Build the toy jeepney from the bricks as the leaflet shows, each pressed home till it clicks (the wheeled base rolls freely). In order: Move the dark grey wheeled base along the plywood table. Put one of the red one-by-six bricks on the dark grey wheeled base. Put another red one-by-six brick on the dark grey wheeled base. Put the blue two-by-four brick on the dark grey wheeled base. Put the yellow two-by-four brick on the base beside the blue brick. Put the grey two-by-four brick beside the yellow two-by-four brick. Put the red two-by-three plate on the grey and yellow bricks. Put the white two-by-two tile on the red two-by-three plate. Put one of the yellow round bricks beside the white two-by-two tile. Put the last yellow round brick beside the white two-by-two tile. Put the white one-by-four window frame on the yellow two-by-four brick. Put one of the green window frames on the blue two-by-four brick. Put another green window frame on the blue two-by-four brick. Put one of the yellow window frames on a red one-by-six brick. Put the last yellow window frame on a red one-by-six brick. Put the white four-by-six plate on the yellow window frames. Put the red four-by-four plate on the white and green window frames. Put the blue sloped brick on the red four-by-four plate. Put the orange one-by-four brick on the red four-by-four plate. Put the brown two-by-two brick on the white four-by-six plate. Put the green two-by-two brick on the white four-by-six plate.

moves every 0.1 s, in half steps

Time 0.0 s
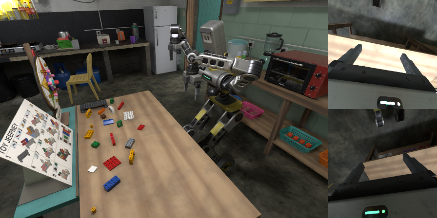C531 R519587557500600500539500408110e533553625 L537610470500600500539500408110e604567446

hold
R500496500 L500496500
R500484500e500484500 L500484500e500484500
R500468500e500466500 L500468500e500466500
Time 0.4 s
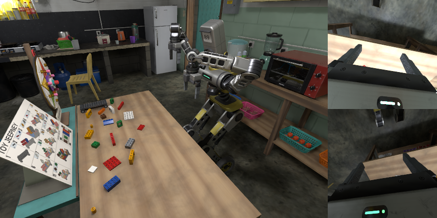C531 R519584557500600500539500408110e533552624 L537608470500600500539500408110e604566446

R500456500e500456500 L500456500e500456500
R500448500e500456497 L500448500e498456501
R500450500e500458497 L500450500e498456501
R500458500e500458500 L500458500e500458500
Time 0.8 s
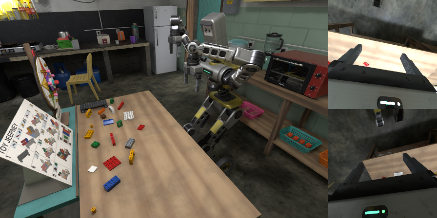C531 R519573557500600500539500408110e533542624 L537597470500600500539500408110e604557446

R500460500e500458500 L500460500e500458500
R500460500e500458500 L500460500e500458500
R500458500e500458500 L500458500e500458500
R500458500e500458500 L500458500e500458500
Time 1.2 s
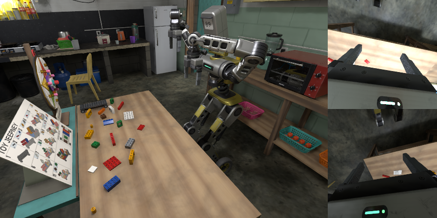C531 R519564557500600500539500408110e533533624 L537588470500600500539500408110e604547446

R500464500e498460501 L500464500e500460500
R500476500e498464504 L500476500e500466497
L500490500
hold
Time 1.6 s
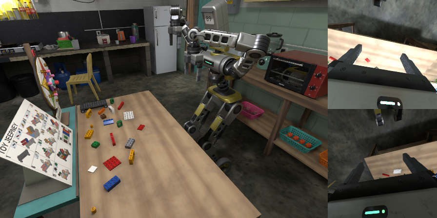C531 R519560557500600500539500408110e532526625 L537583470500600500539500408110e604540446

hold
hold
hold
B501500501
B506500508
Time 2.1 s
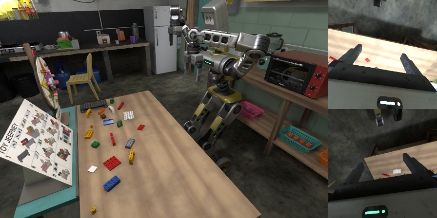C531 R519560557500600500539500408110e532526625 L537583469500600500540500408110e604541446

B514500521
R498500497 B524501535
L499502496 B533502548
B541502558
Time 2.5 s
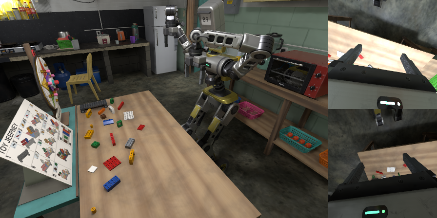C531 R509560541500600500550500413110e518526613 L538583457500600500550500413110e607541442

B546502566
R499500498 L500500500 B549503571
B550504573
B549504572
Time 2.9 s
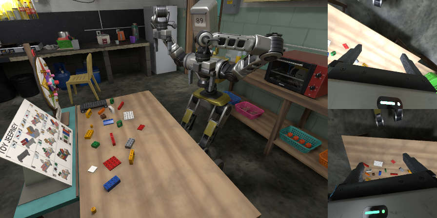C531 R496560510500600500568500426110e490526583 L543583434500600500568500426110e613541435

B547503568
B542502561
B536502552
B528501541
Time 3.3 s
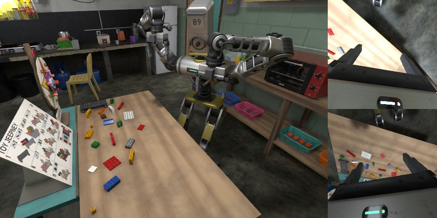C531 R491560483500600500580500439110e471526552 L550583417500600500580500439110e620541430

B519501529
L500498503 B510500515
R501498504 L498498504 B508500503
B517500496
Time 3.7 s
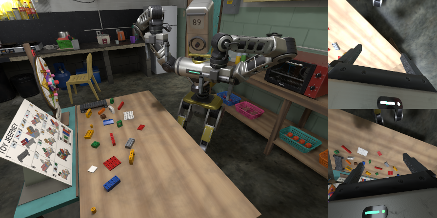C531 R490560477500600500582500442110e466526542 L551583413500600500582500443110e621541428

B531500494
L497504492 B539499494
B535500495
B520500497
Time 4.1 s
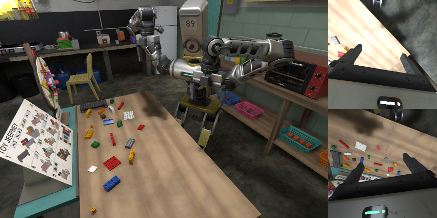C531 R480560465500600500581500441110e458526532 L540584400500600500581500441110e611541415

hold
hold
hold
R499502498
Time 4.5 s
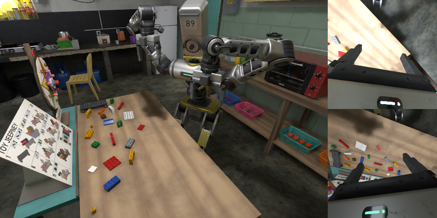C531 R480560466500600500581500441110e457526531 L541583400500600500581500441110e610541414

hold
hold
hold
R498502501500502500500 L503504500
R483510508500514500500 L517518499500498500500
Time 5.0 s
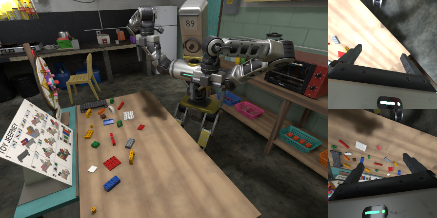C531 R480561466500600500580500440110e457526531 L541584400500600500581500441110e611541414

R466522518500530500472 L536538501500496500500
R443538531500552500500e462530539 L557562502500494500500e559556485
R425550540500568500500e446548548 L572580503500492500500
R416556544500576500500e447556553 L578588501500492500500
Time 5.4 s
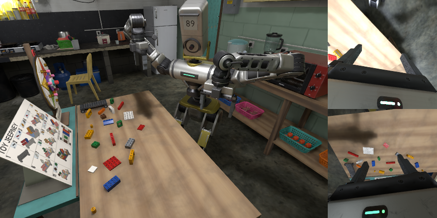C531 R466570473500600500548500412082e449532539 L554599400500600500584500445110e623552412

R414558545500576500500e449562552 L580586502500492500500e577594502
R416556544500576500500e458562550 L580586502500492500500
R416556544500576500500e462566546 L578586501502490499500
R416558544501576502500 L567572502
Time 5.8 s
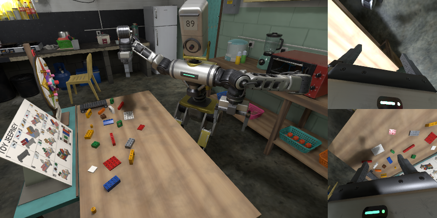C531 R447582483500600500492500400082e439547550 L571618401499600500587501451110e640573415

R416558544501576502500e474566545 L552554503499496498500
R416558544500576500500e479568541 L528530501499496498500
R416558544500576500500
R414558545500576500500 L500500500
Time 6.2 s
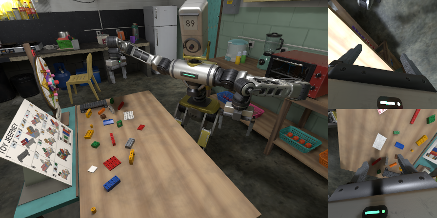C531 R429595493501600500438500421082e435561560 L577623401500600500588500453110e645582419

R416556544501576502500e493560530
R416558544501576502500
R416558544500576500500
R416558544500576500500
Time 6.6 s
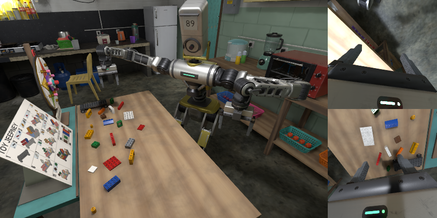C531 R410608503501600500405501469082e434574567 L577623401500600500588500452110e645582419

R414558543501576502500
R414560543501576502500
R416560544501574502500
R416560544501574502500
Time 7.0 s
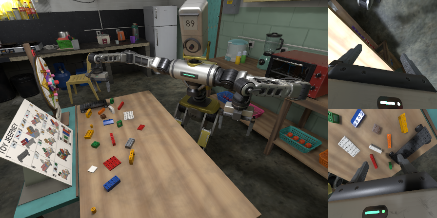C531 R391621512501600501403501526082e434579569 L577623401500600500588500453110e645582419

R414560543500576503500
R413562541500576503500e488510481
R413564541498576501500e484508469
R416570541498574501500
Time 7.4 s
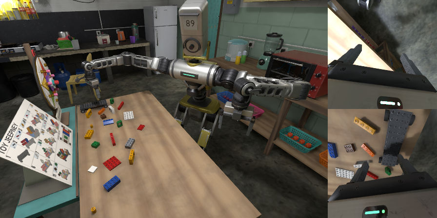C531 R373636522501600500434501575082e432581564 L577623401500600500588500452110e645582419

R419568536500570503500
R444558522500548503500
R472542509500522503500
R490524500
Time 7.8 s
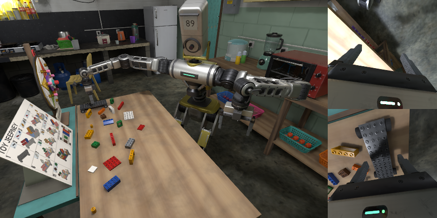C531 R363647528500600500459500591082e429582556 L577623401500600500588500452110e645582419

R496512495
R499506496500500500500
hold
hold
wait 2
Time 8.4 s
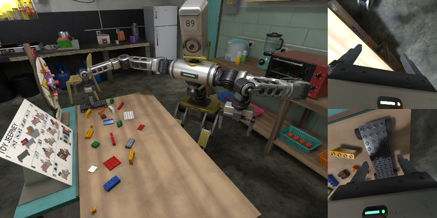C531 R363648527500600500459500591082e428583555 L577623401500600500588500452110e645582419

R505508496
R511518494
R509534496
R503542498
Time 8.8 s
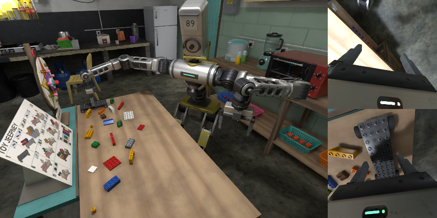C531 R364652526500600500459500591082e429584555 L577623401500600500588500452110e645582419

R499532498
R500516500
hold
hold
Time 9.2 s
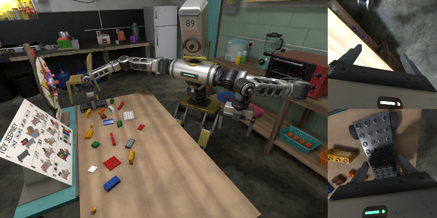C531 R364657526500600500459500591082e428585554 L577623401500600500588500452110e645582419

R500500500500500500460
R500500500500500500460
R500500500500500500460
R500500500500500500490
R500500500500500500490
R500500500500500500490
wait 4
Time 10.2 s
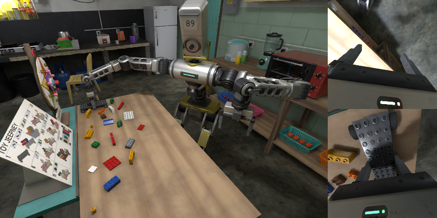C531 R364657526500600500459500591063e428585554 L577623401500600500588500452110e645582419

R500480500
R500456500
R504432495498498501500
R513416488500496500500
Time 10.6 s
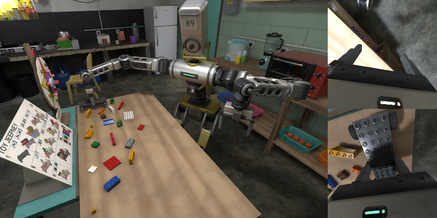C531 R364648526500600500458500591063e429583557 L577623401500600500588500453110e645582419

R531416471500490500500
R549428452500484500500
R564444436502480499500
R574454426500476497500
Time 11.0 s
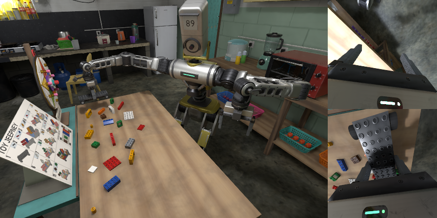C531 R374633516499600500449499586063e431580561 L577623401500600500588500452110e645582419

R581464421499472498500
R584472419499472498500
R584480416499472498500e495480481
R586486415499472498500
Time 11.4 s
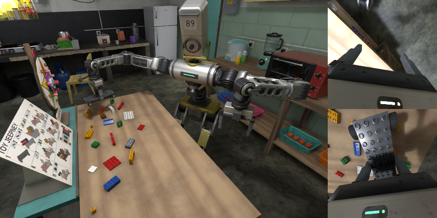C531 R392626499500600500432500573063e431577560 L577623401500600500588500452110e645582419

R584488416500472500500
R584492416500472500500
R586496415499472498500
R587500416499472498500e492474440
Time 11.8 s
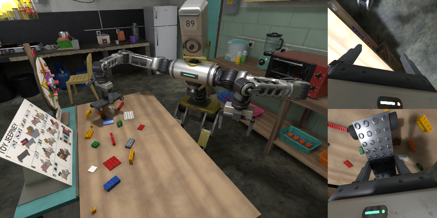C531 R411624480499600500418499557063e429573550 L577623401500600500588500453110e645582419

R585502417499472498500e495472434
R584504419500472500500e497476427
R584508416500472500500e501478419
R584510416499472498500
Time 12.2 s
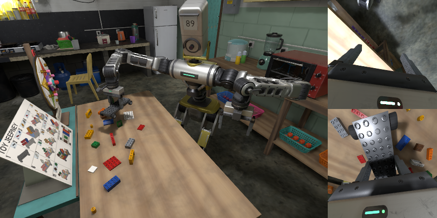C531 R430625462499600500408499538063e428567534 L577623401500600500588500452110e645582419

R584512416499472498500
R583516417500472500500
R584522419500474500500
R582524420499474498500
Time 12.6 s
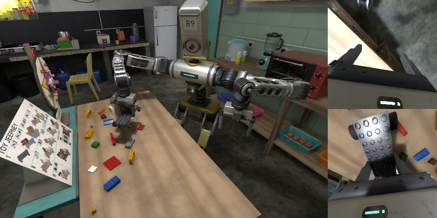C531 R449629444500600501402500518063e432566513 L577623401500600500588500452110e645582419

R581528421497474500500e535504408
R581534421498472501500
R577544423500474500500
R574552426499476498500
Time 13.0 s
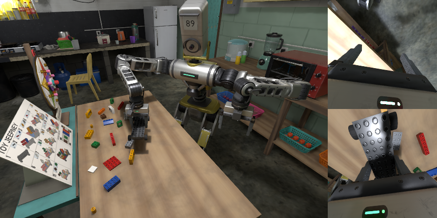C531 R467637427500600501400500498063e441569493 L577623401500600500588500453110e645582419

R563564437497478500500
R550570450498482501500
R528564471
R510552487500496500500
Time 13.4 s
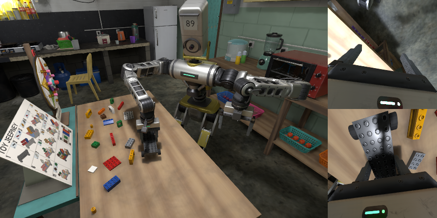C531 R478651416500600500401500485063e450578480 L577623401500600500588500452110e645582419

R500534497
R497520500
R498510501
hold
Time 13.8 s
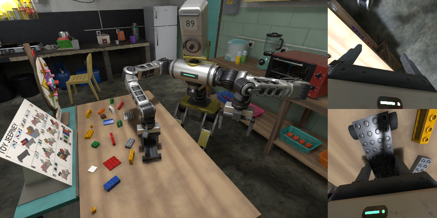C531 R478657415500600500401500484063e450582479 L577623401500600500588500452110e645582419

R500500500
hold
R500500500
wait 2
R500500500
R500502500500500500512
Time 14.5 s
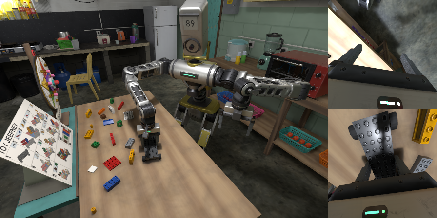C531 R478657415500600500401500484064e450582479 L577623401500600500588500453110e645582419

hold
hold
hold
R500496500
R500476500
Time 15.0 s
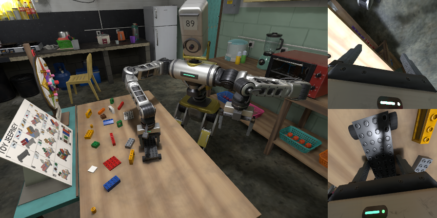C531 R478656415500600500401500484075e450582479 L577623401500600500588500452110e645582419

R498452501
R492422503
R484404505500498500460
R466412511500496500460
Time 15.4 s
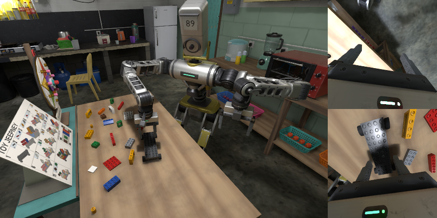C531 R475639416500600500401500483045e449574482 L577623401500600500588500452110e645582419

R445434517500492500472e478464534
R421458525500488500500
R403478531500486500500
R390500534500486500500
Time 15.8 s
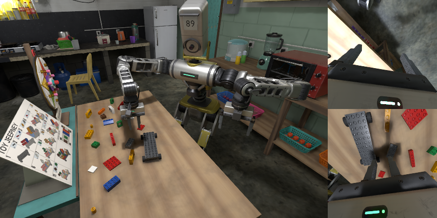C531 R457631422500600500403500474032e442569491 L577623401500600500588500452110e645582419

R385516534500486500500
R388532535500486500500
R393542534501484502500
R399552532501486502500
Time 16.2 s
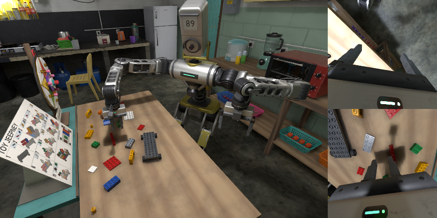C531 R433638429500600500407500464032e435574500 L577623401500600500588500452110e645582419

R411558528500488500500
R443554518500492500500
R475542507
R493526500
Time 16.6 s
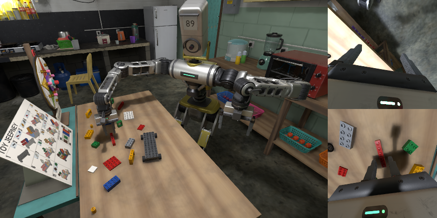C531 R422649433500600500409500460032e433581503 L577623401500600500588500453110e645582419

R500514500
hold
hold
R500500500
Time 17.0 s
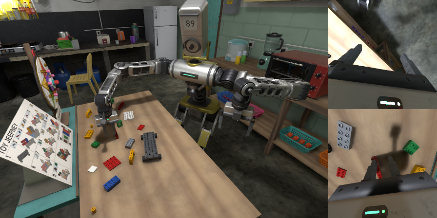C531 R422650433500600500409500460032e433582503 L577623401500600500588500452110e645582419

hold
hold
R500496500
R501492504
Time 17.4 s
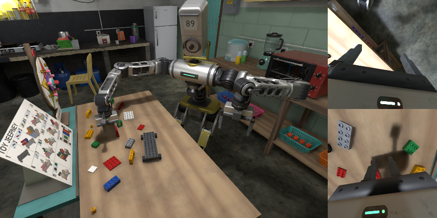C531 R422650433500600500409500460032e433582503 L577623401500600500588500452110e645582419

R504492515500498500500
R505496526
R507508532e489490531
R508522534
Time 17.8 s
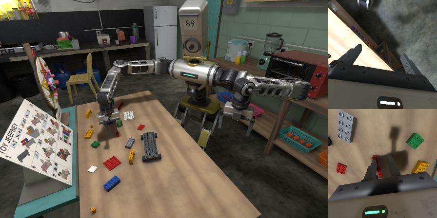C531 R423650439500600500409500459032e431580508 L577623401500600500588500452110e645582419

R507526525
R502528513
R501532504
R500534500
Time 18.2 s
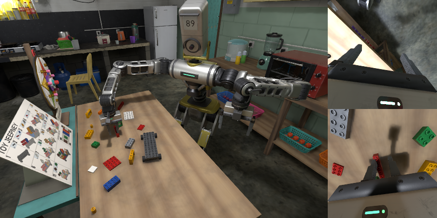C531 R424655441500600500409500459032e429582511 L577623401500600500588500452110e645582419

R500530500
R500534500500500500468
hold
R496536501
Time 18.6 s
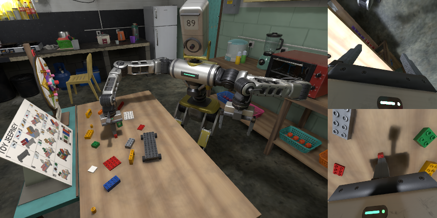C531 R425655441500600500409500459000e430582511 L577623401500600500588500453110e645582419

hold
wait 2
R496504498500500500500
hold
hold
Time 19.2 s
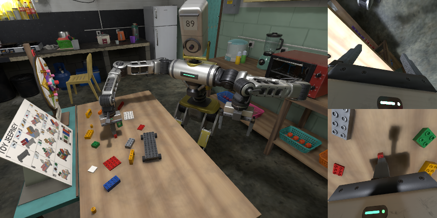C531 R424655441501600500409501459000e429582511 L577623401500600500588500452110e645582419

R500504500500500500500
R500500500500500500500
hold
hold
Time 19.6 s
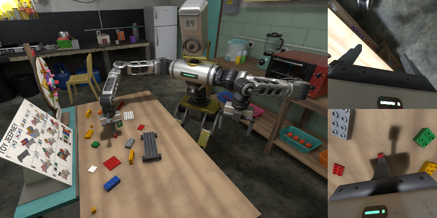C531 R424655441500600500409500459000e429582511 L577623401500600500588500452110e645582419

hold
hold
R498518501501500502532
R498532504
R502534509
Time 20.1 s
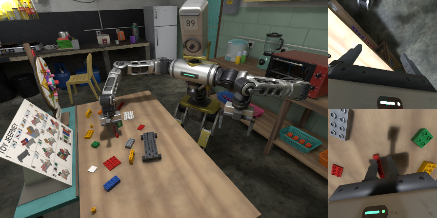C531 R424655440499600499409499459031e430582510 L577623401500600500588500452110e645582419

hold
R504526509
R504518509
R503508508
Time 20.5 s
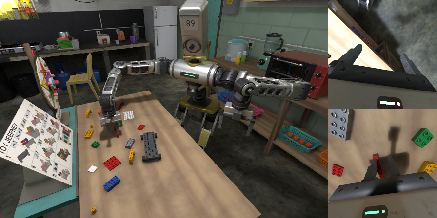C531 R424655441500600499409500459031e429582511 L577623401500600500588500453110e645582419

R500498507
R500496503
R500496500
hold
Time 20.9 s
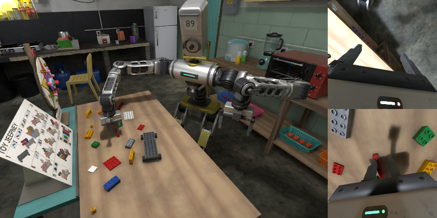C531 R424655441500600500409500459032e429582511 L577623401500600500588500452110e645582419

hold
R498494501
R501490504
R503486518
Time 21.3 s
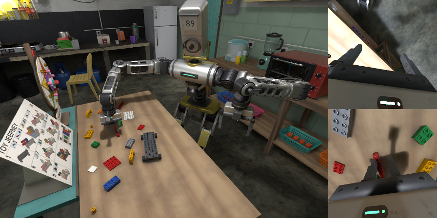C531 R424653442500600500409500459032e429581512 L577623401500600500588500452110e645582419

R505484529
R504492535
R504504532
R501516522
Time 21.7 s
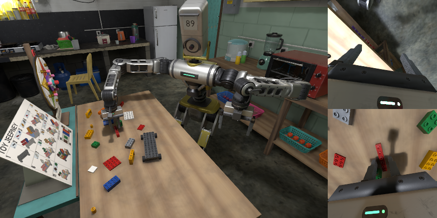C531 R425652449500600500409500459032e427580519 L577623401500600500588500452110e645582419

R501522512
R501530504
R500534500
R500526500
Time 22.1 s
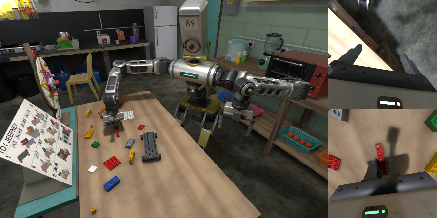C531 R425659450500600500409500459032e427583519 L577623401500600500588500453110e645582419

R500512500
R500504500
hold
R500502500500500500468
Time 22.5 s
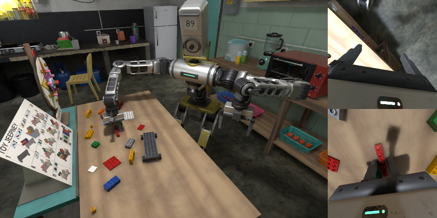C531 R425660450500600500409500459032e427584519 L577623401500600500588500452110e645582419

hold
R500500500
hold
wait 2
R500480500
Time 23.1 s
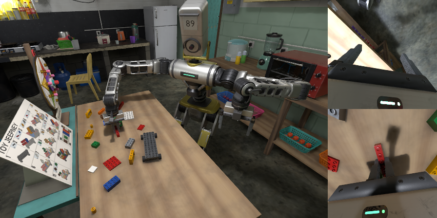C531 R425660450500600500409500459014e427584519 L577623401500600500588500452110e645582419

R500456500
R502424499
R503400498e503456508
R515400493502502499500e507452500
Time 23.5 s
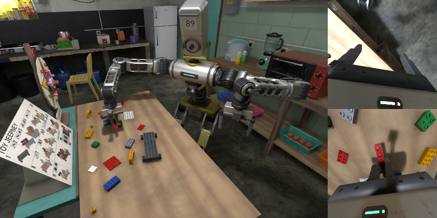C531 R425644450500600500409500459014e427577521 L577623401500600500588500452110e645582419

R532416489502504499500
R553438480500506500500
R569456472500508500500
R589478465500512500500
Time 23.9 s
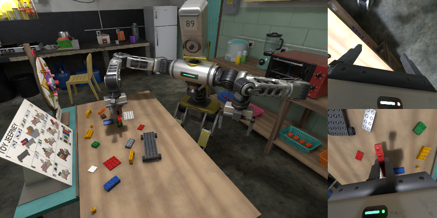C531 R436630446500600500407500463014e429570517 L577623401500600500588500452110e645582419

R601496461500514500500
R604514458500514500500
R604526458500514500500e528496434
R603536460499514498500e532500430
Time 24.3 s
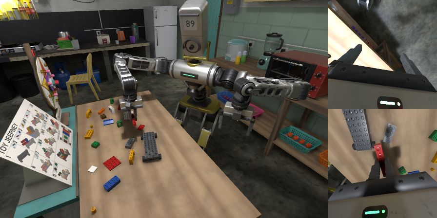C531 R458632437499600501404499473014e434568504 L577623401500600500588500452110e645582419

R599544462499514498500
R592554465499514498500
R581558468500512500500
R553550477
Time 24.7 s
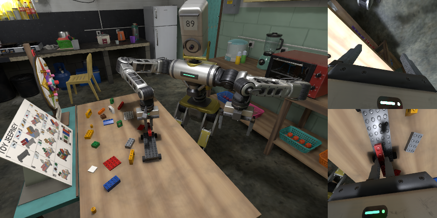C531 R479643429500600501401500483014e443572489 L577623401500600500588500452110e645582419

R526538491499502498500
R506524498499502498500
R500512500
hold
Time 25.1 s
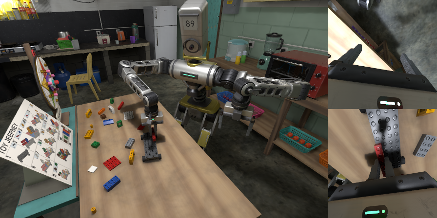C531 R482649428500600500401500484014e444575486 L577623401500600500588500452110e645582419

hold
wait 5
R499506498
R499510498
hold
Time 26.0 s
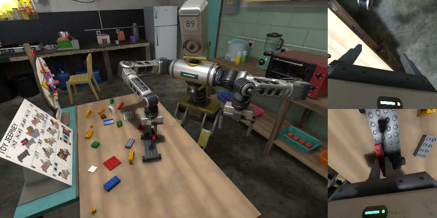C531 R482650428500600500401500484014e444576486 L577623401500600500588500453110e645582419

hold
hold
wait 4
R502502499499502498500
hold
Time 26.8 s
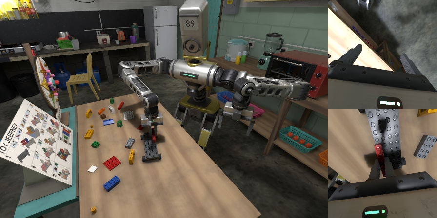C531 R482650428500600500401500485014e444576486 L577623401500600500588500452110e645582419

R501504502
R500506503
R498510501
R499514498
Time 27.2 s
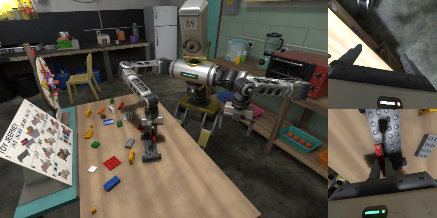C531 R482651428501600500401501485014e444576486 L577623401500600500588500452110e645582419

R499518498
R498524501
R500524503
hold
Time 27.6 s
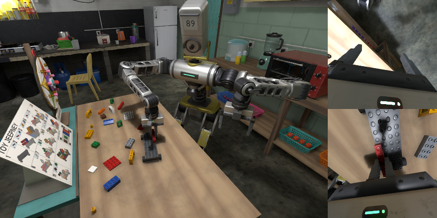C531 R482651428500600499401500485014e444576486 L577623401500600500588500452110e645582419

hold
hold
R500510503500500497500
R500498503
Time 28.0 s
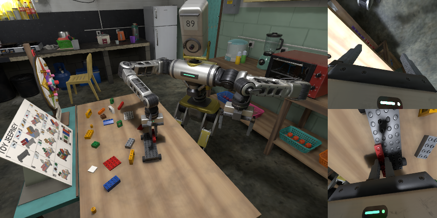C531 R482651428501600500401501485014e444576486 L577623401500600500588500452110e645582419

R499494498
R499494496
hold
hold
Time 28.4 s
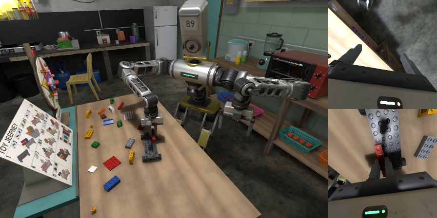C531 R482650427501600500401501485014e444576486 L577623401500600500588500452110e645582419

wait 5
R501502502
R500504503
R498506504
R498508504
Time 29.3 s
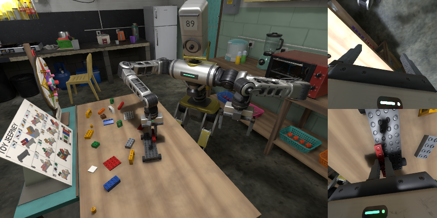C531 R482651428501600500401501485014e444576487 L577623401500600500588500452110e645582419

R501510502
R502512499
R502518499500498500500
R500522500
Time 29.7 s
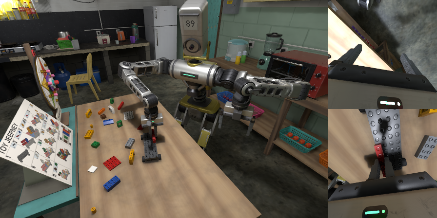C531 R482651427501600499401501485014e444577486 L577623401500600500588500453110e645582419

hold
hold
R500522503
R500526503
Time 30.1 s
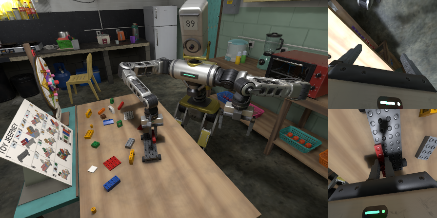C531 R482652427501600499401501485014e444577486 L577623401500600500588500452110e645582419

R500528503
R501530504
R501532504
hold
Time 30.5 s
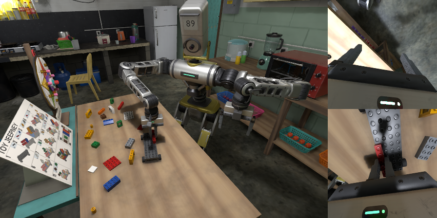C531 R482652427501600499401500485014e444577486 L577623401500600500588500452110e645582419

hold
hold
hold
R499516506
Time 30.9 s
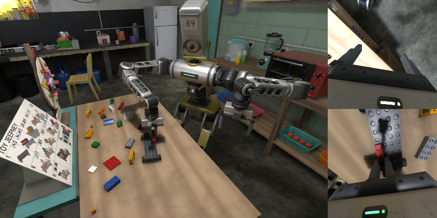C531 R482652427501600499401500485014e444577486 L577623401500600500588500452110e645582419

R499504506502500499510
R500502503502500499507
R501502502
hold
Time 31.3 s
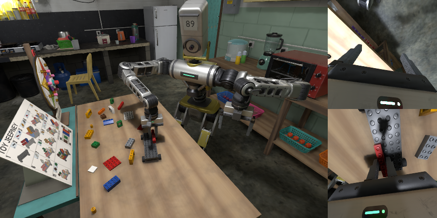C531 R482652428501600499401501485021e444577487 L577623401500600500588500452110e645582419

R502496499
R500476500e501478504
R498454501
R493434510
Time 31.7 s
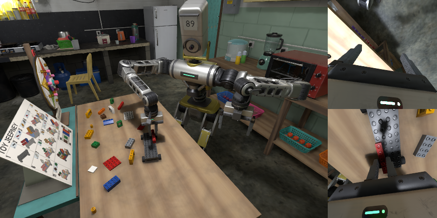C531 R482647428501600499401501485021e444573487 L577623401500600500588500452110e645582419

R484426525500502500511
R468434550500504500500
R452448572500506500500
R439464589500508500500
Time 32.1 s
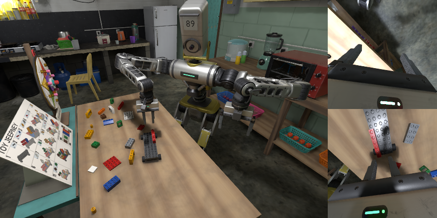C531 R475633438501600499401501488032e437566500 L577623401500600500588500452110e645582419

R433478596503508500500
R431492600503508500500
R430500603500508500500e470512623
R430506603500508500500e482518625
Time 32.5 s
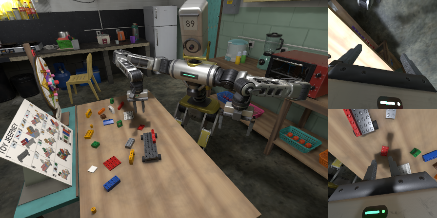C531 R460630460501600498400501494032e429567525 L577623401500600500588500453110e645582419

R430510603503508500500
R429516602503508500500
R429520602501510502500
R431522600501510502500
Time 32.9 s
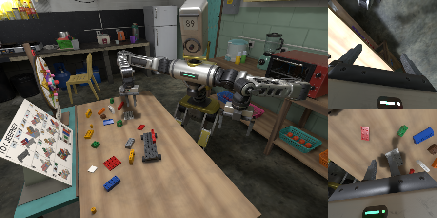C531 R445632482501600499400501501032e429576553 L577623401500600500588500452110e645582419

R431524600503508500500
R431528600503508500500
R431530600501508502500
R431532600501508502500
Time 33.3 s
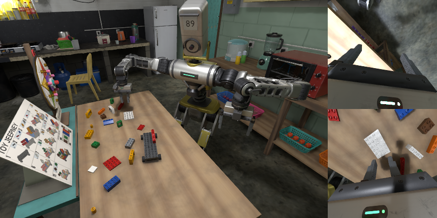C531 R430638504501600499400501507032e438588576 L577623401500600500588500453110e645582419

R432536599501508502500e556546563
R434542595501508502500e552542551
R441544585501508502500e544528542
R461542557e526516521
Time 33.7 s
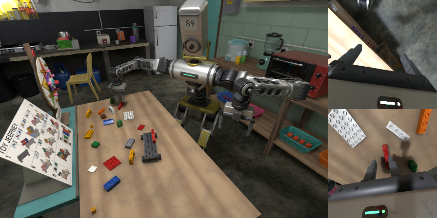C531 R416647524500600499401500513032e450596589 L577623401500600500588500452110e645582419

R482534526
R493524508
R498514501
hold
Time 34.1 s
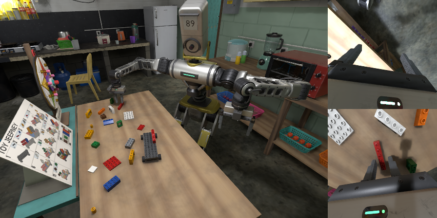C531 R414652528500600499401500513032e451597590 L577623401500600500588500452110e645582419

hold
hold
R505508496
R510516493502500499500
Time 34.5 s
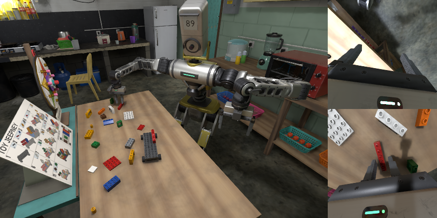C531 R414654527500600500401500513032e451597590 L577623401500600500588500452110e645582419

R508526494
R503532498
R500526500
R500514500
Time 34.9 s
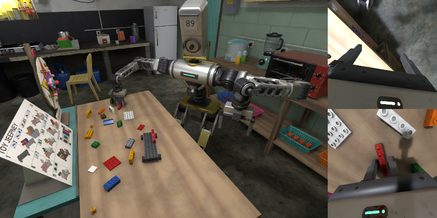C531 R415659527500600500401500513032e450596589 L577623401500600500588500452110e645582419

hold
hold
R498500501500500500468
hold
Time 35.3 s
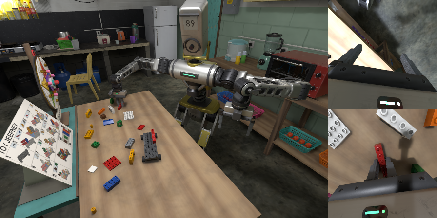C531 R415660527500600500401500513014e450596589 L577623401500600500588500452110e645582419

R500500500
hold
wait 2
R500486500
R500468500
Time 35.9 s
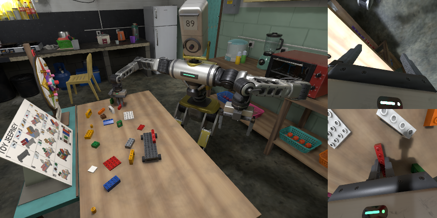C531 R415659527500600500401500513014e450596589 L577623401500600500588500452110e645582419

R500450500
R500436500e501504502
R500438500e499508498
R500448500
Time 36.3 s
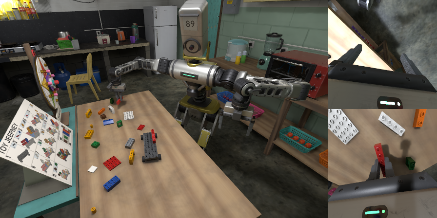C531 R415646527500600500401500513014e451597589 L577623401500600500588500452110e645582419

R500470500
hold
hold
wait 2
B500500501
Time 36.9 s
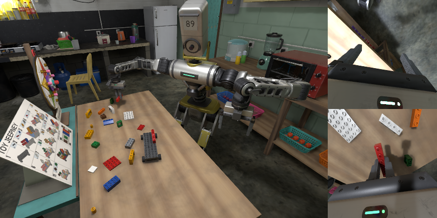C531 R415642527500600500401500513014e450597589 L577623401500600500588500452110e645582419

B499500508
B496500521
R500498497 B493500536
R500498497 L503500500 B490500549
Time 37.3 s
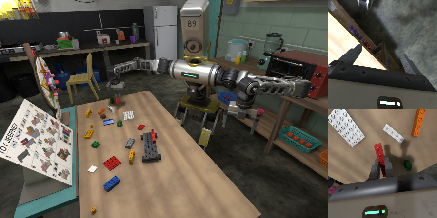C531 R415642520500600500400500507014e446597584 L584623404500600500591500458110e651582426

L503500500 B488499559
B486499567
R500500500 B486499571
B486499571
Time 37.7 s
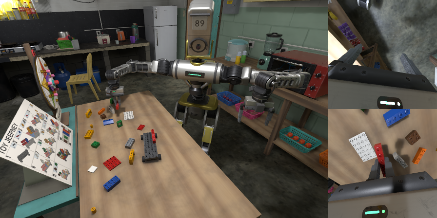C531 R419642497500600501401500488014e437597566 L608623418500600500597500477110e669583453

L500500500 B487499567
B488499560
B490500551
B492500539
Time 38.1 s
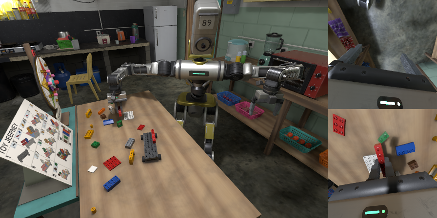C531 R427642477500600501405500469014e431597548 L627623434500600500600500495110e681583480

L499500498 B495500524
R498500501 B499500511
R497502502 L498500497 B507500512
B519500526
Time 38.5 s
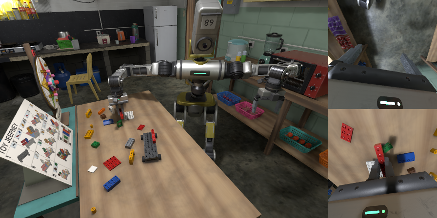C531 R430642471500600500407500464014e431597542 L632623439500600500600500501110e683582487

R502500496 L502502499 B530501544
B537502554
B537502554
R500500500 B530501545
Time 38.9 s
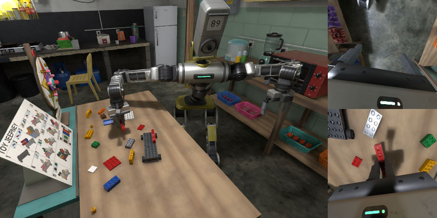C531 R438642438500600501413500451014e428597508 L643623436500600500599500515110e686583492

B519501529
B507500511
R498500504 L498498501
hold
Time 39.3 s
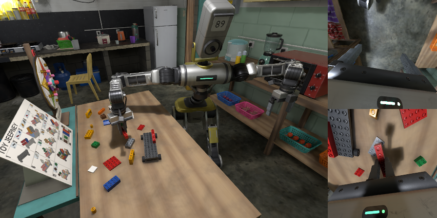C531 R442642427500600501416500446014e429597496 L647623435500600500598500521110e687582493

hold
hold
hold
R503496500
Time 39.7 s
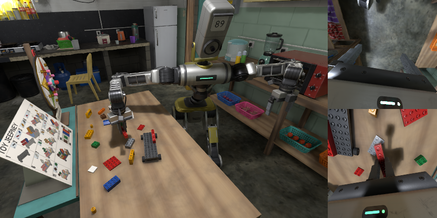C531 R442642427500600501416500446014e429597497 L647623435500600500598500520110e687582493

R510490500500504500500
R536482498500516500500
R568478496500528500500
R589482495500538500500
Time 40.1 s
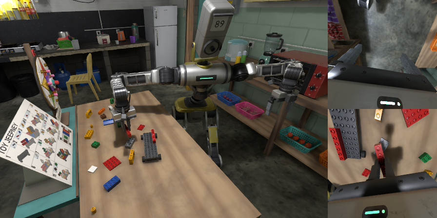C531 R450639427500600500410500456014e428595494 L647623435500600500598500520110e687582493

R596490495500542500500
R586504495499536498500
R568516496499528498500
R540524497502518499500
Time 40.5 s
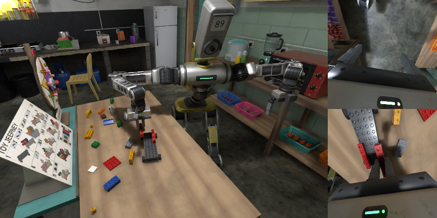C531 R468639426500600500402500482014e428590485 L647623435500600500598500520110e687582493

R516528498502508499500
R504522499
R500512500
hold
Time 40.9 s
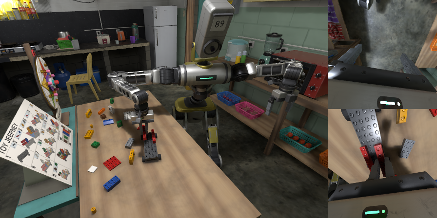C531 R470644425500600501401500485014e428590483 L647623435500600500598500520110e687582493

hold
hold
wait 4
R500504500499502498500
R500510500
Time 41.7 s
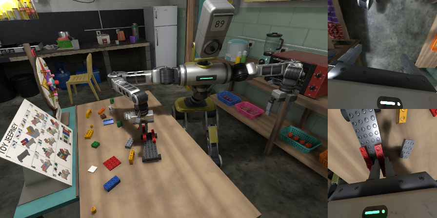C531 R470645425501600500401501486014e428590484 L647623435500600500598500520110e687582493

R500522500
R500532500
R500524500
R500510500
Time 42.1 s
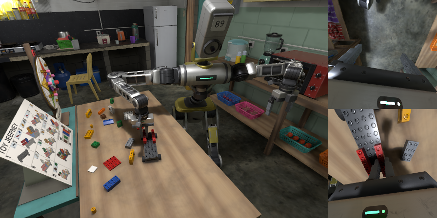C531 R470650425501600500401501486014e428590484 L647623435500600500598500520110e687582493

hold
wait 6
R500502503
R500504503
R500506503
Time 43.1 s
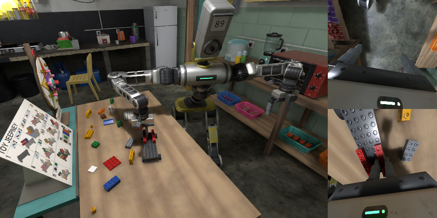C531 R470650426501600500401501486014e428590484 L647623435500600500598500520110e687582493

R500508503
R500510503
R500512500
R500516500500500500500
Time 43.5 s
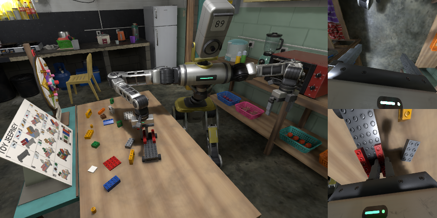C531 R470651426501600500401500486014e428590484 L647623435500600500598500520110e687582493

R500520500
R500520503
hold
hold
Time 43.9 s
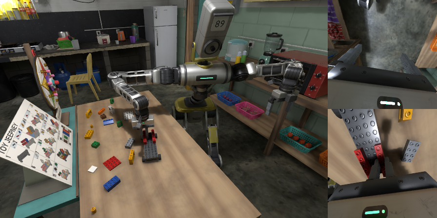C531 R470652426500600500401500486014e428590484 L647623435500600500598500520110e687582493

hold
R501510502
R501504502500500500510
R500502500500500500507
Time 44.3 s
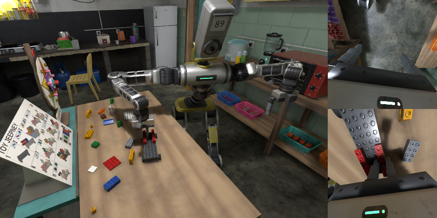C531 R470652426500600500401500486024e428590484 L647623435500600500598500520110e687582493

R500496500
R500478500
R499454498
R496430491500498500500
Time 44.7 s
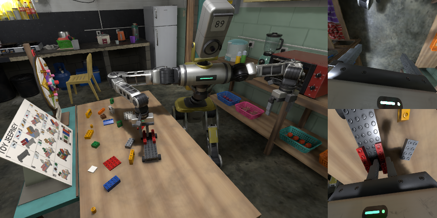C531 R470647426500600500401500486021e428590484 L647623435500600500598500520110e687582493

R490418480500494500540
R483428461500486500540
R472446441500480500540
R461468419500474500520
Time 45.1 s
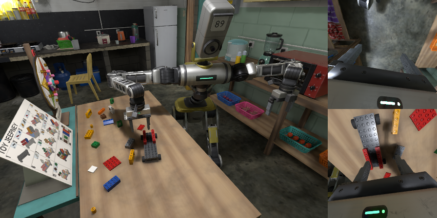C531 R466632418500600500403500476070e428587478 L647623435500600500598500520110e687582493

R453486405500470500500e513468438 Le498500501
R450502398500468500500e518466431
R448514396498468501500e522470430
R448526396498468501500
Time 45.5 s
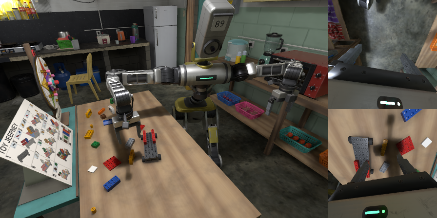C531 R456631396501600500411501454080e432580464 L647623435500600500598500520110e687583493

R450534398498468501500
R451542399498468501500
R452548404498468504500
R457550414497472502500
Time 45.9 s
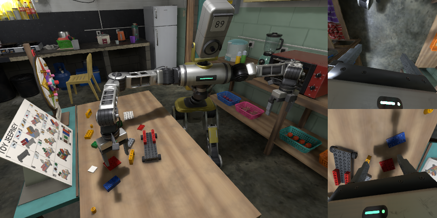C531 R445639374500600501425501434080e441579446 L647623435500600500598500520110e687583493

R462552423498476501500
R470550445498482501500
R484546469498490501500
R492534489
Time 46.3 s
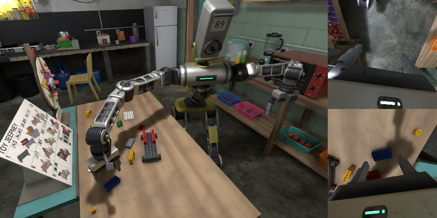C531 R440649362501600500434501425080e452585432 L647623435500600500598500520110e687583493

R498520497
R498510501
R498504501
hold
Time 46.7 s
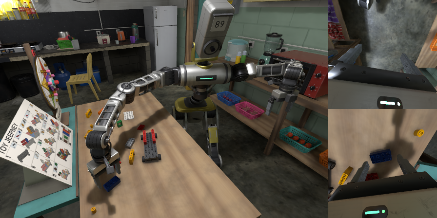C531 R439652362500600500434500425080e452586432 L647623435500600500598500520110e687583493

hold
R500502500
R504510502
R508520504
R505532504
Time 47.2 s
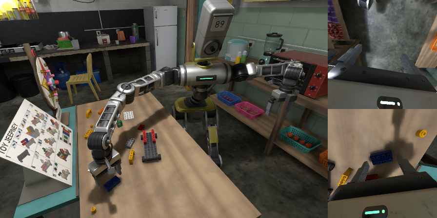C531 R440654362500600500434500425080e452587432 L647623435500600500598500520110e687583493

R501540502501500502500
R500532500
R499516498
hold
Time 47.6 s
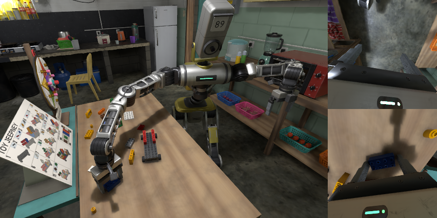C531 R440661362499600500434500425080e453590431 L647623435500600500598500520110e687583493

R502500499
R502500499500500500460
R500500500500500500460
R500500500500500500460
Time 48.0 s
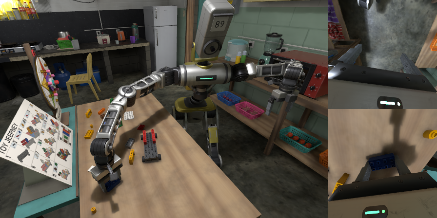C531 R440661362499600500434500425063e453590431 L647623435500600500598500520110e687583493

R500500500500500500490
R500500500500500500490
R500500500500500500490
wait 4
R502490503
R507478510500504500500
R521462527500512500500
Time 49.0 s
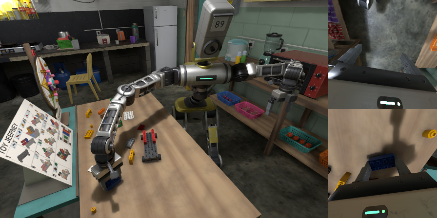C531 R441658363499600500433500425063e452589433 L647623435500600500598500520110e687583493

R539452548500520500500
R554450567499528498500e444462568
R565456579500534497500e450470570
R571462587502538499500
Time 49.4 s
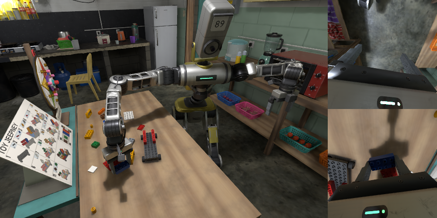C531 R452648376500600499420499440063e440581447 L647623435500600500598500520110e687582493

R575468591502538499500
R577472595502540499500
R577478595502540499500
R575488591502538499500
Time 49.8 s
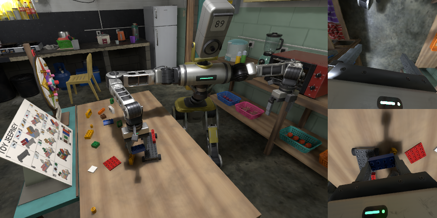C531 R468642397499600499406499466063e433581460 L647623435500600500598500520110e687582493

R570500585502536499500
R549512561502526499500
R523522530502514499500
R507534510
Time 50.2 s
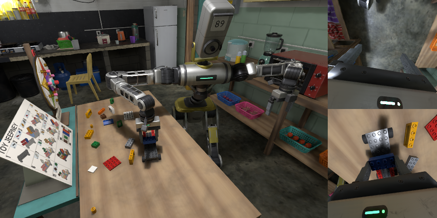C531 R478644410499600499401499485063e431583464 L647623435500600500598500520110e687582493

R501540502502500499500
R500532500
R500518500
hold
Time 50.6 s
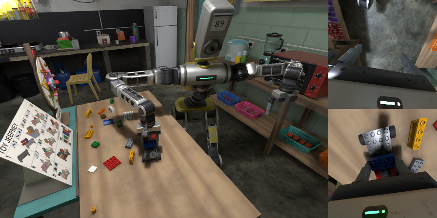C531 R479650410500600500401500485063e432584464 L647623435500600500598500520110e687582493

hold
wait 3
R498500501
R498502504
R499504506
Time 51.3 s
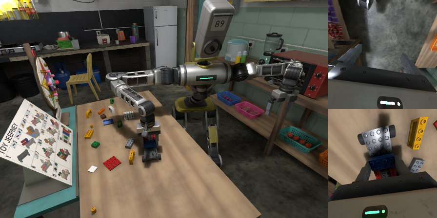C531 R478651411500600500401500485063e431584464 L647623435500600500598500520110e687582493

R501504504
R500506503
R500508503
R498508501
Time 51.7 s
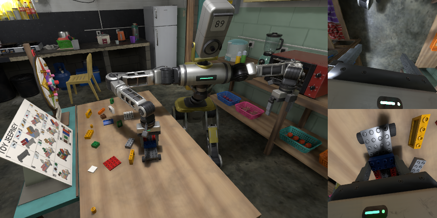C531 R478652411500600500401500485063e431585465 L647623435500600500598500520110e687582493

R500512500
R500516500503500500500
R500520500
R500522503
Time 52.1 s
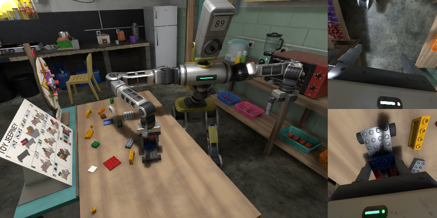C531 R478652411499600500401499485063e431584464 L647623435500600500598500520110e687582493

hold
hold
R500516503
hold
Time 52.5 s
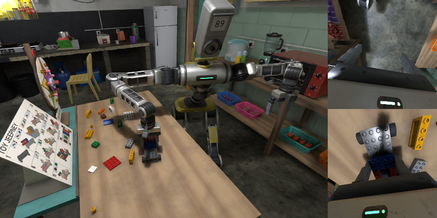C531 R478653411500600500401499485063e431585464 L647623435500600500598500520110e687582493

hold
hold
R500508503
R500502503502500499510
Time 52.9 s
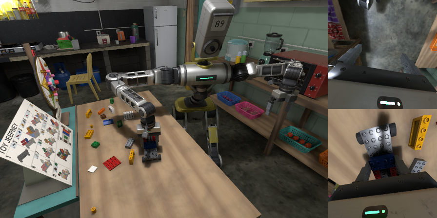C531 R478653411500600500401500485063e431585464 L647623435500600500598500520110e687582493

R500500503502500499507
hold
hold
R500498500
R500486500
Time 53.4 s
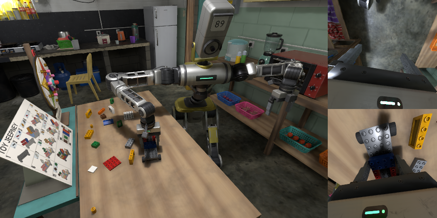C531 R478653411500600501401500485070e431585464 L647623435500600500598500520110e687582493

R500472500
R500462500
R502458499e501488502
R500472500e500490503
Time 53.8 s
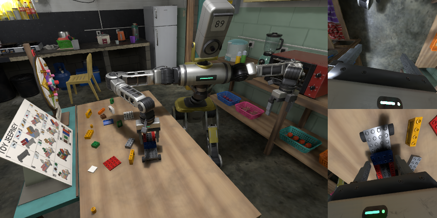C531 R478645411500600501401500485070e431583465 L647623435500600500598500520110e687582493

Re502496499
hold
hold
B500500499
B500500492
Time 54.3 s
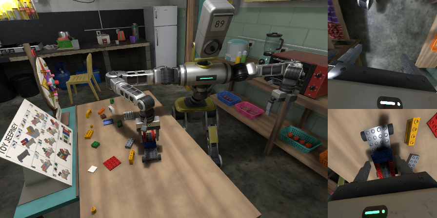C531 R478644411500600501401500485070e431583465 L647623435500600500598500520110e687582493

B500500479
L499500498 B500500465
B500500452
R498500501 B500500441
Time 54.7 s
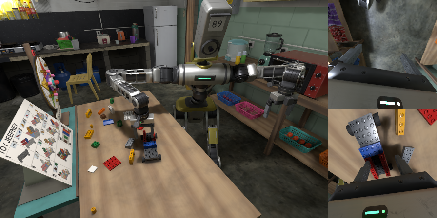C531 R470644419500600501400500495070e428583478 L639623426500600500599500511110e686582480

B500500433
R498500501500502500500 B500500429
L499500498 B500500428
B500500430
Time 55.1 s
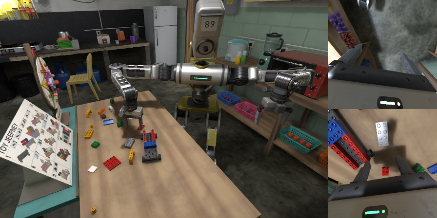C531 R453644440500600501401500517070e425583506 L621623411500600500599500489110e677582453

B500500436
L501500502 B500500444
B500500454
R502500499 B500500467
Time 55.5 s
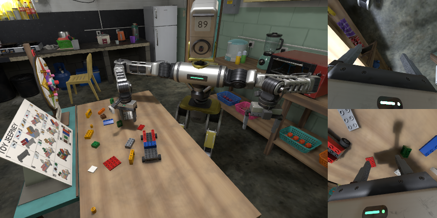C531 R444644459500600501406500534070e428583529 L604623401500600500596500472110e667582433

B500500482
R500500497
R500500497 L503500500
R502500499500498500500
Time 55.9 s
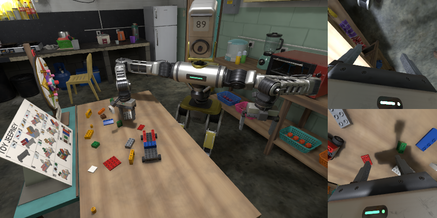C531 R442644462500600501407500537070e428583532 L601623400500600500595500469110e665582430

hold
hold
R497494500500502500500
R488488497500508500511
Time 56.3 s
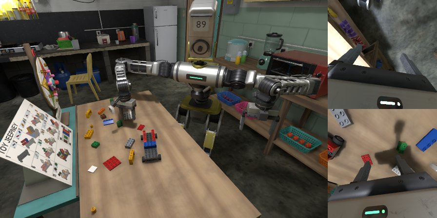C531 R442643462500600501407500537070e428583532 L601623400500600500595500469110e665582430

R458484487500524500500
R425484477500542500500
R403490471500556500500
R391498470500562500500
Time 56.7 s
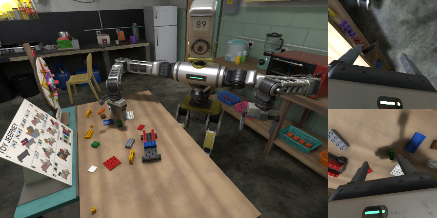C531 R428640458501600501421501562081e428582530 L601623400500600500595500469110e665582430

R387506468500564503500
R386510466500564503500
R386514466501564502500
R387520468501564502500e501494426
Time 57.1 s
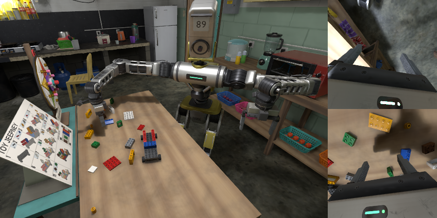C531 R403642450501600501459500591081e427581518 L601623400500600500595500469110e665582430

R397526470500560503500e504500419
R409532473500552503500
R439536483500534503500
R471534492500514503500
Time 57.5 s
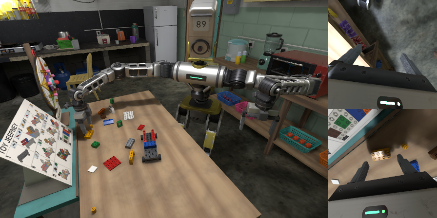C531 R385649445501600500495500600081e428583501 L601623399500600500595500469110e665582430

R492524499498504501500
R499514498
R500506500
R500502500
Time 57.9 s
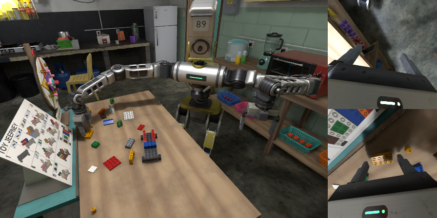C531 R384652445500600500497500600081e429585500 L601623400500600500595500469110e665582430

hold
hold
R507510500
R513522498501502502500
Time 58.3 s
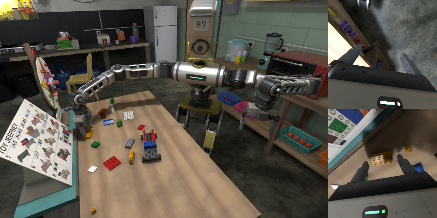C531 R385654445500600500497500600081e428585500 L601623400500600500595500469110e665582430

R507534500
R502540499
R500530500
R500514500
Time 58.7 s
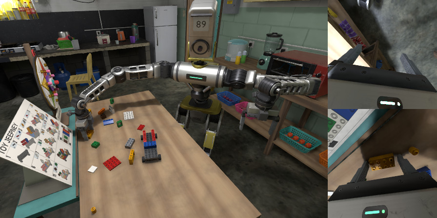C531 R385660445500600500498500600081e429588500 L601623400500600500595500469110e665582430

R500504500
hold
hold
R500500500500500500460
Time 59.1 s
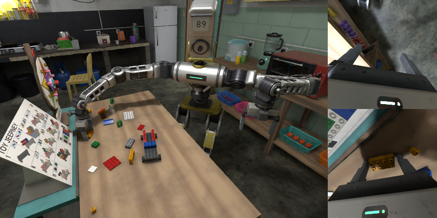C531 R385661444500600500498500600075e429588499 L601623400500600500595500469110e665582430

R500500500500500500460
R500500500500500500460
R500500500500500500490
R500500500500500500490
R500500500500500500490
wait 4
R502490499500498500500
R508478497500496500500
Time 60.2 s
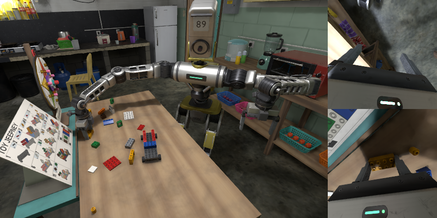C531 R385660444500600500498500600063e429587500 L601623400500600500595500469110e665582430

R528464487500486500500
R550454477500474500500
R573452467502462499500
R590458459500454497500
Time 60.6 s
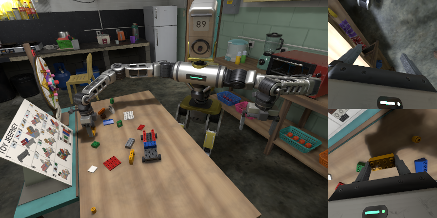C531 R396651440499600500479499598063e428583503 L601623400500600500595500469110e665582430

R596466455499450498500
R599472455500450500500e505480486
R599476455502450499500e508480474
R600480454500448497500e510480467
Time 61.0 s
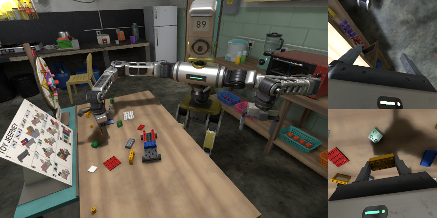C531 R417644430499600501444499583063e429578500 L601623400500600500595500469110e665582430

R600484454499448498500e511488462
R600486454500448500500e514490456
R600488454500448500500e518490451
R600488454499448498500e521490449
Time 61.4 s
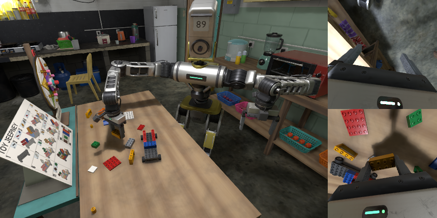C531 R439641420499600500416499555063e432575491 L601623400500600500595500469110e665582430

R600492454499448498500
R602496452502448499500
R602498452500448500500
R600500454499450498500
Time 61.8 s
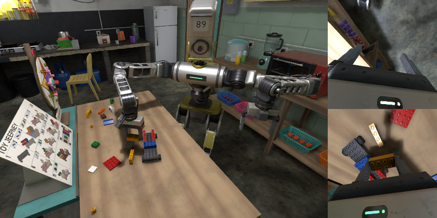C531 R462640410500600501402500517063e439575477 L601623399500600500595500469110e665582430

R594506456499452498500
R584514461500456500500
R553520474500472500500
R523522490499488498500
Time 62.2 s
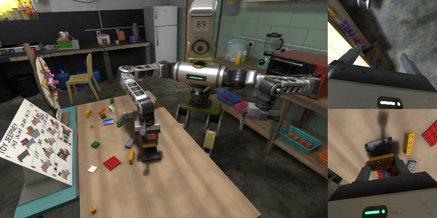C531 R479642402500600501401500487063e448577466 L601623399500600500595500469110e665582430

R503516498
R500510500
hold
R500502500
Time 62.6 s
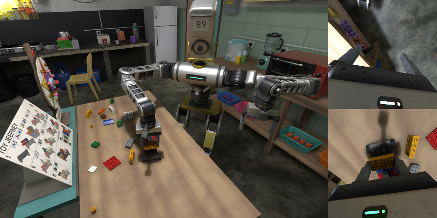C531 R480645401501600500401501485063e448578465 L601623400500600500595500469110e665582430

hold
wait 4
R500504503501500502500
R498510504
R500522503
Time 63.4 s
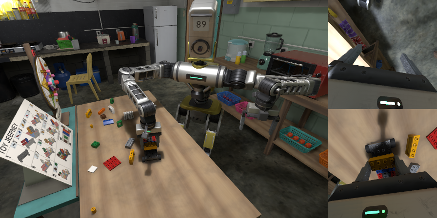C531 R480646402500600501401500485063e448578465 L601623400500600500595500469110e665582430

R500532500
R501524502e500506500
R500512503e500498500
hold
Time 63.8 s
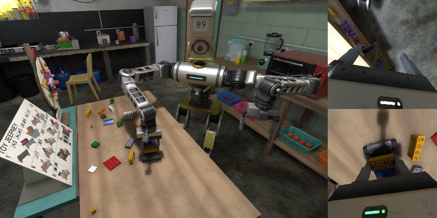C531 R480651402500600501401500485063e448580465 L601623400500600500595500469110e665582430

hold
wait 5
R500502503
hold
R500504503
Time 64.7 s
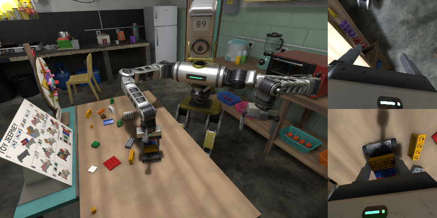C531 R480651403500600501401500485063e448580465 L601623400500600500595500469110e665582430

R500508503
R500510503
R500512500
R500518500
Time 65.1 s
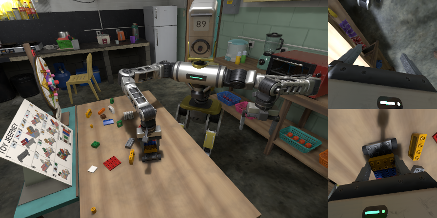C531 R480652403500600500401500485063e448580465 L601623400500600500595500469110e665582430

R500522500
R500522503
hold
hold
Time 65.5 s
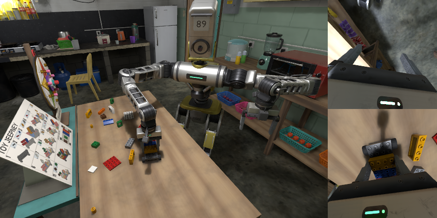C531 R480652402500600499401500485063e448580465 L601623400500600500595500469110e665582430

hold
R500526503
R500530503
R499532506
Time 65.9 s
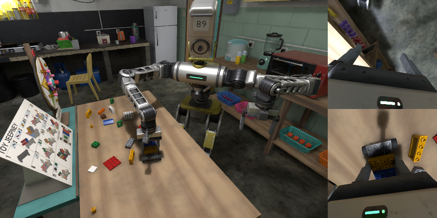C531 R480653402500600499401500485063e448581465 L601623400500600500595500469110e665582430

R499530506
R499532506
hold
hold
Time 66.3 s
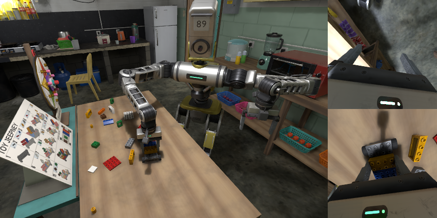C531 R480653402500600499401500485063e448581465 L601623400500600500595500469110e665582430

hold
R499516506
R499504506503500500510
R500502503503500500507
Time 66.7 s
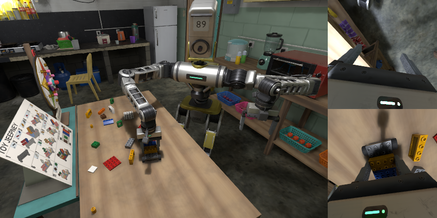C531 R480653403500600500401500485072e448581465 L601623400500600500595500469110e665582430

hold
R500498500500500500500
R500494500
R500476500
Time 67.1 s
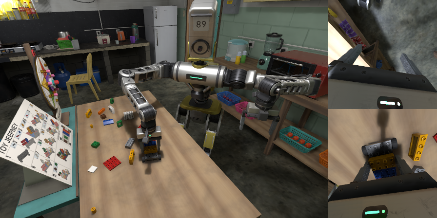C531 R480652403500600500401500485070e448581465 L601623400500600500595500469110e665582430

R498452501
R494420505500494500500
R486402511500484500511
R475418519500468500500
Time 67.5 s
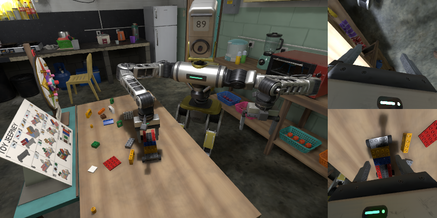C531 R477634404500600500403499477081e446573468 L601623400500600500595500469110e665582430

R461448527500454500500
R447480536500440500500
R437506543500430500500
R432530546503424500500e462516556
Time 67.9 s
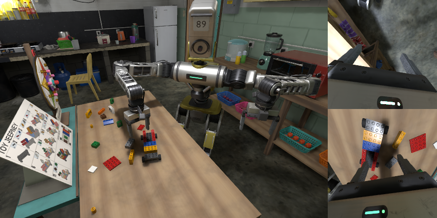C531 R465631413500600499424499435081e439572478 L601623400500600500595500469110e665582430

R431548548503422500500
R432564546500422500500
R437576543500428500500
R457570530500450500500
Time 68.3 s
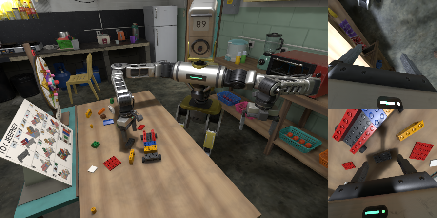C531 R451646422500600500469500405081e432579490 L601623400500600500595500469110e665582430

R481556515500474500500
R494534505
R497516500
hold
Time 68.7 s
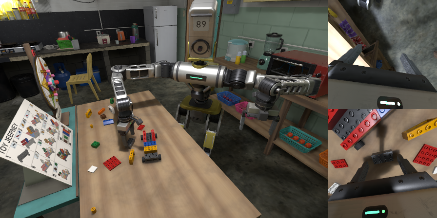C531 R450652423500600500475500403081e431583492 L601623400500600500595500469110e665582430

hold
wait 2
R500508500
R500520500
R500534500
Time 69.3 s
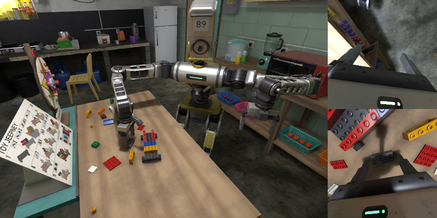C531 R450654423500600500475500403081e431584491 L601623400500600500595500469110e665582430

R500540500
R500530500
R500516500
hold
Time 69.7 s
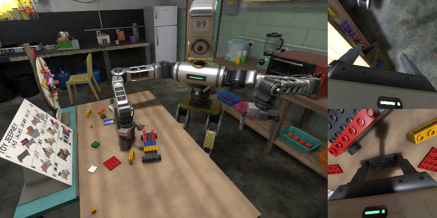C531 R450660423500600500475500403081e431587491 L601623400500600500595500469110e665582430

hold
R500500500500500500460
R500500500500500500460
R500500500500500500460
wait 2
R500500500500500500460
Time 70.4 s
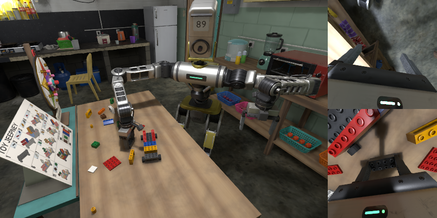C531 R450661423500600500475500403063e431587490 L601623400500600500595500469110e665582430

R500500500500500500490
R500500500500500500490
R500500500500500500490
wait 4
R502486499500502500500
R505470496500506500500
R517448482500518500500e506472488
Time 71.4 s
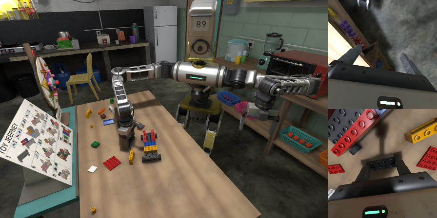C531 R450657423500600500473500404063e431586491 L601623400500600500595500469110e665582430

R533432467500534500500e516464465
R549432452501552502500
R561440441500564500500
R566452435500570500500
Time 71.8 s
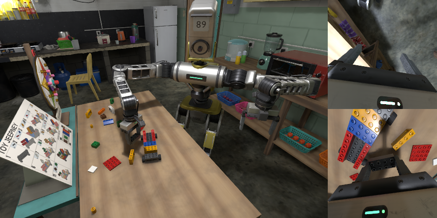C531 R460643413500600500441500420063e437578481 L601623400500600500595500469110e665582430

R567466436500572500500
R566478438499572498500
R564490439497568500500
R556506448500560500500
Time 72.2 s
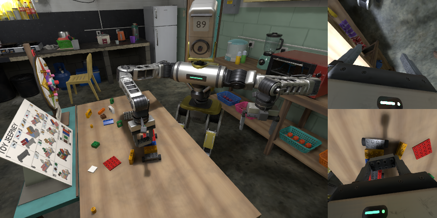C531 R475638399500600500408500461063e448576466 L601623400500600500595500469110e665582430

R544520456500548500500
R525532473498530501500
R510538490498512501500
R503540498499504498500
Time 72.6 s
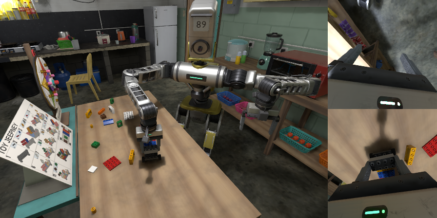C531 R481644393499600500401499485063e454579459 L601623400500600500595500469110e665582430

R502540499
R500528500
R498512501
hold
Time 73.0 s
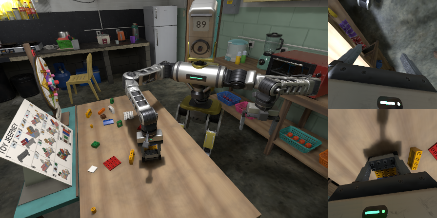C531 R481650393500600500401500485063e454583459 L601623400500600500595500469110e665582430

hold
R500500500
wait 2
R500504503501500502500
R499506508
R499506508503500500500
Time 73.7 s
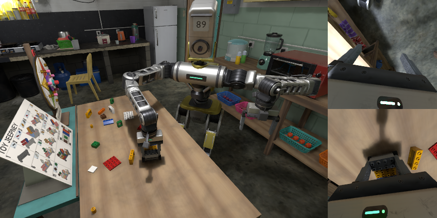C531 R481651394499600500401500485063e454583459 L601623400500600500595500469110e665582430

R498504504
R500506503
R501508504
R500510503
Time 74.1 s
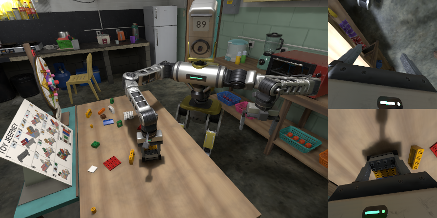C531 R481652395500600501401500485063e454583460 L601623400500600500595500469110e665582430

R500514500
R500520500
R500524500e505502496
Re503504498
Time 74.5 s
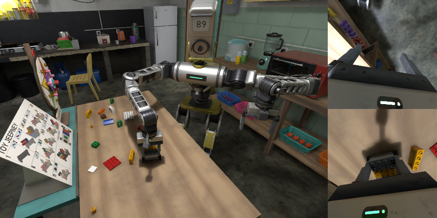C531 R481652394500600500401500485063e454583459 L601623400500600500595500469110e665582430

R500524503
hold
hold
hold
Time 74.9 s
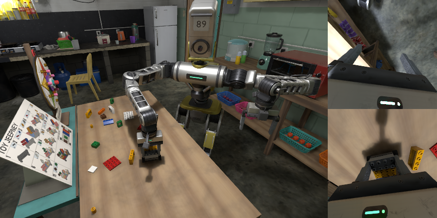C531 R481652394500600500401500485063e454583459 L601623400500600500595500469110e665582430

R498510504
R500498503
R500496500500500500500
R502496496
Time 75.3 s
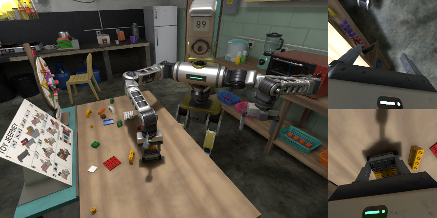C531 R481652394500600501401500485063e454582459 L601623399500600500595500469110e665582430

hold
R502498499
hold
hold
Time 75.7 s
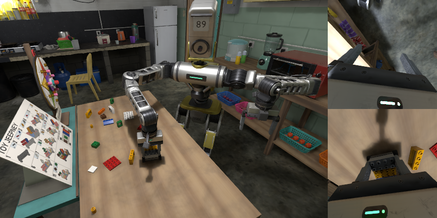C531 R481651394500600500401500485063e454582459 L601623400500600500595500469110e665582430

hold
hold
hold
R500498503
hold
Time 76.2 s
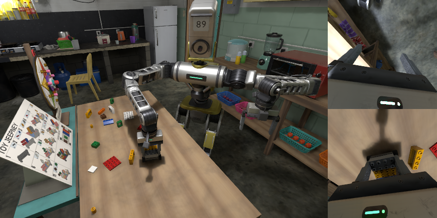C531 R481651394500600500401500485063e454582459 L601623400500600500595500469110e665582430

R498502504
R501506504
R501510502
R500510497
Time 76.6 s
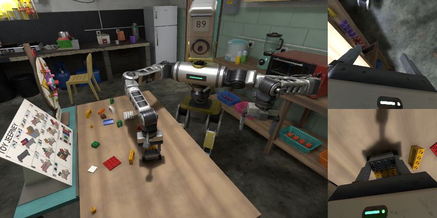C531 R481652395499600501401500485063e454582459 L601623400500600500595500469110e665582430

R500514497
R500520500
hold
hold
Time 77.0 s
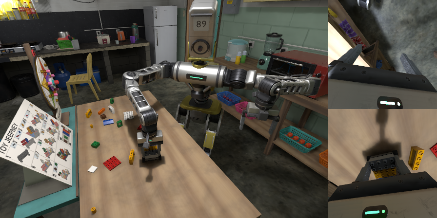C531 R481652394500600500401500485063e454582459 L601623400500600500595500469110e665582430

hold
R500524503
R500530503
R499532506
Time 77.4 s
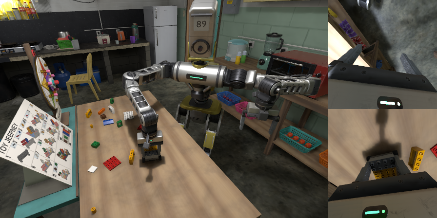C531 R481653394499600499401499485063e454583459 L601623400500600500595500469110e665582430

R499532506
hold
hold
hold
hold
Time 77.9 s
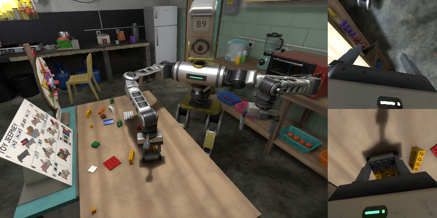C531 R481653394500600499401499485063e454583459 L601623400500600500595500469110e665582430

R499516506
R499502506503500500510
R500500503503500500507
R500494500
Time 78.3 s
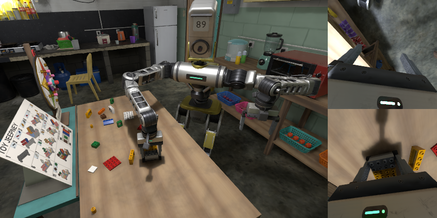C531 R481653395499600501401499485070e454583459 L601623399500600500595500469110e665582430

R500476500
R500454500
R499430508
R495416519500504500473
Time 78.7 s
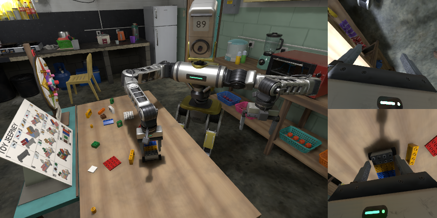C531 R481643395499600501401499485070e453578461 L601623399500600500595500469110e665582430

R488426537500508500500
R483444553500512500500
R474466575502518499500
R469484594502522499500
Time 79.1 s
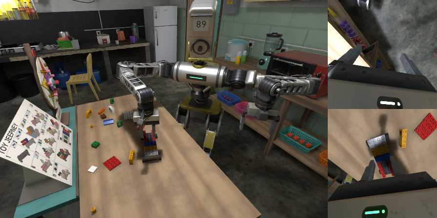C531 R477630407500600500400500495043e445571471 L601623400500600500595500469110e665582430

R466504604500524500500e442490592
R464518605500526500500
R464528605502526499500
R466536604502524499500
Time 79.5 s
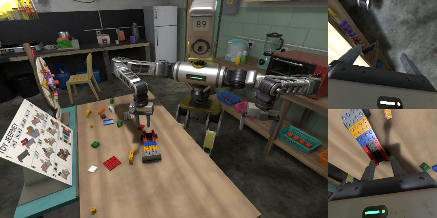C531 R469633430500600500401500514043e433571492 L601623400500600500595500469110e665582430

R466544601502524499500
R468550600502524499500
R470556593501522502500
R473560581501518502500
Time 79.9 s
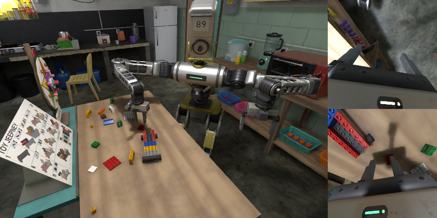C531 R462644451500600500405500531043e427578513 L601623400500600500595500469110e665582430

R484554552500512500500
R493542523
R498526507
R498512501
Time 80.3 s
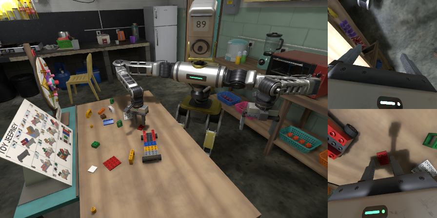C531 R460653458500600500407500536043e427583521 L601623400500600500595500469110e665582430

hold
R499502498
hold
R500500500
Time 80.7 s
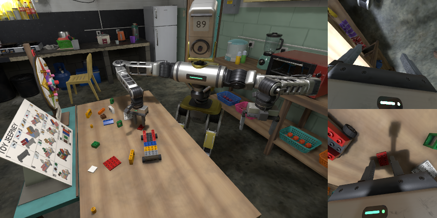C531 R460653458500600500407500536043e427583521 L601623400500600500595500469110e665582430

R500502500
R500516500500498500500
R500530500502496499500e500500487
R500524500
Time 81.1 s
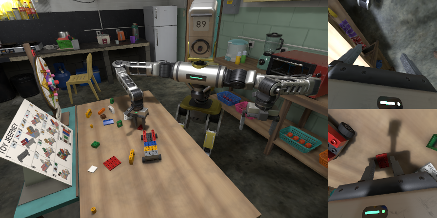C531 R460658458501600501406500534043e427583520 L601623400500600500595500469110e665582430

R500510500
R500506500
R500506500
hold
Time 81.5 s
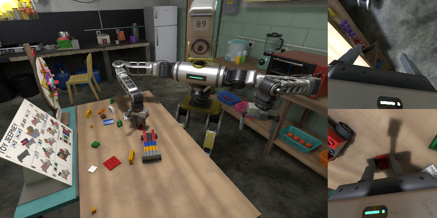C531 R460659458500600501406500534043e427583519 L601623400500600500595500469110e665582430

hold
R500500500500500500460
R500502500500500500460
R500502500500500500460
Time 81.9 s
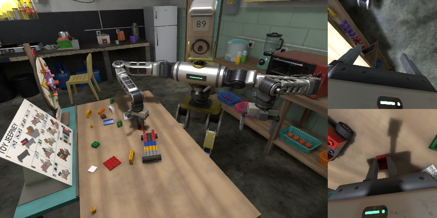C531 R460659458500600500406500534024e427583519 L601623400500600500595500469110e665582430

hold
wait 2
R500486500
R500470500
R500448500
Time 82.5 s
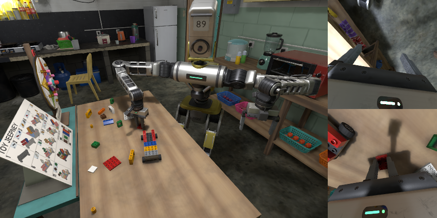C531 R460656458500600500406500534024e427583520 L601623400500600500595500469110e665582430

R500434500
R500436500
R500448500
R500472500
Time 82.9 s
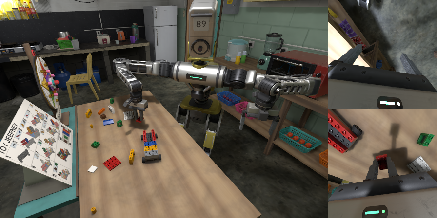C531 R460643458500600500406500534024e427580522 L601623400500600500595500469110e665582430

R500492500
R500500500
hold
B500500501
B500500507
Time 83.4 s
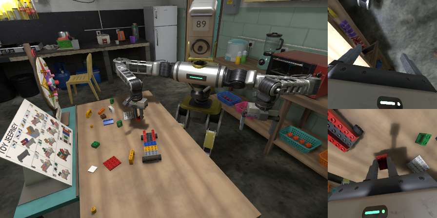C531 R460642458500600501406500534024e427580522 L601623400500600500595500469110e665582430

B500500517
B500500530
R502500499 L503500500 B500500542
B500500552
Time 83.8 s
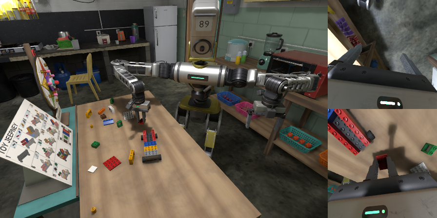C531 R465642448500600501403500524024e426580511 L612623405500600500598500479110e671582439

B500500560
B500500567
B500500572
R502500499 L501500502 B500500575
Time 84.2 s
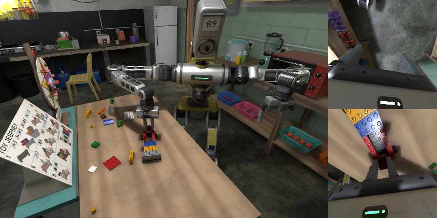C531 R479642430500600501400500503024e427580485 L631623419500600500600500500110e681583464

R502500499498498501500 B500500576
B500500575
R500500500500500500500 B500500571
B500500565
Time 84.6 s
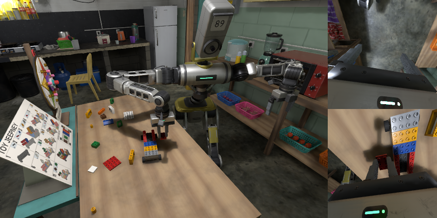C531 R498642415500600500402500480024e435580455 L648623437500600500597500522110e687583493

B500500557
R498500501 B500500548
L499500498 B500500538
B500500526
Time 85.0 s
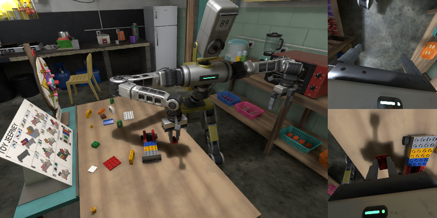C531 R510642408500600500406500467024e444580438 L657623451500600500593500536110e687583513

R497500500 B500500514
L499500498
hold
hold
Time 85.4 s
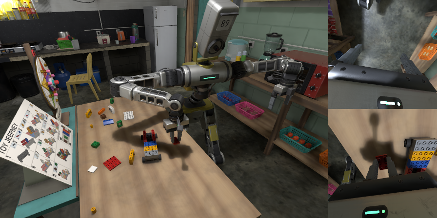C531 R511642407500600500406500466024e445580435 L657623452500600500593500537110e687582516

hold
R497494500
R490486497500502500500
R468476487500506500500
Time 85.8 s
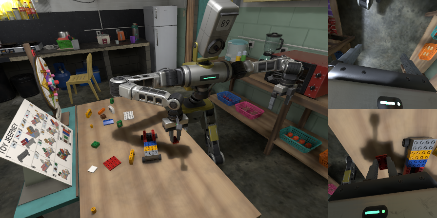C531 R509640406500600500406500467024e445580436 L657623452500600500593500537110e687582516

R441472475500512500500
R415482464500516500500
R400494458500518500500
R404510460498518501500
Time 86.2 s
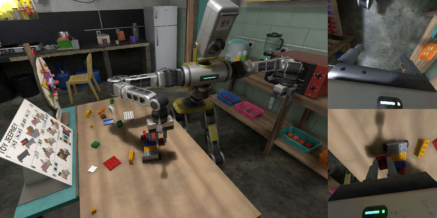C531 R491636398501600500402501479024e438583446 L657623452500600500593500537110e687582516

R419524466498516501500
R449532479
R477532490498504501500
R495522496
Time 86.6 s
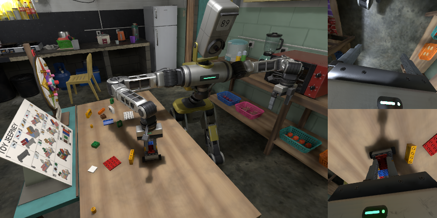C531 R481643394500600500401500485024e436586451 L657623452500600500593500537110e687582516

R500512500
hold
hold
hold
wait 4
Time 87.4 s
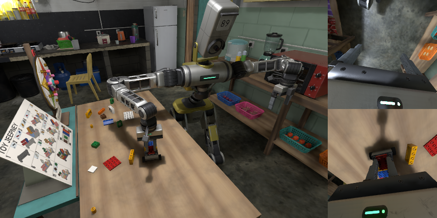C531 R481644394500600500401500485024e436586451 L657623452500600500593500537110e687582516

R502504499503500500500
R500508497504500499500
R498508501
R500508503
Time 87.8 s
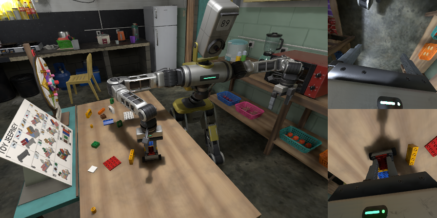C531 R481645394500600502401501485024e437586450 L657623452500600500593500537110e687582516

R501508502
R500512500
R500516500
R500522500
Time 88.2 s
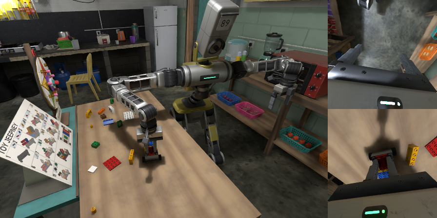C531 R481645394500600501401500485024e437586450 L657623452500600500593500537110e687582516

hold
hold
hold
R500520503
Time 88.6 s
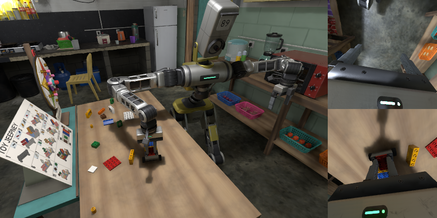C531 R481646394500600501401500485024e437586450 L657623452500600500593500537110e687582516

R500524503
R499528506
R499530506
hold
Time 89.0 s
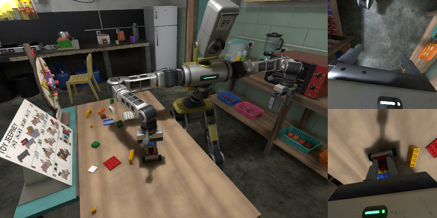C531 R481647394500600500401500485025e437586450 L657623452500600500593500537110e687582516

hold
hold
R501514504
R501504504503500500510
R500500503503500500507
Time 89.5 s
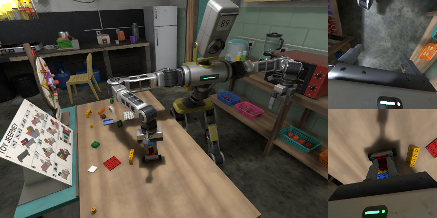C531 R481647394500600500401500485029e437586450 L657623452500600500593500537110e687582516

hold
hold
hold
hold
R500496500
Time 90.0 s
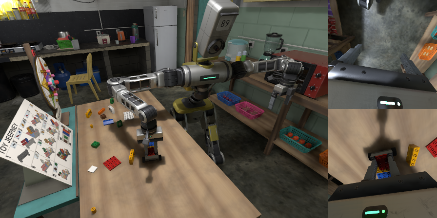C531 R481647394500600502401500485031e437586450 L657623452500600500593500537110e687582516

R500480500
R497458500500502500517
R485440497500504500500
R470432493500506500500
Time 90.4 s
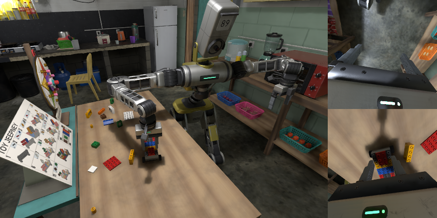C531 R480638394500600501401500486048e436585451 L657623452500600500593500537110e687582516

R448444492500510500500
R429460486500514500500
R409480483500516500500
R395496482500520500500
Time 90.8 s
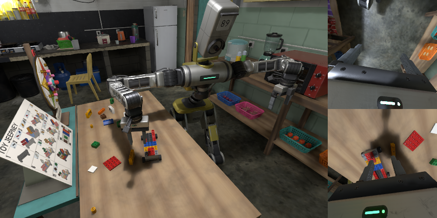C531 R465629391500600501400500496048e435586455 L657623452500600500593500537110e687582516

R390512481500522500500
R390524481498520501500
R393534481498520501500
R394538480500520503500
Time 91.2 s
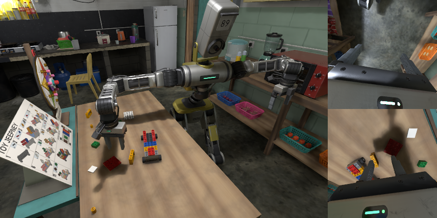C531 R441633387501600501401501512048e434587458 L657623452500600500593500537110e687582516

R397546480500520503500
R400552481498518501500
R405558481498518501500
R417560483500516503500e516492458 Le500502500
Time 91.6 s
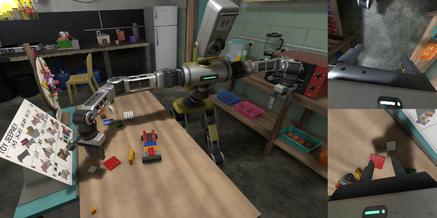C531 R419644383501600501404501527048e436587453 L657623452500600500593500537110e687582516

R446554488500510503500
R475540494
R493528498
R500514497498500501500
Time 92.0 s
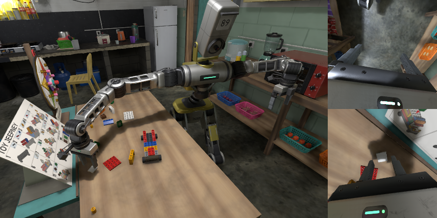C531 R412653382500600501405500531048e438586447 L657623452500600500593500537110e687583516

hold
hold
hold
R503516500500504500500
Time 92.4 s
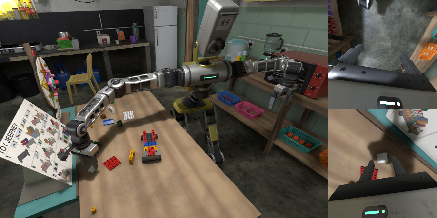C531 R412654382500600500405500531048e438587447 L657623452500600500593500537110e687583516

R504530502500506500500
R504530502500504500500
R502522499
R500514500
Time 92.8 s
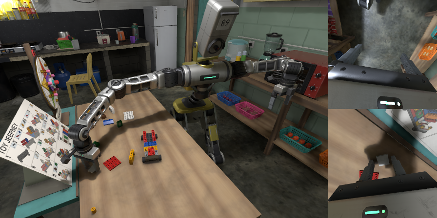C531 R412660382500600500406500534048e438588447 L657623452500600500593500537110e687583516

R500510500
hold
hold
R500500500500500500460
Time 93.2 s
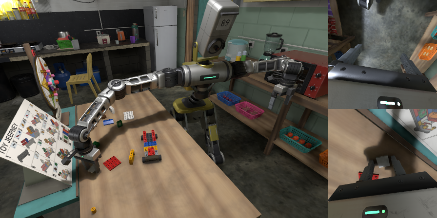C531 R413661382500600500406500534048e438588446 L657623452500600500593500537110e687583516

R500500500500500500460
R498500501500500500460
hold
hold
hold
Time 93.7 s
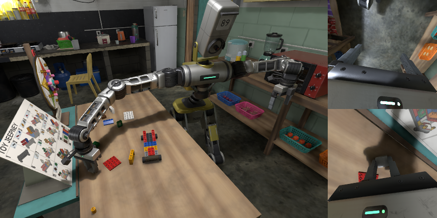C531 R412661382500600500406500534031e438588446 L657623452500600500593500537110e687583516

R503490500
R511480502498498501500
R536464505500492500500
R563452510500488500500
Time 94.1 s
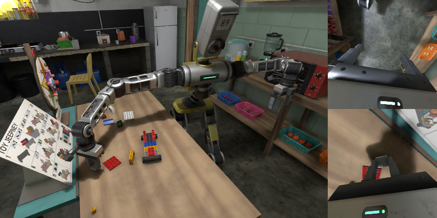C531 R418655383500600500405500530031e437587450 L657623452500600500593500537110e687583516

R587450515500484500500
R601456517502480499500
R609462518502478499500
R612468518502476499500
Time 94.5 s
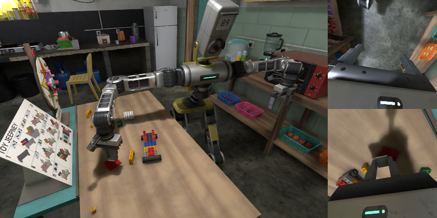C531 R440646386499600500401499515031e434587458 L657623452500600500593500537110e687583516

R613472520502476499500
R613476520502476499500
R616480520500476497500
R613486520500476497500
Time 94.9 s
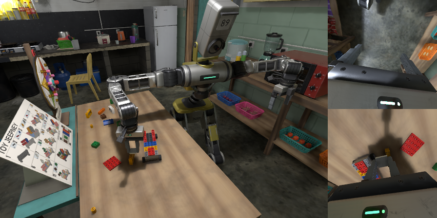C531 R464640391499600499400499497031e434587457 L657623452500600500593500537110e687583516

R607494519502478499500
R595504516502482499500
R560516510502488499500
R525524503
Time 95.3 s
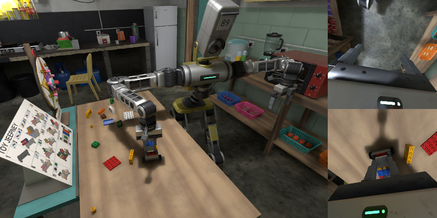C531 R481642394500600500401500485031e436586451 L657623452500600500593500537110e687583516

R506520501
R500510500
hold
hold
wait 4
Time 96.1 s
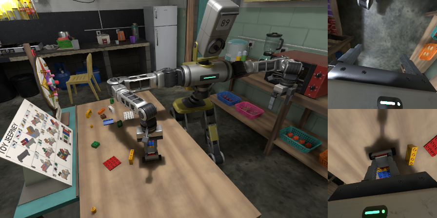C531 R481644394500600500401500486031e437586450 L657623452500600500593500537110e687583516

hold
R501504502500498500500
R501508502
R500510503
R500508503
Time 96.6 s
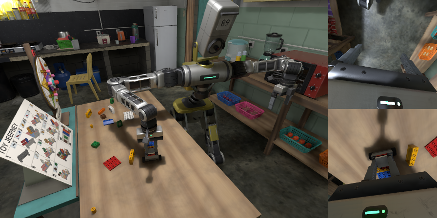C531 R481645394500600500401500485031e437586450 L657623452500600500593500537110e687583516

R500508500
R499512498
R500518500
R500520500
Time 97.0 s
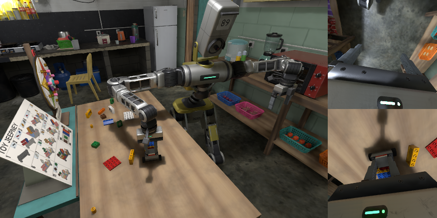C531 R481647394500600500401500485031e437586450 L657623452500600500593500537110e687583516

R498516501
R500518503
hold
hold
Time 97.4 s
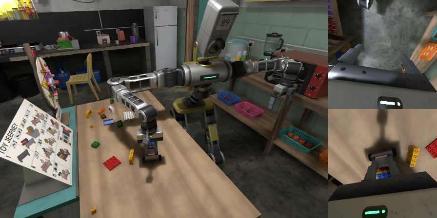C531 R481647394500600500401500485031e437586450 L657623452500600500593500537110e687583516

hold
R500510503
R500504503502500499510
R500502503502500499507
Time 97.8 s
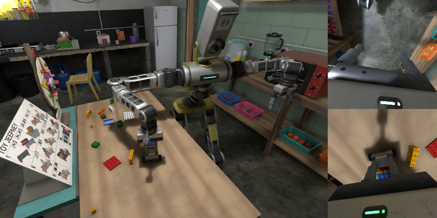C531 R481647394500600500401500485031e437587451 L657623452500600500593500537110e687583516

hold
R500502500
hold
hold
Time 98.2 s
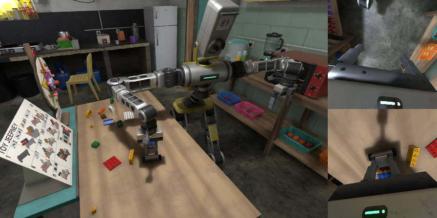C531 R481647394500600500401500485038e437587451 L657623452500600500593500537110e687583516

R500498500
R500490500
R500482500
R500474500
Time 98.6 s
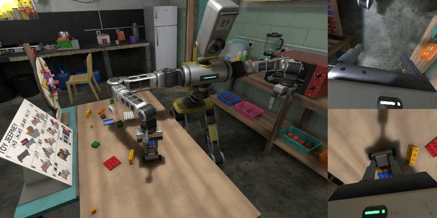C531 R481645394500600500401500485038e436586451 L657623452500600500593500537110e687583516

R500472500
R500480500
hold
hold
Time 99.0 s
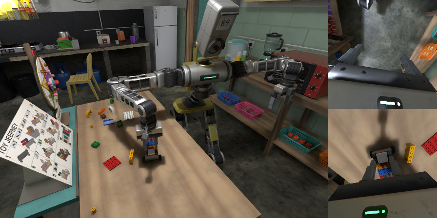C531 R481641394501600500401501485038e436586451 L657623452500600500593500537110e687583516

hold
B500500504
B500500516
B500500533
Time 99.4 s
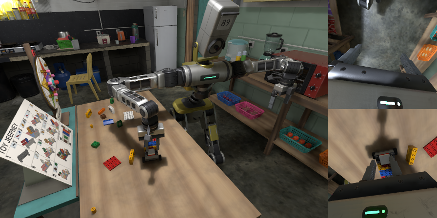C531 R485641392501600500402501482038e437586449 L659623455500600500592500540110e687583518

R502500499 L501500502 B500500548
R504500499 B500500559
L501500502 B500500565
B500500565
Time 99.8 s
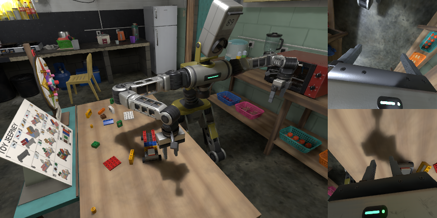C531 R507641380500600500407501464038e449586429 L666623475500600500583500556110e683583540

B500500559
B500500549
B500500535
R497500500 L499500498 B500500518
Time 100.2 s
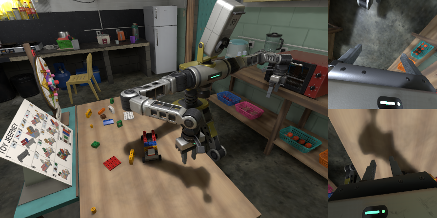C531 R524641375500600500412500452038e462586413 L669623490500600500575500567110e676583559

B504500501
R497500500 L499500498 B515500484
B530499468
R500504497 L502502493 B543498456
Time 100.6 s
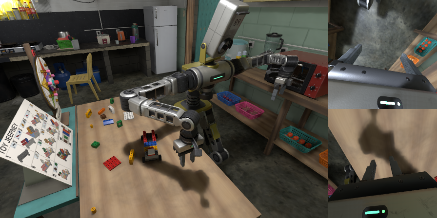C531 R520640370500600500409500458038e461586412 L672623475500600500579500562110e681583549

B552498447
R497502500 B557497441
B558497440
L499500498 B555497443
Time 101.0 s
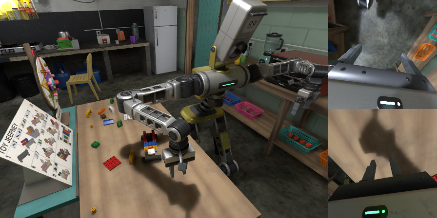C531 R509641357500600500403501474038e458586409 L678623433500600500588500547110e699582505

B548498451
B537498462
R501498502 B523499475
R501498502 L499498506 B509500489
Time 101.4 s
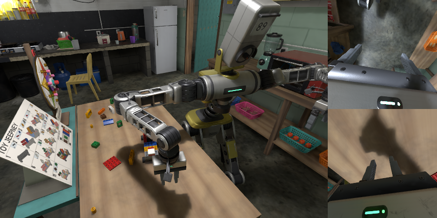C531 R501641350501600501401501484038e456586407 L677623408500600500593500537110e707582473

R503498500
hold
R500500500
hold
hold
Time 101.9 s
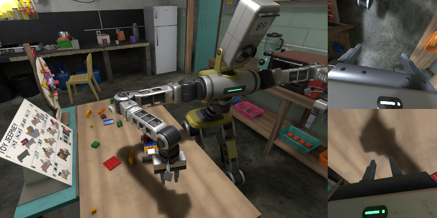C531 R502641350500600500401501484038e456586407 L677623409500600500593500538110e707582473

R497494500
R488490497500502500495
R457488490500510500500
R425488484500516500500
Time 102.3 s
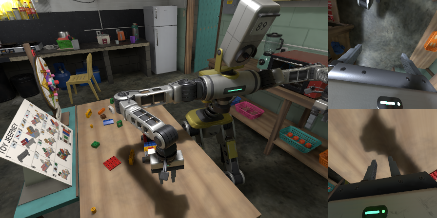C531 R497639349500600500401500487033e456586408 L677623409500600500593500537110e707582473

R403494481500522500500
R391500480500524500500
R387506478500524500500
R386510476498524501500
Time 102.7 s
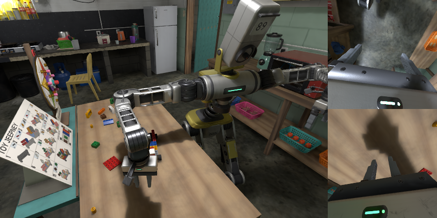C531 R475639345501600500400501505033e454587414 L677623409500600500593500537110e707582473

R388512475500526503500
R389514476500526503500
R390520478498524501500
R390524478500522500500
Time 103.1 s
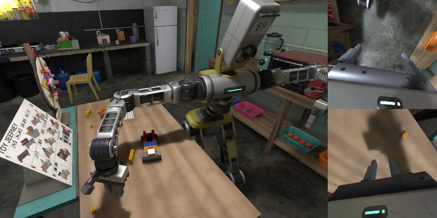C531 R450642340501600500403501524033e455587412 L677623409500600500593500537110e707582473

R397530478501522502500
R411534479500520503500
R443536485498512501500
R477532493498504501500
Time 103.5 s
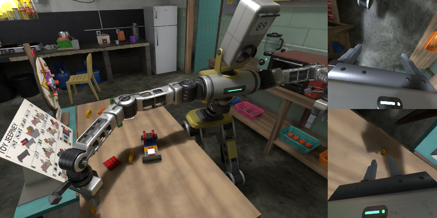C531 R431649336501600500407501537033e458588402 L677623409500600500593500537110e707582473

R495522496
R499512498
hold
R502502499
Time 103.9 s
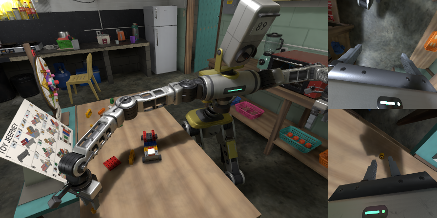C531 R430652335500600500407500537033e459588401 L677623409500600500593500537110e707582473

hold
hold
R502510503500502500500
R505522504
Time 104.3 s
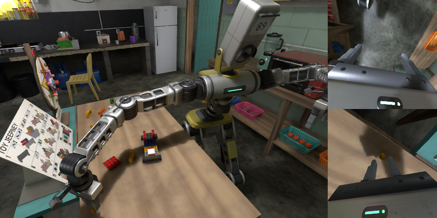C531 R431654336500600500407500538033e459589402 L677623409500600500593500537110e707582473

R504530502
R503532500
R500524500
R500514500
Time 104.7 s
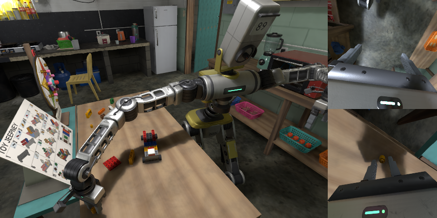C531 R431659336500600500407500538033e459590401 L677623409500600500593500537110e707582473

hold
hold
R500500500501500502467
hold
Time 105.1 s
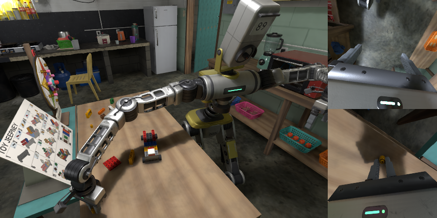C531 R431660336500600500407500538015e459590401 L677623409500600500593500537110e707582473

hold
hold
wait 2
R500484500
R500464500
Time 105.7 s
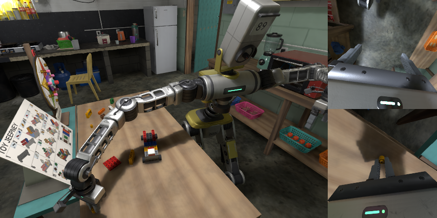C531 R431657336500600500407499538014e459590401 L677623409500600500593500537110e707582473

R500440500
R500424500
R498426501
R500440500
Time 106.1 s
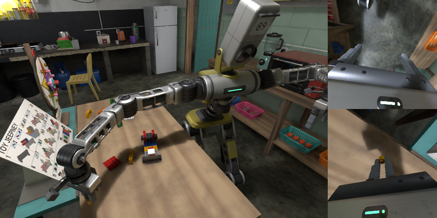C531 R431642336500600500407500538014e458587403 L677623409500600500593500537110e707582473

R500466500500500500500
hold
R500500500
hold
B499500501
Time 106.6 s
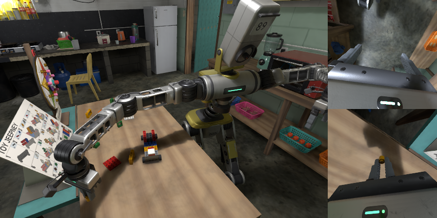C531 R431639336500600500407500538014e458586403 L677623409500600500593500537110e707582473

B492500508
B479500521
R501498502 B464499535
B453498547
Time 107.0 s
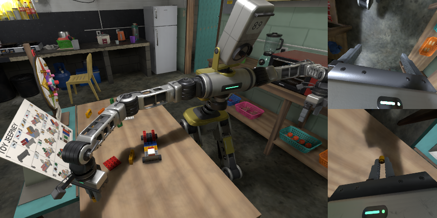C531 R439639336500600500405500531014e459586404 L678623427500600500590500545110e704582489

R501498502 L501498504 B445497555
R502500499 B442497559
L500500503 B443497558
B448497553
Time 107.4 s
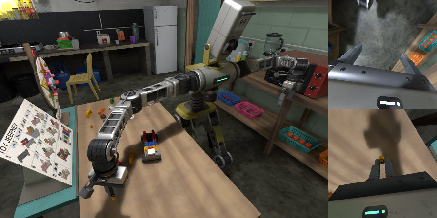C531 R455639337500600500401500513014e463586408 L674623470500600500580500560110e689583534

B456498544
B468499533
R499502498 L500500497 B482499519
R497502500 L501500494 B495500502
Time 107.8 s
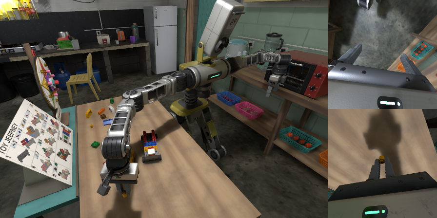C531 R462639339500600500400500505014e465586411 L669623490500600500575500566110e675583560

B501500484
B502500467
R498500501 L499500498 B501500452
R497500502 B500500441
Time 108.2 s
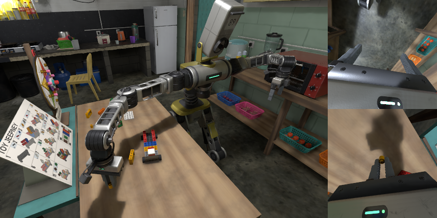C531 R444639350500600500401500516014e457586419 L667623476500600500582500557110e680582548

R497500502 B499500436
L500500500 B499500436
B499500441
B500500452
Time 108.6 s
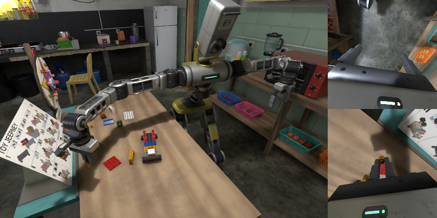C531 R416639375500600500406500534014e442586441 L659623456500600500591500541110e687582524

R502500499 B500500468
R503500498 B500500485
R505500496 L501500502
hold
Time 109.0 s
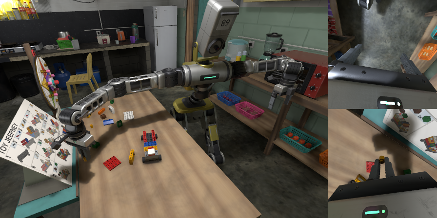C531 R412639380500600500408500538014e438586448 L657623452500600500593500537110e687582516

hold
hold
R503494500
R514488502500504500500
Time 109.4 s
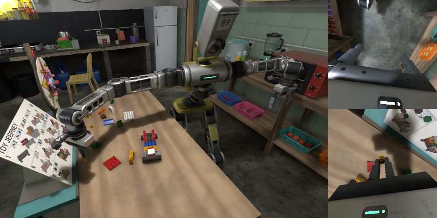C531 R412639380500600500408500539014e438586447 L657623452500600500593500537110e687582516

R546482508500518500500
R582478513500532500500
R606480517500540500500
R619486520499544498500
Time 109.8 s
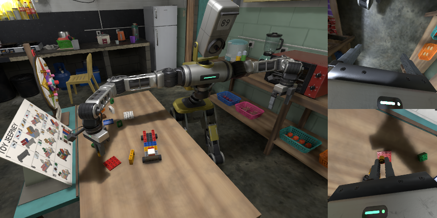C531 R431635383499600500420499560014e436586454 L657623452500600500593500537110e687582516

R623492520500546497500
R624496521500548497500
R624500521502548499500
R623502520502546499500
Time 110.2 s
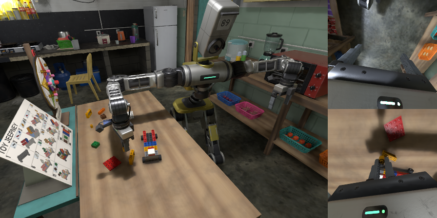C531 R458634388499600500445500584014e435586456 L657623452500600500593500537110e687582516

R625506518500546497500
R623510520500546497500
R617516519502546499500
R606522517502542499500
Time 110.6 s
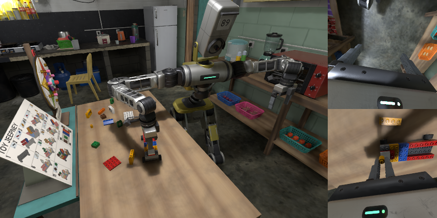C531 R484636392499600500477500597014e438587449 L657623452500600500593500537110e687582516

R568528511499526498500e514498469 Le500502500
R529530505499512498500
R508528501
R501528502
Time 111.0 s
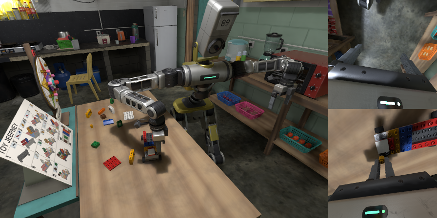C531 R490643393500600500485500599014e439587445 L657623452500600500593500537110e687583516

R499518498
R499510498
hold
hold
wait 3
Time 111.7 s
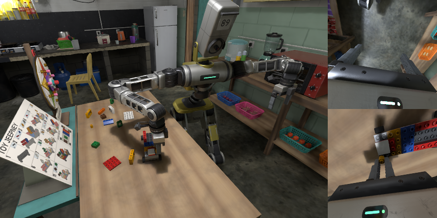C531 R490645393500600500485500599014e440587445 L657623452500600500593500537110e687583516

R497502502
R494504502
R494504502
R496504501
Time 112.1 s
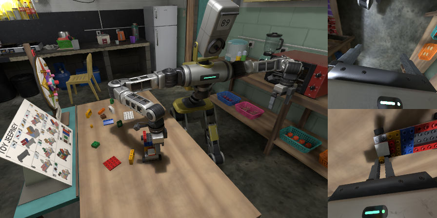C531 R489645394500600500485500599014e439587446 L657623452500600500593500537110e687583516

R498506501
R500508500
R500510500
R500514500
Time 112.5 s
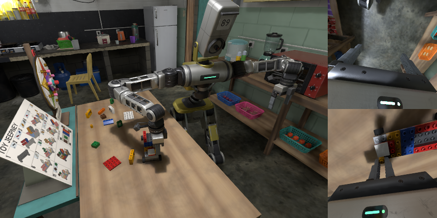C531 R489646393500600499485501599014e439587446 L657623452500600500593500537110e687583516

hold
R500514503
hold
hold
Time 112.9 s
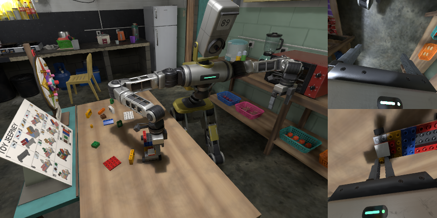C531 R489647394500600499485501599014e439588446 L657623452500600500593500537110e687583516

hold
R500504500
R500502500502498499510
R500500500502498499507
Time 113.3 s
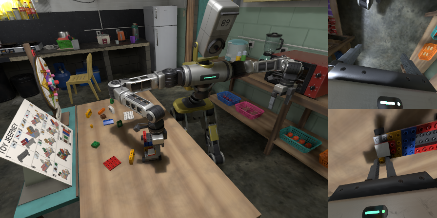C531 R489647393500600500484500599022e439588446 L657623452500600500593500537110e687583516

hold
R500500500
R500498500
R500488500
R500476500
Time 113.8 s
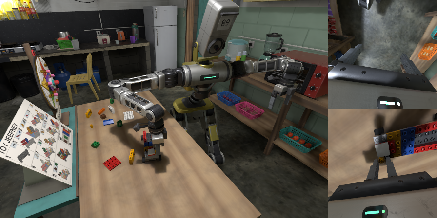C531 R489645394501600500484500599021e439588446 L657623452500600500593500537110e688583516

R500466500
R500462500
R500474500
hold
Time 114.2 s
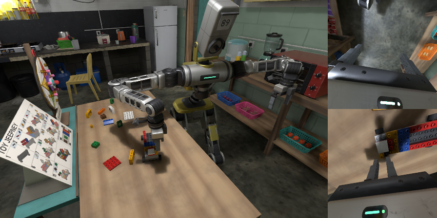C531 R489639394501600500484500599021e439587446 L657623452500600500593500537110e688583516

hold
hold
B500500497
B500500487
R500500500 B500500472
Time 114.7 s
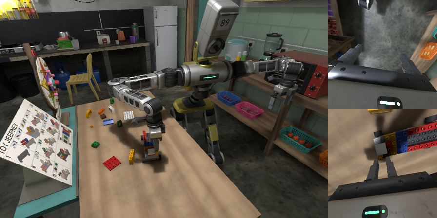C531 R486639395501600500487500599021e438587448 L656623449500600500594500535110e688583514

R498500501 L499500498 B500500458
R498500501500502500500 B500500446
R498500501 B500500437
L499500498 B500500431
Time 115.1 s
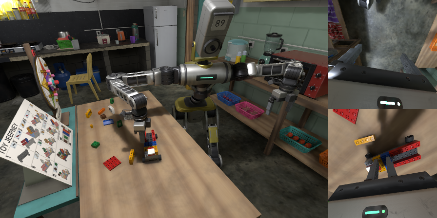C531 R468639409500600500505500600021e431587467 L645623433500600500598500518110e688582493

B500500429
B500500429
B500500432
B500500438
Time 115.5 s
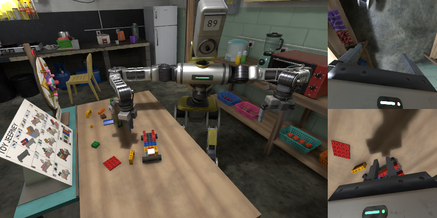C531 R450639430501600500526500597021e426587495 L628623416500600500600500497110e682582465

B500500448
L501500502 B500500460
B500500474
B500500488
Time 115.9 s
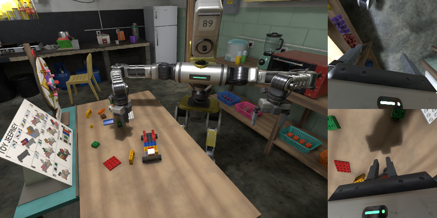C531 R443639442501600500536500593021e426587512 L618623409500600500599500486110e676582450

R500500497 L503500500
hold
hold
hold
R497496502
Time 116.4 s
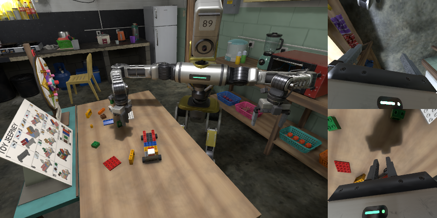C531 R443639442501600500536500593021e426587512 L618623409500600500599500486110e676583449

R490490503500500500511
R464486512
R435488524
R415496534
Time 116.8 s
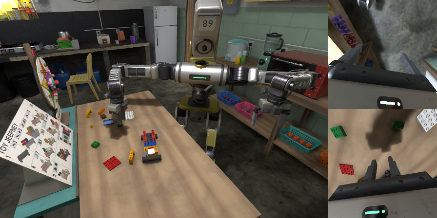C531 R435637445501600500536500593032e426586516 L618623409500600500599500486110e676583449

R403504538
R399508539
R399512539501502502500
R401516538
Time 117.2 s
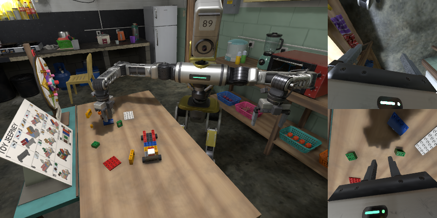C531 R413638453501600500537499593032e427586524 L618623409500600500599500486110e676583449

R399518536
R399522536
R402526537
R410532533
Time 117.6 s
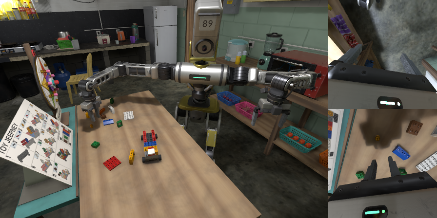C531 R391643461501600500537499593032e427587524 L618623409500600500599500486110e676583449

R423536528
R452536516
R480532507
R496522501
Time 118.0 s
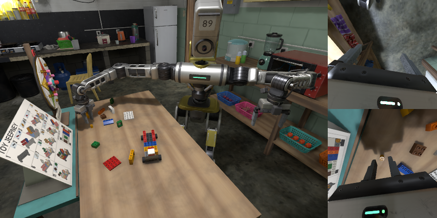C531 R380650466501600500537499593032e426588520 L618623409500600500599500486110e676583449

R499512498
R500506497
R502502499
hold
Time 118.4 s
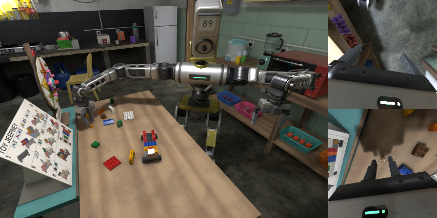C531 R380652465500600500537500593032e426588520 L618623409500600500599500486110e676583449

hold
R503510498498502501500
R506520495
R505528496
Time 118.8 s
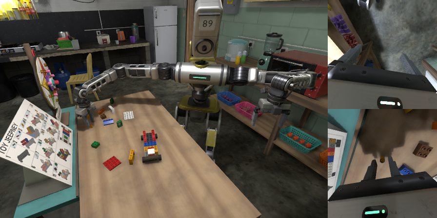C531 R381655465500600500538500593032e426588520 L618623409500600500599500486110e676583449

R500532497
R499526498
R500514500
hold
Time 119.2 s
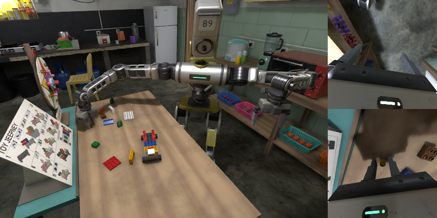C531 R381660465500600500538500592032e426589519 L618623409500600500599500486110e676583449

hold
R500500500500500500468
hold
hold
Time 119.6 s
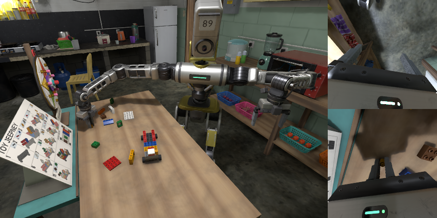C531 R381660465500600500538500592014e426589519 L618623409500600500599500486110e676583449

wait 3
R503494498
R511488492500498500500
R539474468500492500500
R566464445500488500500
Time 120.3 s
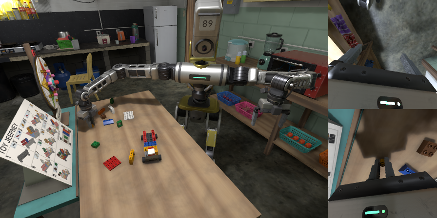C531 R385657462500600500536500593014e426589519 L618623409500600500599500486110e676583449

R584462431500486500500
R590466427500486500500
R591470425502486499500e496494465 Le500502500
R591470425500484497500
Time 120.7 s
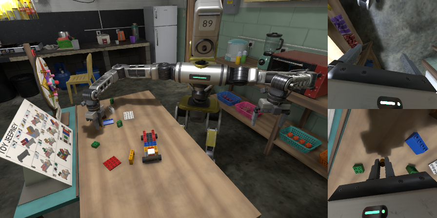C531 R404649446499600500525500597014e426588515 L618623409500600500599500486110e676583449

R591470425499484498500
R593476427500484500500
R593476424500484500500
R593476424500484500500
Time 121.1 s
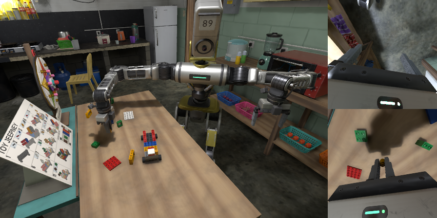C531 R424643430499600500513500599014e426588502 L618623409500600500599500486110e676583449

R593478424500484500500
R593478424499484498500e514492416
R593480424499486498500e525490413
R593482424500486500500e531492411
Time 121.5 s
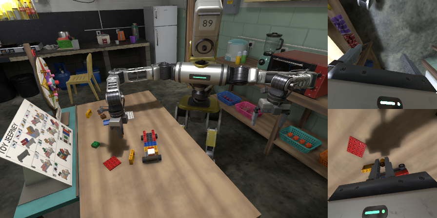C531 R445638413500600500502500600014e429586484 L618623409500600500599500486110e676583449

R593484424500484500500e540492407
R593486424499484498500e547492409
R590492427499484498500e553492414
R582500433500486500500e556496422
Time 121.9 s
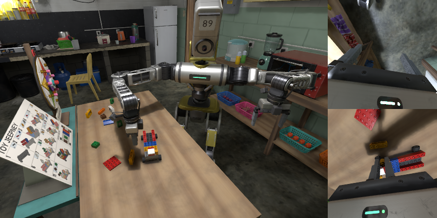C531 R465635397500600500489500599014e439584464 L618623409500600500599500486110e676583449

R553512457500492500500
R523518480497496500500
R504518495
R500512500
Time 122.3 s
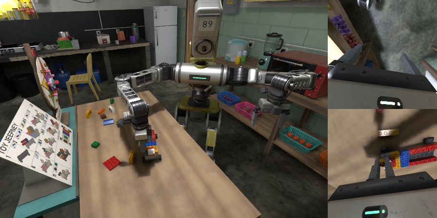C531 R473638391500600499485501599014e445586457 L618623409500600500599500486110e676583449

hold
hold
hold
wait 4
R506504501503500500500
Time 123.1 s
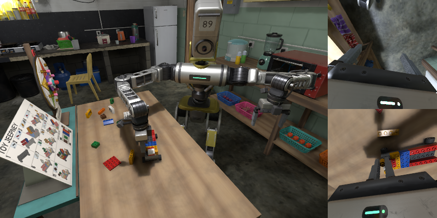C531 R473639391500600500485500599014e445586458 L618623409500600500599500486110e676583449

R510510503
R507524502502498499500
R503534500
R500526500
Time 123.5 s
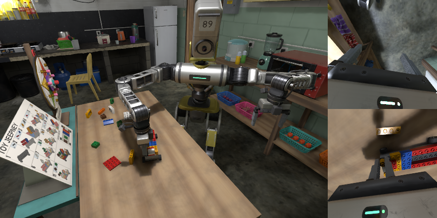C531 R474645391500600501484499599014e445588457 L618623409500600500599500486110e676583449

R503512500
hold
hold
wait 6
R501502502498502501500
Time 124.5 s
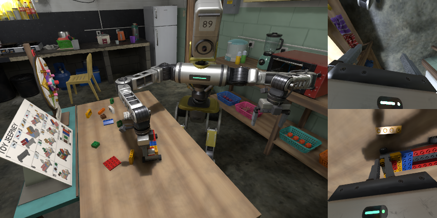C531 R475645391500600501485499599014e445589457 L618623409500600500599500486110e676583449

R504504502
R504508502
R500510500
R500512500
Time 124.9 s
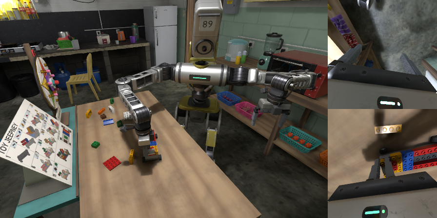C531 R475646391500600500485500599014e445589457 L618623409500600500599500486110e676583449

R498510501
hold
R498506501
hold
hold
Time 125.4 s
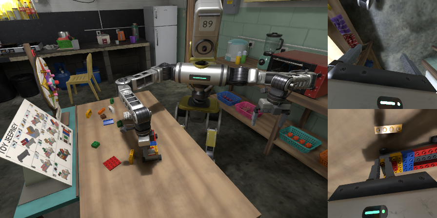C531 R475647391500600500485500599014e445589457 L618623409500600500599500486110e676583449

R498504501
R498500501502500499510
R498500501502500499507
hold
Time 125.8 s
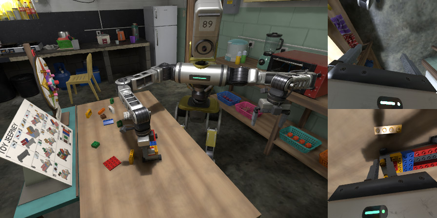C531 R475647392501600500485500599021e445590457 L618623409500600500599500486110e676583449

hold
R500498500
R500488500
R502476499
R502464499
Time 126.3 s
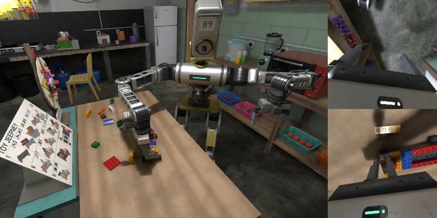C531 R475643391500600500485500599021e445588457 L618623409500600500599500486110e676583449

R500462500
R500474500
hold
hold
hold
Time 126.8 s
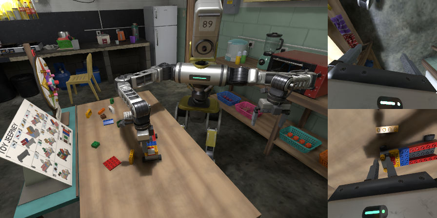C531 R475639391501600500485500599021e445586457 L618623409500600500599500486110e676583449

B500500496
B500500484
B500500467
R496500501 L497500500 B500500451
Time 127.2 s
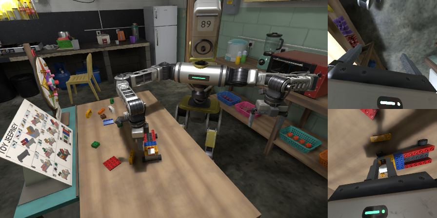C531 R467639397500600500492500600021e443586463 L611623405500600500598500479110e673583443

B500500440
R498500501 B500500435
B500500436
B500500441
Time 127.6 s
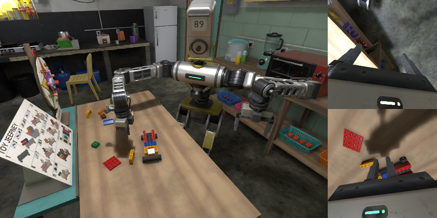C531 R448639417501600500512500599021e437586485 L591623396500600500592500461110e659583422

B500500452
B500500466
B500500483
R502500499 L502500499
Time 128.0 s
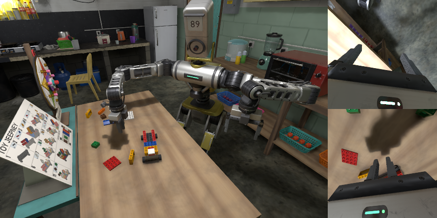C531 R441639427501600500520500598021e435586499 L581623394500600500588500453110e650583411

R503500498 L503500500
hold
hold
hold
R498494504
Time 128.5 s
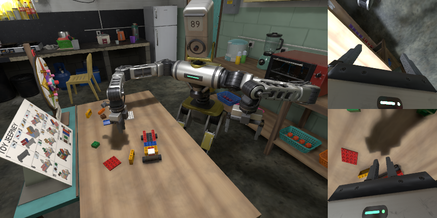C531 R441639426501600500520500598021e436586498 L582623394500600500588500453110e650583412

R495490514500496500540
R480486546500486500540
R462484579500476500540
R453488601500470500519
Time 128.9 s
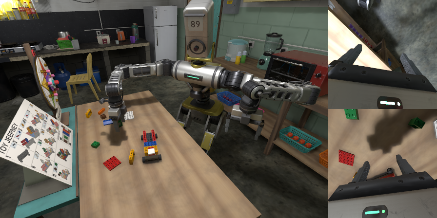C531 R437636436500600500510500599079e432585508 L582623394500600500588500453110e650583412

R452494609500468500500
R451500610500468500500
R451502610500468500500
R451506610502468499500
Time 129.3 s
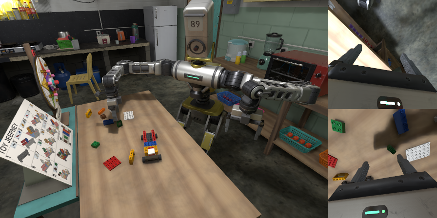C531 R426636460500600500486501599080e430586532 L582623394500600500588500453110e650583412

R451508610502466499500
R451508610500466500500
R448510610500468500500
R448514610501468502500
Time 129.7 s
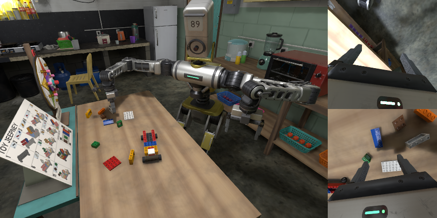C531 R415638484501600500462501592080e435587553 L582623394500600500588500453110e650583412

R451516608501468502500
R454522605500468500500
R459528594500472500500
R473532561501482502500
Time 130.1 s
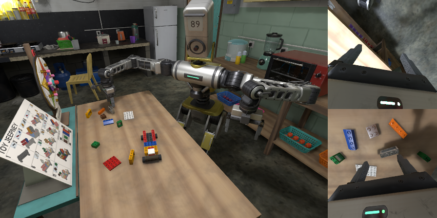C531 R405642507500600499442501581080e443587568 L582623394500600500588500453110e650583412

R487530525501492502500
R496522505
R500512500
hold
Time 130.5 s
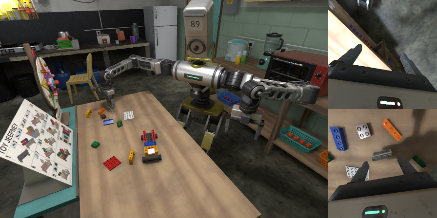C531 R403647510500600500439500579080e444587570 L582623394500600500588500453110e650583412

hold
hold
hold
R498510497500498500500
R496522495499496498500
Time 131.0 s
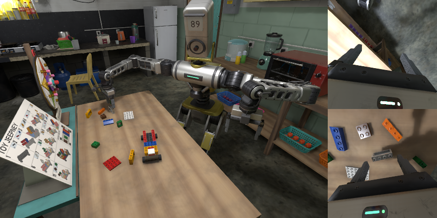C531 R403648510500600500438500579080e443587569 L582623394500600500588500453110e650583412

R498534497
R497542500
R500544500
R500542500
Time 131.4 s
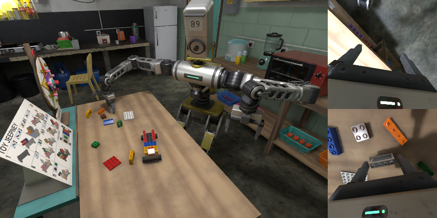C531 R402657509501600500437501578080e442588568 L582623394500600500588500453110e650583412

R500530500
R500514500
R500504500
hold
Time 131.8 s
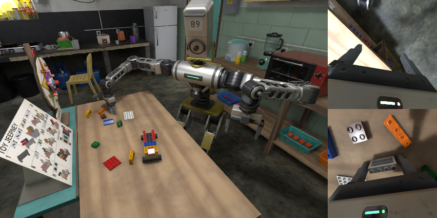C531 R402661509500600499437501578080e442588567 L582623394500600500588500453110e650583412

hold
R500500500500500500460
R500500500500500500460
R500500500500500500460
R500500500500500500490
R500500500500500500490
R500500500500500500490
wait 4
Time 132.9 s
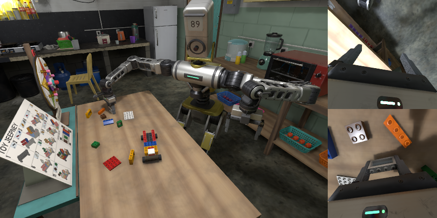C531 R402661509500600499437501578063e442588567 L582623394500600500588500453110e650583412

R502492499
R507484490500498500500
R526470465500490500500
R546460438500482500500
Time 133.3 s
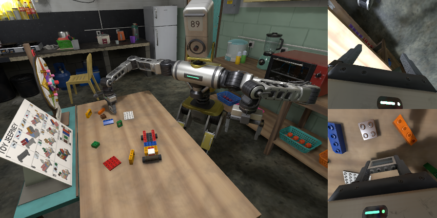C531 R406656504500600499434501575063e442588567 L582623394500600500588500453110e650583412

R558460418501476502500
R567466409502474499500
R570470407502472499500e470498440 Le500502500
R570474404500472500500e470494430
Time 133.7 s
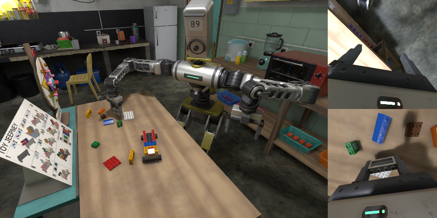C531 R421649484500600500420499560063e436589557 L582623394500600500588500453110e650584412

R570476404499472498500e471494422
R571480406499472498500
R570480404500472500500
R570480404500474500500
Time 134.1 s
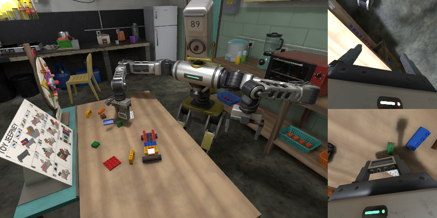C531 R437644463500600501409500541063e431588538 L582623394500600500588500453110e650584412

R572482403499474498500
R570484404499472498500
R570484404498472501500e510490392
R572486403498472501500e519488393
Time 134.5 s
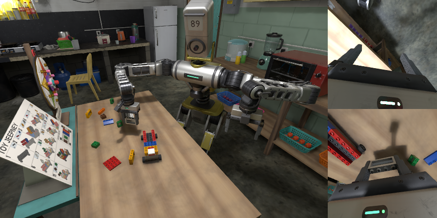C531 R452640442500600500402500522063e431587514 L582623394500600500588500453110e650583412

R572488403499472498500e529490393
R572490403499472498500
R570490404498472501500
R570494404498472501500
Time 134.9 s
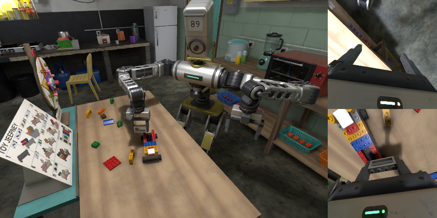C531 R468638421500600500400500500063e439585490 L582623394500600500588500453110e650584412

R569500405500472500500
R565506413499474498500
R542516443497484500500
R517524477498494501500
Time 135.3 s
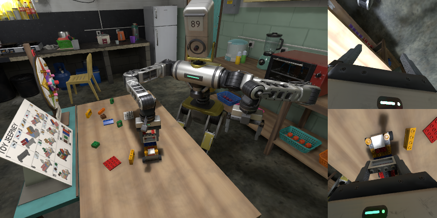C531 R480640406500600500401500485063e453586473 L582623394500600500588500453110e650584412

R501528494
R499530498
R498522501
R498510501
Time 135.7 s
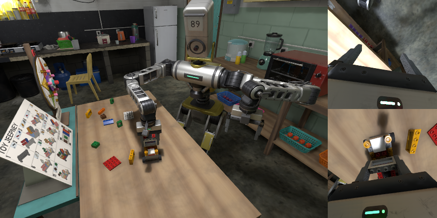C531 R480645405500600500401500485063e453589472 L582623394500600500588500453110e650584412

R500504500
R500502500
hold
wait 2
R500502497499498498500
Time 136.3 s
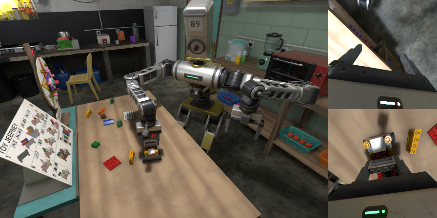C531 R480646405500600500401500485063e453589472 L582623394500600500588500453110e650584412

R500504493
hold
R500502497
R502502499
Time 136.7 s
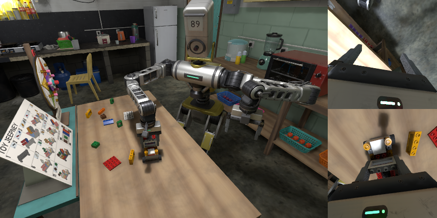C531 R480646404501600500401500484063e454589472 L582623394500600500588500453110e650584412

R502504499
R500504500
R500506500
R500508500
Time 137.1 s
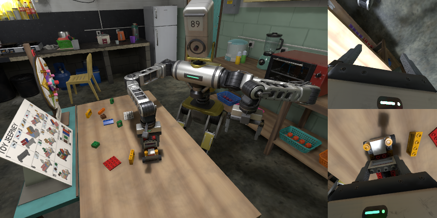C531 R480647404501600499401500484063e454590472 L582623394500600500588500453110e650584412

R500510500
R500516500
R500520500
R500518503502500499500
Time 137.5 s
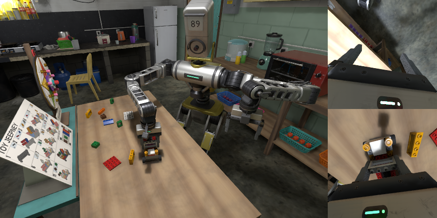C531 R480648404501600499401500484063e454590472 L582623394500600500588500453110e650584412

hold
hold
hold
hold
R500508500
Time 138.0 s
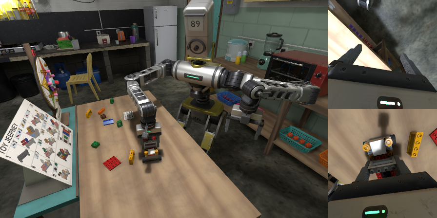C531 R480648404501600499401500484063e454590472 L582623394500600500588500453110e650584412

R500502500502500499510
R500500500502500499506
hold
hold
R500496500
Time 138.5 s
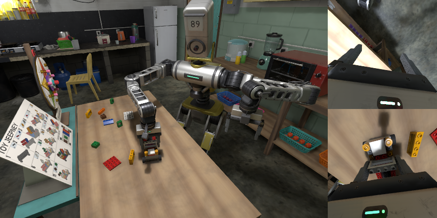C531 R480648404501600500401501484069e454590472 L582623394500600500588500453110e650584412

R500476500
R498452501
R498428504
R494414509500500500463
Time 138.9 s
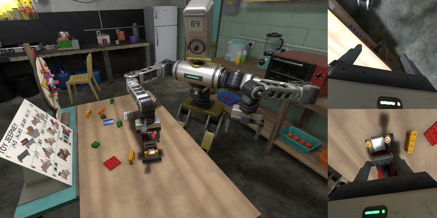C531 R479638404501600500401501484069e454585472 L582623394500600500588500453110e650584412

R482422529500502500500
R469440551500506500500
R456456574500508500500
R445466590500508500500
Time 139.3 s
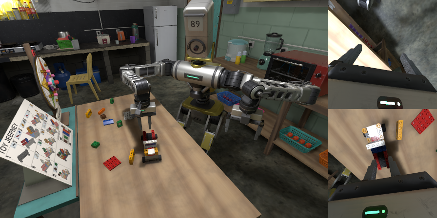C531 R473624415501600499401501488032e446579482 L582623394500600500588500453110e650584412

R439478599500508500500
R438488603502508499500
R439496604502510499500
R439502604503510500500
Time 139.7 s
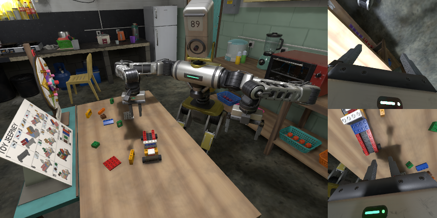C531 R460621437501600499400501494032e434579504 L582623394500600500588500453110e650584412

R438506603503510500500e475508612
R438508603502508499500e484508615
R438510603500508500500e494512615
R439514602501510502500e505512612
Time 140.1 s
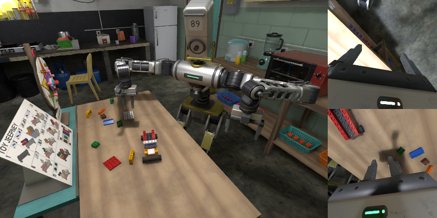C531 R446622459501600499400501501032e430581529 L582623394500600500588500453110e650583412

R439514602503510500500
R439514602502508499500
R439516602500508500500
R439520602501510502500
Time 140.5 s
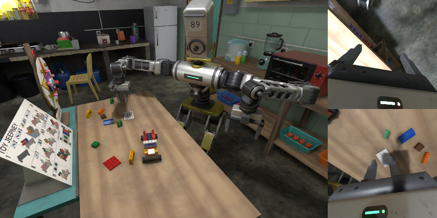C531 R432626482501600499400501508032e435585553 L582623394500600500588500453110e650584412

R441520600503510500500
R439520599500510500500
R438522600500508500500
R439524602501508502500
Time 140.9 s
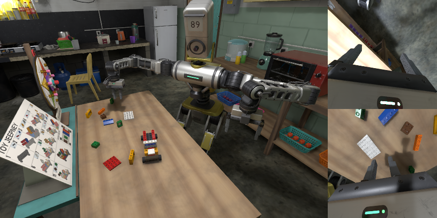C531 R419630504501600499401501515032e444587571 L582623394500600500588500453110e650584412

R441526600501510502500
R441528598500510500500
R439530599503508500500
R441532598501508502500e525506523 Le500498500
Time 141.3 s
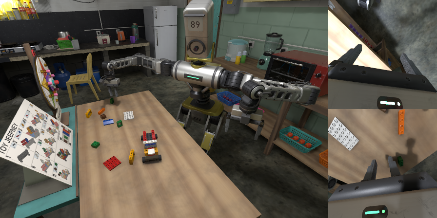C531 R406636526501600500402501522032e453587580 L582623394500600500588500453110e650584412

R443536596500510500500e521508517
R447538588500508500500e513504510
R465536557501504502500
R485532524501502502500
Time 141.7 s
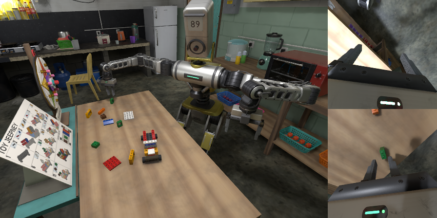C531 R395644544501600499404501527032e455588583 L582623394500600500588500453110e650584412

R496522505
R500512500
hold
hold
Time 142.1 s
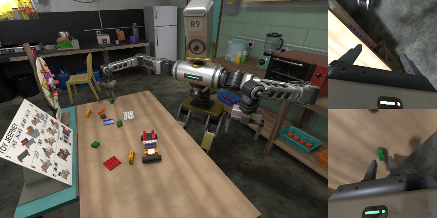C531 R395648544500600500404500528032e455588583 L582623394500600500588500453110e650584412

hold
hold
R502508499500496500500
R503518498500492500500
R502532499500494500500
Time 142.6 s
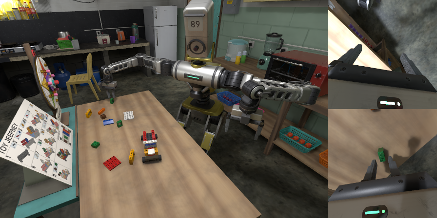C531 R395650544500600500403500524032e455588583 L582623394500600500588500453110e650584412

R500542500
R500544500
R500542500
R500530500
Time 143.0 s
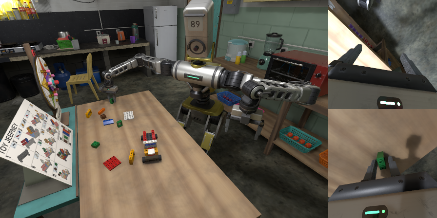C531 R395660544500600500403500524032e454588582 L582623394500600500588500453110e650584412

R500514500
R500504500
hold
hold
R500500500500500500468
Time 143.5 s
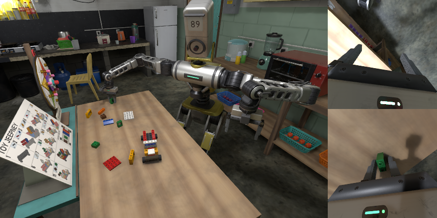C531 R395661544500600500403500524032e454588581 L582623394500600500588500453110e650584412

hold
hold
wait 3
R502494496
R509488488500498500500
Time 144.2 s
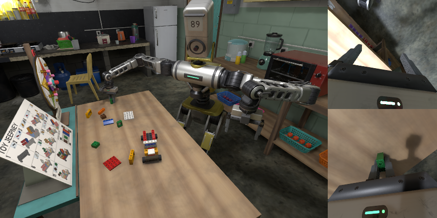C531 R395660544500600500403500524015e454588582 L582623394500600500588500453110e650584412

R529478458500496500500
R548468428500494500500e504502502
R561466411500492500500e496504495
R564468406500492500500e486502488
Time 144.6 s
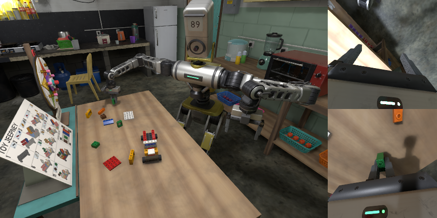C531 R404654530500600500402500520015e454588582 L582623394500600500588500453110e650584412

R566472405500492500500e479502479
R567474404499492498500
R567474404499492498500
R566476405499490498500
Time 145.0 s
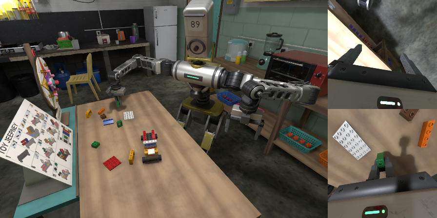C531 R419648509500600500401500514015e448588575 L582623394500600500588500453110e650584412

R566478405500490500500
R567480404502492499500
R566480402499492498500
R566478402499492498500e455492411
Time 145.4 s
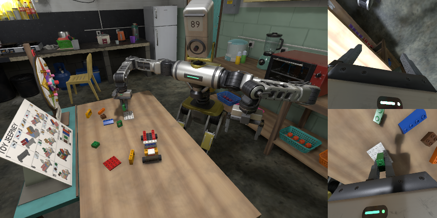C531 R434643488500600500400500507015e438588560 L582623394500600500588500453110e650584412

R567478404500492500500e461486402 Le501498502
R567480404500492500500e467484394
R565482403499492498500
R565482403499492498500
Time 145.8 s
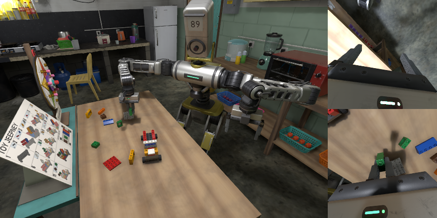C531 R449639467500600501400500501015e431585537 L582623394500600500588500453110e650584412

R566482402498490501500
R569482402498490501500
R567484404499492498500
R566484402499492498500e527486387
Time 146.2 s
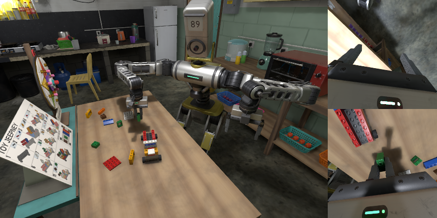C531 R463635446500600500400500494015e432583510 L582623394500600500588500453110e650584412

R566486402500492500500e538482388
R567488404498490501500
R566494405497490500500
R561500411497492500500
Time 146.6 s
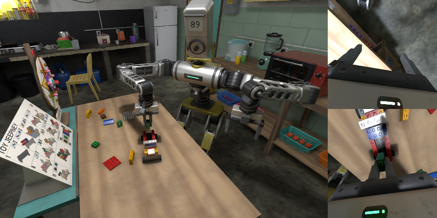C531 R478632424500600500401500487015e442580487 L582623394500600500588500453110e650584412

R539512443
R516522475500498500500
R502532496
R500540500
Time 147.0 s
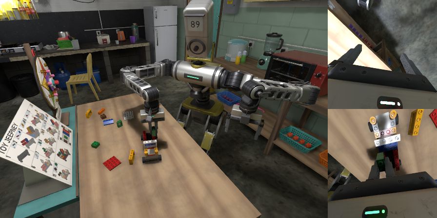C531 R484637417500600500401500485015e447582479 L582623394500600500588500453110e650584412

R500544500
R500542500
R500528500
R498512501
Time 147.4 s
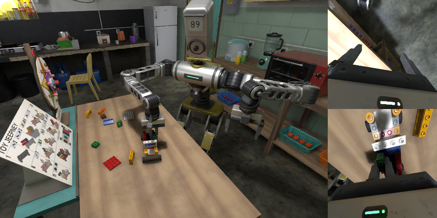C531 R484645417500600500401500485015e447586479 L582623394500600500588500453110e650584412

R500504500
hold
R500500500
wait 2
R500502500
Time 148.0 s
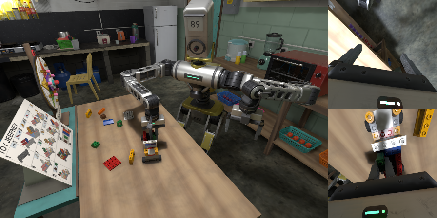C531 R484646417500600500401500485015e447587479 L582623394500600500588500453110e650584412

R500506500499498498500
R500508503
R500508503
R501512502
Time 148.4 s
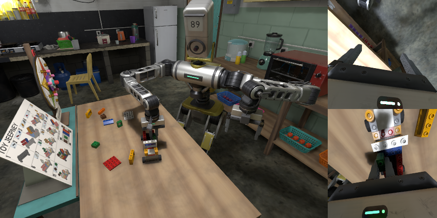C531 R484647417501600500401501484015e447587479 L582623394500600500588500453110e650584412

R500514500
R500514500
hold
hold
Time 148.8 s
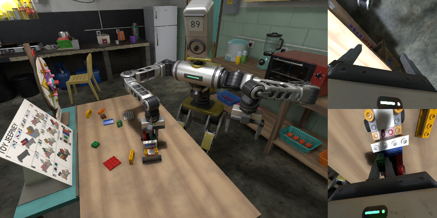C531 R484648417501600499401501484015e447588479 L582623394500600500588500453110e650584412

hold
R500504503
R500500503501500502510
R500500500500500500506
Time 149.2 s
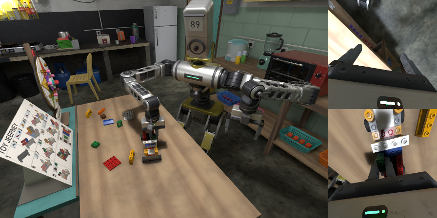C531 R484648417500600500401500484022e447588479 L582623394500600500588500453110e650584412

hold
hold
R500496500
R500478500
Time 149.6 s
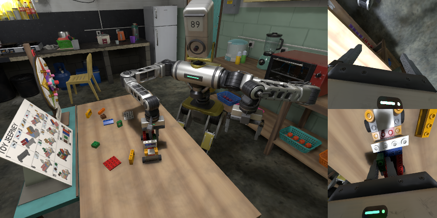C531 R484647417501600499401501484021e447588479 L582623394500600500588500453110e650584412

R500454500
R497424502
R495406506500502500511
R482412516501508502500
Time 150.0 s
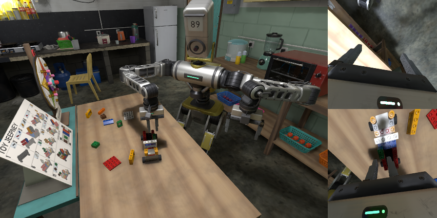C531 R483630418500600499401500485032e446581480 L582623394500600500588500453110e650584412

R469432529501516502500
R450454546502524499500
R435472560502532499500
R422490569500536500500
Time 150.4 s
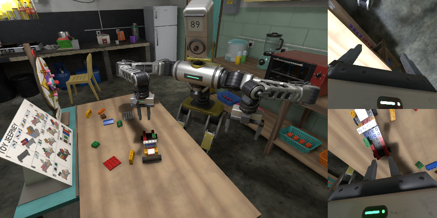C531 R471621429500600500400500506032e440576491 L582623394500600500588500453110e650584412

R417504573500538500500
R416518574500540500500e464510595
R417528576501540502500e473510593
R419534575501538502500
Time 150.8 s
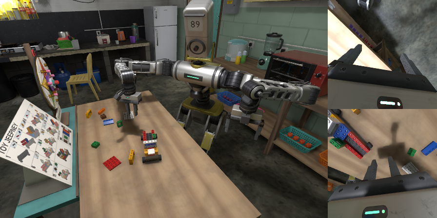C531 R452625445500600499406500535032e432578512 L582623394500600500588500453110e650584412

R419540572500538500500
R420546571502538499500
R424550568502536499500
R428556564501534502500
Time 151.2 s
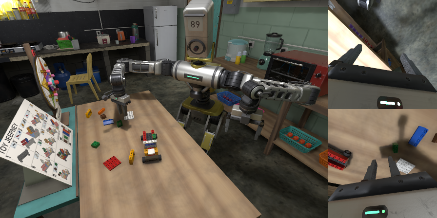C531 R435636460500600500420501560032e430583531 L582623394500600500588500453110e650584412

R435558557501530502500
R458552537500520500500
R481540517
R495524504501502502500
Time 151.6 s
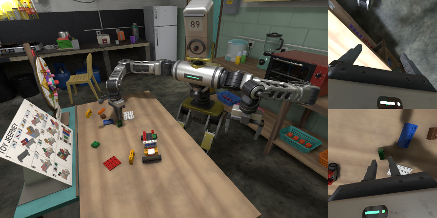C531 R427646467500600500428500569032e431587539 L582623394500600500588500453110e650584412

R500512500
hold
R500502500
hold
hold
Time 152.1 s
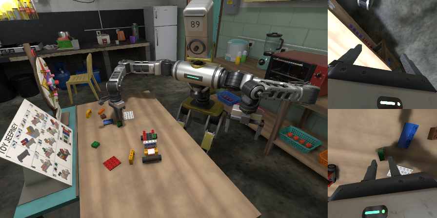C531 R427647467500600500428500570032e431588539 L582623394500600500588500453110e650584412

R503510500
R506520501499502498500
R506534501
R501542502e499504496
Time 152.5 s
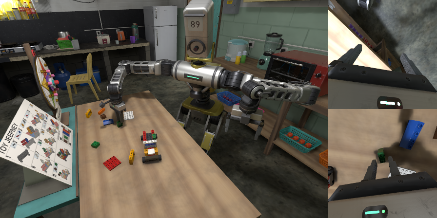C531 R428653467501600500429500570032e431589539 L582623394500600500588500453110e650584412

R500544500
R499540498
R500530500
R500514500
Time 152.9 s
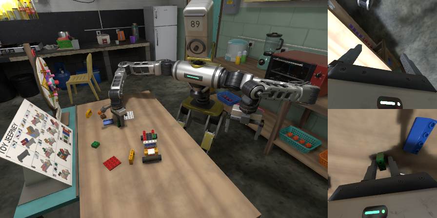C531 R428660467501600500429501570032e431590538 L582623394500600500588500453110e650584412

R500504500
hold
R500500500498500501468
hold
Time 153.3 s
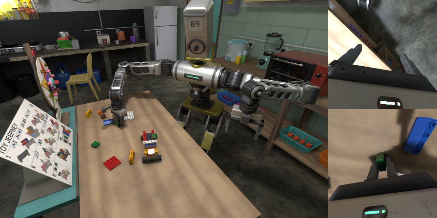C531 R428661467500600499429501570015e431591538 L582623394500600500588500453110e650584412

hold
hold
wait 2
R500478500
R500452500
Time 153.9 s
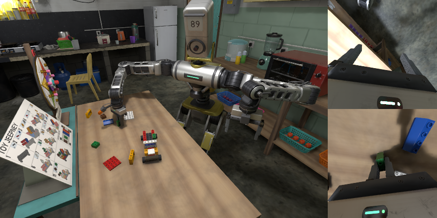C531 R428657467500600499429501570015e431590539 L582623394500600500588500453110e650584412

R500420500
R500400500
R500402500
R501420502
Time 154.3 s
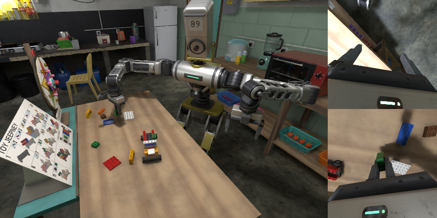C531 R428637467500600499429501570015e431585540 L582623394500600500588500453110e650584412

R500454500
hold
hold
hold
hold
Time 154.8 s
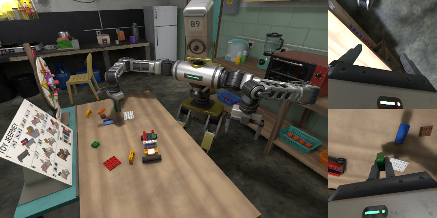C531 R428634467500600499429501570015e431584540 L582623394500600500588500453110e650584412

hold
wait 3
B500500505
B500500519
R502500499 B500500537
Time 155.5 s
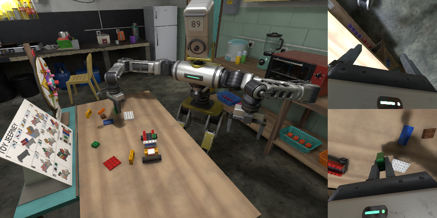C531 R429634463500600499426501567015e430584537 L586623395500600500590500456110e652584414

R502500496 L503500500 B500500548
B500500549
B500500540
B500500522
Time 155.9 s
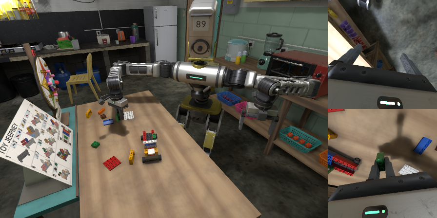C531 R436634445500600499418500557015e427584518 L601623400500600500595500469110e664584428

hold
R498500504 L497500500
R500500503
R500500500
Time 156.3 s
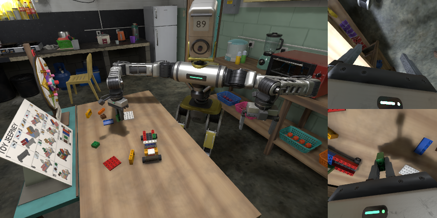C531 R436634446500600499418501557015e427584518 L600623400500600500595500469110e664584429

hold
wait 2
R502494499500498500500
R510488493500494500500
R531478474500482500500
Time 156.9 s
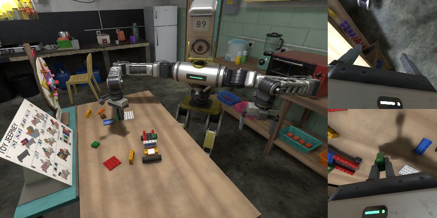C531 R437633445500600499417501555015e427584517 L600623400500600500595500469110e664584429

R554474452500468500500
R573478434500456500500
R584488426500448500500
R587498423500446500500
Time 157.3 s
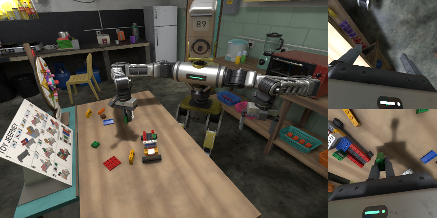C531 R452628432500600500404500527015e429582500 L600623400500600500595500469110e664584429

R587504423500446500500e532494403
R581514428500450500500e536494412
R571524438498456501500
R544530462498472501500
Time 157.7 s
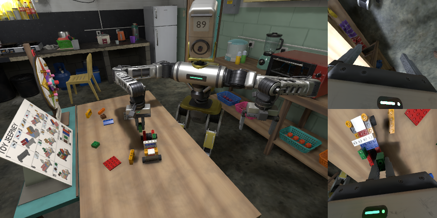C531 R470631417500600500401500489015e437581481 L601623400500600500595500469110e664584429

R518532484
R502538496499498498500
R500542500
R500544500
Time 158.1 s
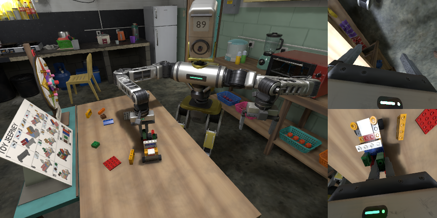C531 R472639415500600500401500484015e438585478 L600623400500600500595500469110e664584429

R500540500
R500528500
R500512500
hold
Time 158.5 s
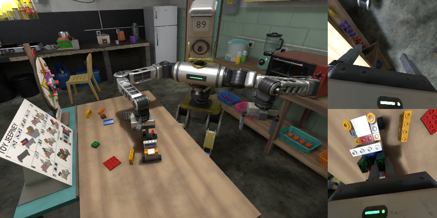C531 R472645415500600500401500484015e438588478 L600623400500600500595500469110e664584429

hold
R498500501
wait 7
R500502503
R501506504502502499500
R499508506
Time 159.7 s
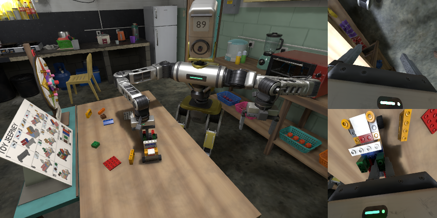C531 R472646415500600500401500485015e438588479 L600623400500600500595500469110e664584429

R500508503
R500512500
R500514500
R500516500
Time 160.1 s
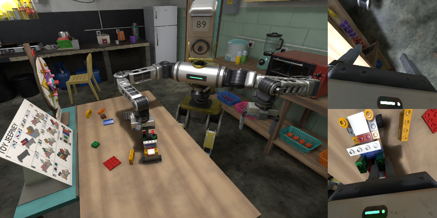C531 R472647415500600499401500485015e437589479 L601623400500600500595500469110e664584429

hold
R500516503
hold
hold
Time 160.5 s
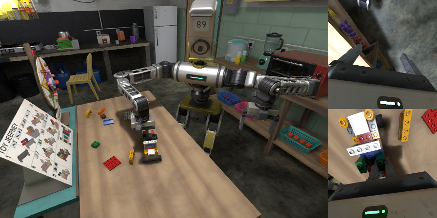C531 R472647415500600499401500485015e437589479 L601623400500600500595500469110e664584429

hold
R500504503
R500494503
R500492497
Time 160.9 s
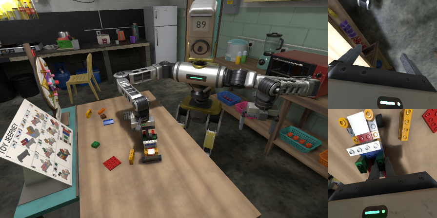C531 R472647415501600500401501485015e437589479 L600623400500600500595500469110e664584429

R501494492
hold
hold
hold
hold
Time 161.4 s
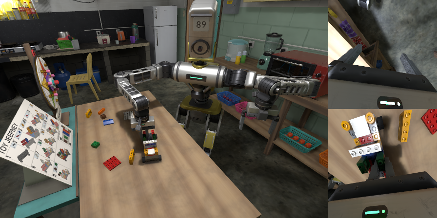C531 R472646414501600500401501485015e438588478 L600623400500600500595500469110e664584429

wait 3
R501500502
R500500503
R500502503
R500504503
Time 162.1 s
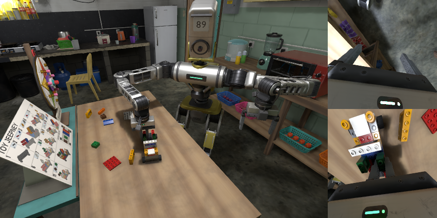C531 R472646415501600500401501485015e438588478 L600623400500600500595500469110e664584429

R500506503
R500508503
R500510500
R500514500
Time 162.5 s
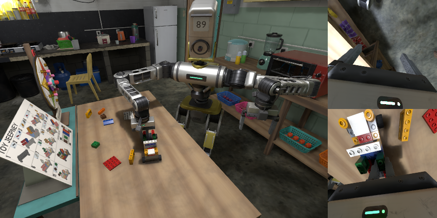C531 R472647415500600500401500485015e438589479 L600623400500600500595500469110e664584429

R500514500
hold
hold
hold
R500504500
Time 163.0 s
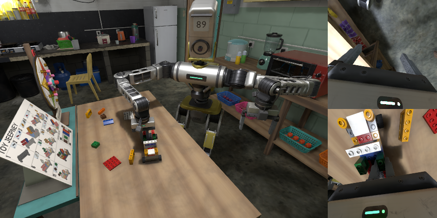C531 R472648415500600500401500485015e438589479 L601623400500600500595500469110e664584429

R500502500502500499510
R500500500500500500506
R500500500500500500500
hold
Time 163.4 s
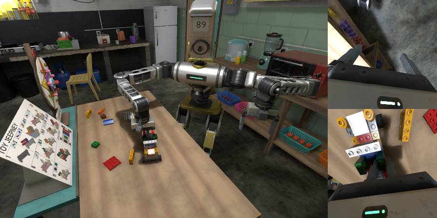C531 R472648415501600500401501485021e438589479 L600623400500600500595500469110e664584429

R500496500
R500478500
R500454500
R500422500
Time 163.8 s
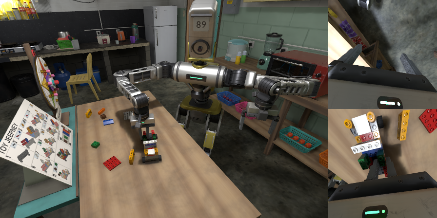C531 R472641415501600500401501485021e438587479 L600623400500600500595500469110e664584429

R498400497500500500511
R492404489500502500500
R485426481500506500500
R479458473500508500500
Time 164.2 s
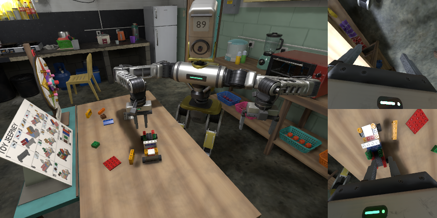C531 R470622412501600500401501488032e439579478 L600623400500600500595500469110e664584429

R472490466501510502500
R462528456501514502500
R456560448500516500500
R458584449500514500500
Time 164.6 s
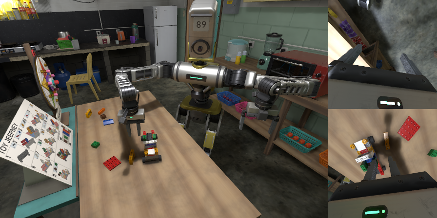C531 R461630402501600500400501498032e442581472 L600623400500600500595500469110e664584429

R463592455498512501500
R475582471498508501500
R486564485498504501500
R495540494
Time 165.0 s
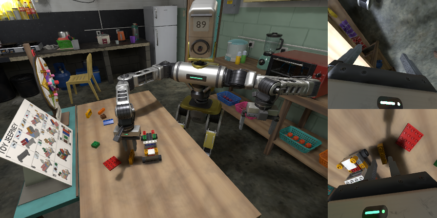C531 R457646397500600500400500503032e445589468 L600623400500600500595500469110e664584429

R499518498
R500506500
hold
hold
hold
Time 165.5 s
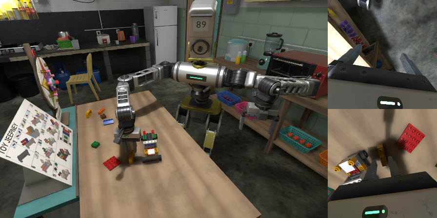C531 R457647397500600500400500503032e446590468 L600623400500600500595500469110e664584429

R499508498500498500500
R500520497500496500500
R500534497500496500500
R499542498
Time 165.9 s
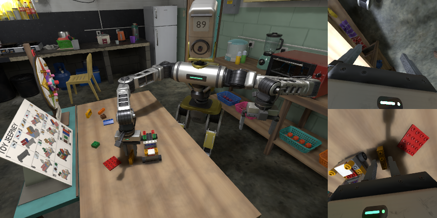C531 R457653396500600500400500501032e446592467 L600623400500600500595500469110e664584429

R500544500e503512498
R500542500
R500528500
R501516502
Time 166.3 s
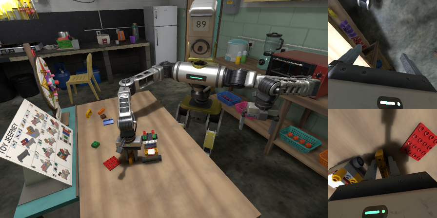C531 R456660396500600500400500501032e447595467 L600623400500600500595500469110e664584429

hold
hold
R499500498500500500468
hold
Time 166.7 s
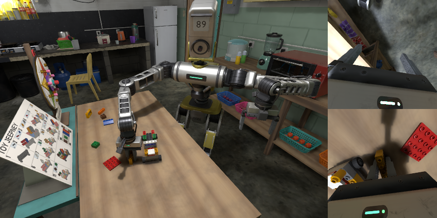C531 R456661396500600500400500501015e447595467 L600623400500600500595500469110e664584429

R500500500
hold
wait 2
R500480500
R501458502
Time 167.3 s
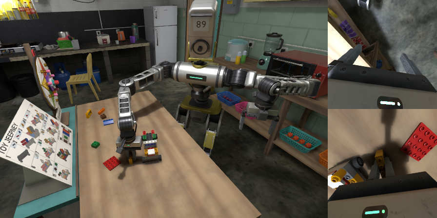C531 R456659396500600500400500501015e447594467 L600623400500600500595500469110e664584429

R506426508
R513406518500498500500
R525402533500494500500
R536414548502492499500
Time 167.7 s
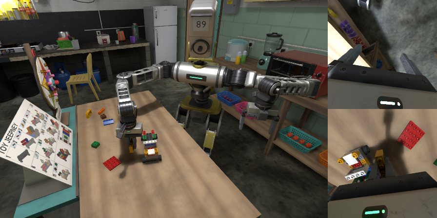C531 R460641400500600499400500499015e443586471 L600623400500600500595500469110e664584429

R546432563502492499500
R555450576502490499500
R564470584503488500500
R565488586502488499500
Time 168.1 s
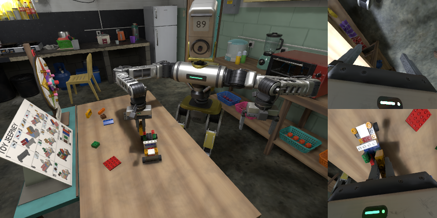C531 R471629416499600500400499491015e437581480 L600623400500600500595500469110e664584429

R558508579502490499500
R548524566502490499500
R533532540
R515534516
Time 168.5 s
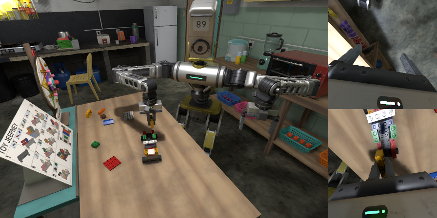C531 R481633430500600500401500485015e435582485 L600623400500600500595500469110e664584429

R504538505
R500542500
R500544500
R500542500e500512500
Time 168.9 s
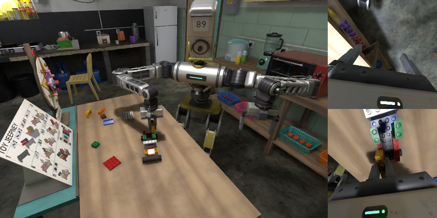C531 R482642430500600500401500485015e434587485 L600623400500600500595500469110e664584429

R500528500
R500512500
hold
hold
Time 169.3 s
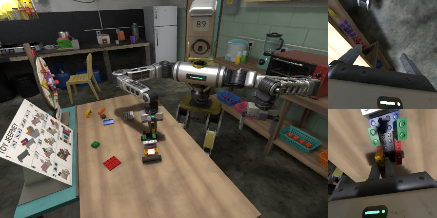C531 R482645431500600500401500485015e434587485 L600623400500600500595500469110e664584429

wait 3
R500502497
R499504496499500498500
hold
R500504500
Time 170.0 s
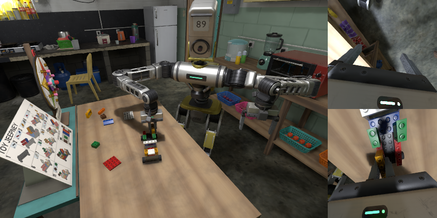C531 R482646430501600500401501485015e434588485 L600623400500600500595500469110e664584429

R500506503
R500508503
R500508500
R500510500
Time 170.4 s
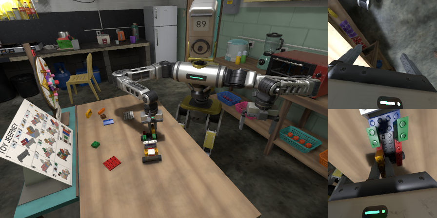C531 R482647430501600499401500485015e434588485 L600623400500600500595500469110e664584429

R500516500
R500520500
hold
R500516503
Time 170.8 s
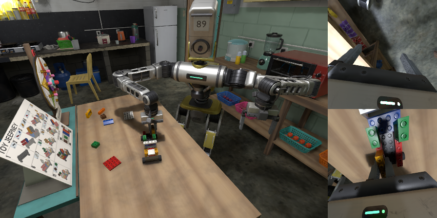C531 R482648430500600499401500485015e434589485 L601623400500600500595500469110e664584429

hold
hold
hold
hold
R500508503
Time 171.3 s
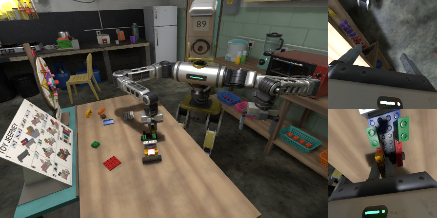C531 R482648430500600499401500485015e434589485 L601623400500600500595500469110e664584429

R500502503500500500510
R500500500500500500507
R500496500
R500476500
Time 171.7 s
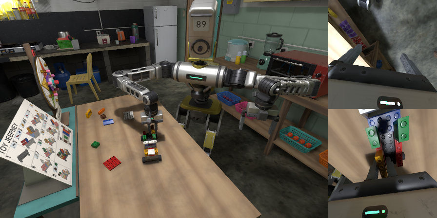C531 R482648430500600500401500485022e434589485 L600623400500600500595500469110e664584429

R500452500
R497426502
R490412507500500500511
R472420516500502500500
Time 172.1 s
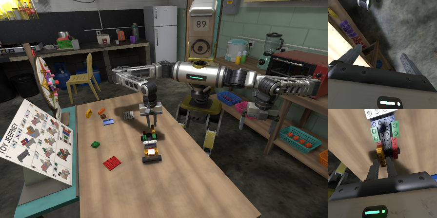C531 R481633431500600499401500485030e434583486 L600623400500600500595500469110e664584429

R451438528
R427456543500502500500
R410468553500502500500
R399482559502504499500e479500599
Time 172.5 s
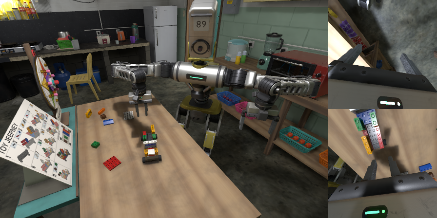C531 R466622440500600499401500486033e429580501 L600623400500600500595500469110e664584429

R396490559
R396500559501502502500
R398506560501504502500
R398510560
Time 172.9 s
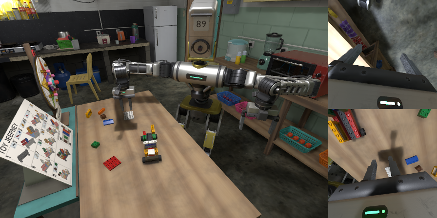C531 R443621453501600500401501489033e427582522 L600623400500600500595500469110e664583429

R398512560501504502500
R398514560
R398518560500502500500
R398520558500504500500
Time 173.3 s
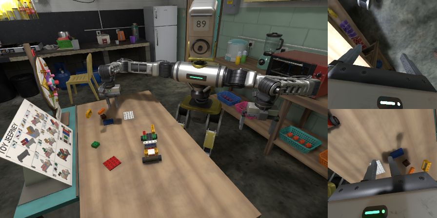C531 R420625466501600500400501491033e429585536 L600623400500600500595500469110e664583429

R398522558
R401524558500502503500
R399526559500504503500
R399528559
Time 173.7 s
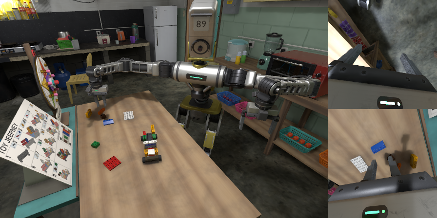C531 R398630479500600499400500494033e431586542 L600623400500600500595500469110e664583429

R401530558501502502500
R401534555501502502500
R401536555501504502500
R404540553
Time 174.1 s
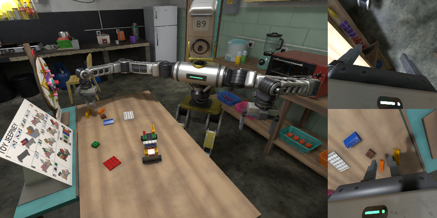C531 R376637491500600500400500496033e430587539 L600623400500600500595500469110e664583429

R414544548500502500500e487500447 Le500502500
R443542531
R473530511500500503500
R493522500
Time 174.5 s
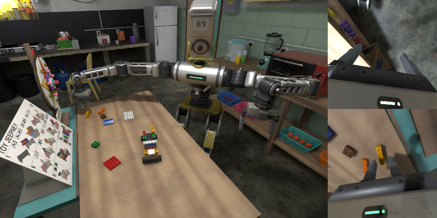C531 R363646499501600500400501497033e428588530 L600623400500600500595500469110e664584429

R498512497
hold
R500502497
hold
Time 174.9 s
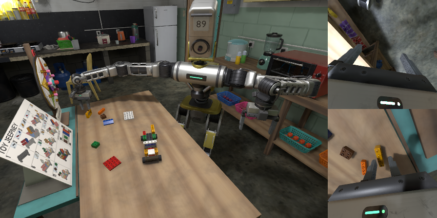C531 R363647499500600500400500497033e428588530 L600623400500600500595500469110e664584429

R500500500
R502502499
R509510498500502500500
R515520496500504500500
R510530500
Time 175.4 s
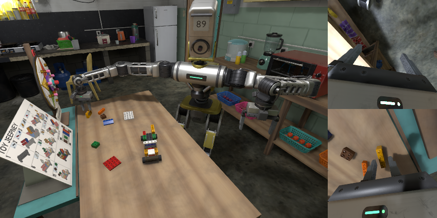C531 R365650498500600500400500499033e428589532 L600623400500600500595500469110e664584429

R503540500
R500546500
R500544497
R500528500
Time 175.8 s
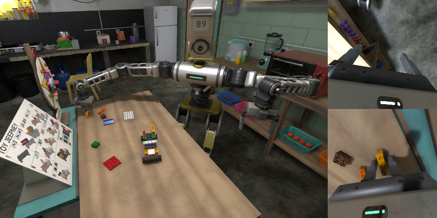C531 R365659498500600500400500499033e428591531 L600623400500600500595500469110e664584429

R500514500
hold
hold
R500500500500500500467
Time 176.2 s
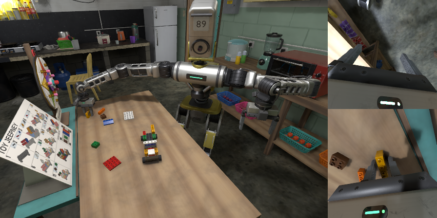C531 R365661498500600500400500499033e428591530 L600623400500600500595500469110e664584429

hold
hold
hold
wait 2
R502492499
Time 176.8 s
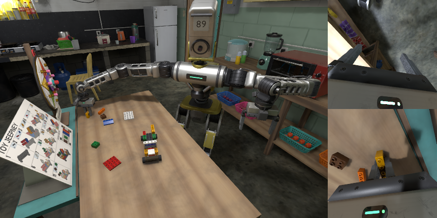C531 R365661498500600500400500499015e428591530 L600623400500600500595500469110e664584429

R510482493
R535468476
R563456460500498500500
R580454447500496500500
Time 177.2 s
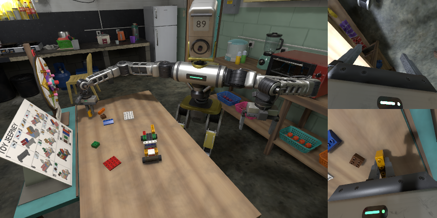C531 R375653492499600500400499498015e429589537 L600623400500600500595500469110e664584429

R590460439500496500500
R594464436499496498500
R596468435500496497500
R598470433500496497500
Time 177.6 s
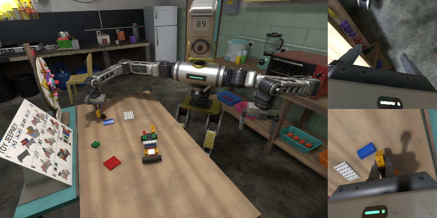C531 R395645478499600500400499495015e431588541 L600623400500600500595500469110e664584429

R596472432
R596474432500496500500
R598476433500496500500
R598476433499496498500e489492456 Le500502500
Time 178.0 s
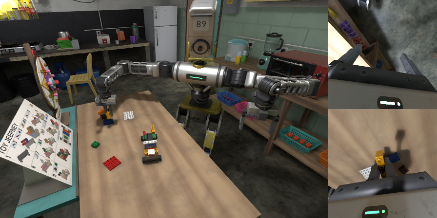C531 R417639463499600500400499492015e429588536 L600623400500600500595500469110e664584429

R598478433500496497500
R598478433500496497500
R598482433500496500500
R598482433500496500500
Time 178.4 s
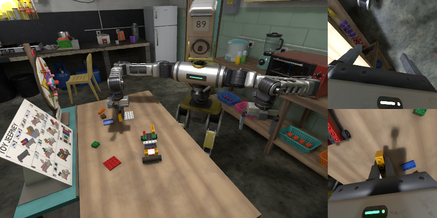C531 R438635449499600500401499489015e427586522 L600623400500600500595500469110e664584429

R598482433499496498500
R596484435499496498500e508484408
R596488435500496500500
R594494436500496500500
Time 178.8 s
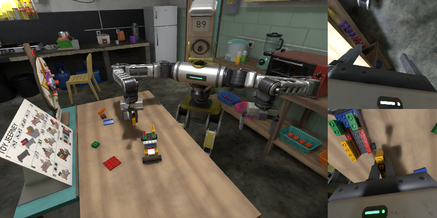C531 R460632435499600500401499486015e428583502 L600623400500600500595500469110e664584429

R585502440499496498500
R555512460
R523518485
R505518496
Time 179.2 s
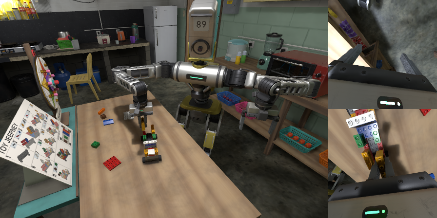C531 R470635428500600500401500485015e432584489 L600623400500600500595500469110e664584429

R500510500
R500504500
hold
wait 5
R500504500
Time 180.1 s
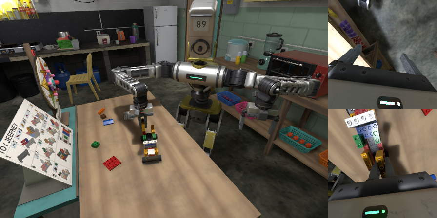C531 R470635428500600500401500485015e432585489 L600623400500600500595500469110e664584429

R500510500
R500524500502500499500
R500536500
R500542500
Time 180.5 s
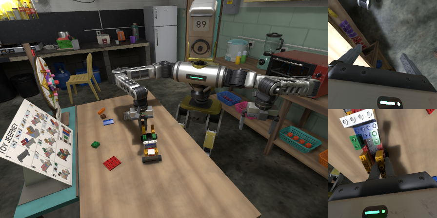C531 R470640428501600501401501485015e432587489 L600623400500600500595500469110e664584429

R500538500
R500526500
hold
R501502502
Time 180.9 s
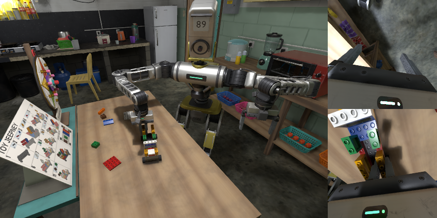C531 R470646428501600501401501485015e432589489 L600623400500600500595500469110e664584429

hold
R500500500
hold
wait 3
R500502500498500501500
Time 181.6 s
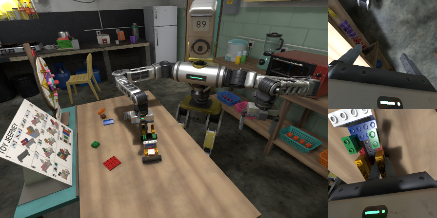C531 R470646428500600500401501485015e432589489 L600623400500600500595500469110e664584429

R500504503
R500506503
R500506503
R500508500
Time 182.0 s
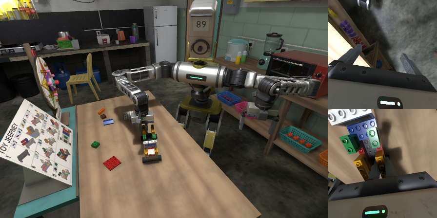C531 R470647428500600500401500485015e432590490 L600623400500600500595500469110e664584429

R500512500
R500516500
R500520500
R498518501
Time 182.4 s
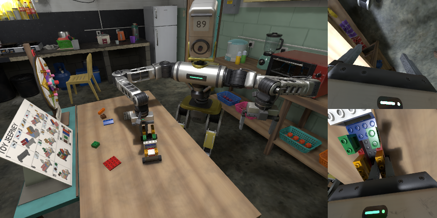C531 R470648428500600499401500485015e432590490 L601623400500600500595500469110e664584429

R500516503
hold
hold
hold
R500508503
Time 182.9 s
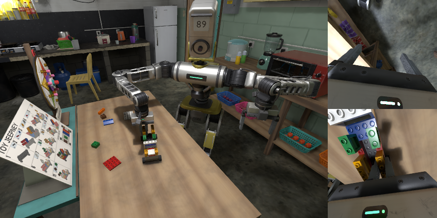C531 R470648428500600499401500485015e432590490 L601623400500600500595500469110e664584429

R500502503500500500510
R498502501500500500507
R500502500
R500500500
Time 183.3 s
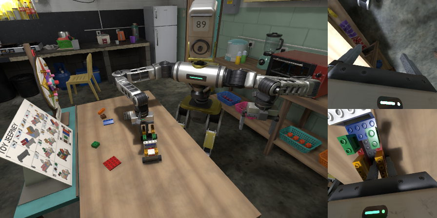C531 R470648428500600500401500485022e432590490 L600623400500600500595500469110e664584429

R500496500
R500476500
R500452500
R500424503e500460503
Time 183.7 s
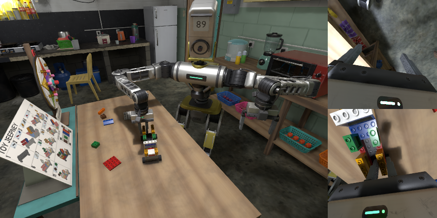C531 R470643428500600499401500485022e432588490 L600623400500600500595500469110e664584429

R496406508500500500540
R490416523500500500540
R480438540502498499540
R467460563502498499540
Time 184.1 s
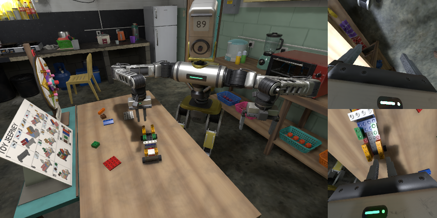C531 R467625433500600499401500484022e431581495 L600623400500600500595500469110e664584429

R456480581500496500540
R450502593500496500540
R448516600501496502540
R448528600501496502518
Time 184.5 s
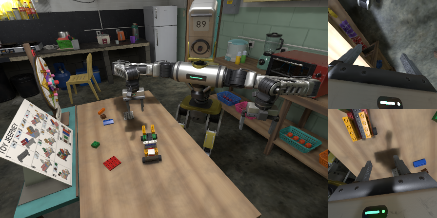C531 R457624453500600499402500481067e427583517 L600623400500600500595500469110e664584429

R448536600502494499500
R448544597
R449548594501496502500
R452552592501496502500
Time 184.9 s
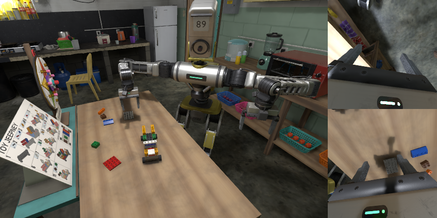C531 R445634474500600499402500478080e432587545 L600623400500600500595500469110e664584429

R453556591500496500500
R455564587500496500500e555502589
R458566577e550502570 Le499502498
R472556549501498502500e529500538
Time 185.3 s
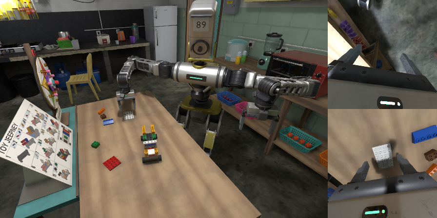C531 R436647493500600499403500475080e444587564 L600623400500600500595500469110e664584429

R487542522
R496526508
R500512503
R500504500
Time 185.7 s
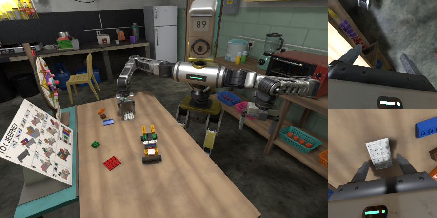C531 R434654496499600500403499475080e445587566 L600623400500600500595500469110e664584429

hold
hold
R505516496
R509530496499500498500
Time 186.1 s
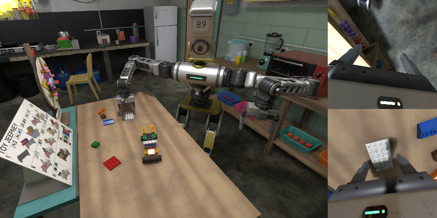C531 R434656495499600500403499475080e445587566 L600623400500600500595500469110e664584429

R508530497
R503522498500500500500
R500514500
R500510500
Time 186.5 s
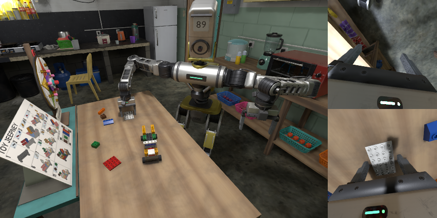C531 R435661495500600500403500475080e443586564 L600623400500600500595500469110e664584429

hold
hold
R500500500500500500460
R500500500500500500460
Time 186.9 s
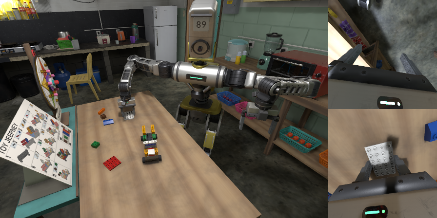C531 R435661495500600500403500475063e443586564 L600623400500600500595500469110e664584429

R500500500500500500460
R500500500500500500490
R500500500500500500490
R500500500500500500490
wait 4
R500478500
R500452500
R500422500e510506513
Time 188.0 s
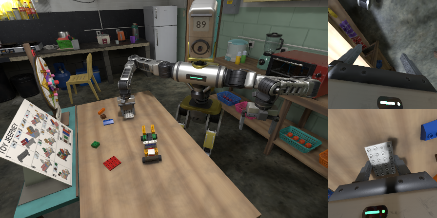C531 R435656495500600500403500475063e444586565 L600623400500600500595500469110e664584429

R500400500e506510511
R500402500e501510502
R501420502e496504498
R500454500
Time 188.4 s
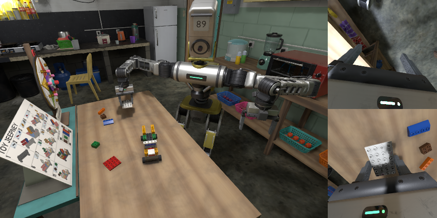C531 R435636495500600499403500475063e445588566 L600623400500600500595500469110e664584429

hold
hold
hold
hold
hold
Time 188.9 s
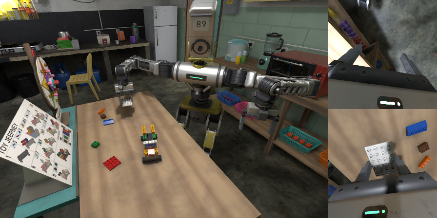C531 R435634495500600500403500475063e445588566 L600623400500600500595500469110e664584429

B500500505
B500500519
B500500537
L503500500 B500500548
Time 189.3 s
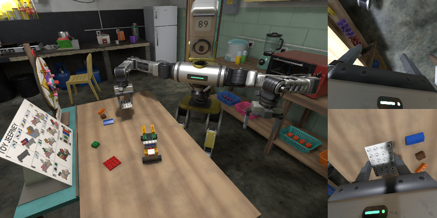C531 R436634486500600500406500467063e442588560 L608623404500600500597500476110e668584435

R500500497 B500500549
B500500540
R500500500 B500500523
R500500503
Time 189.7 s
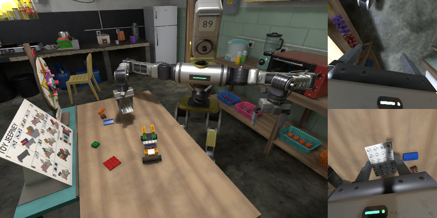C531 R439634473500600500409500458063e436588545 L618623409500600500599500486110e676584449

L497500500
hold
hold
hold
R502494499
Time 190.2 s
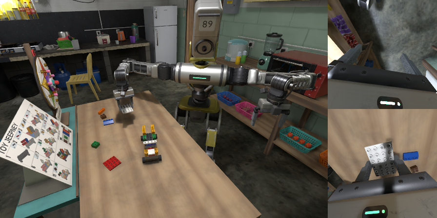C531 R439634474500600500409500458063e436588546 L618623409500600500599500486110e676584449

R507488490500502500500
R526480465500506500500
R547476439500508500500
R561480418500512500500
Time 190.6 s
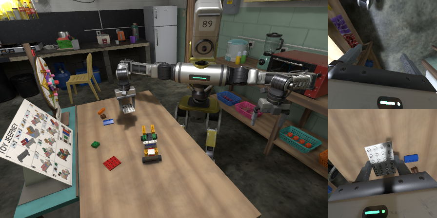C531 R444630467500600500408500462063e431587537 L618623409500600500599500486110e676584449

R569488410500514500500
R571494406500514500500
R571498406499514498500
R571502406499516498500e500490372
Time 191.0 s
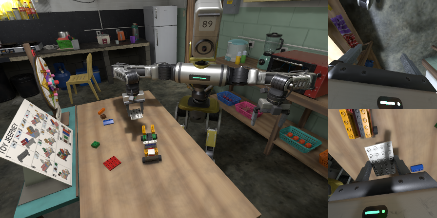C531 R460628447500600500404500472063e425586509 L618623409500600500599500486110e676584449

R571508406500516500500
R568514411500514500500
R562524423499512498500
R538528451497508500500
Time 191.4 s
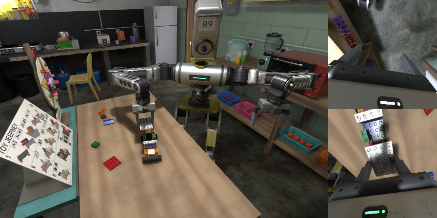C531 R474632428500600501402500483063e430585483 L618623409500600500599500486110e676584449

R514528479
R504522495
R500512500
hold
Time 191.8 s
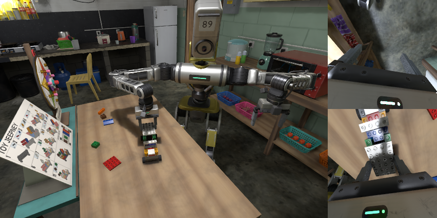C531 R477636425500600500401500484063e431587480 L618623409500600500599500486110e676584449

hold
hold
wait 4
R498504501
R498508501
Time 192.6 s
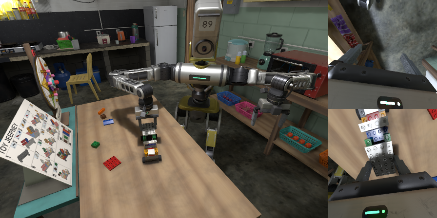C531 R476636425500600500401500484063e430587481 L618623409500600500599500486110e676584449

R500510503
R500508503
R498508501
R500512500
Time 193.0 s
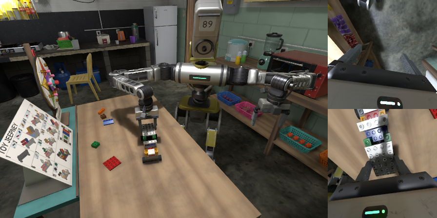C531 R476638425500600500401500484063e430587481 L618623409500600500599500486110e676584449

R500518500503500500500
R498522501
R498524501
hold
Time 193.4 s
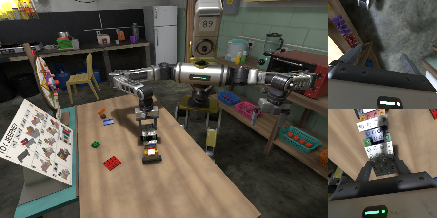C531 R476638425500600500401500484063e430588481 L618623409500600500599500486110e676584449

hold
hold
hold
R498528504
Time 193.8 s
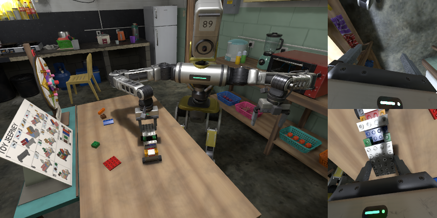C531 R476638425500600500401500484063e431588480 L618623409500600500599500486110e676584449

R498534504
R498536504
R498536504
R498538504
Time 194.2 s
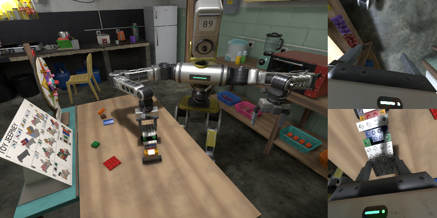C531 R476639425500600499401500484063e430588481 L618623409500600500599500486110e676584449

hold
hold
hold
R498520507
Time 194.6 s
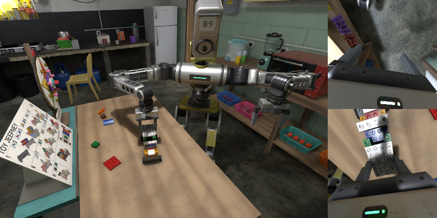C531 R476639424500600499401500484063e430588481 L618623409500600500599500486110e676584449

R498504507504500499510
R498502504503500500507
R500496500
R500474500
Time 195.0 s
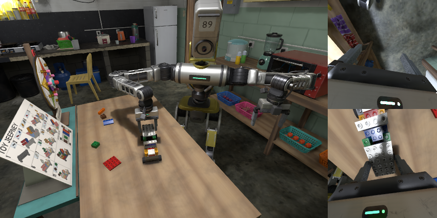C531 R476639425500600500401500484070e430588481 L618623409500600500599500486110e676584449

R498452497500498500511
R491434492500496500500
R481428485500492500500
R464444472500484500500
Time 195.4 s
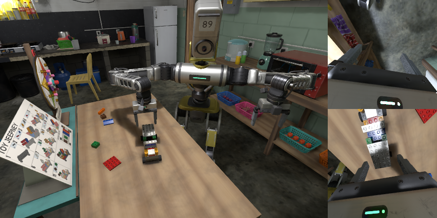C531 R474626424500600500402500481081e431584480 L618623409500600500599500486110e676584449

R450468460500478500500e504486492
R433498448500472500500e506492488
R420522438500468500500
R415542434500466500500
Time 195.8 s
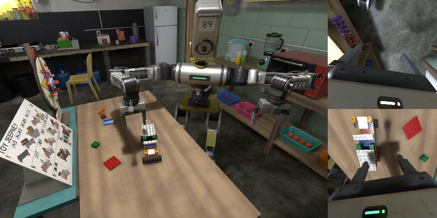C531 R460623413500600500408500461081e432582477 L618623409500600500599500486110e676584449

R418556435500466500500
R420566438498466501500
R422574441498468501500
R426580443498470501500
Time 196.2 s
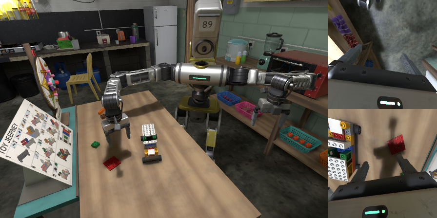C531 R442637399501600501420501440081e436587470 L618623409500600500599500486110e676584449

R436582448498472501500
R457572467498482501500
R478556484498492501500
R492534493
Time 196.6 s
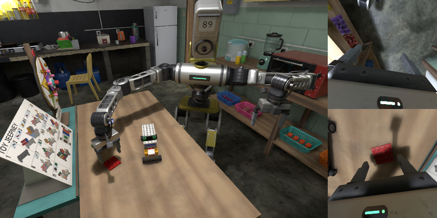C531 R433652391501600501430501429081e441593463 L618623409500600500599500486110e676584449

R499516498
hold
R500502500
hold
hold
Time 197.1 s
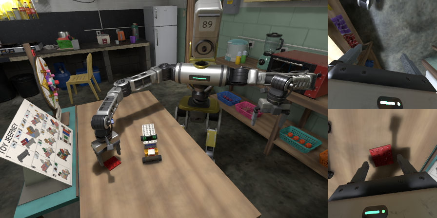C531 R433654391500600500430500429081e441594462 L618623409500600500599500486110e676584449

R500516500498496501500
R502530499
R501532502501498502500
R502522499
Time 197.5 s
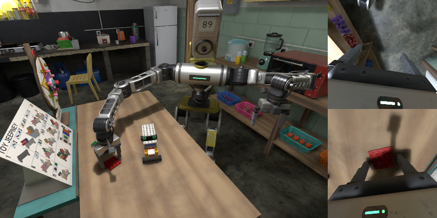C531 R433659391499600500431500428081e441596462 L618623409500600500599500486110e676584449

R500514500
R500510500
hold
hold
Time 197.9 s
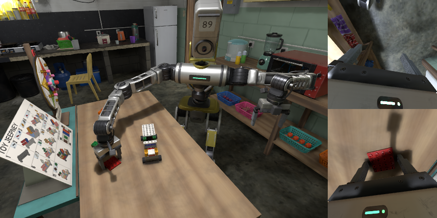C531 R433661391499600500431500428081e442597462 L618623409500600500599500486110e676584449

R502500499499498498460
R500500500499498498460
R500500500500500500460
R500500500500500500490
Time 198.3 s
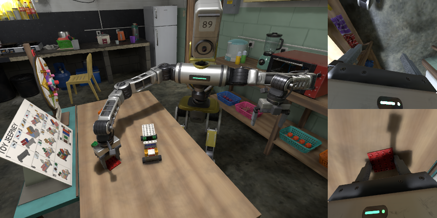C531 R433661391500600500432500427063e442597462 L618623409500600500599500486110e676584449

R500500500500500500490
R500500500500500500490
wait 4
R503484500500502500500
R507462502500504500500
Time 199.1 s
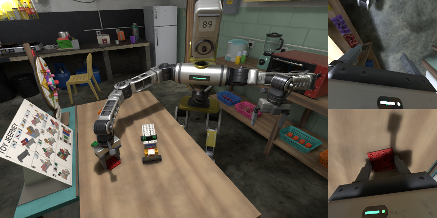C531 R433660391500600500431500427063e441596462 L618623409500600500599500486110e676584449

R522436506500510500500
R541420511500516500500
R563418517500524500500
R580428522502532499500
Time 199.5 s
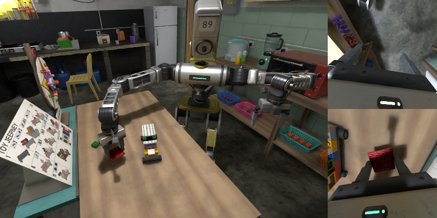C531 R442644393499600499423499436063e438590466 L618623409500600500599500486110e676584449

R592440525502536499500
R596450527502538499500
R601460527502540499500e503478498
R603470527500540500500
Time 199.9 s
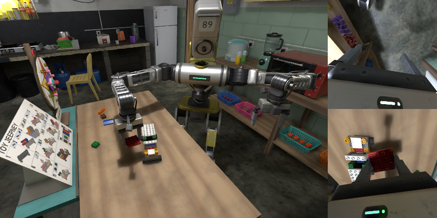C531 R462632399499600500408499460063e438585467 L618623409500600500599500486110e676584449

R597486525500538500500
R581502521502532499500
R550516512502520499500
R519524505499510498500
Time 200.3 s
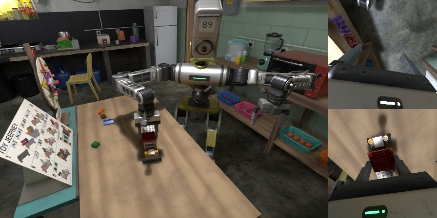C531 R479632404499600500402499482063e440585463 L618623409500600500599500486110e676584449

R506524501
R500518500
R500510500
R500506500
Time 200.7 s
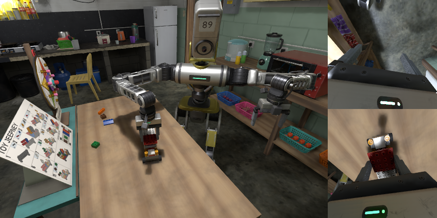C531 R480636404500600500401500483063e440587464 L618623409500600500599500486110e676584449

R500504500
hold
hold
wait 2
R497500502502500499500
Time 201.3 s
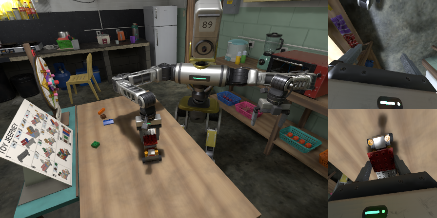C531 R480636404500600500401500483063e440587464 L618623409500600500599500486110e676584449

R496502505
R496504505
R498504504
R500502503
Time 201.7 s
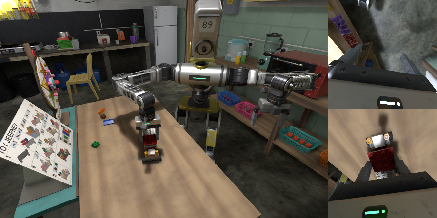C531 R479637405500600500401500483063e439587465 L618623409500600500599500486110e676584449

R500502503
R500504503
R500506503
R501508502
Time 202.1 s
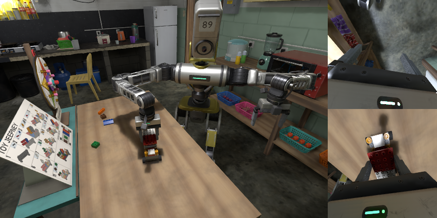C531 R479637406500600500401500483063e439588465 L618623409500600500599500486110e676584449

R502512499
R500516497
R500520500
hold
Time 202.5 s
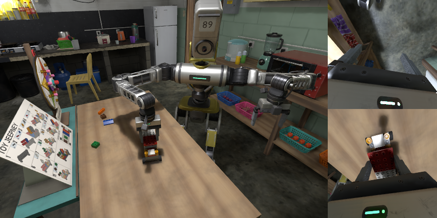C531 R479638405500600499401500483063e439588465 L618623409500600500599500486110e676584449

R500518503
hold
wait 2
R498508501
R498502501503500500510
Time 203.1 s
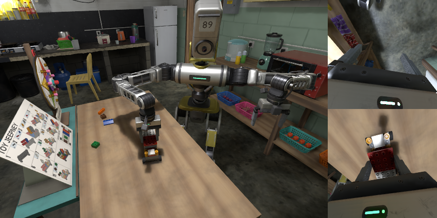C531 R479638405500600500401500483063e439588465 L618623409500600500599500486110e676584449

R500500503503500500507
hold
hold
R502496499
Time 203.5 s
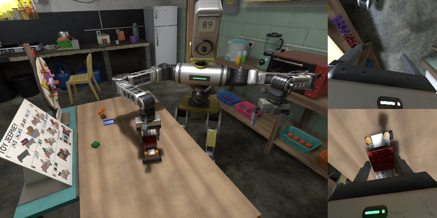C531 R479638406500600501401500483070e439588465 L618623409500600500599500486110e676584449

R499478498
R498456501500500500511
R488440511
R476436521500498500500
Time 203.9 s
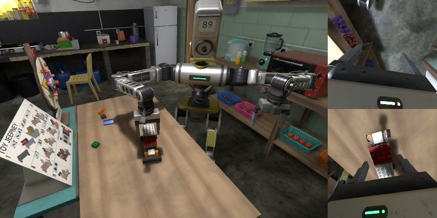C531 R478628407500600501401500483081e439585465 L618623409500600500599500486110e676584449

R457444540
R441460558500496500500
R425480570500494500500
R417496579500494500500
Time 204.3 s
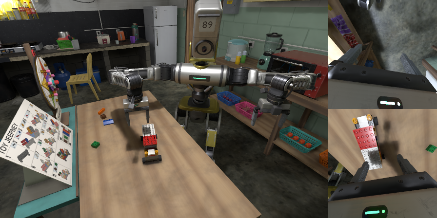C531 R464621420500600500402500480081e431582479 L618623409500600500599500486110e676584449

R415508583500494500500
R415516583502494499500e475508609
R415522580503494500500
R417528579501494502500
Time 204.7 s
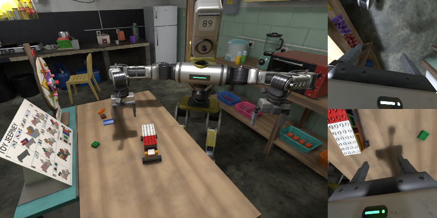C531 R445625438500600500403500475081e426584503 L618623409500600500599500486110e676583449

R417534579
R418534577500496500500
R418538577500494500500
R420542576500494500500
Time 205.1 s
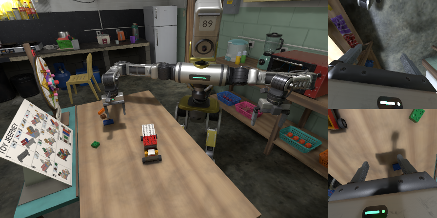C531 R427633455500600500404500472081e427586524 L618623409500600500599500486110e676584449

R421544575501494502500e520502573
R421548575501494502500e520504563
R424554573500494500500e518504549
R431556565500496500500
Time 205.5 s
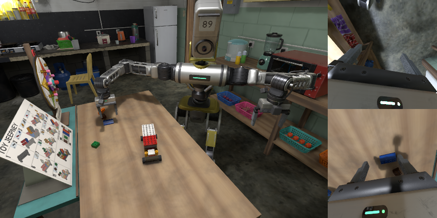C531 R410644471500600500405500468081e432587538 L618623409500600500599500486110e676584449

R456548544
R480538520
R495524504
R499512498
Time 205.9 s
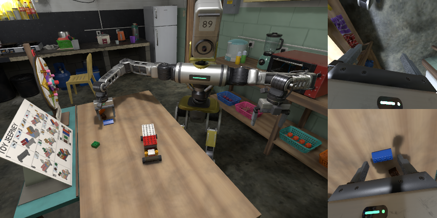C531 R405651475500600500406500467081e433586541 L618623409500600500599500486110e676584449

R502504499
hold
R500500500
R500500500500498500500
hold
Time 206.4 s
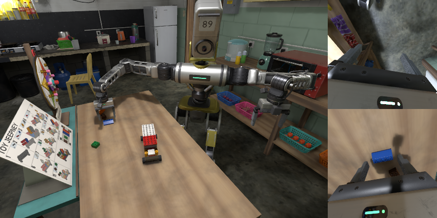C531 R405652475500600500406500467081e433586541 L618623409500600500599500486110e676584449

R500500500500500500500
R500502500
R498512501
R500524503
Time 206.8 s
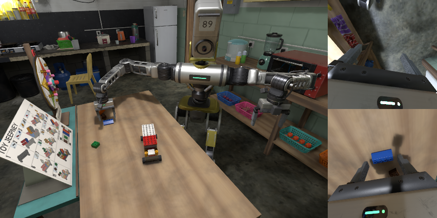C531 R405653475500600500406500467081e433586541 L618623409500600500599500486110e676584449

R498534501
R498540501
R500530500
R500514500
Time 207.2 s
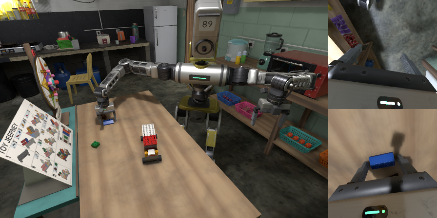C531 R405660475500600501406500467081e432586539 L618623409500600500599500486110e676584449

R500504500
hold
hold
R500500500500498500460
R500500500500498500460
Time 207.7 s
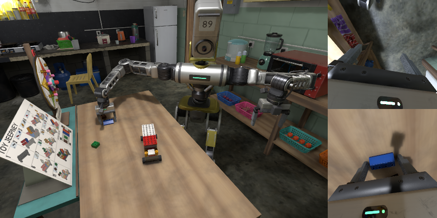C531 R405661475500600501406500466076e432586539 L618623409500600500599500486110e676584449

R500500500500500500460
R500500500500500500490
R500500500500500500490
R500500500500500500490
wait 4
R502492499498498501500
R508480491500490500500
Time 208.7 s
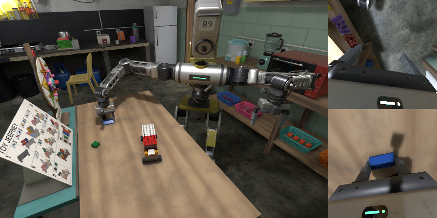C531 R406659475500600500406500465063e433586539 L618623409500600500599500486110e676584449

R528462474500468500500
R550450454500444500500
R562450443500430500500
R566456438502424499500
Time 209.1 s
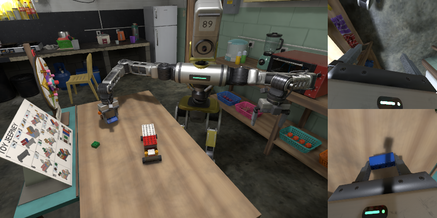C531 R417649465499600500430500428063e431586536 L618623409500600500599500486110e676584449

R566460438502422499500
R567464439500422500500
R568466438499422498500
R568468438499422498500
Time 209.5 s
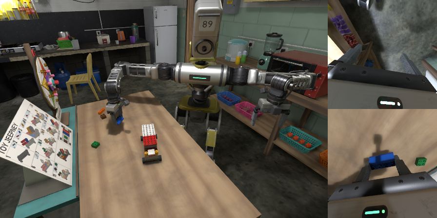C531 R431641451500600500483500401063e428587525 L618623409500600500599500486110e676584449

R567472439500422500500
R567474439500422500500e490496424 Le498500501
R566474438500424500500e497490420
R566474438500424500500
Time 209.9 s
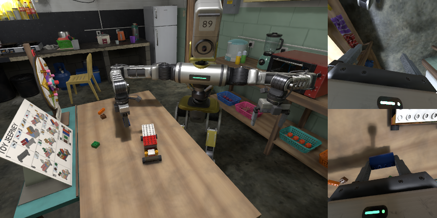C531 R446635438499600500541500409063e425586509 L618623409500600500599500486110e676584449

R568478438502422499500
R566478438500422500500
R566480438499422498500
R567482439499422498500
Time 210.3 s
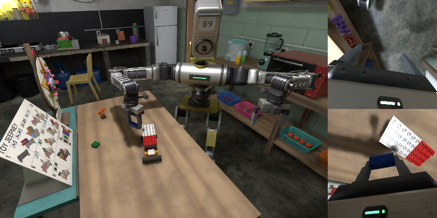C531 R461631424500600500585500448063e428585490 L618623409500600500599500486110e676584449

R568486438500422500500
R567492439500424500500e531488421
R564500442500426500500
R556508448497434500500
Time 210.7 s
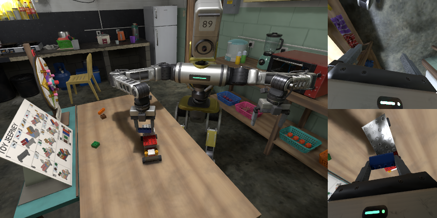C531 R475629411500600500600500502063e434584472 L618623409500600500599500486110e676584449

R536520465499458498500
R515526486500482500500
R502522496500494500500
R502512499
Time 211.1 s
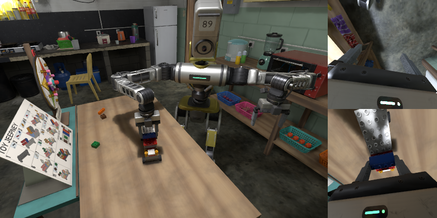C531 R479634408500600500599500516063e438586467 L618623409500600500599500486110e676584449

R500504500
hold
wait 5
R501502502
R501504504500498503500
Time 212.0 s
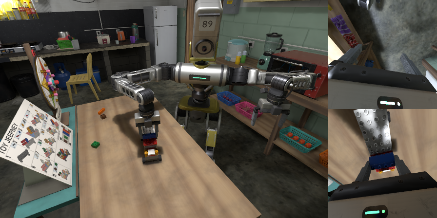C531 R479634408500600500599500516063e437586467 L618623409500600500599500486110e676584449

hold
R502504499
R500506497
R500508497
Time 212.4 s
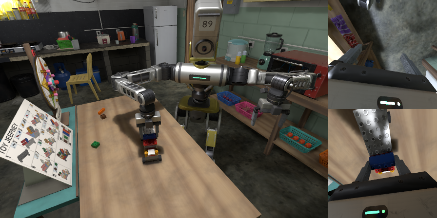C531 R479636408499600500599501517063e438586467 L618623409500600500599500486110e676584449

R499508498
R500512500
R498518501
R500522503
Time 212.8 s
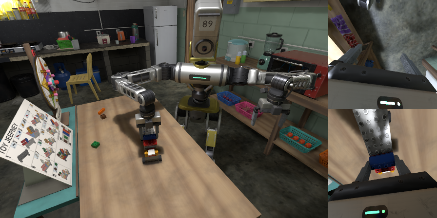C531 R479636408499600499599501517063e438586467 L618623409500600500599500486110e676584449

hold
hold
hold
R498522501
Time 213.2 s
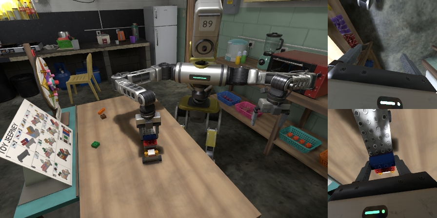C531 R479636408499600499599501517063e438587467 L618623409500600500599500486110e676584449

R498526501
R500530503
R500532503
hold
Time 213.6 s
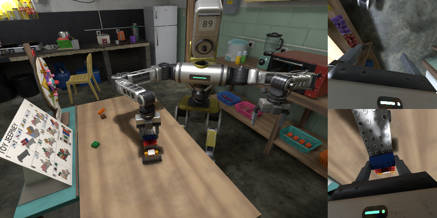C531 R479637408499600499599501517063e438587467 L618623409500600500599500486110e676584449

hold
hold
R498516504
R498504504503500500510
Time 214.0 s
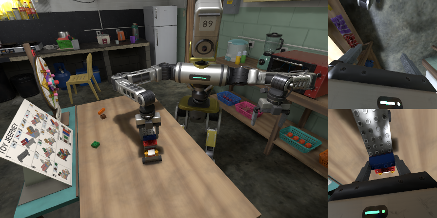C531 R479637408499600499599501517063e438587467 L618623409500600500599500486110e676584449

R500500503503500500507
R500500503
hold
R500496500
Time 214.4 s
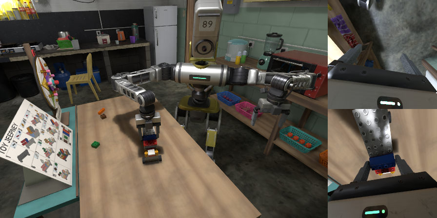C531 R479637408499600500599501517070e437587467 L618623409500600500599500486110e676584449

R500478500
R500454500
R493438508500504500500
R483432518500510500511
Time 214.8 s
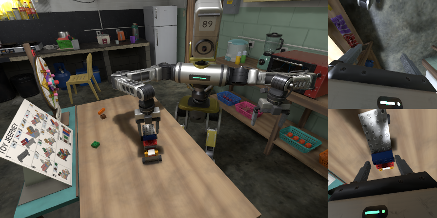C531 R478628409499600500599501516070e437583467 L618623409500600500599500486110e676584449

R465440537500520500500
R450454556500532500500
R434470572500542500500
R425486583502548499500
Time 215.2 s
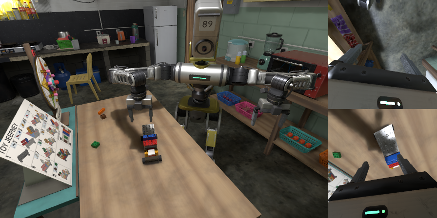C531 R468617420499600500600501493081e431580480 L618623409500600500599500486110e676584449

R420498586502550499500
R420506586500550500500
R421512585500548500500
R421516585500548500500
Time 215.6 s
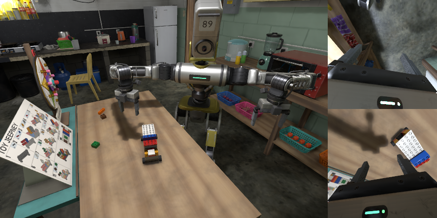C531 R450618439500600500590500456081e426583504 L618623409500600500599500486110e676584449

R421520585500550500500
R421524585503550500500
R421526585503548500500
R420528583500548500500
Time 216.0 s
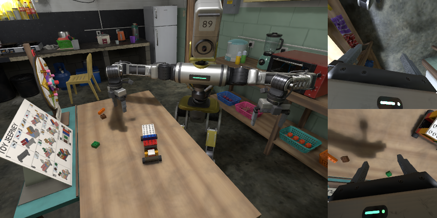C531 R433623458500600500568500426081e428586527 L618623409500600500599500486110e676584449

R423530584500548500500e531514584 Le502500499
R423530584500548500500e533516573
R423532581500548500500e532510561
R423534581501548502500e531506554
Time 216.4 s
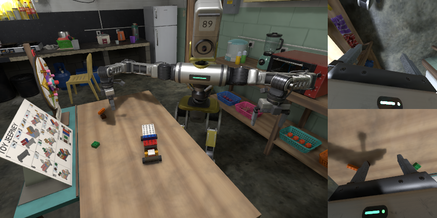C531 R416630476501600500536499407081e435589544 L618623409500600500599500486110e676584449

R423538581501548502500e528508544
R425538583500548500500
R425540583500546500500
R425544580501546502500
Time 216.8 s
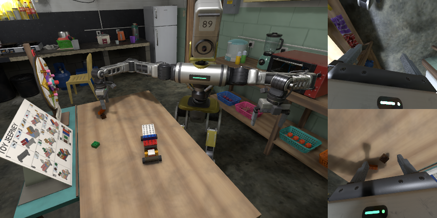C531 R399638494501600500501500400081e441589552 L618623409500600500599500486110e676584449

R425548577501544502500
R433550571501540502500e506508505
R458544547500528503500
R482534519498512501500
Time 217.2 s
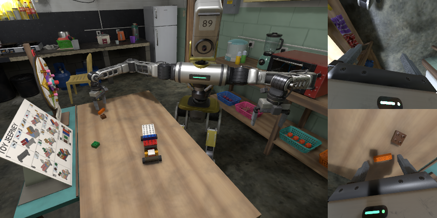C531 R385649508500600500472500404081e442590554 L618622409500600500599500486110e676583449

R494522505
R499512498500500500500
hold
hold
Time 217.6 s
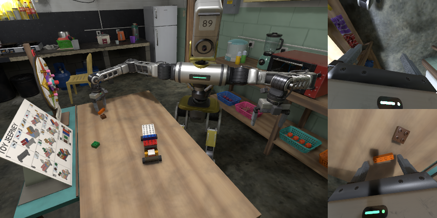C531 R385652509500600499471500404081e441590553 L618623409500600500599500486110e676583449

hold
R500500500
R500502500
R499510498
R499520496
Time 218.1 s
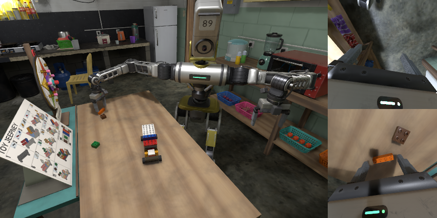C531 R385653509500600499471499404081e441590553 L618623409500600500599500486110e676583449

R499534496501498502500
R499540498
R500530500500500500500
R500514500
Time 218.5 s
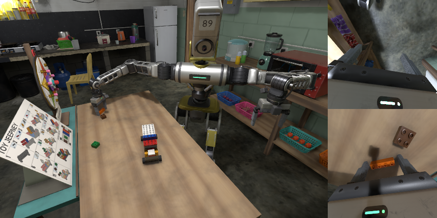C531 R385660508500600500471500404081e440591552 L618623409500600500599500486110e676583449

R500504500
hold
R500500500500500500460
R500500500500500500460
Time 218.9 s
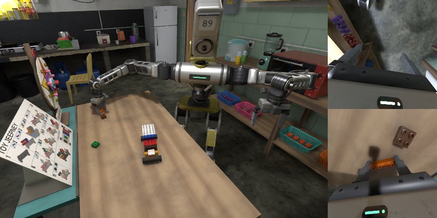C531 R385661508500600500471500404063e440591552 L618623409500600500599500486110e676583449

R500500500500500500460
R500500500500500500490
R500500500500500500490
R500500500500500500490
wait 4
R502486499
R506468495500502500500e505504506
R518446481500506500500e506504508
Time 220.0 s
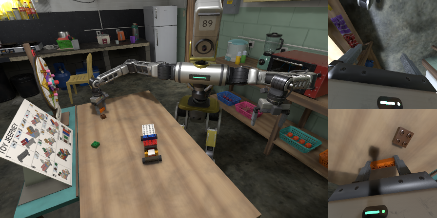C531 R385657508500600500471500404063e441591553 L618623409500600500599500486110e676584449

R534430462500512500500
R549430442502516499500
R561438431502520499500
R566448422500522500500
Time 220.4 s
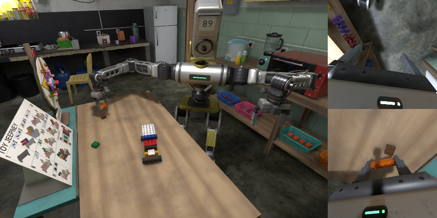C531 R395643496499600500460500408063e441589553 L618623409500600500599500486110e676584449

R571456418499524498500e482500476
R574464416499526498500e477502467
R574468416499526498500e473500458
R574472416499526498500e470496447
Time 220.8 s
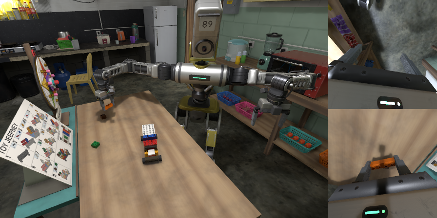C531 R411634478499600500443500418063e436589545 L618623409500600500599500486110e676584449

R576476415500526500500
R575478413500526500500
R576482415499526498500
R576484415499526498500
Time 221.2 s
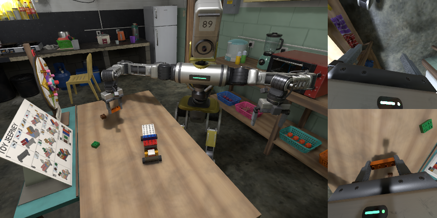C531 R428629460499600500429500430063e429587530 L618623409500600500599500486110e676584449

R576486415499526498500
R575486413500526500500
R576488412500526500500
R576490412499528498500e500484394
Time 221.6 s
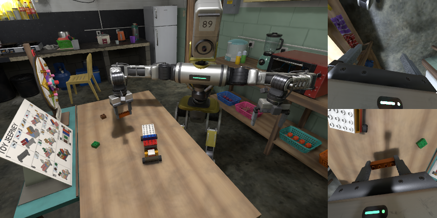C531 R445626441499600501416500445063e425585508 L618623409500600500599500486110e676584449

R577492413499528498500e508478398
R576494415498526501500
R576496412498526501500
R576498412499526498500
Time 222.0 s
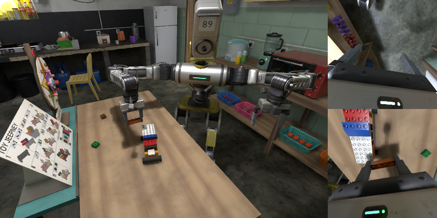C531 R462625422499600501407500463063e429581485 L618623409500600500599500486110e676584449

R575502413499526498500
R574508416498526501500
R567514424498524501500
R544520452500514500500
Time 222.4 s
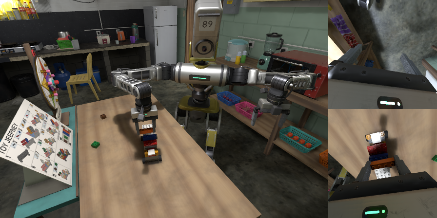C531 R478626403499600501402500482063e440580464 L618623409500600500599500486110e676584449

R517524479499506498500
R504532495
R500538500
R498528501
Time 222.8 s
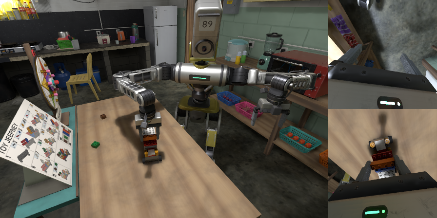C531 R480633401500600500401500484063e442583461 L618623409500600500599500486110e676584449

R500512500
R500504500
hold
hold
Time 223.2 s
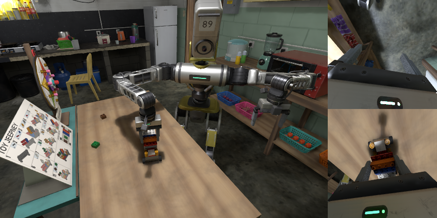C531 R480635401500600500401500484063e441584461 L618623409500600500599500486110e676584449

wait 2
R498500504501500502500
R498500507
R499500506
R500502503
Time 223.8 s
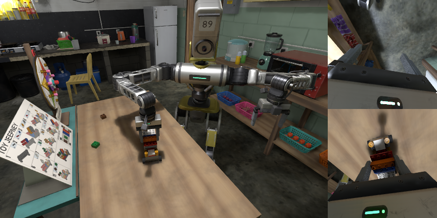C531 R480635402499600501401500484063e441584462 L618623409500600500599500486110e676584449

R500504503
R498508504
R498510501
R499510498
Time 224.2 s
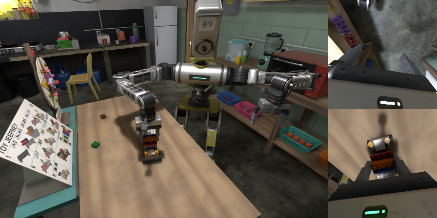C531 R480636402500600500401500484063e441584462 L618623409500600500599500486110e676584449

R499516498
R500520500
hold
hold
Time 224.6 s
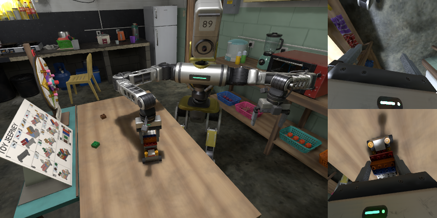C531 R480637402499600500401500484063e441585462 L618623409500600500599500486110e676584449

hold
R498508501
R498502501503500500510
R498500501500500500506
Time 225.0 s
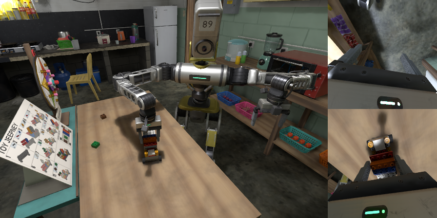C531 R480637402499600501401499484073e441585462 L618623409500600500599500486110e676584449

R500500500500500500500
hold
R502496499
R500476500
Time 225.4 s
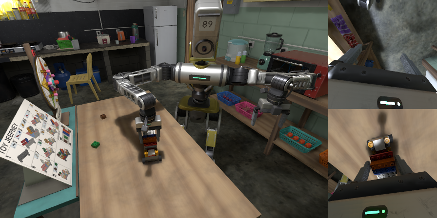C531 R480636402499600501401500484069e441585462 L618623409500600500599500486110e676584449

R498454501
R493436508e498468507
R485430517500496500479e492464516
R467438535500494500500
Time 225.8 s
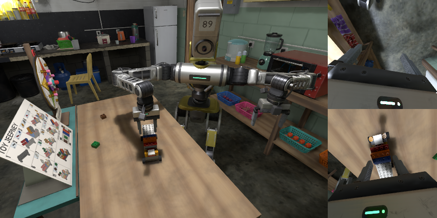C531 R477622405499600501402499482048e440579464 L618623409500600500599500486110e676584449

R447454553500492500500
R430472570500488500500
R422486579500486500500
R419500585500486500500
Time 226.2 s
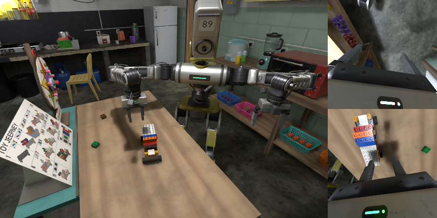C531 R462617420499600500404499474048e431578480 L618623409500600500599500486110e676584449

R417510586502486499500
R419516585502486499500
R420520583501488502500
R419524582501488502500
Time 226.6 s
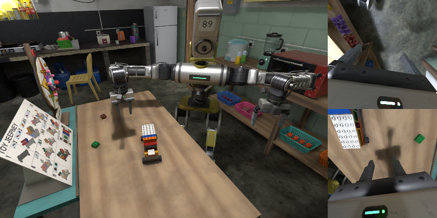C531 R444620439499600500407499464048e426583503 L618623409500600500599500486110e676584449

R419528582500486500500
R419530582500486500500
R420532583501486502500
R422534582503486500500
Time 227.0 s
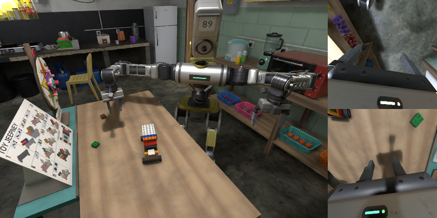C531 R426627457499600500411500454048e428586525 L618623409500600500599500486110e676584449

R422536579500488500500
R422538579500488500500e525514566 Le502500499
R422540579500486500500
R423542577500486500500
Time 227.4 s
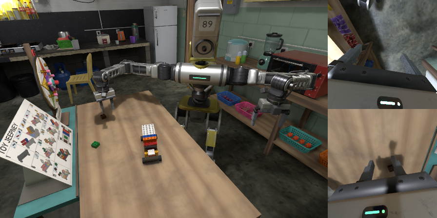C531 R409636474500600500416500446048e433589540 L618623409500600500599500486110e676584449

R424546578501488502500
R425550577501488502500
R432552569500488500500e514504522
R457546545500492500500e507508510
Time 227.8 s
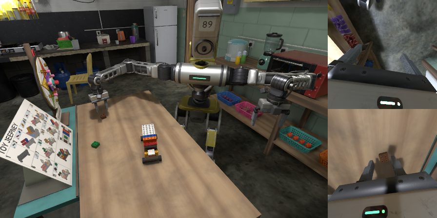C531 R394647490500600500421500439048e437589547 L618623409500600500599500486110e676584449

R480536520
R494522505
R500514500
hold
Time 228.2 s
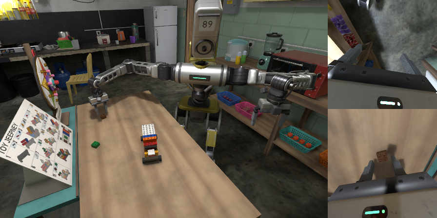C531 R392651491500600500421500439048e437589547 L618623409500600500599500486110e676584449

hold
hold
R499510498500496500500
R500524497498494501500
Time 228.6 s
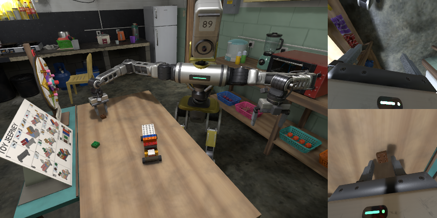C531 R392653491500600500422500437048e437589547 L618623409500600500599500486110e676584449

R502534499
R500534500500498500500
R500524500
R500514500
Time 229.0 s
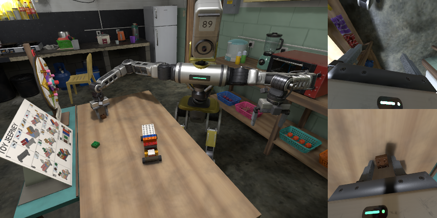C531 R392659491500600500423500436048e436589546 L618623409500600500599500486110e676584449

hold
hold
R500500500500500500460
R500500500500500500460
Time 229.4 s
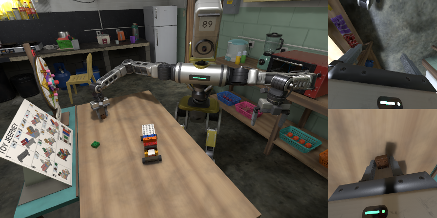C531 R392660491500600500423500436031e436589546 L618623409500600500599500486110e676584449

R500500500500500500460
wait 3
R503494498
R511484492500502500500
R538468474500508500500
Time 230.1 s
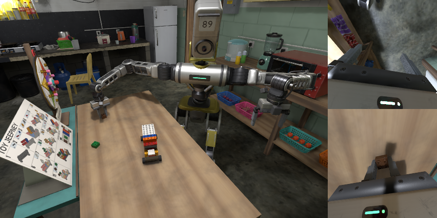C531 R393658490500600500423500437030e436589547 L618623409500600500599500486110e676584449

R566456452500512500500e504504505
R584454439500516500500e498504497
R592456435499516498500e491500484
R596462435500516497500e485500474
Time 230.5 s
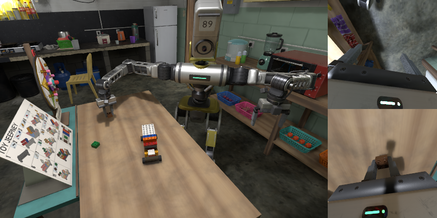C531 R410648478499600500416499445030e436589546 L618623409500600500599500486110e676584449

R595462433500518497500
R594464431500518500500
R595466433500518500500
R595468433499518498500
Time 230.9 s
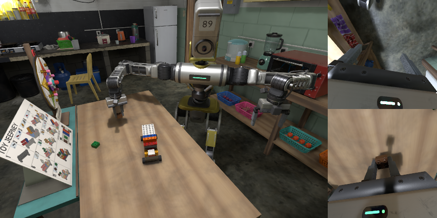C531 R431640464499600500410499457030e431588536 L618623409500600500599500486110e676584449

R595468433499518498500
R595470433500518497500
R595472430500518497500
R595474430500518500500e491480386
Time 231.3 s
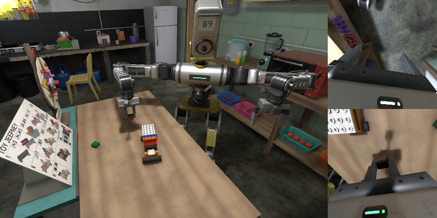C531 R452634449500600500405500469030e426586515 L618623409500600500599500486110e676584449

R596476432500518500500e500476382
R593482434499518498500e510480387
R585492440499516498500e518484395
R554508462500510500500e515490433
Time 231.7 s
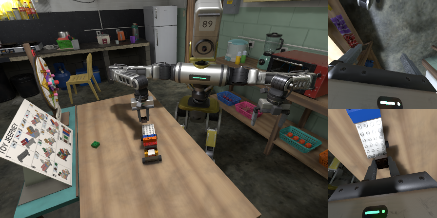C531 R472630435500600500402500481030e428581490 L618623409500600500599500486110e676584449

R521518484500506500500e505504476
R505518496e499506498
R500512500
hold
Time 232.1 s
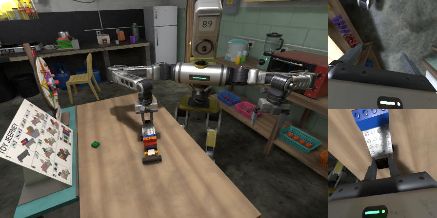C531 R475633432500600500401500484030e429582487 L618623409500600500599500486110e676584449

hold
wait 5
R500502497
R499504496
R499504498
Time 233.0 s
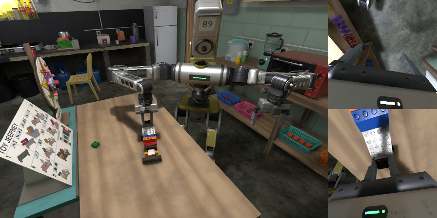C531 R475634432500600500401500484030e429582487 L618623409500600500599500486110e676584449

R498504501
R500506503
R500508503
R500508500
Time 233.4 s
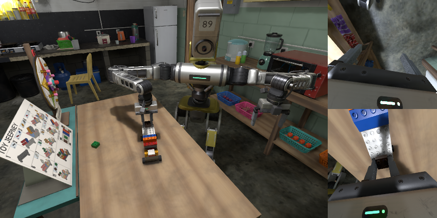C531 R475635432500600500401500484030e428582487 L618623409500600500599500486110e676584449

R500510500
R500516500
R500520500
hold
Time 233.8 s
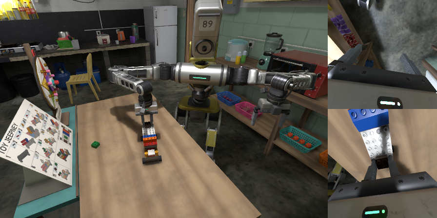C531 R475636432500600500401500484030e428583487 L618623409500600500599500486110e676584449

R500516503
hold
hold
hold
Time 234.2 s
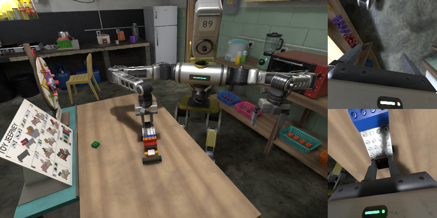C531 R475636432500600500401500484030e428583487 L618623409500600500599500486110e676584449

R500508503
R500502503502498499510
R500502500500498500507
R500502500500500500500
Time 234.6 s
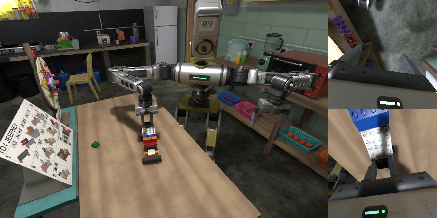C531 R475636432500600500401500483030e428583487 L618623409500600500599500486110e676584449

hold
hold
hold
R500500500
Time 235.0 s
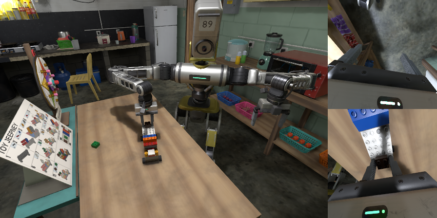C531 R475636432500600500401500483037e428583487 L618623409500600500599500486110e676584449

hold
R500496500
R500478500
R497456500
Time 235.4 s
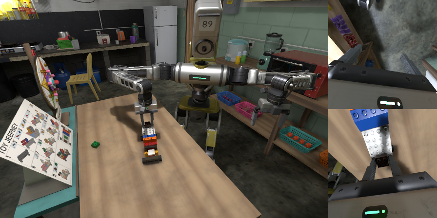C531 R475633432500600500401500484037e428582487 L618623409500600500599500486110e676584449

R492438499500502500500
R483428498500504500511
R466438495500508500500
R447458493500512500500
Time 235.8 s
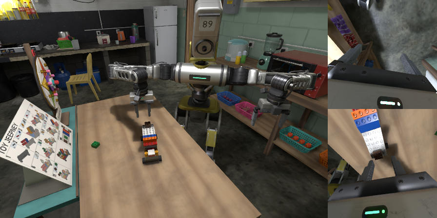C531 R469619431500600500401500488048e428578489 L618623409500600500599500486110e676584449

R423480488500516500500
R405498487500520500500
R396516486500522500500
R396530486501522502500e495506524
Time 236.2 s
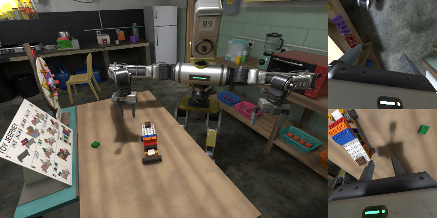C531 R449620428501600500400501503048e427580495 L618623409500600500599500486110e676584449

R398540485501522502500
R399544486498522501500
R402552487498522501500
R403554485498520501500
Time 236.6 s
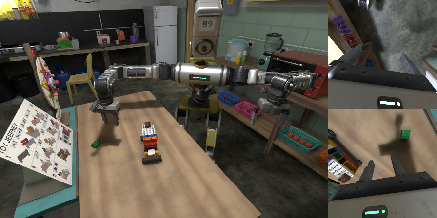C531 R427630425500600500402500520048e426582497 L618623409500600500599500486110e676584449

R406558486498520501500
R409562486498520501500
R413568485500518500500
R423570485500516500500
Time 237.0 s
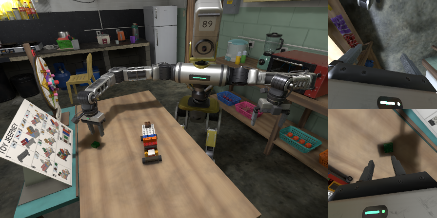C531 R407643423501600500406501534048e427586493 L618623409500600500599500486110e676584449

R450558490500510503500
R479544496500504503500
R495526496498502501500
R500514497
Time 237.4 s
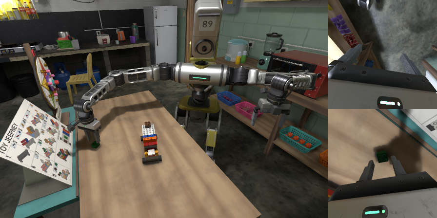C531 R402652422500600500407500537048e428589489 L618623409500600500599500486110e676584449

R502506499
hold
hold
hold
R500508500500502500500
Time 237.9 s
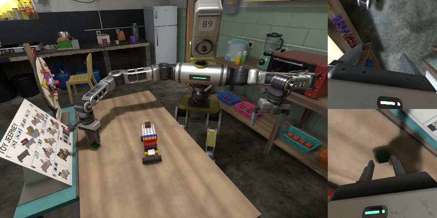C531 R402652422500600499407500537048e428589489 L618623409500600500599500486110e676584449

R501520502
R501530502
R500534500
R500526500
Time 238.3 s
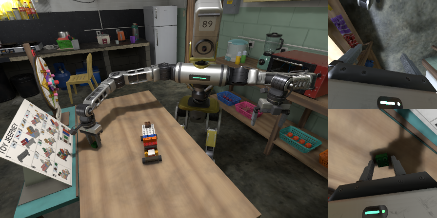C531 R403659422500600500408500538048e428591489 L618623409500600500599500486110e676584449

R500514500
R500504500
hold
R500500500501500502460
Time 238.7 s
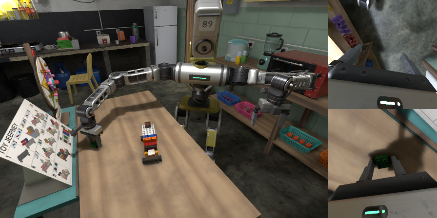C531 R403660422500600500408500538048e428592489 L618623409500600500599500486110e676584449

R500500500501500502460
R502500499500500500460
hold
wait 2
R503492500
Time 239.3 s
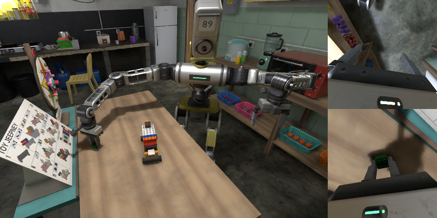C531 R403660422500600500408500538030e428592488 L618623409500600500599500486110e676584449

R510484500500498500500
R537466499500492500500
R566448498500486500500
R584442499500482500500e493476520
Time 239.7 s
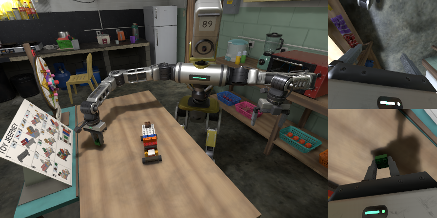C531 R411653422499600500405499533030e427589492 L618623409500600500599500486110e676584449

R594446499502480499500e498478511
R599450498502480499500e501480504
R598452496500478497500
R600452497500478497500
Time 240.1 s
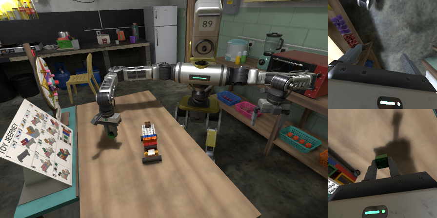C531 R431641421499600500402500517030e427585494 L618623409500600500599500486110e676584449

R600454497502478499500
R600456497500478500500
R602460498500478500500
R603462497502478499500
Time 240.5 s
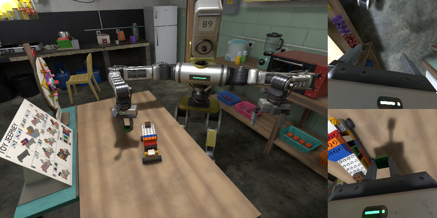C531 R454631421499600499400499501030e428582488 L618623409500600500599500486110e676584449

R602464495502478499500
R595474496502480499500
R583486497499484498500e519484458
R553504500499490498500
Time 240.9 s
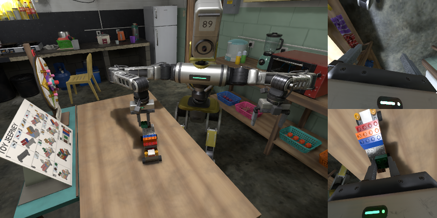C531 R474626420500600500401500486030e432579478 L618623409500600500599500486110e676584449

R520518500
R503532500502498499500
R500538500
R500528500
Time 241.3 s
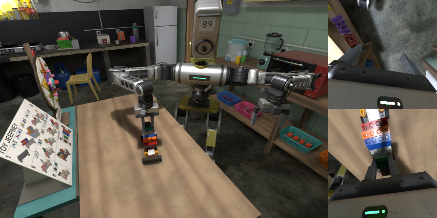C531 R477632420500600500401500483030e432581477 L618623409500600500599500486110e676584449

R499514498
hold
hold
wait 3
R500502503
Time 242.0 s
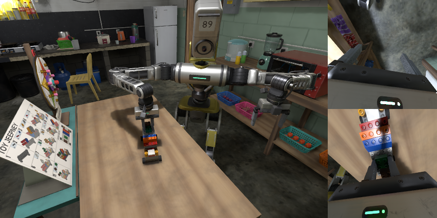C531 R477633420500600500401500483030e432582477 L618623409500600500599500486110e676584449

R500506503
R498508504
R498508504
R501508502
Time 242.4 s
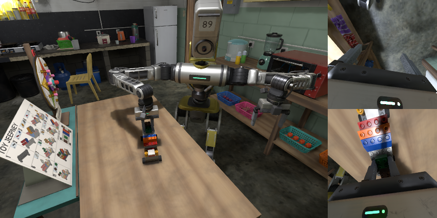C531 R477635421500600500401500484030e432582477 L618623409500600500599500486110e676584449

R502510499
R502516499500500500500
R500520500
hold
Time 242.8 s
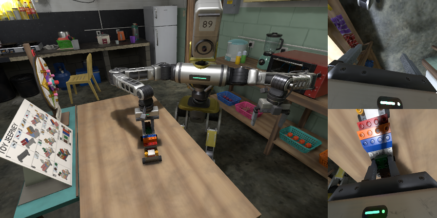C531 R477636420500600499401500484030e432583477 L618623409500600500599500486110e676584449

hold
hold
R500508503
R500502503500500500510
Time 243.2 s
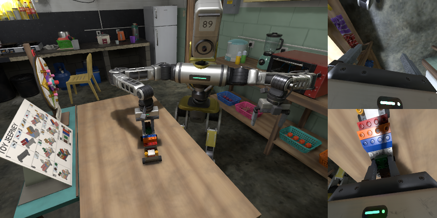C531 R477636421500600500401500484030e432583477 L618623409500600500599500486110e676584449

R501500502500500500507
hold
hold
R500496500
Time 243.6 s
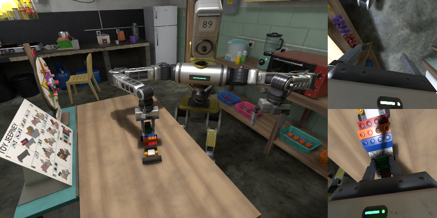C531 R477636421500600500401500484037e432583477 L618623409500600500599500486110e676584449

R500476500
R498454501
R493430508500504500500
R485416517500508500540
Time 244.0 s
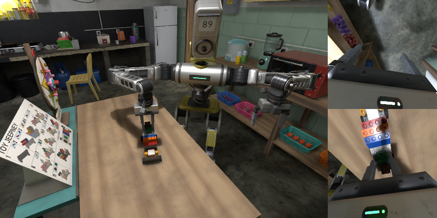C531 R476626421500600500401500485037e432580478 L618623409500600500599500486110e676584449

R470424533500514500540
R456442551500522500540e482482559
R441462568502530499533e478494580
R431478580502536499500e477512598
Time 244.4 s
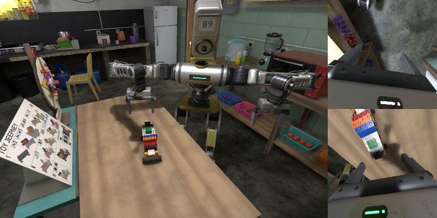C531 R467613432500600499400500501110e428576490 L618623409500600500599500486110e676584449

R424496588500538500500e482526609
R424508588501540502500e490528613
R423516587501540502500
R424522585500538500500
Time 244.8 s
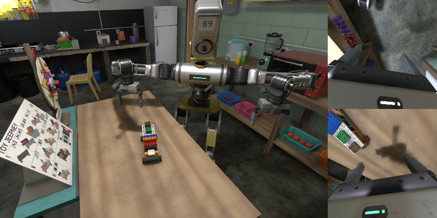C531 R450614451500600499405500530110e426582515 L618623409500600500599500486110e676584449

R425528587502538499500
R427532583503536500500
R437532573501532502500
R449526559500526500500
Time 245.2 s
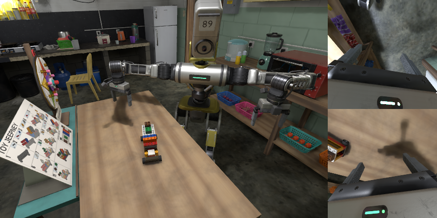C531 R435620469500600500416500555110e431590537 L618623409500600500599500486110e676584449

R471516535500514500500
R490506510
hold
R500498500501500502500
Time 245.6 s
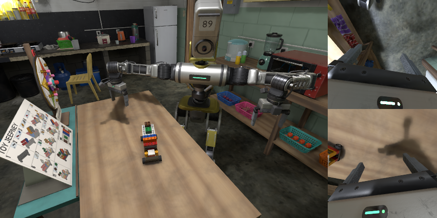C531 R431622473500600499420500560110e434591542 L618623409500600500599500486110e676584449

R500500500
hold
hold
hold
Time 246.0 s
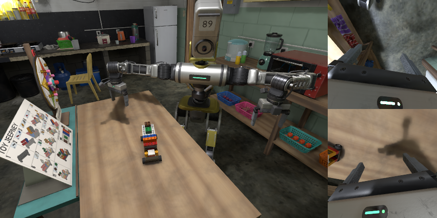C531 R431622473500600500420500560110e434591541 L618623409500600500599500486110e676584449

hold
hold
hold
hold
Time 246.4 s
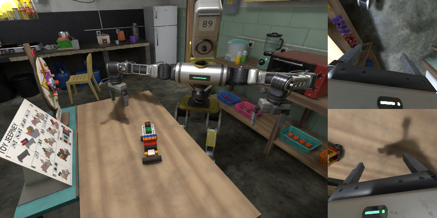C531 R431622473500600500420500560110e434591541 L618623409500600500599500486110e676584449

hold
hold
hold
hold
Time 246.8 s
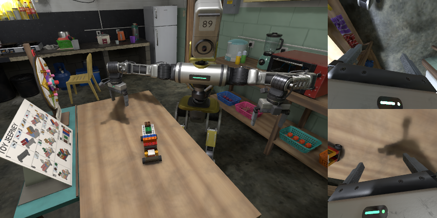C531 R431622473500600500420500560110e434591541 L618623409500600500599500486110e676584449

done
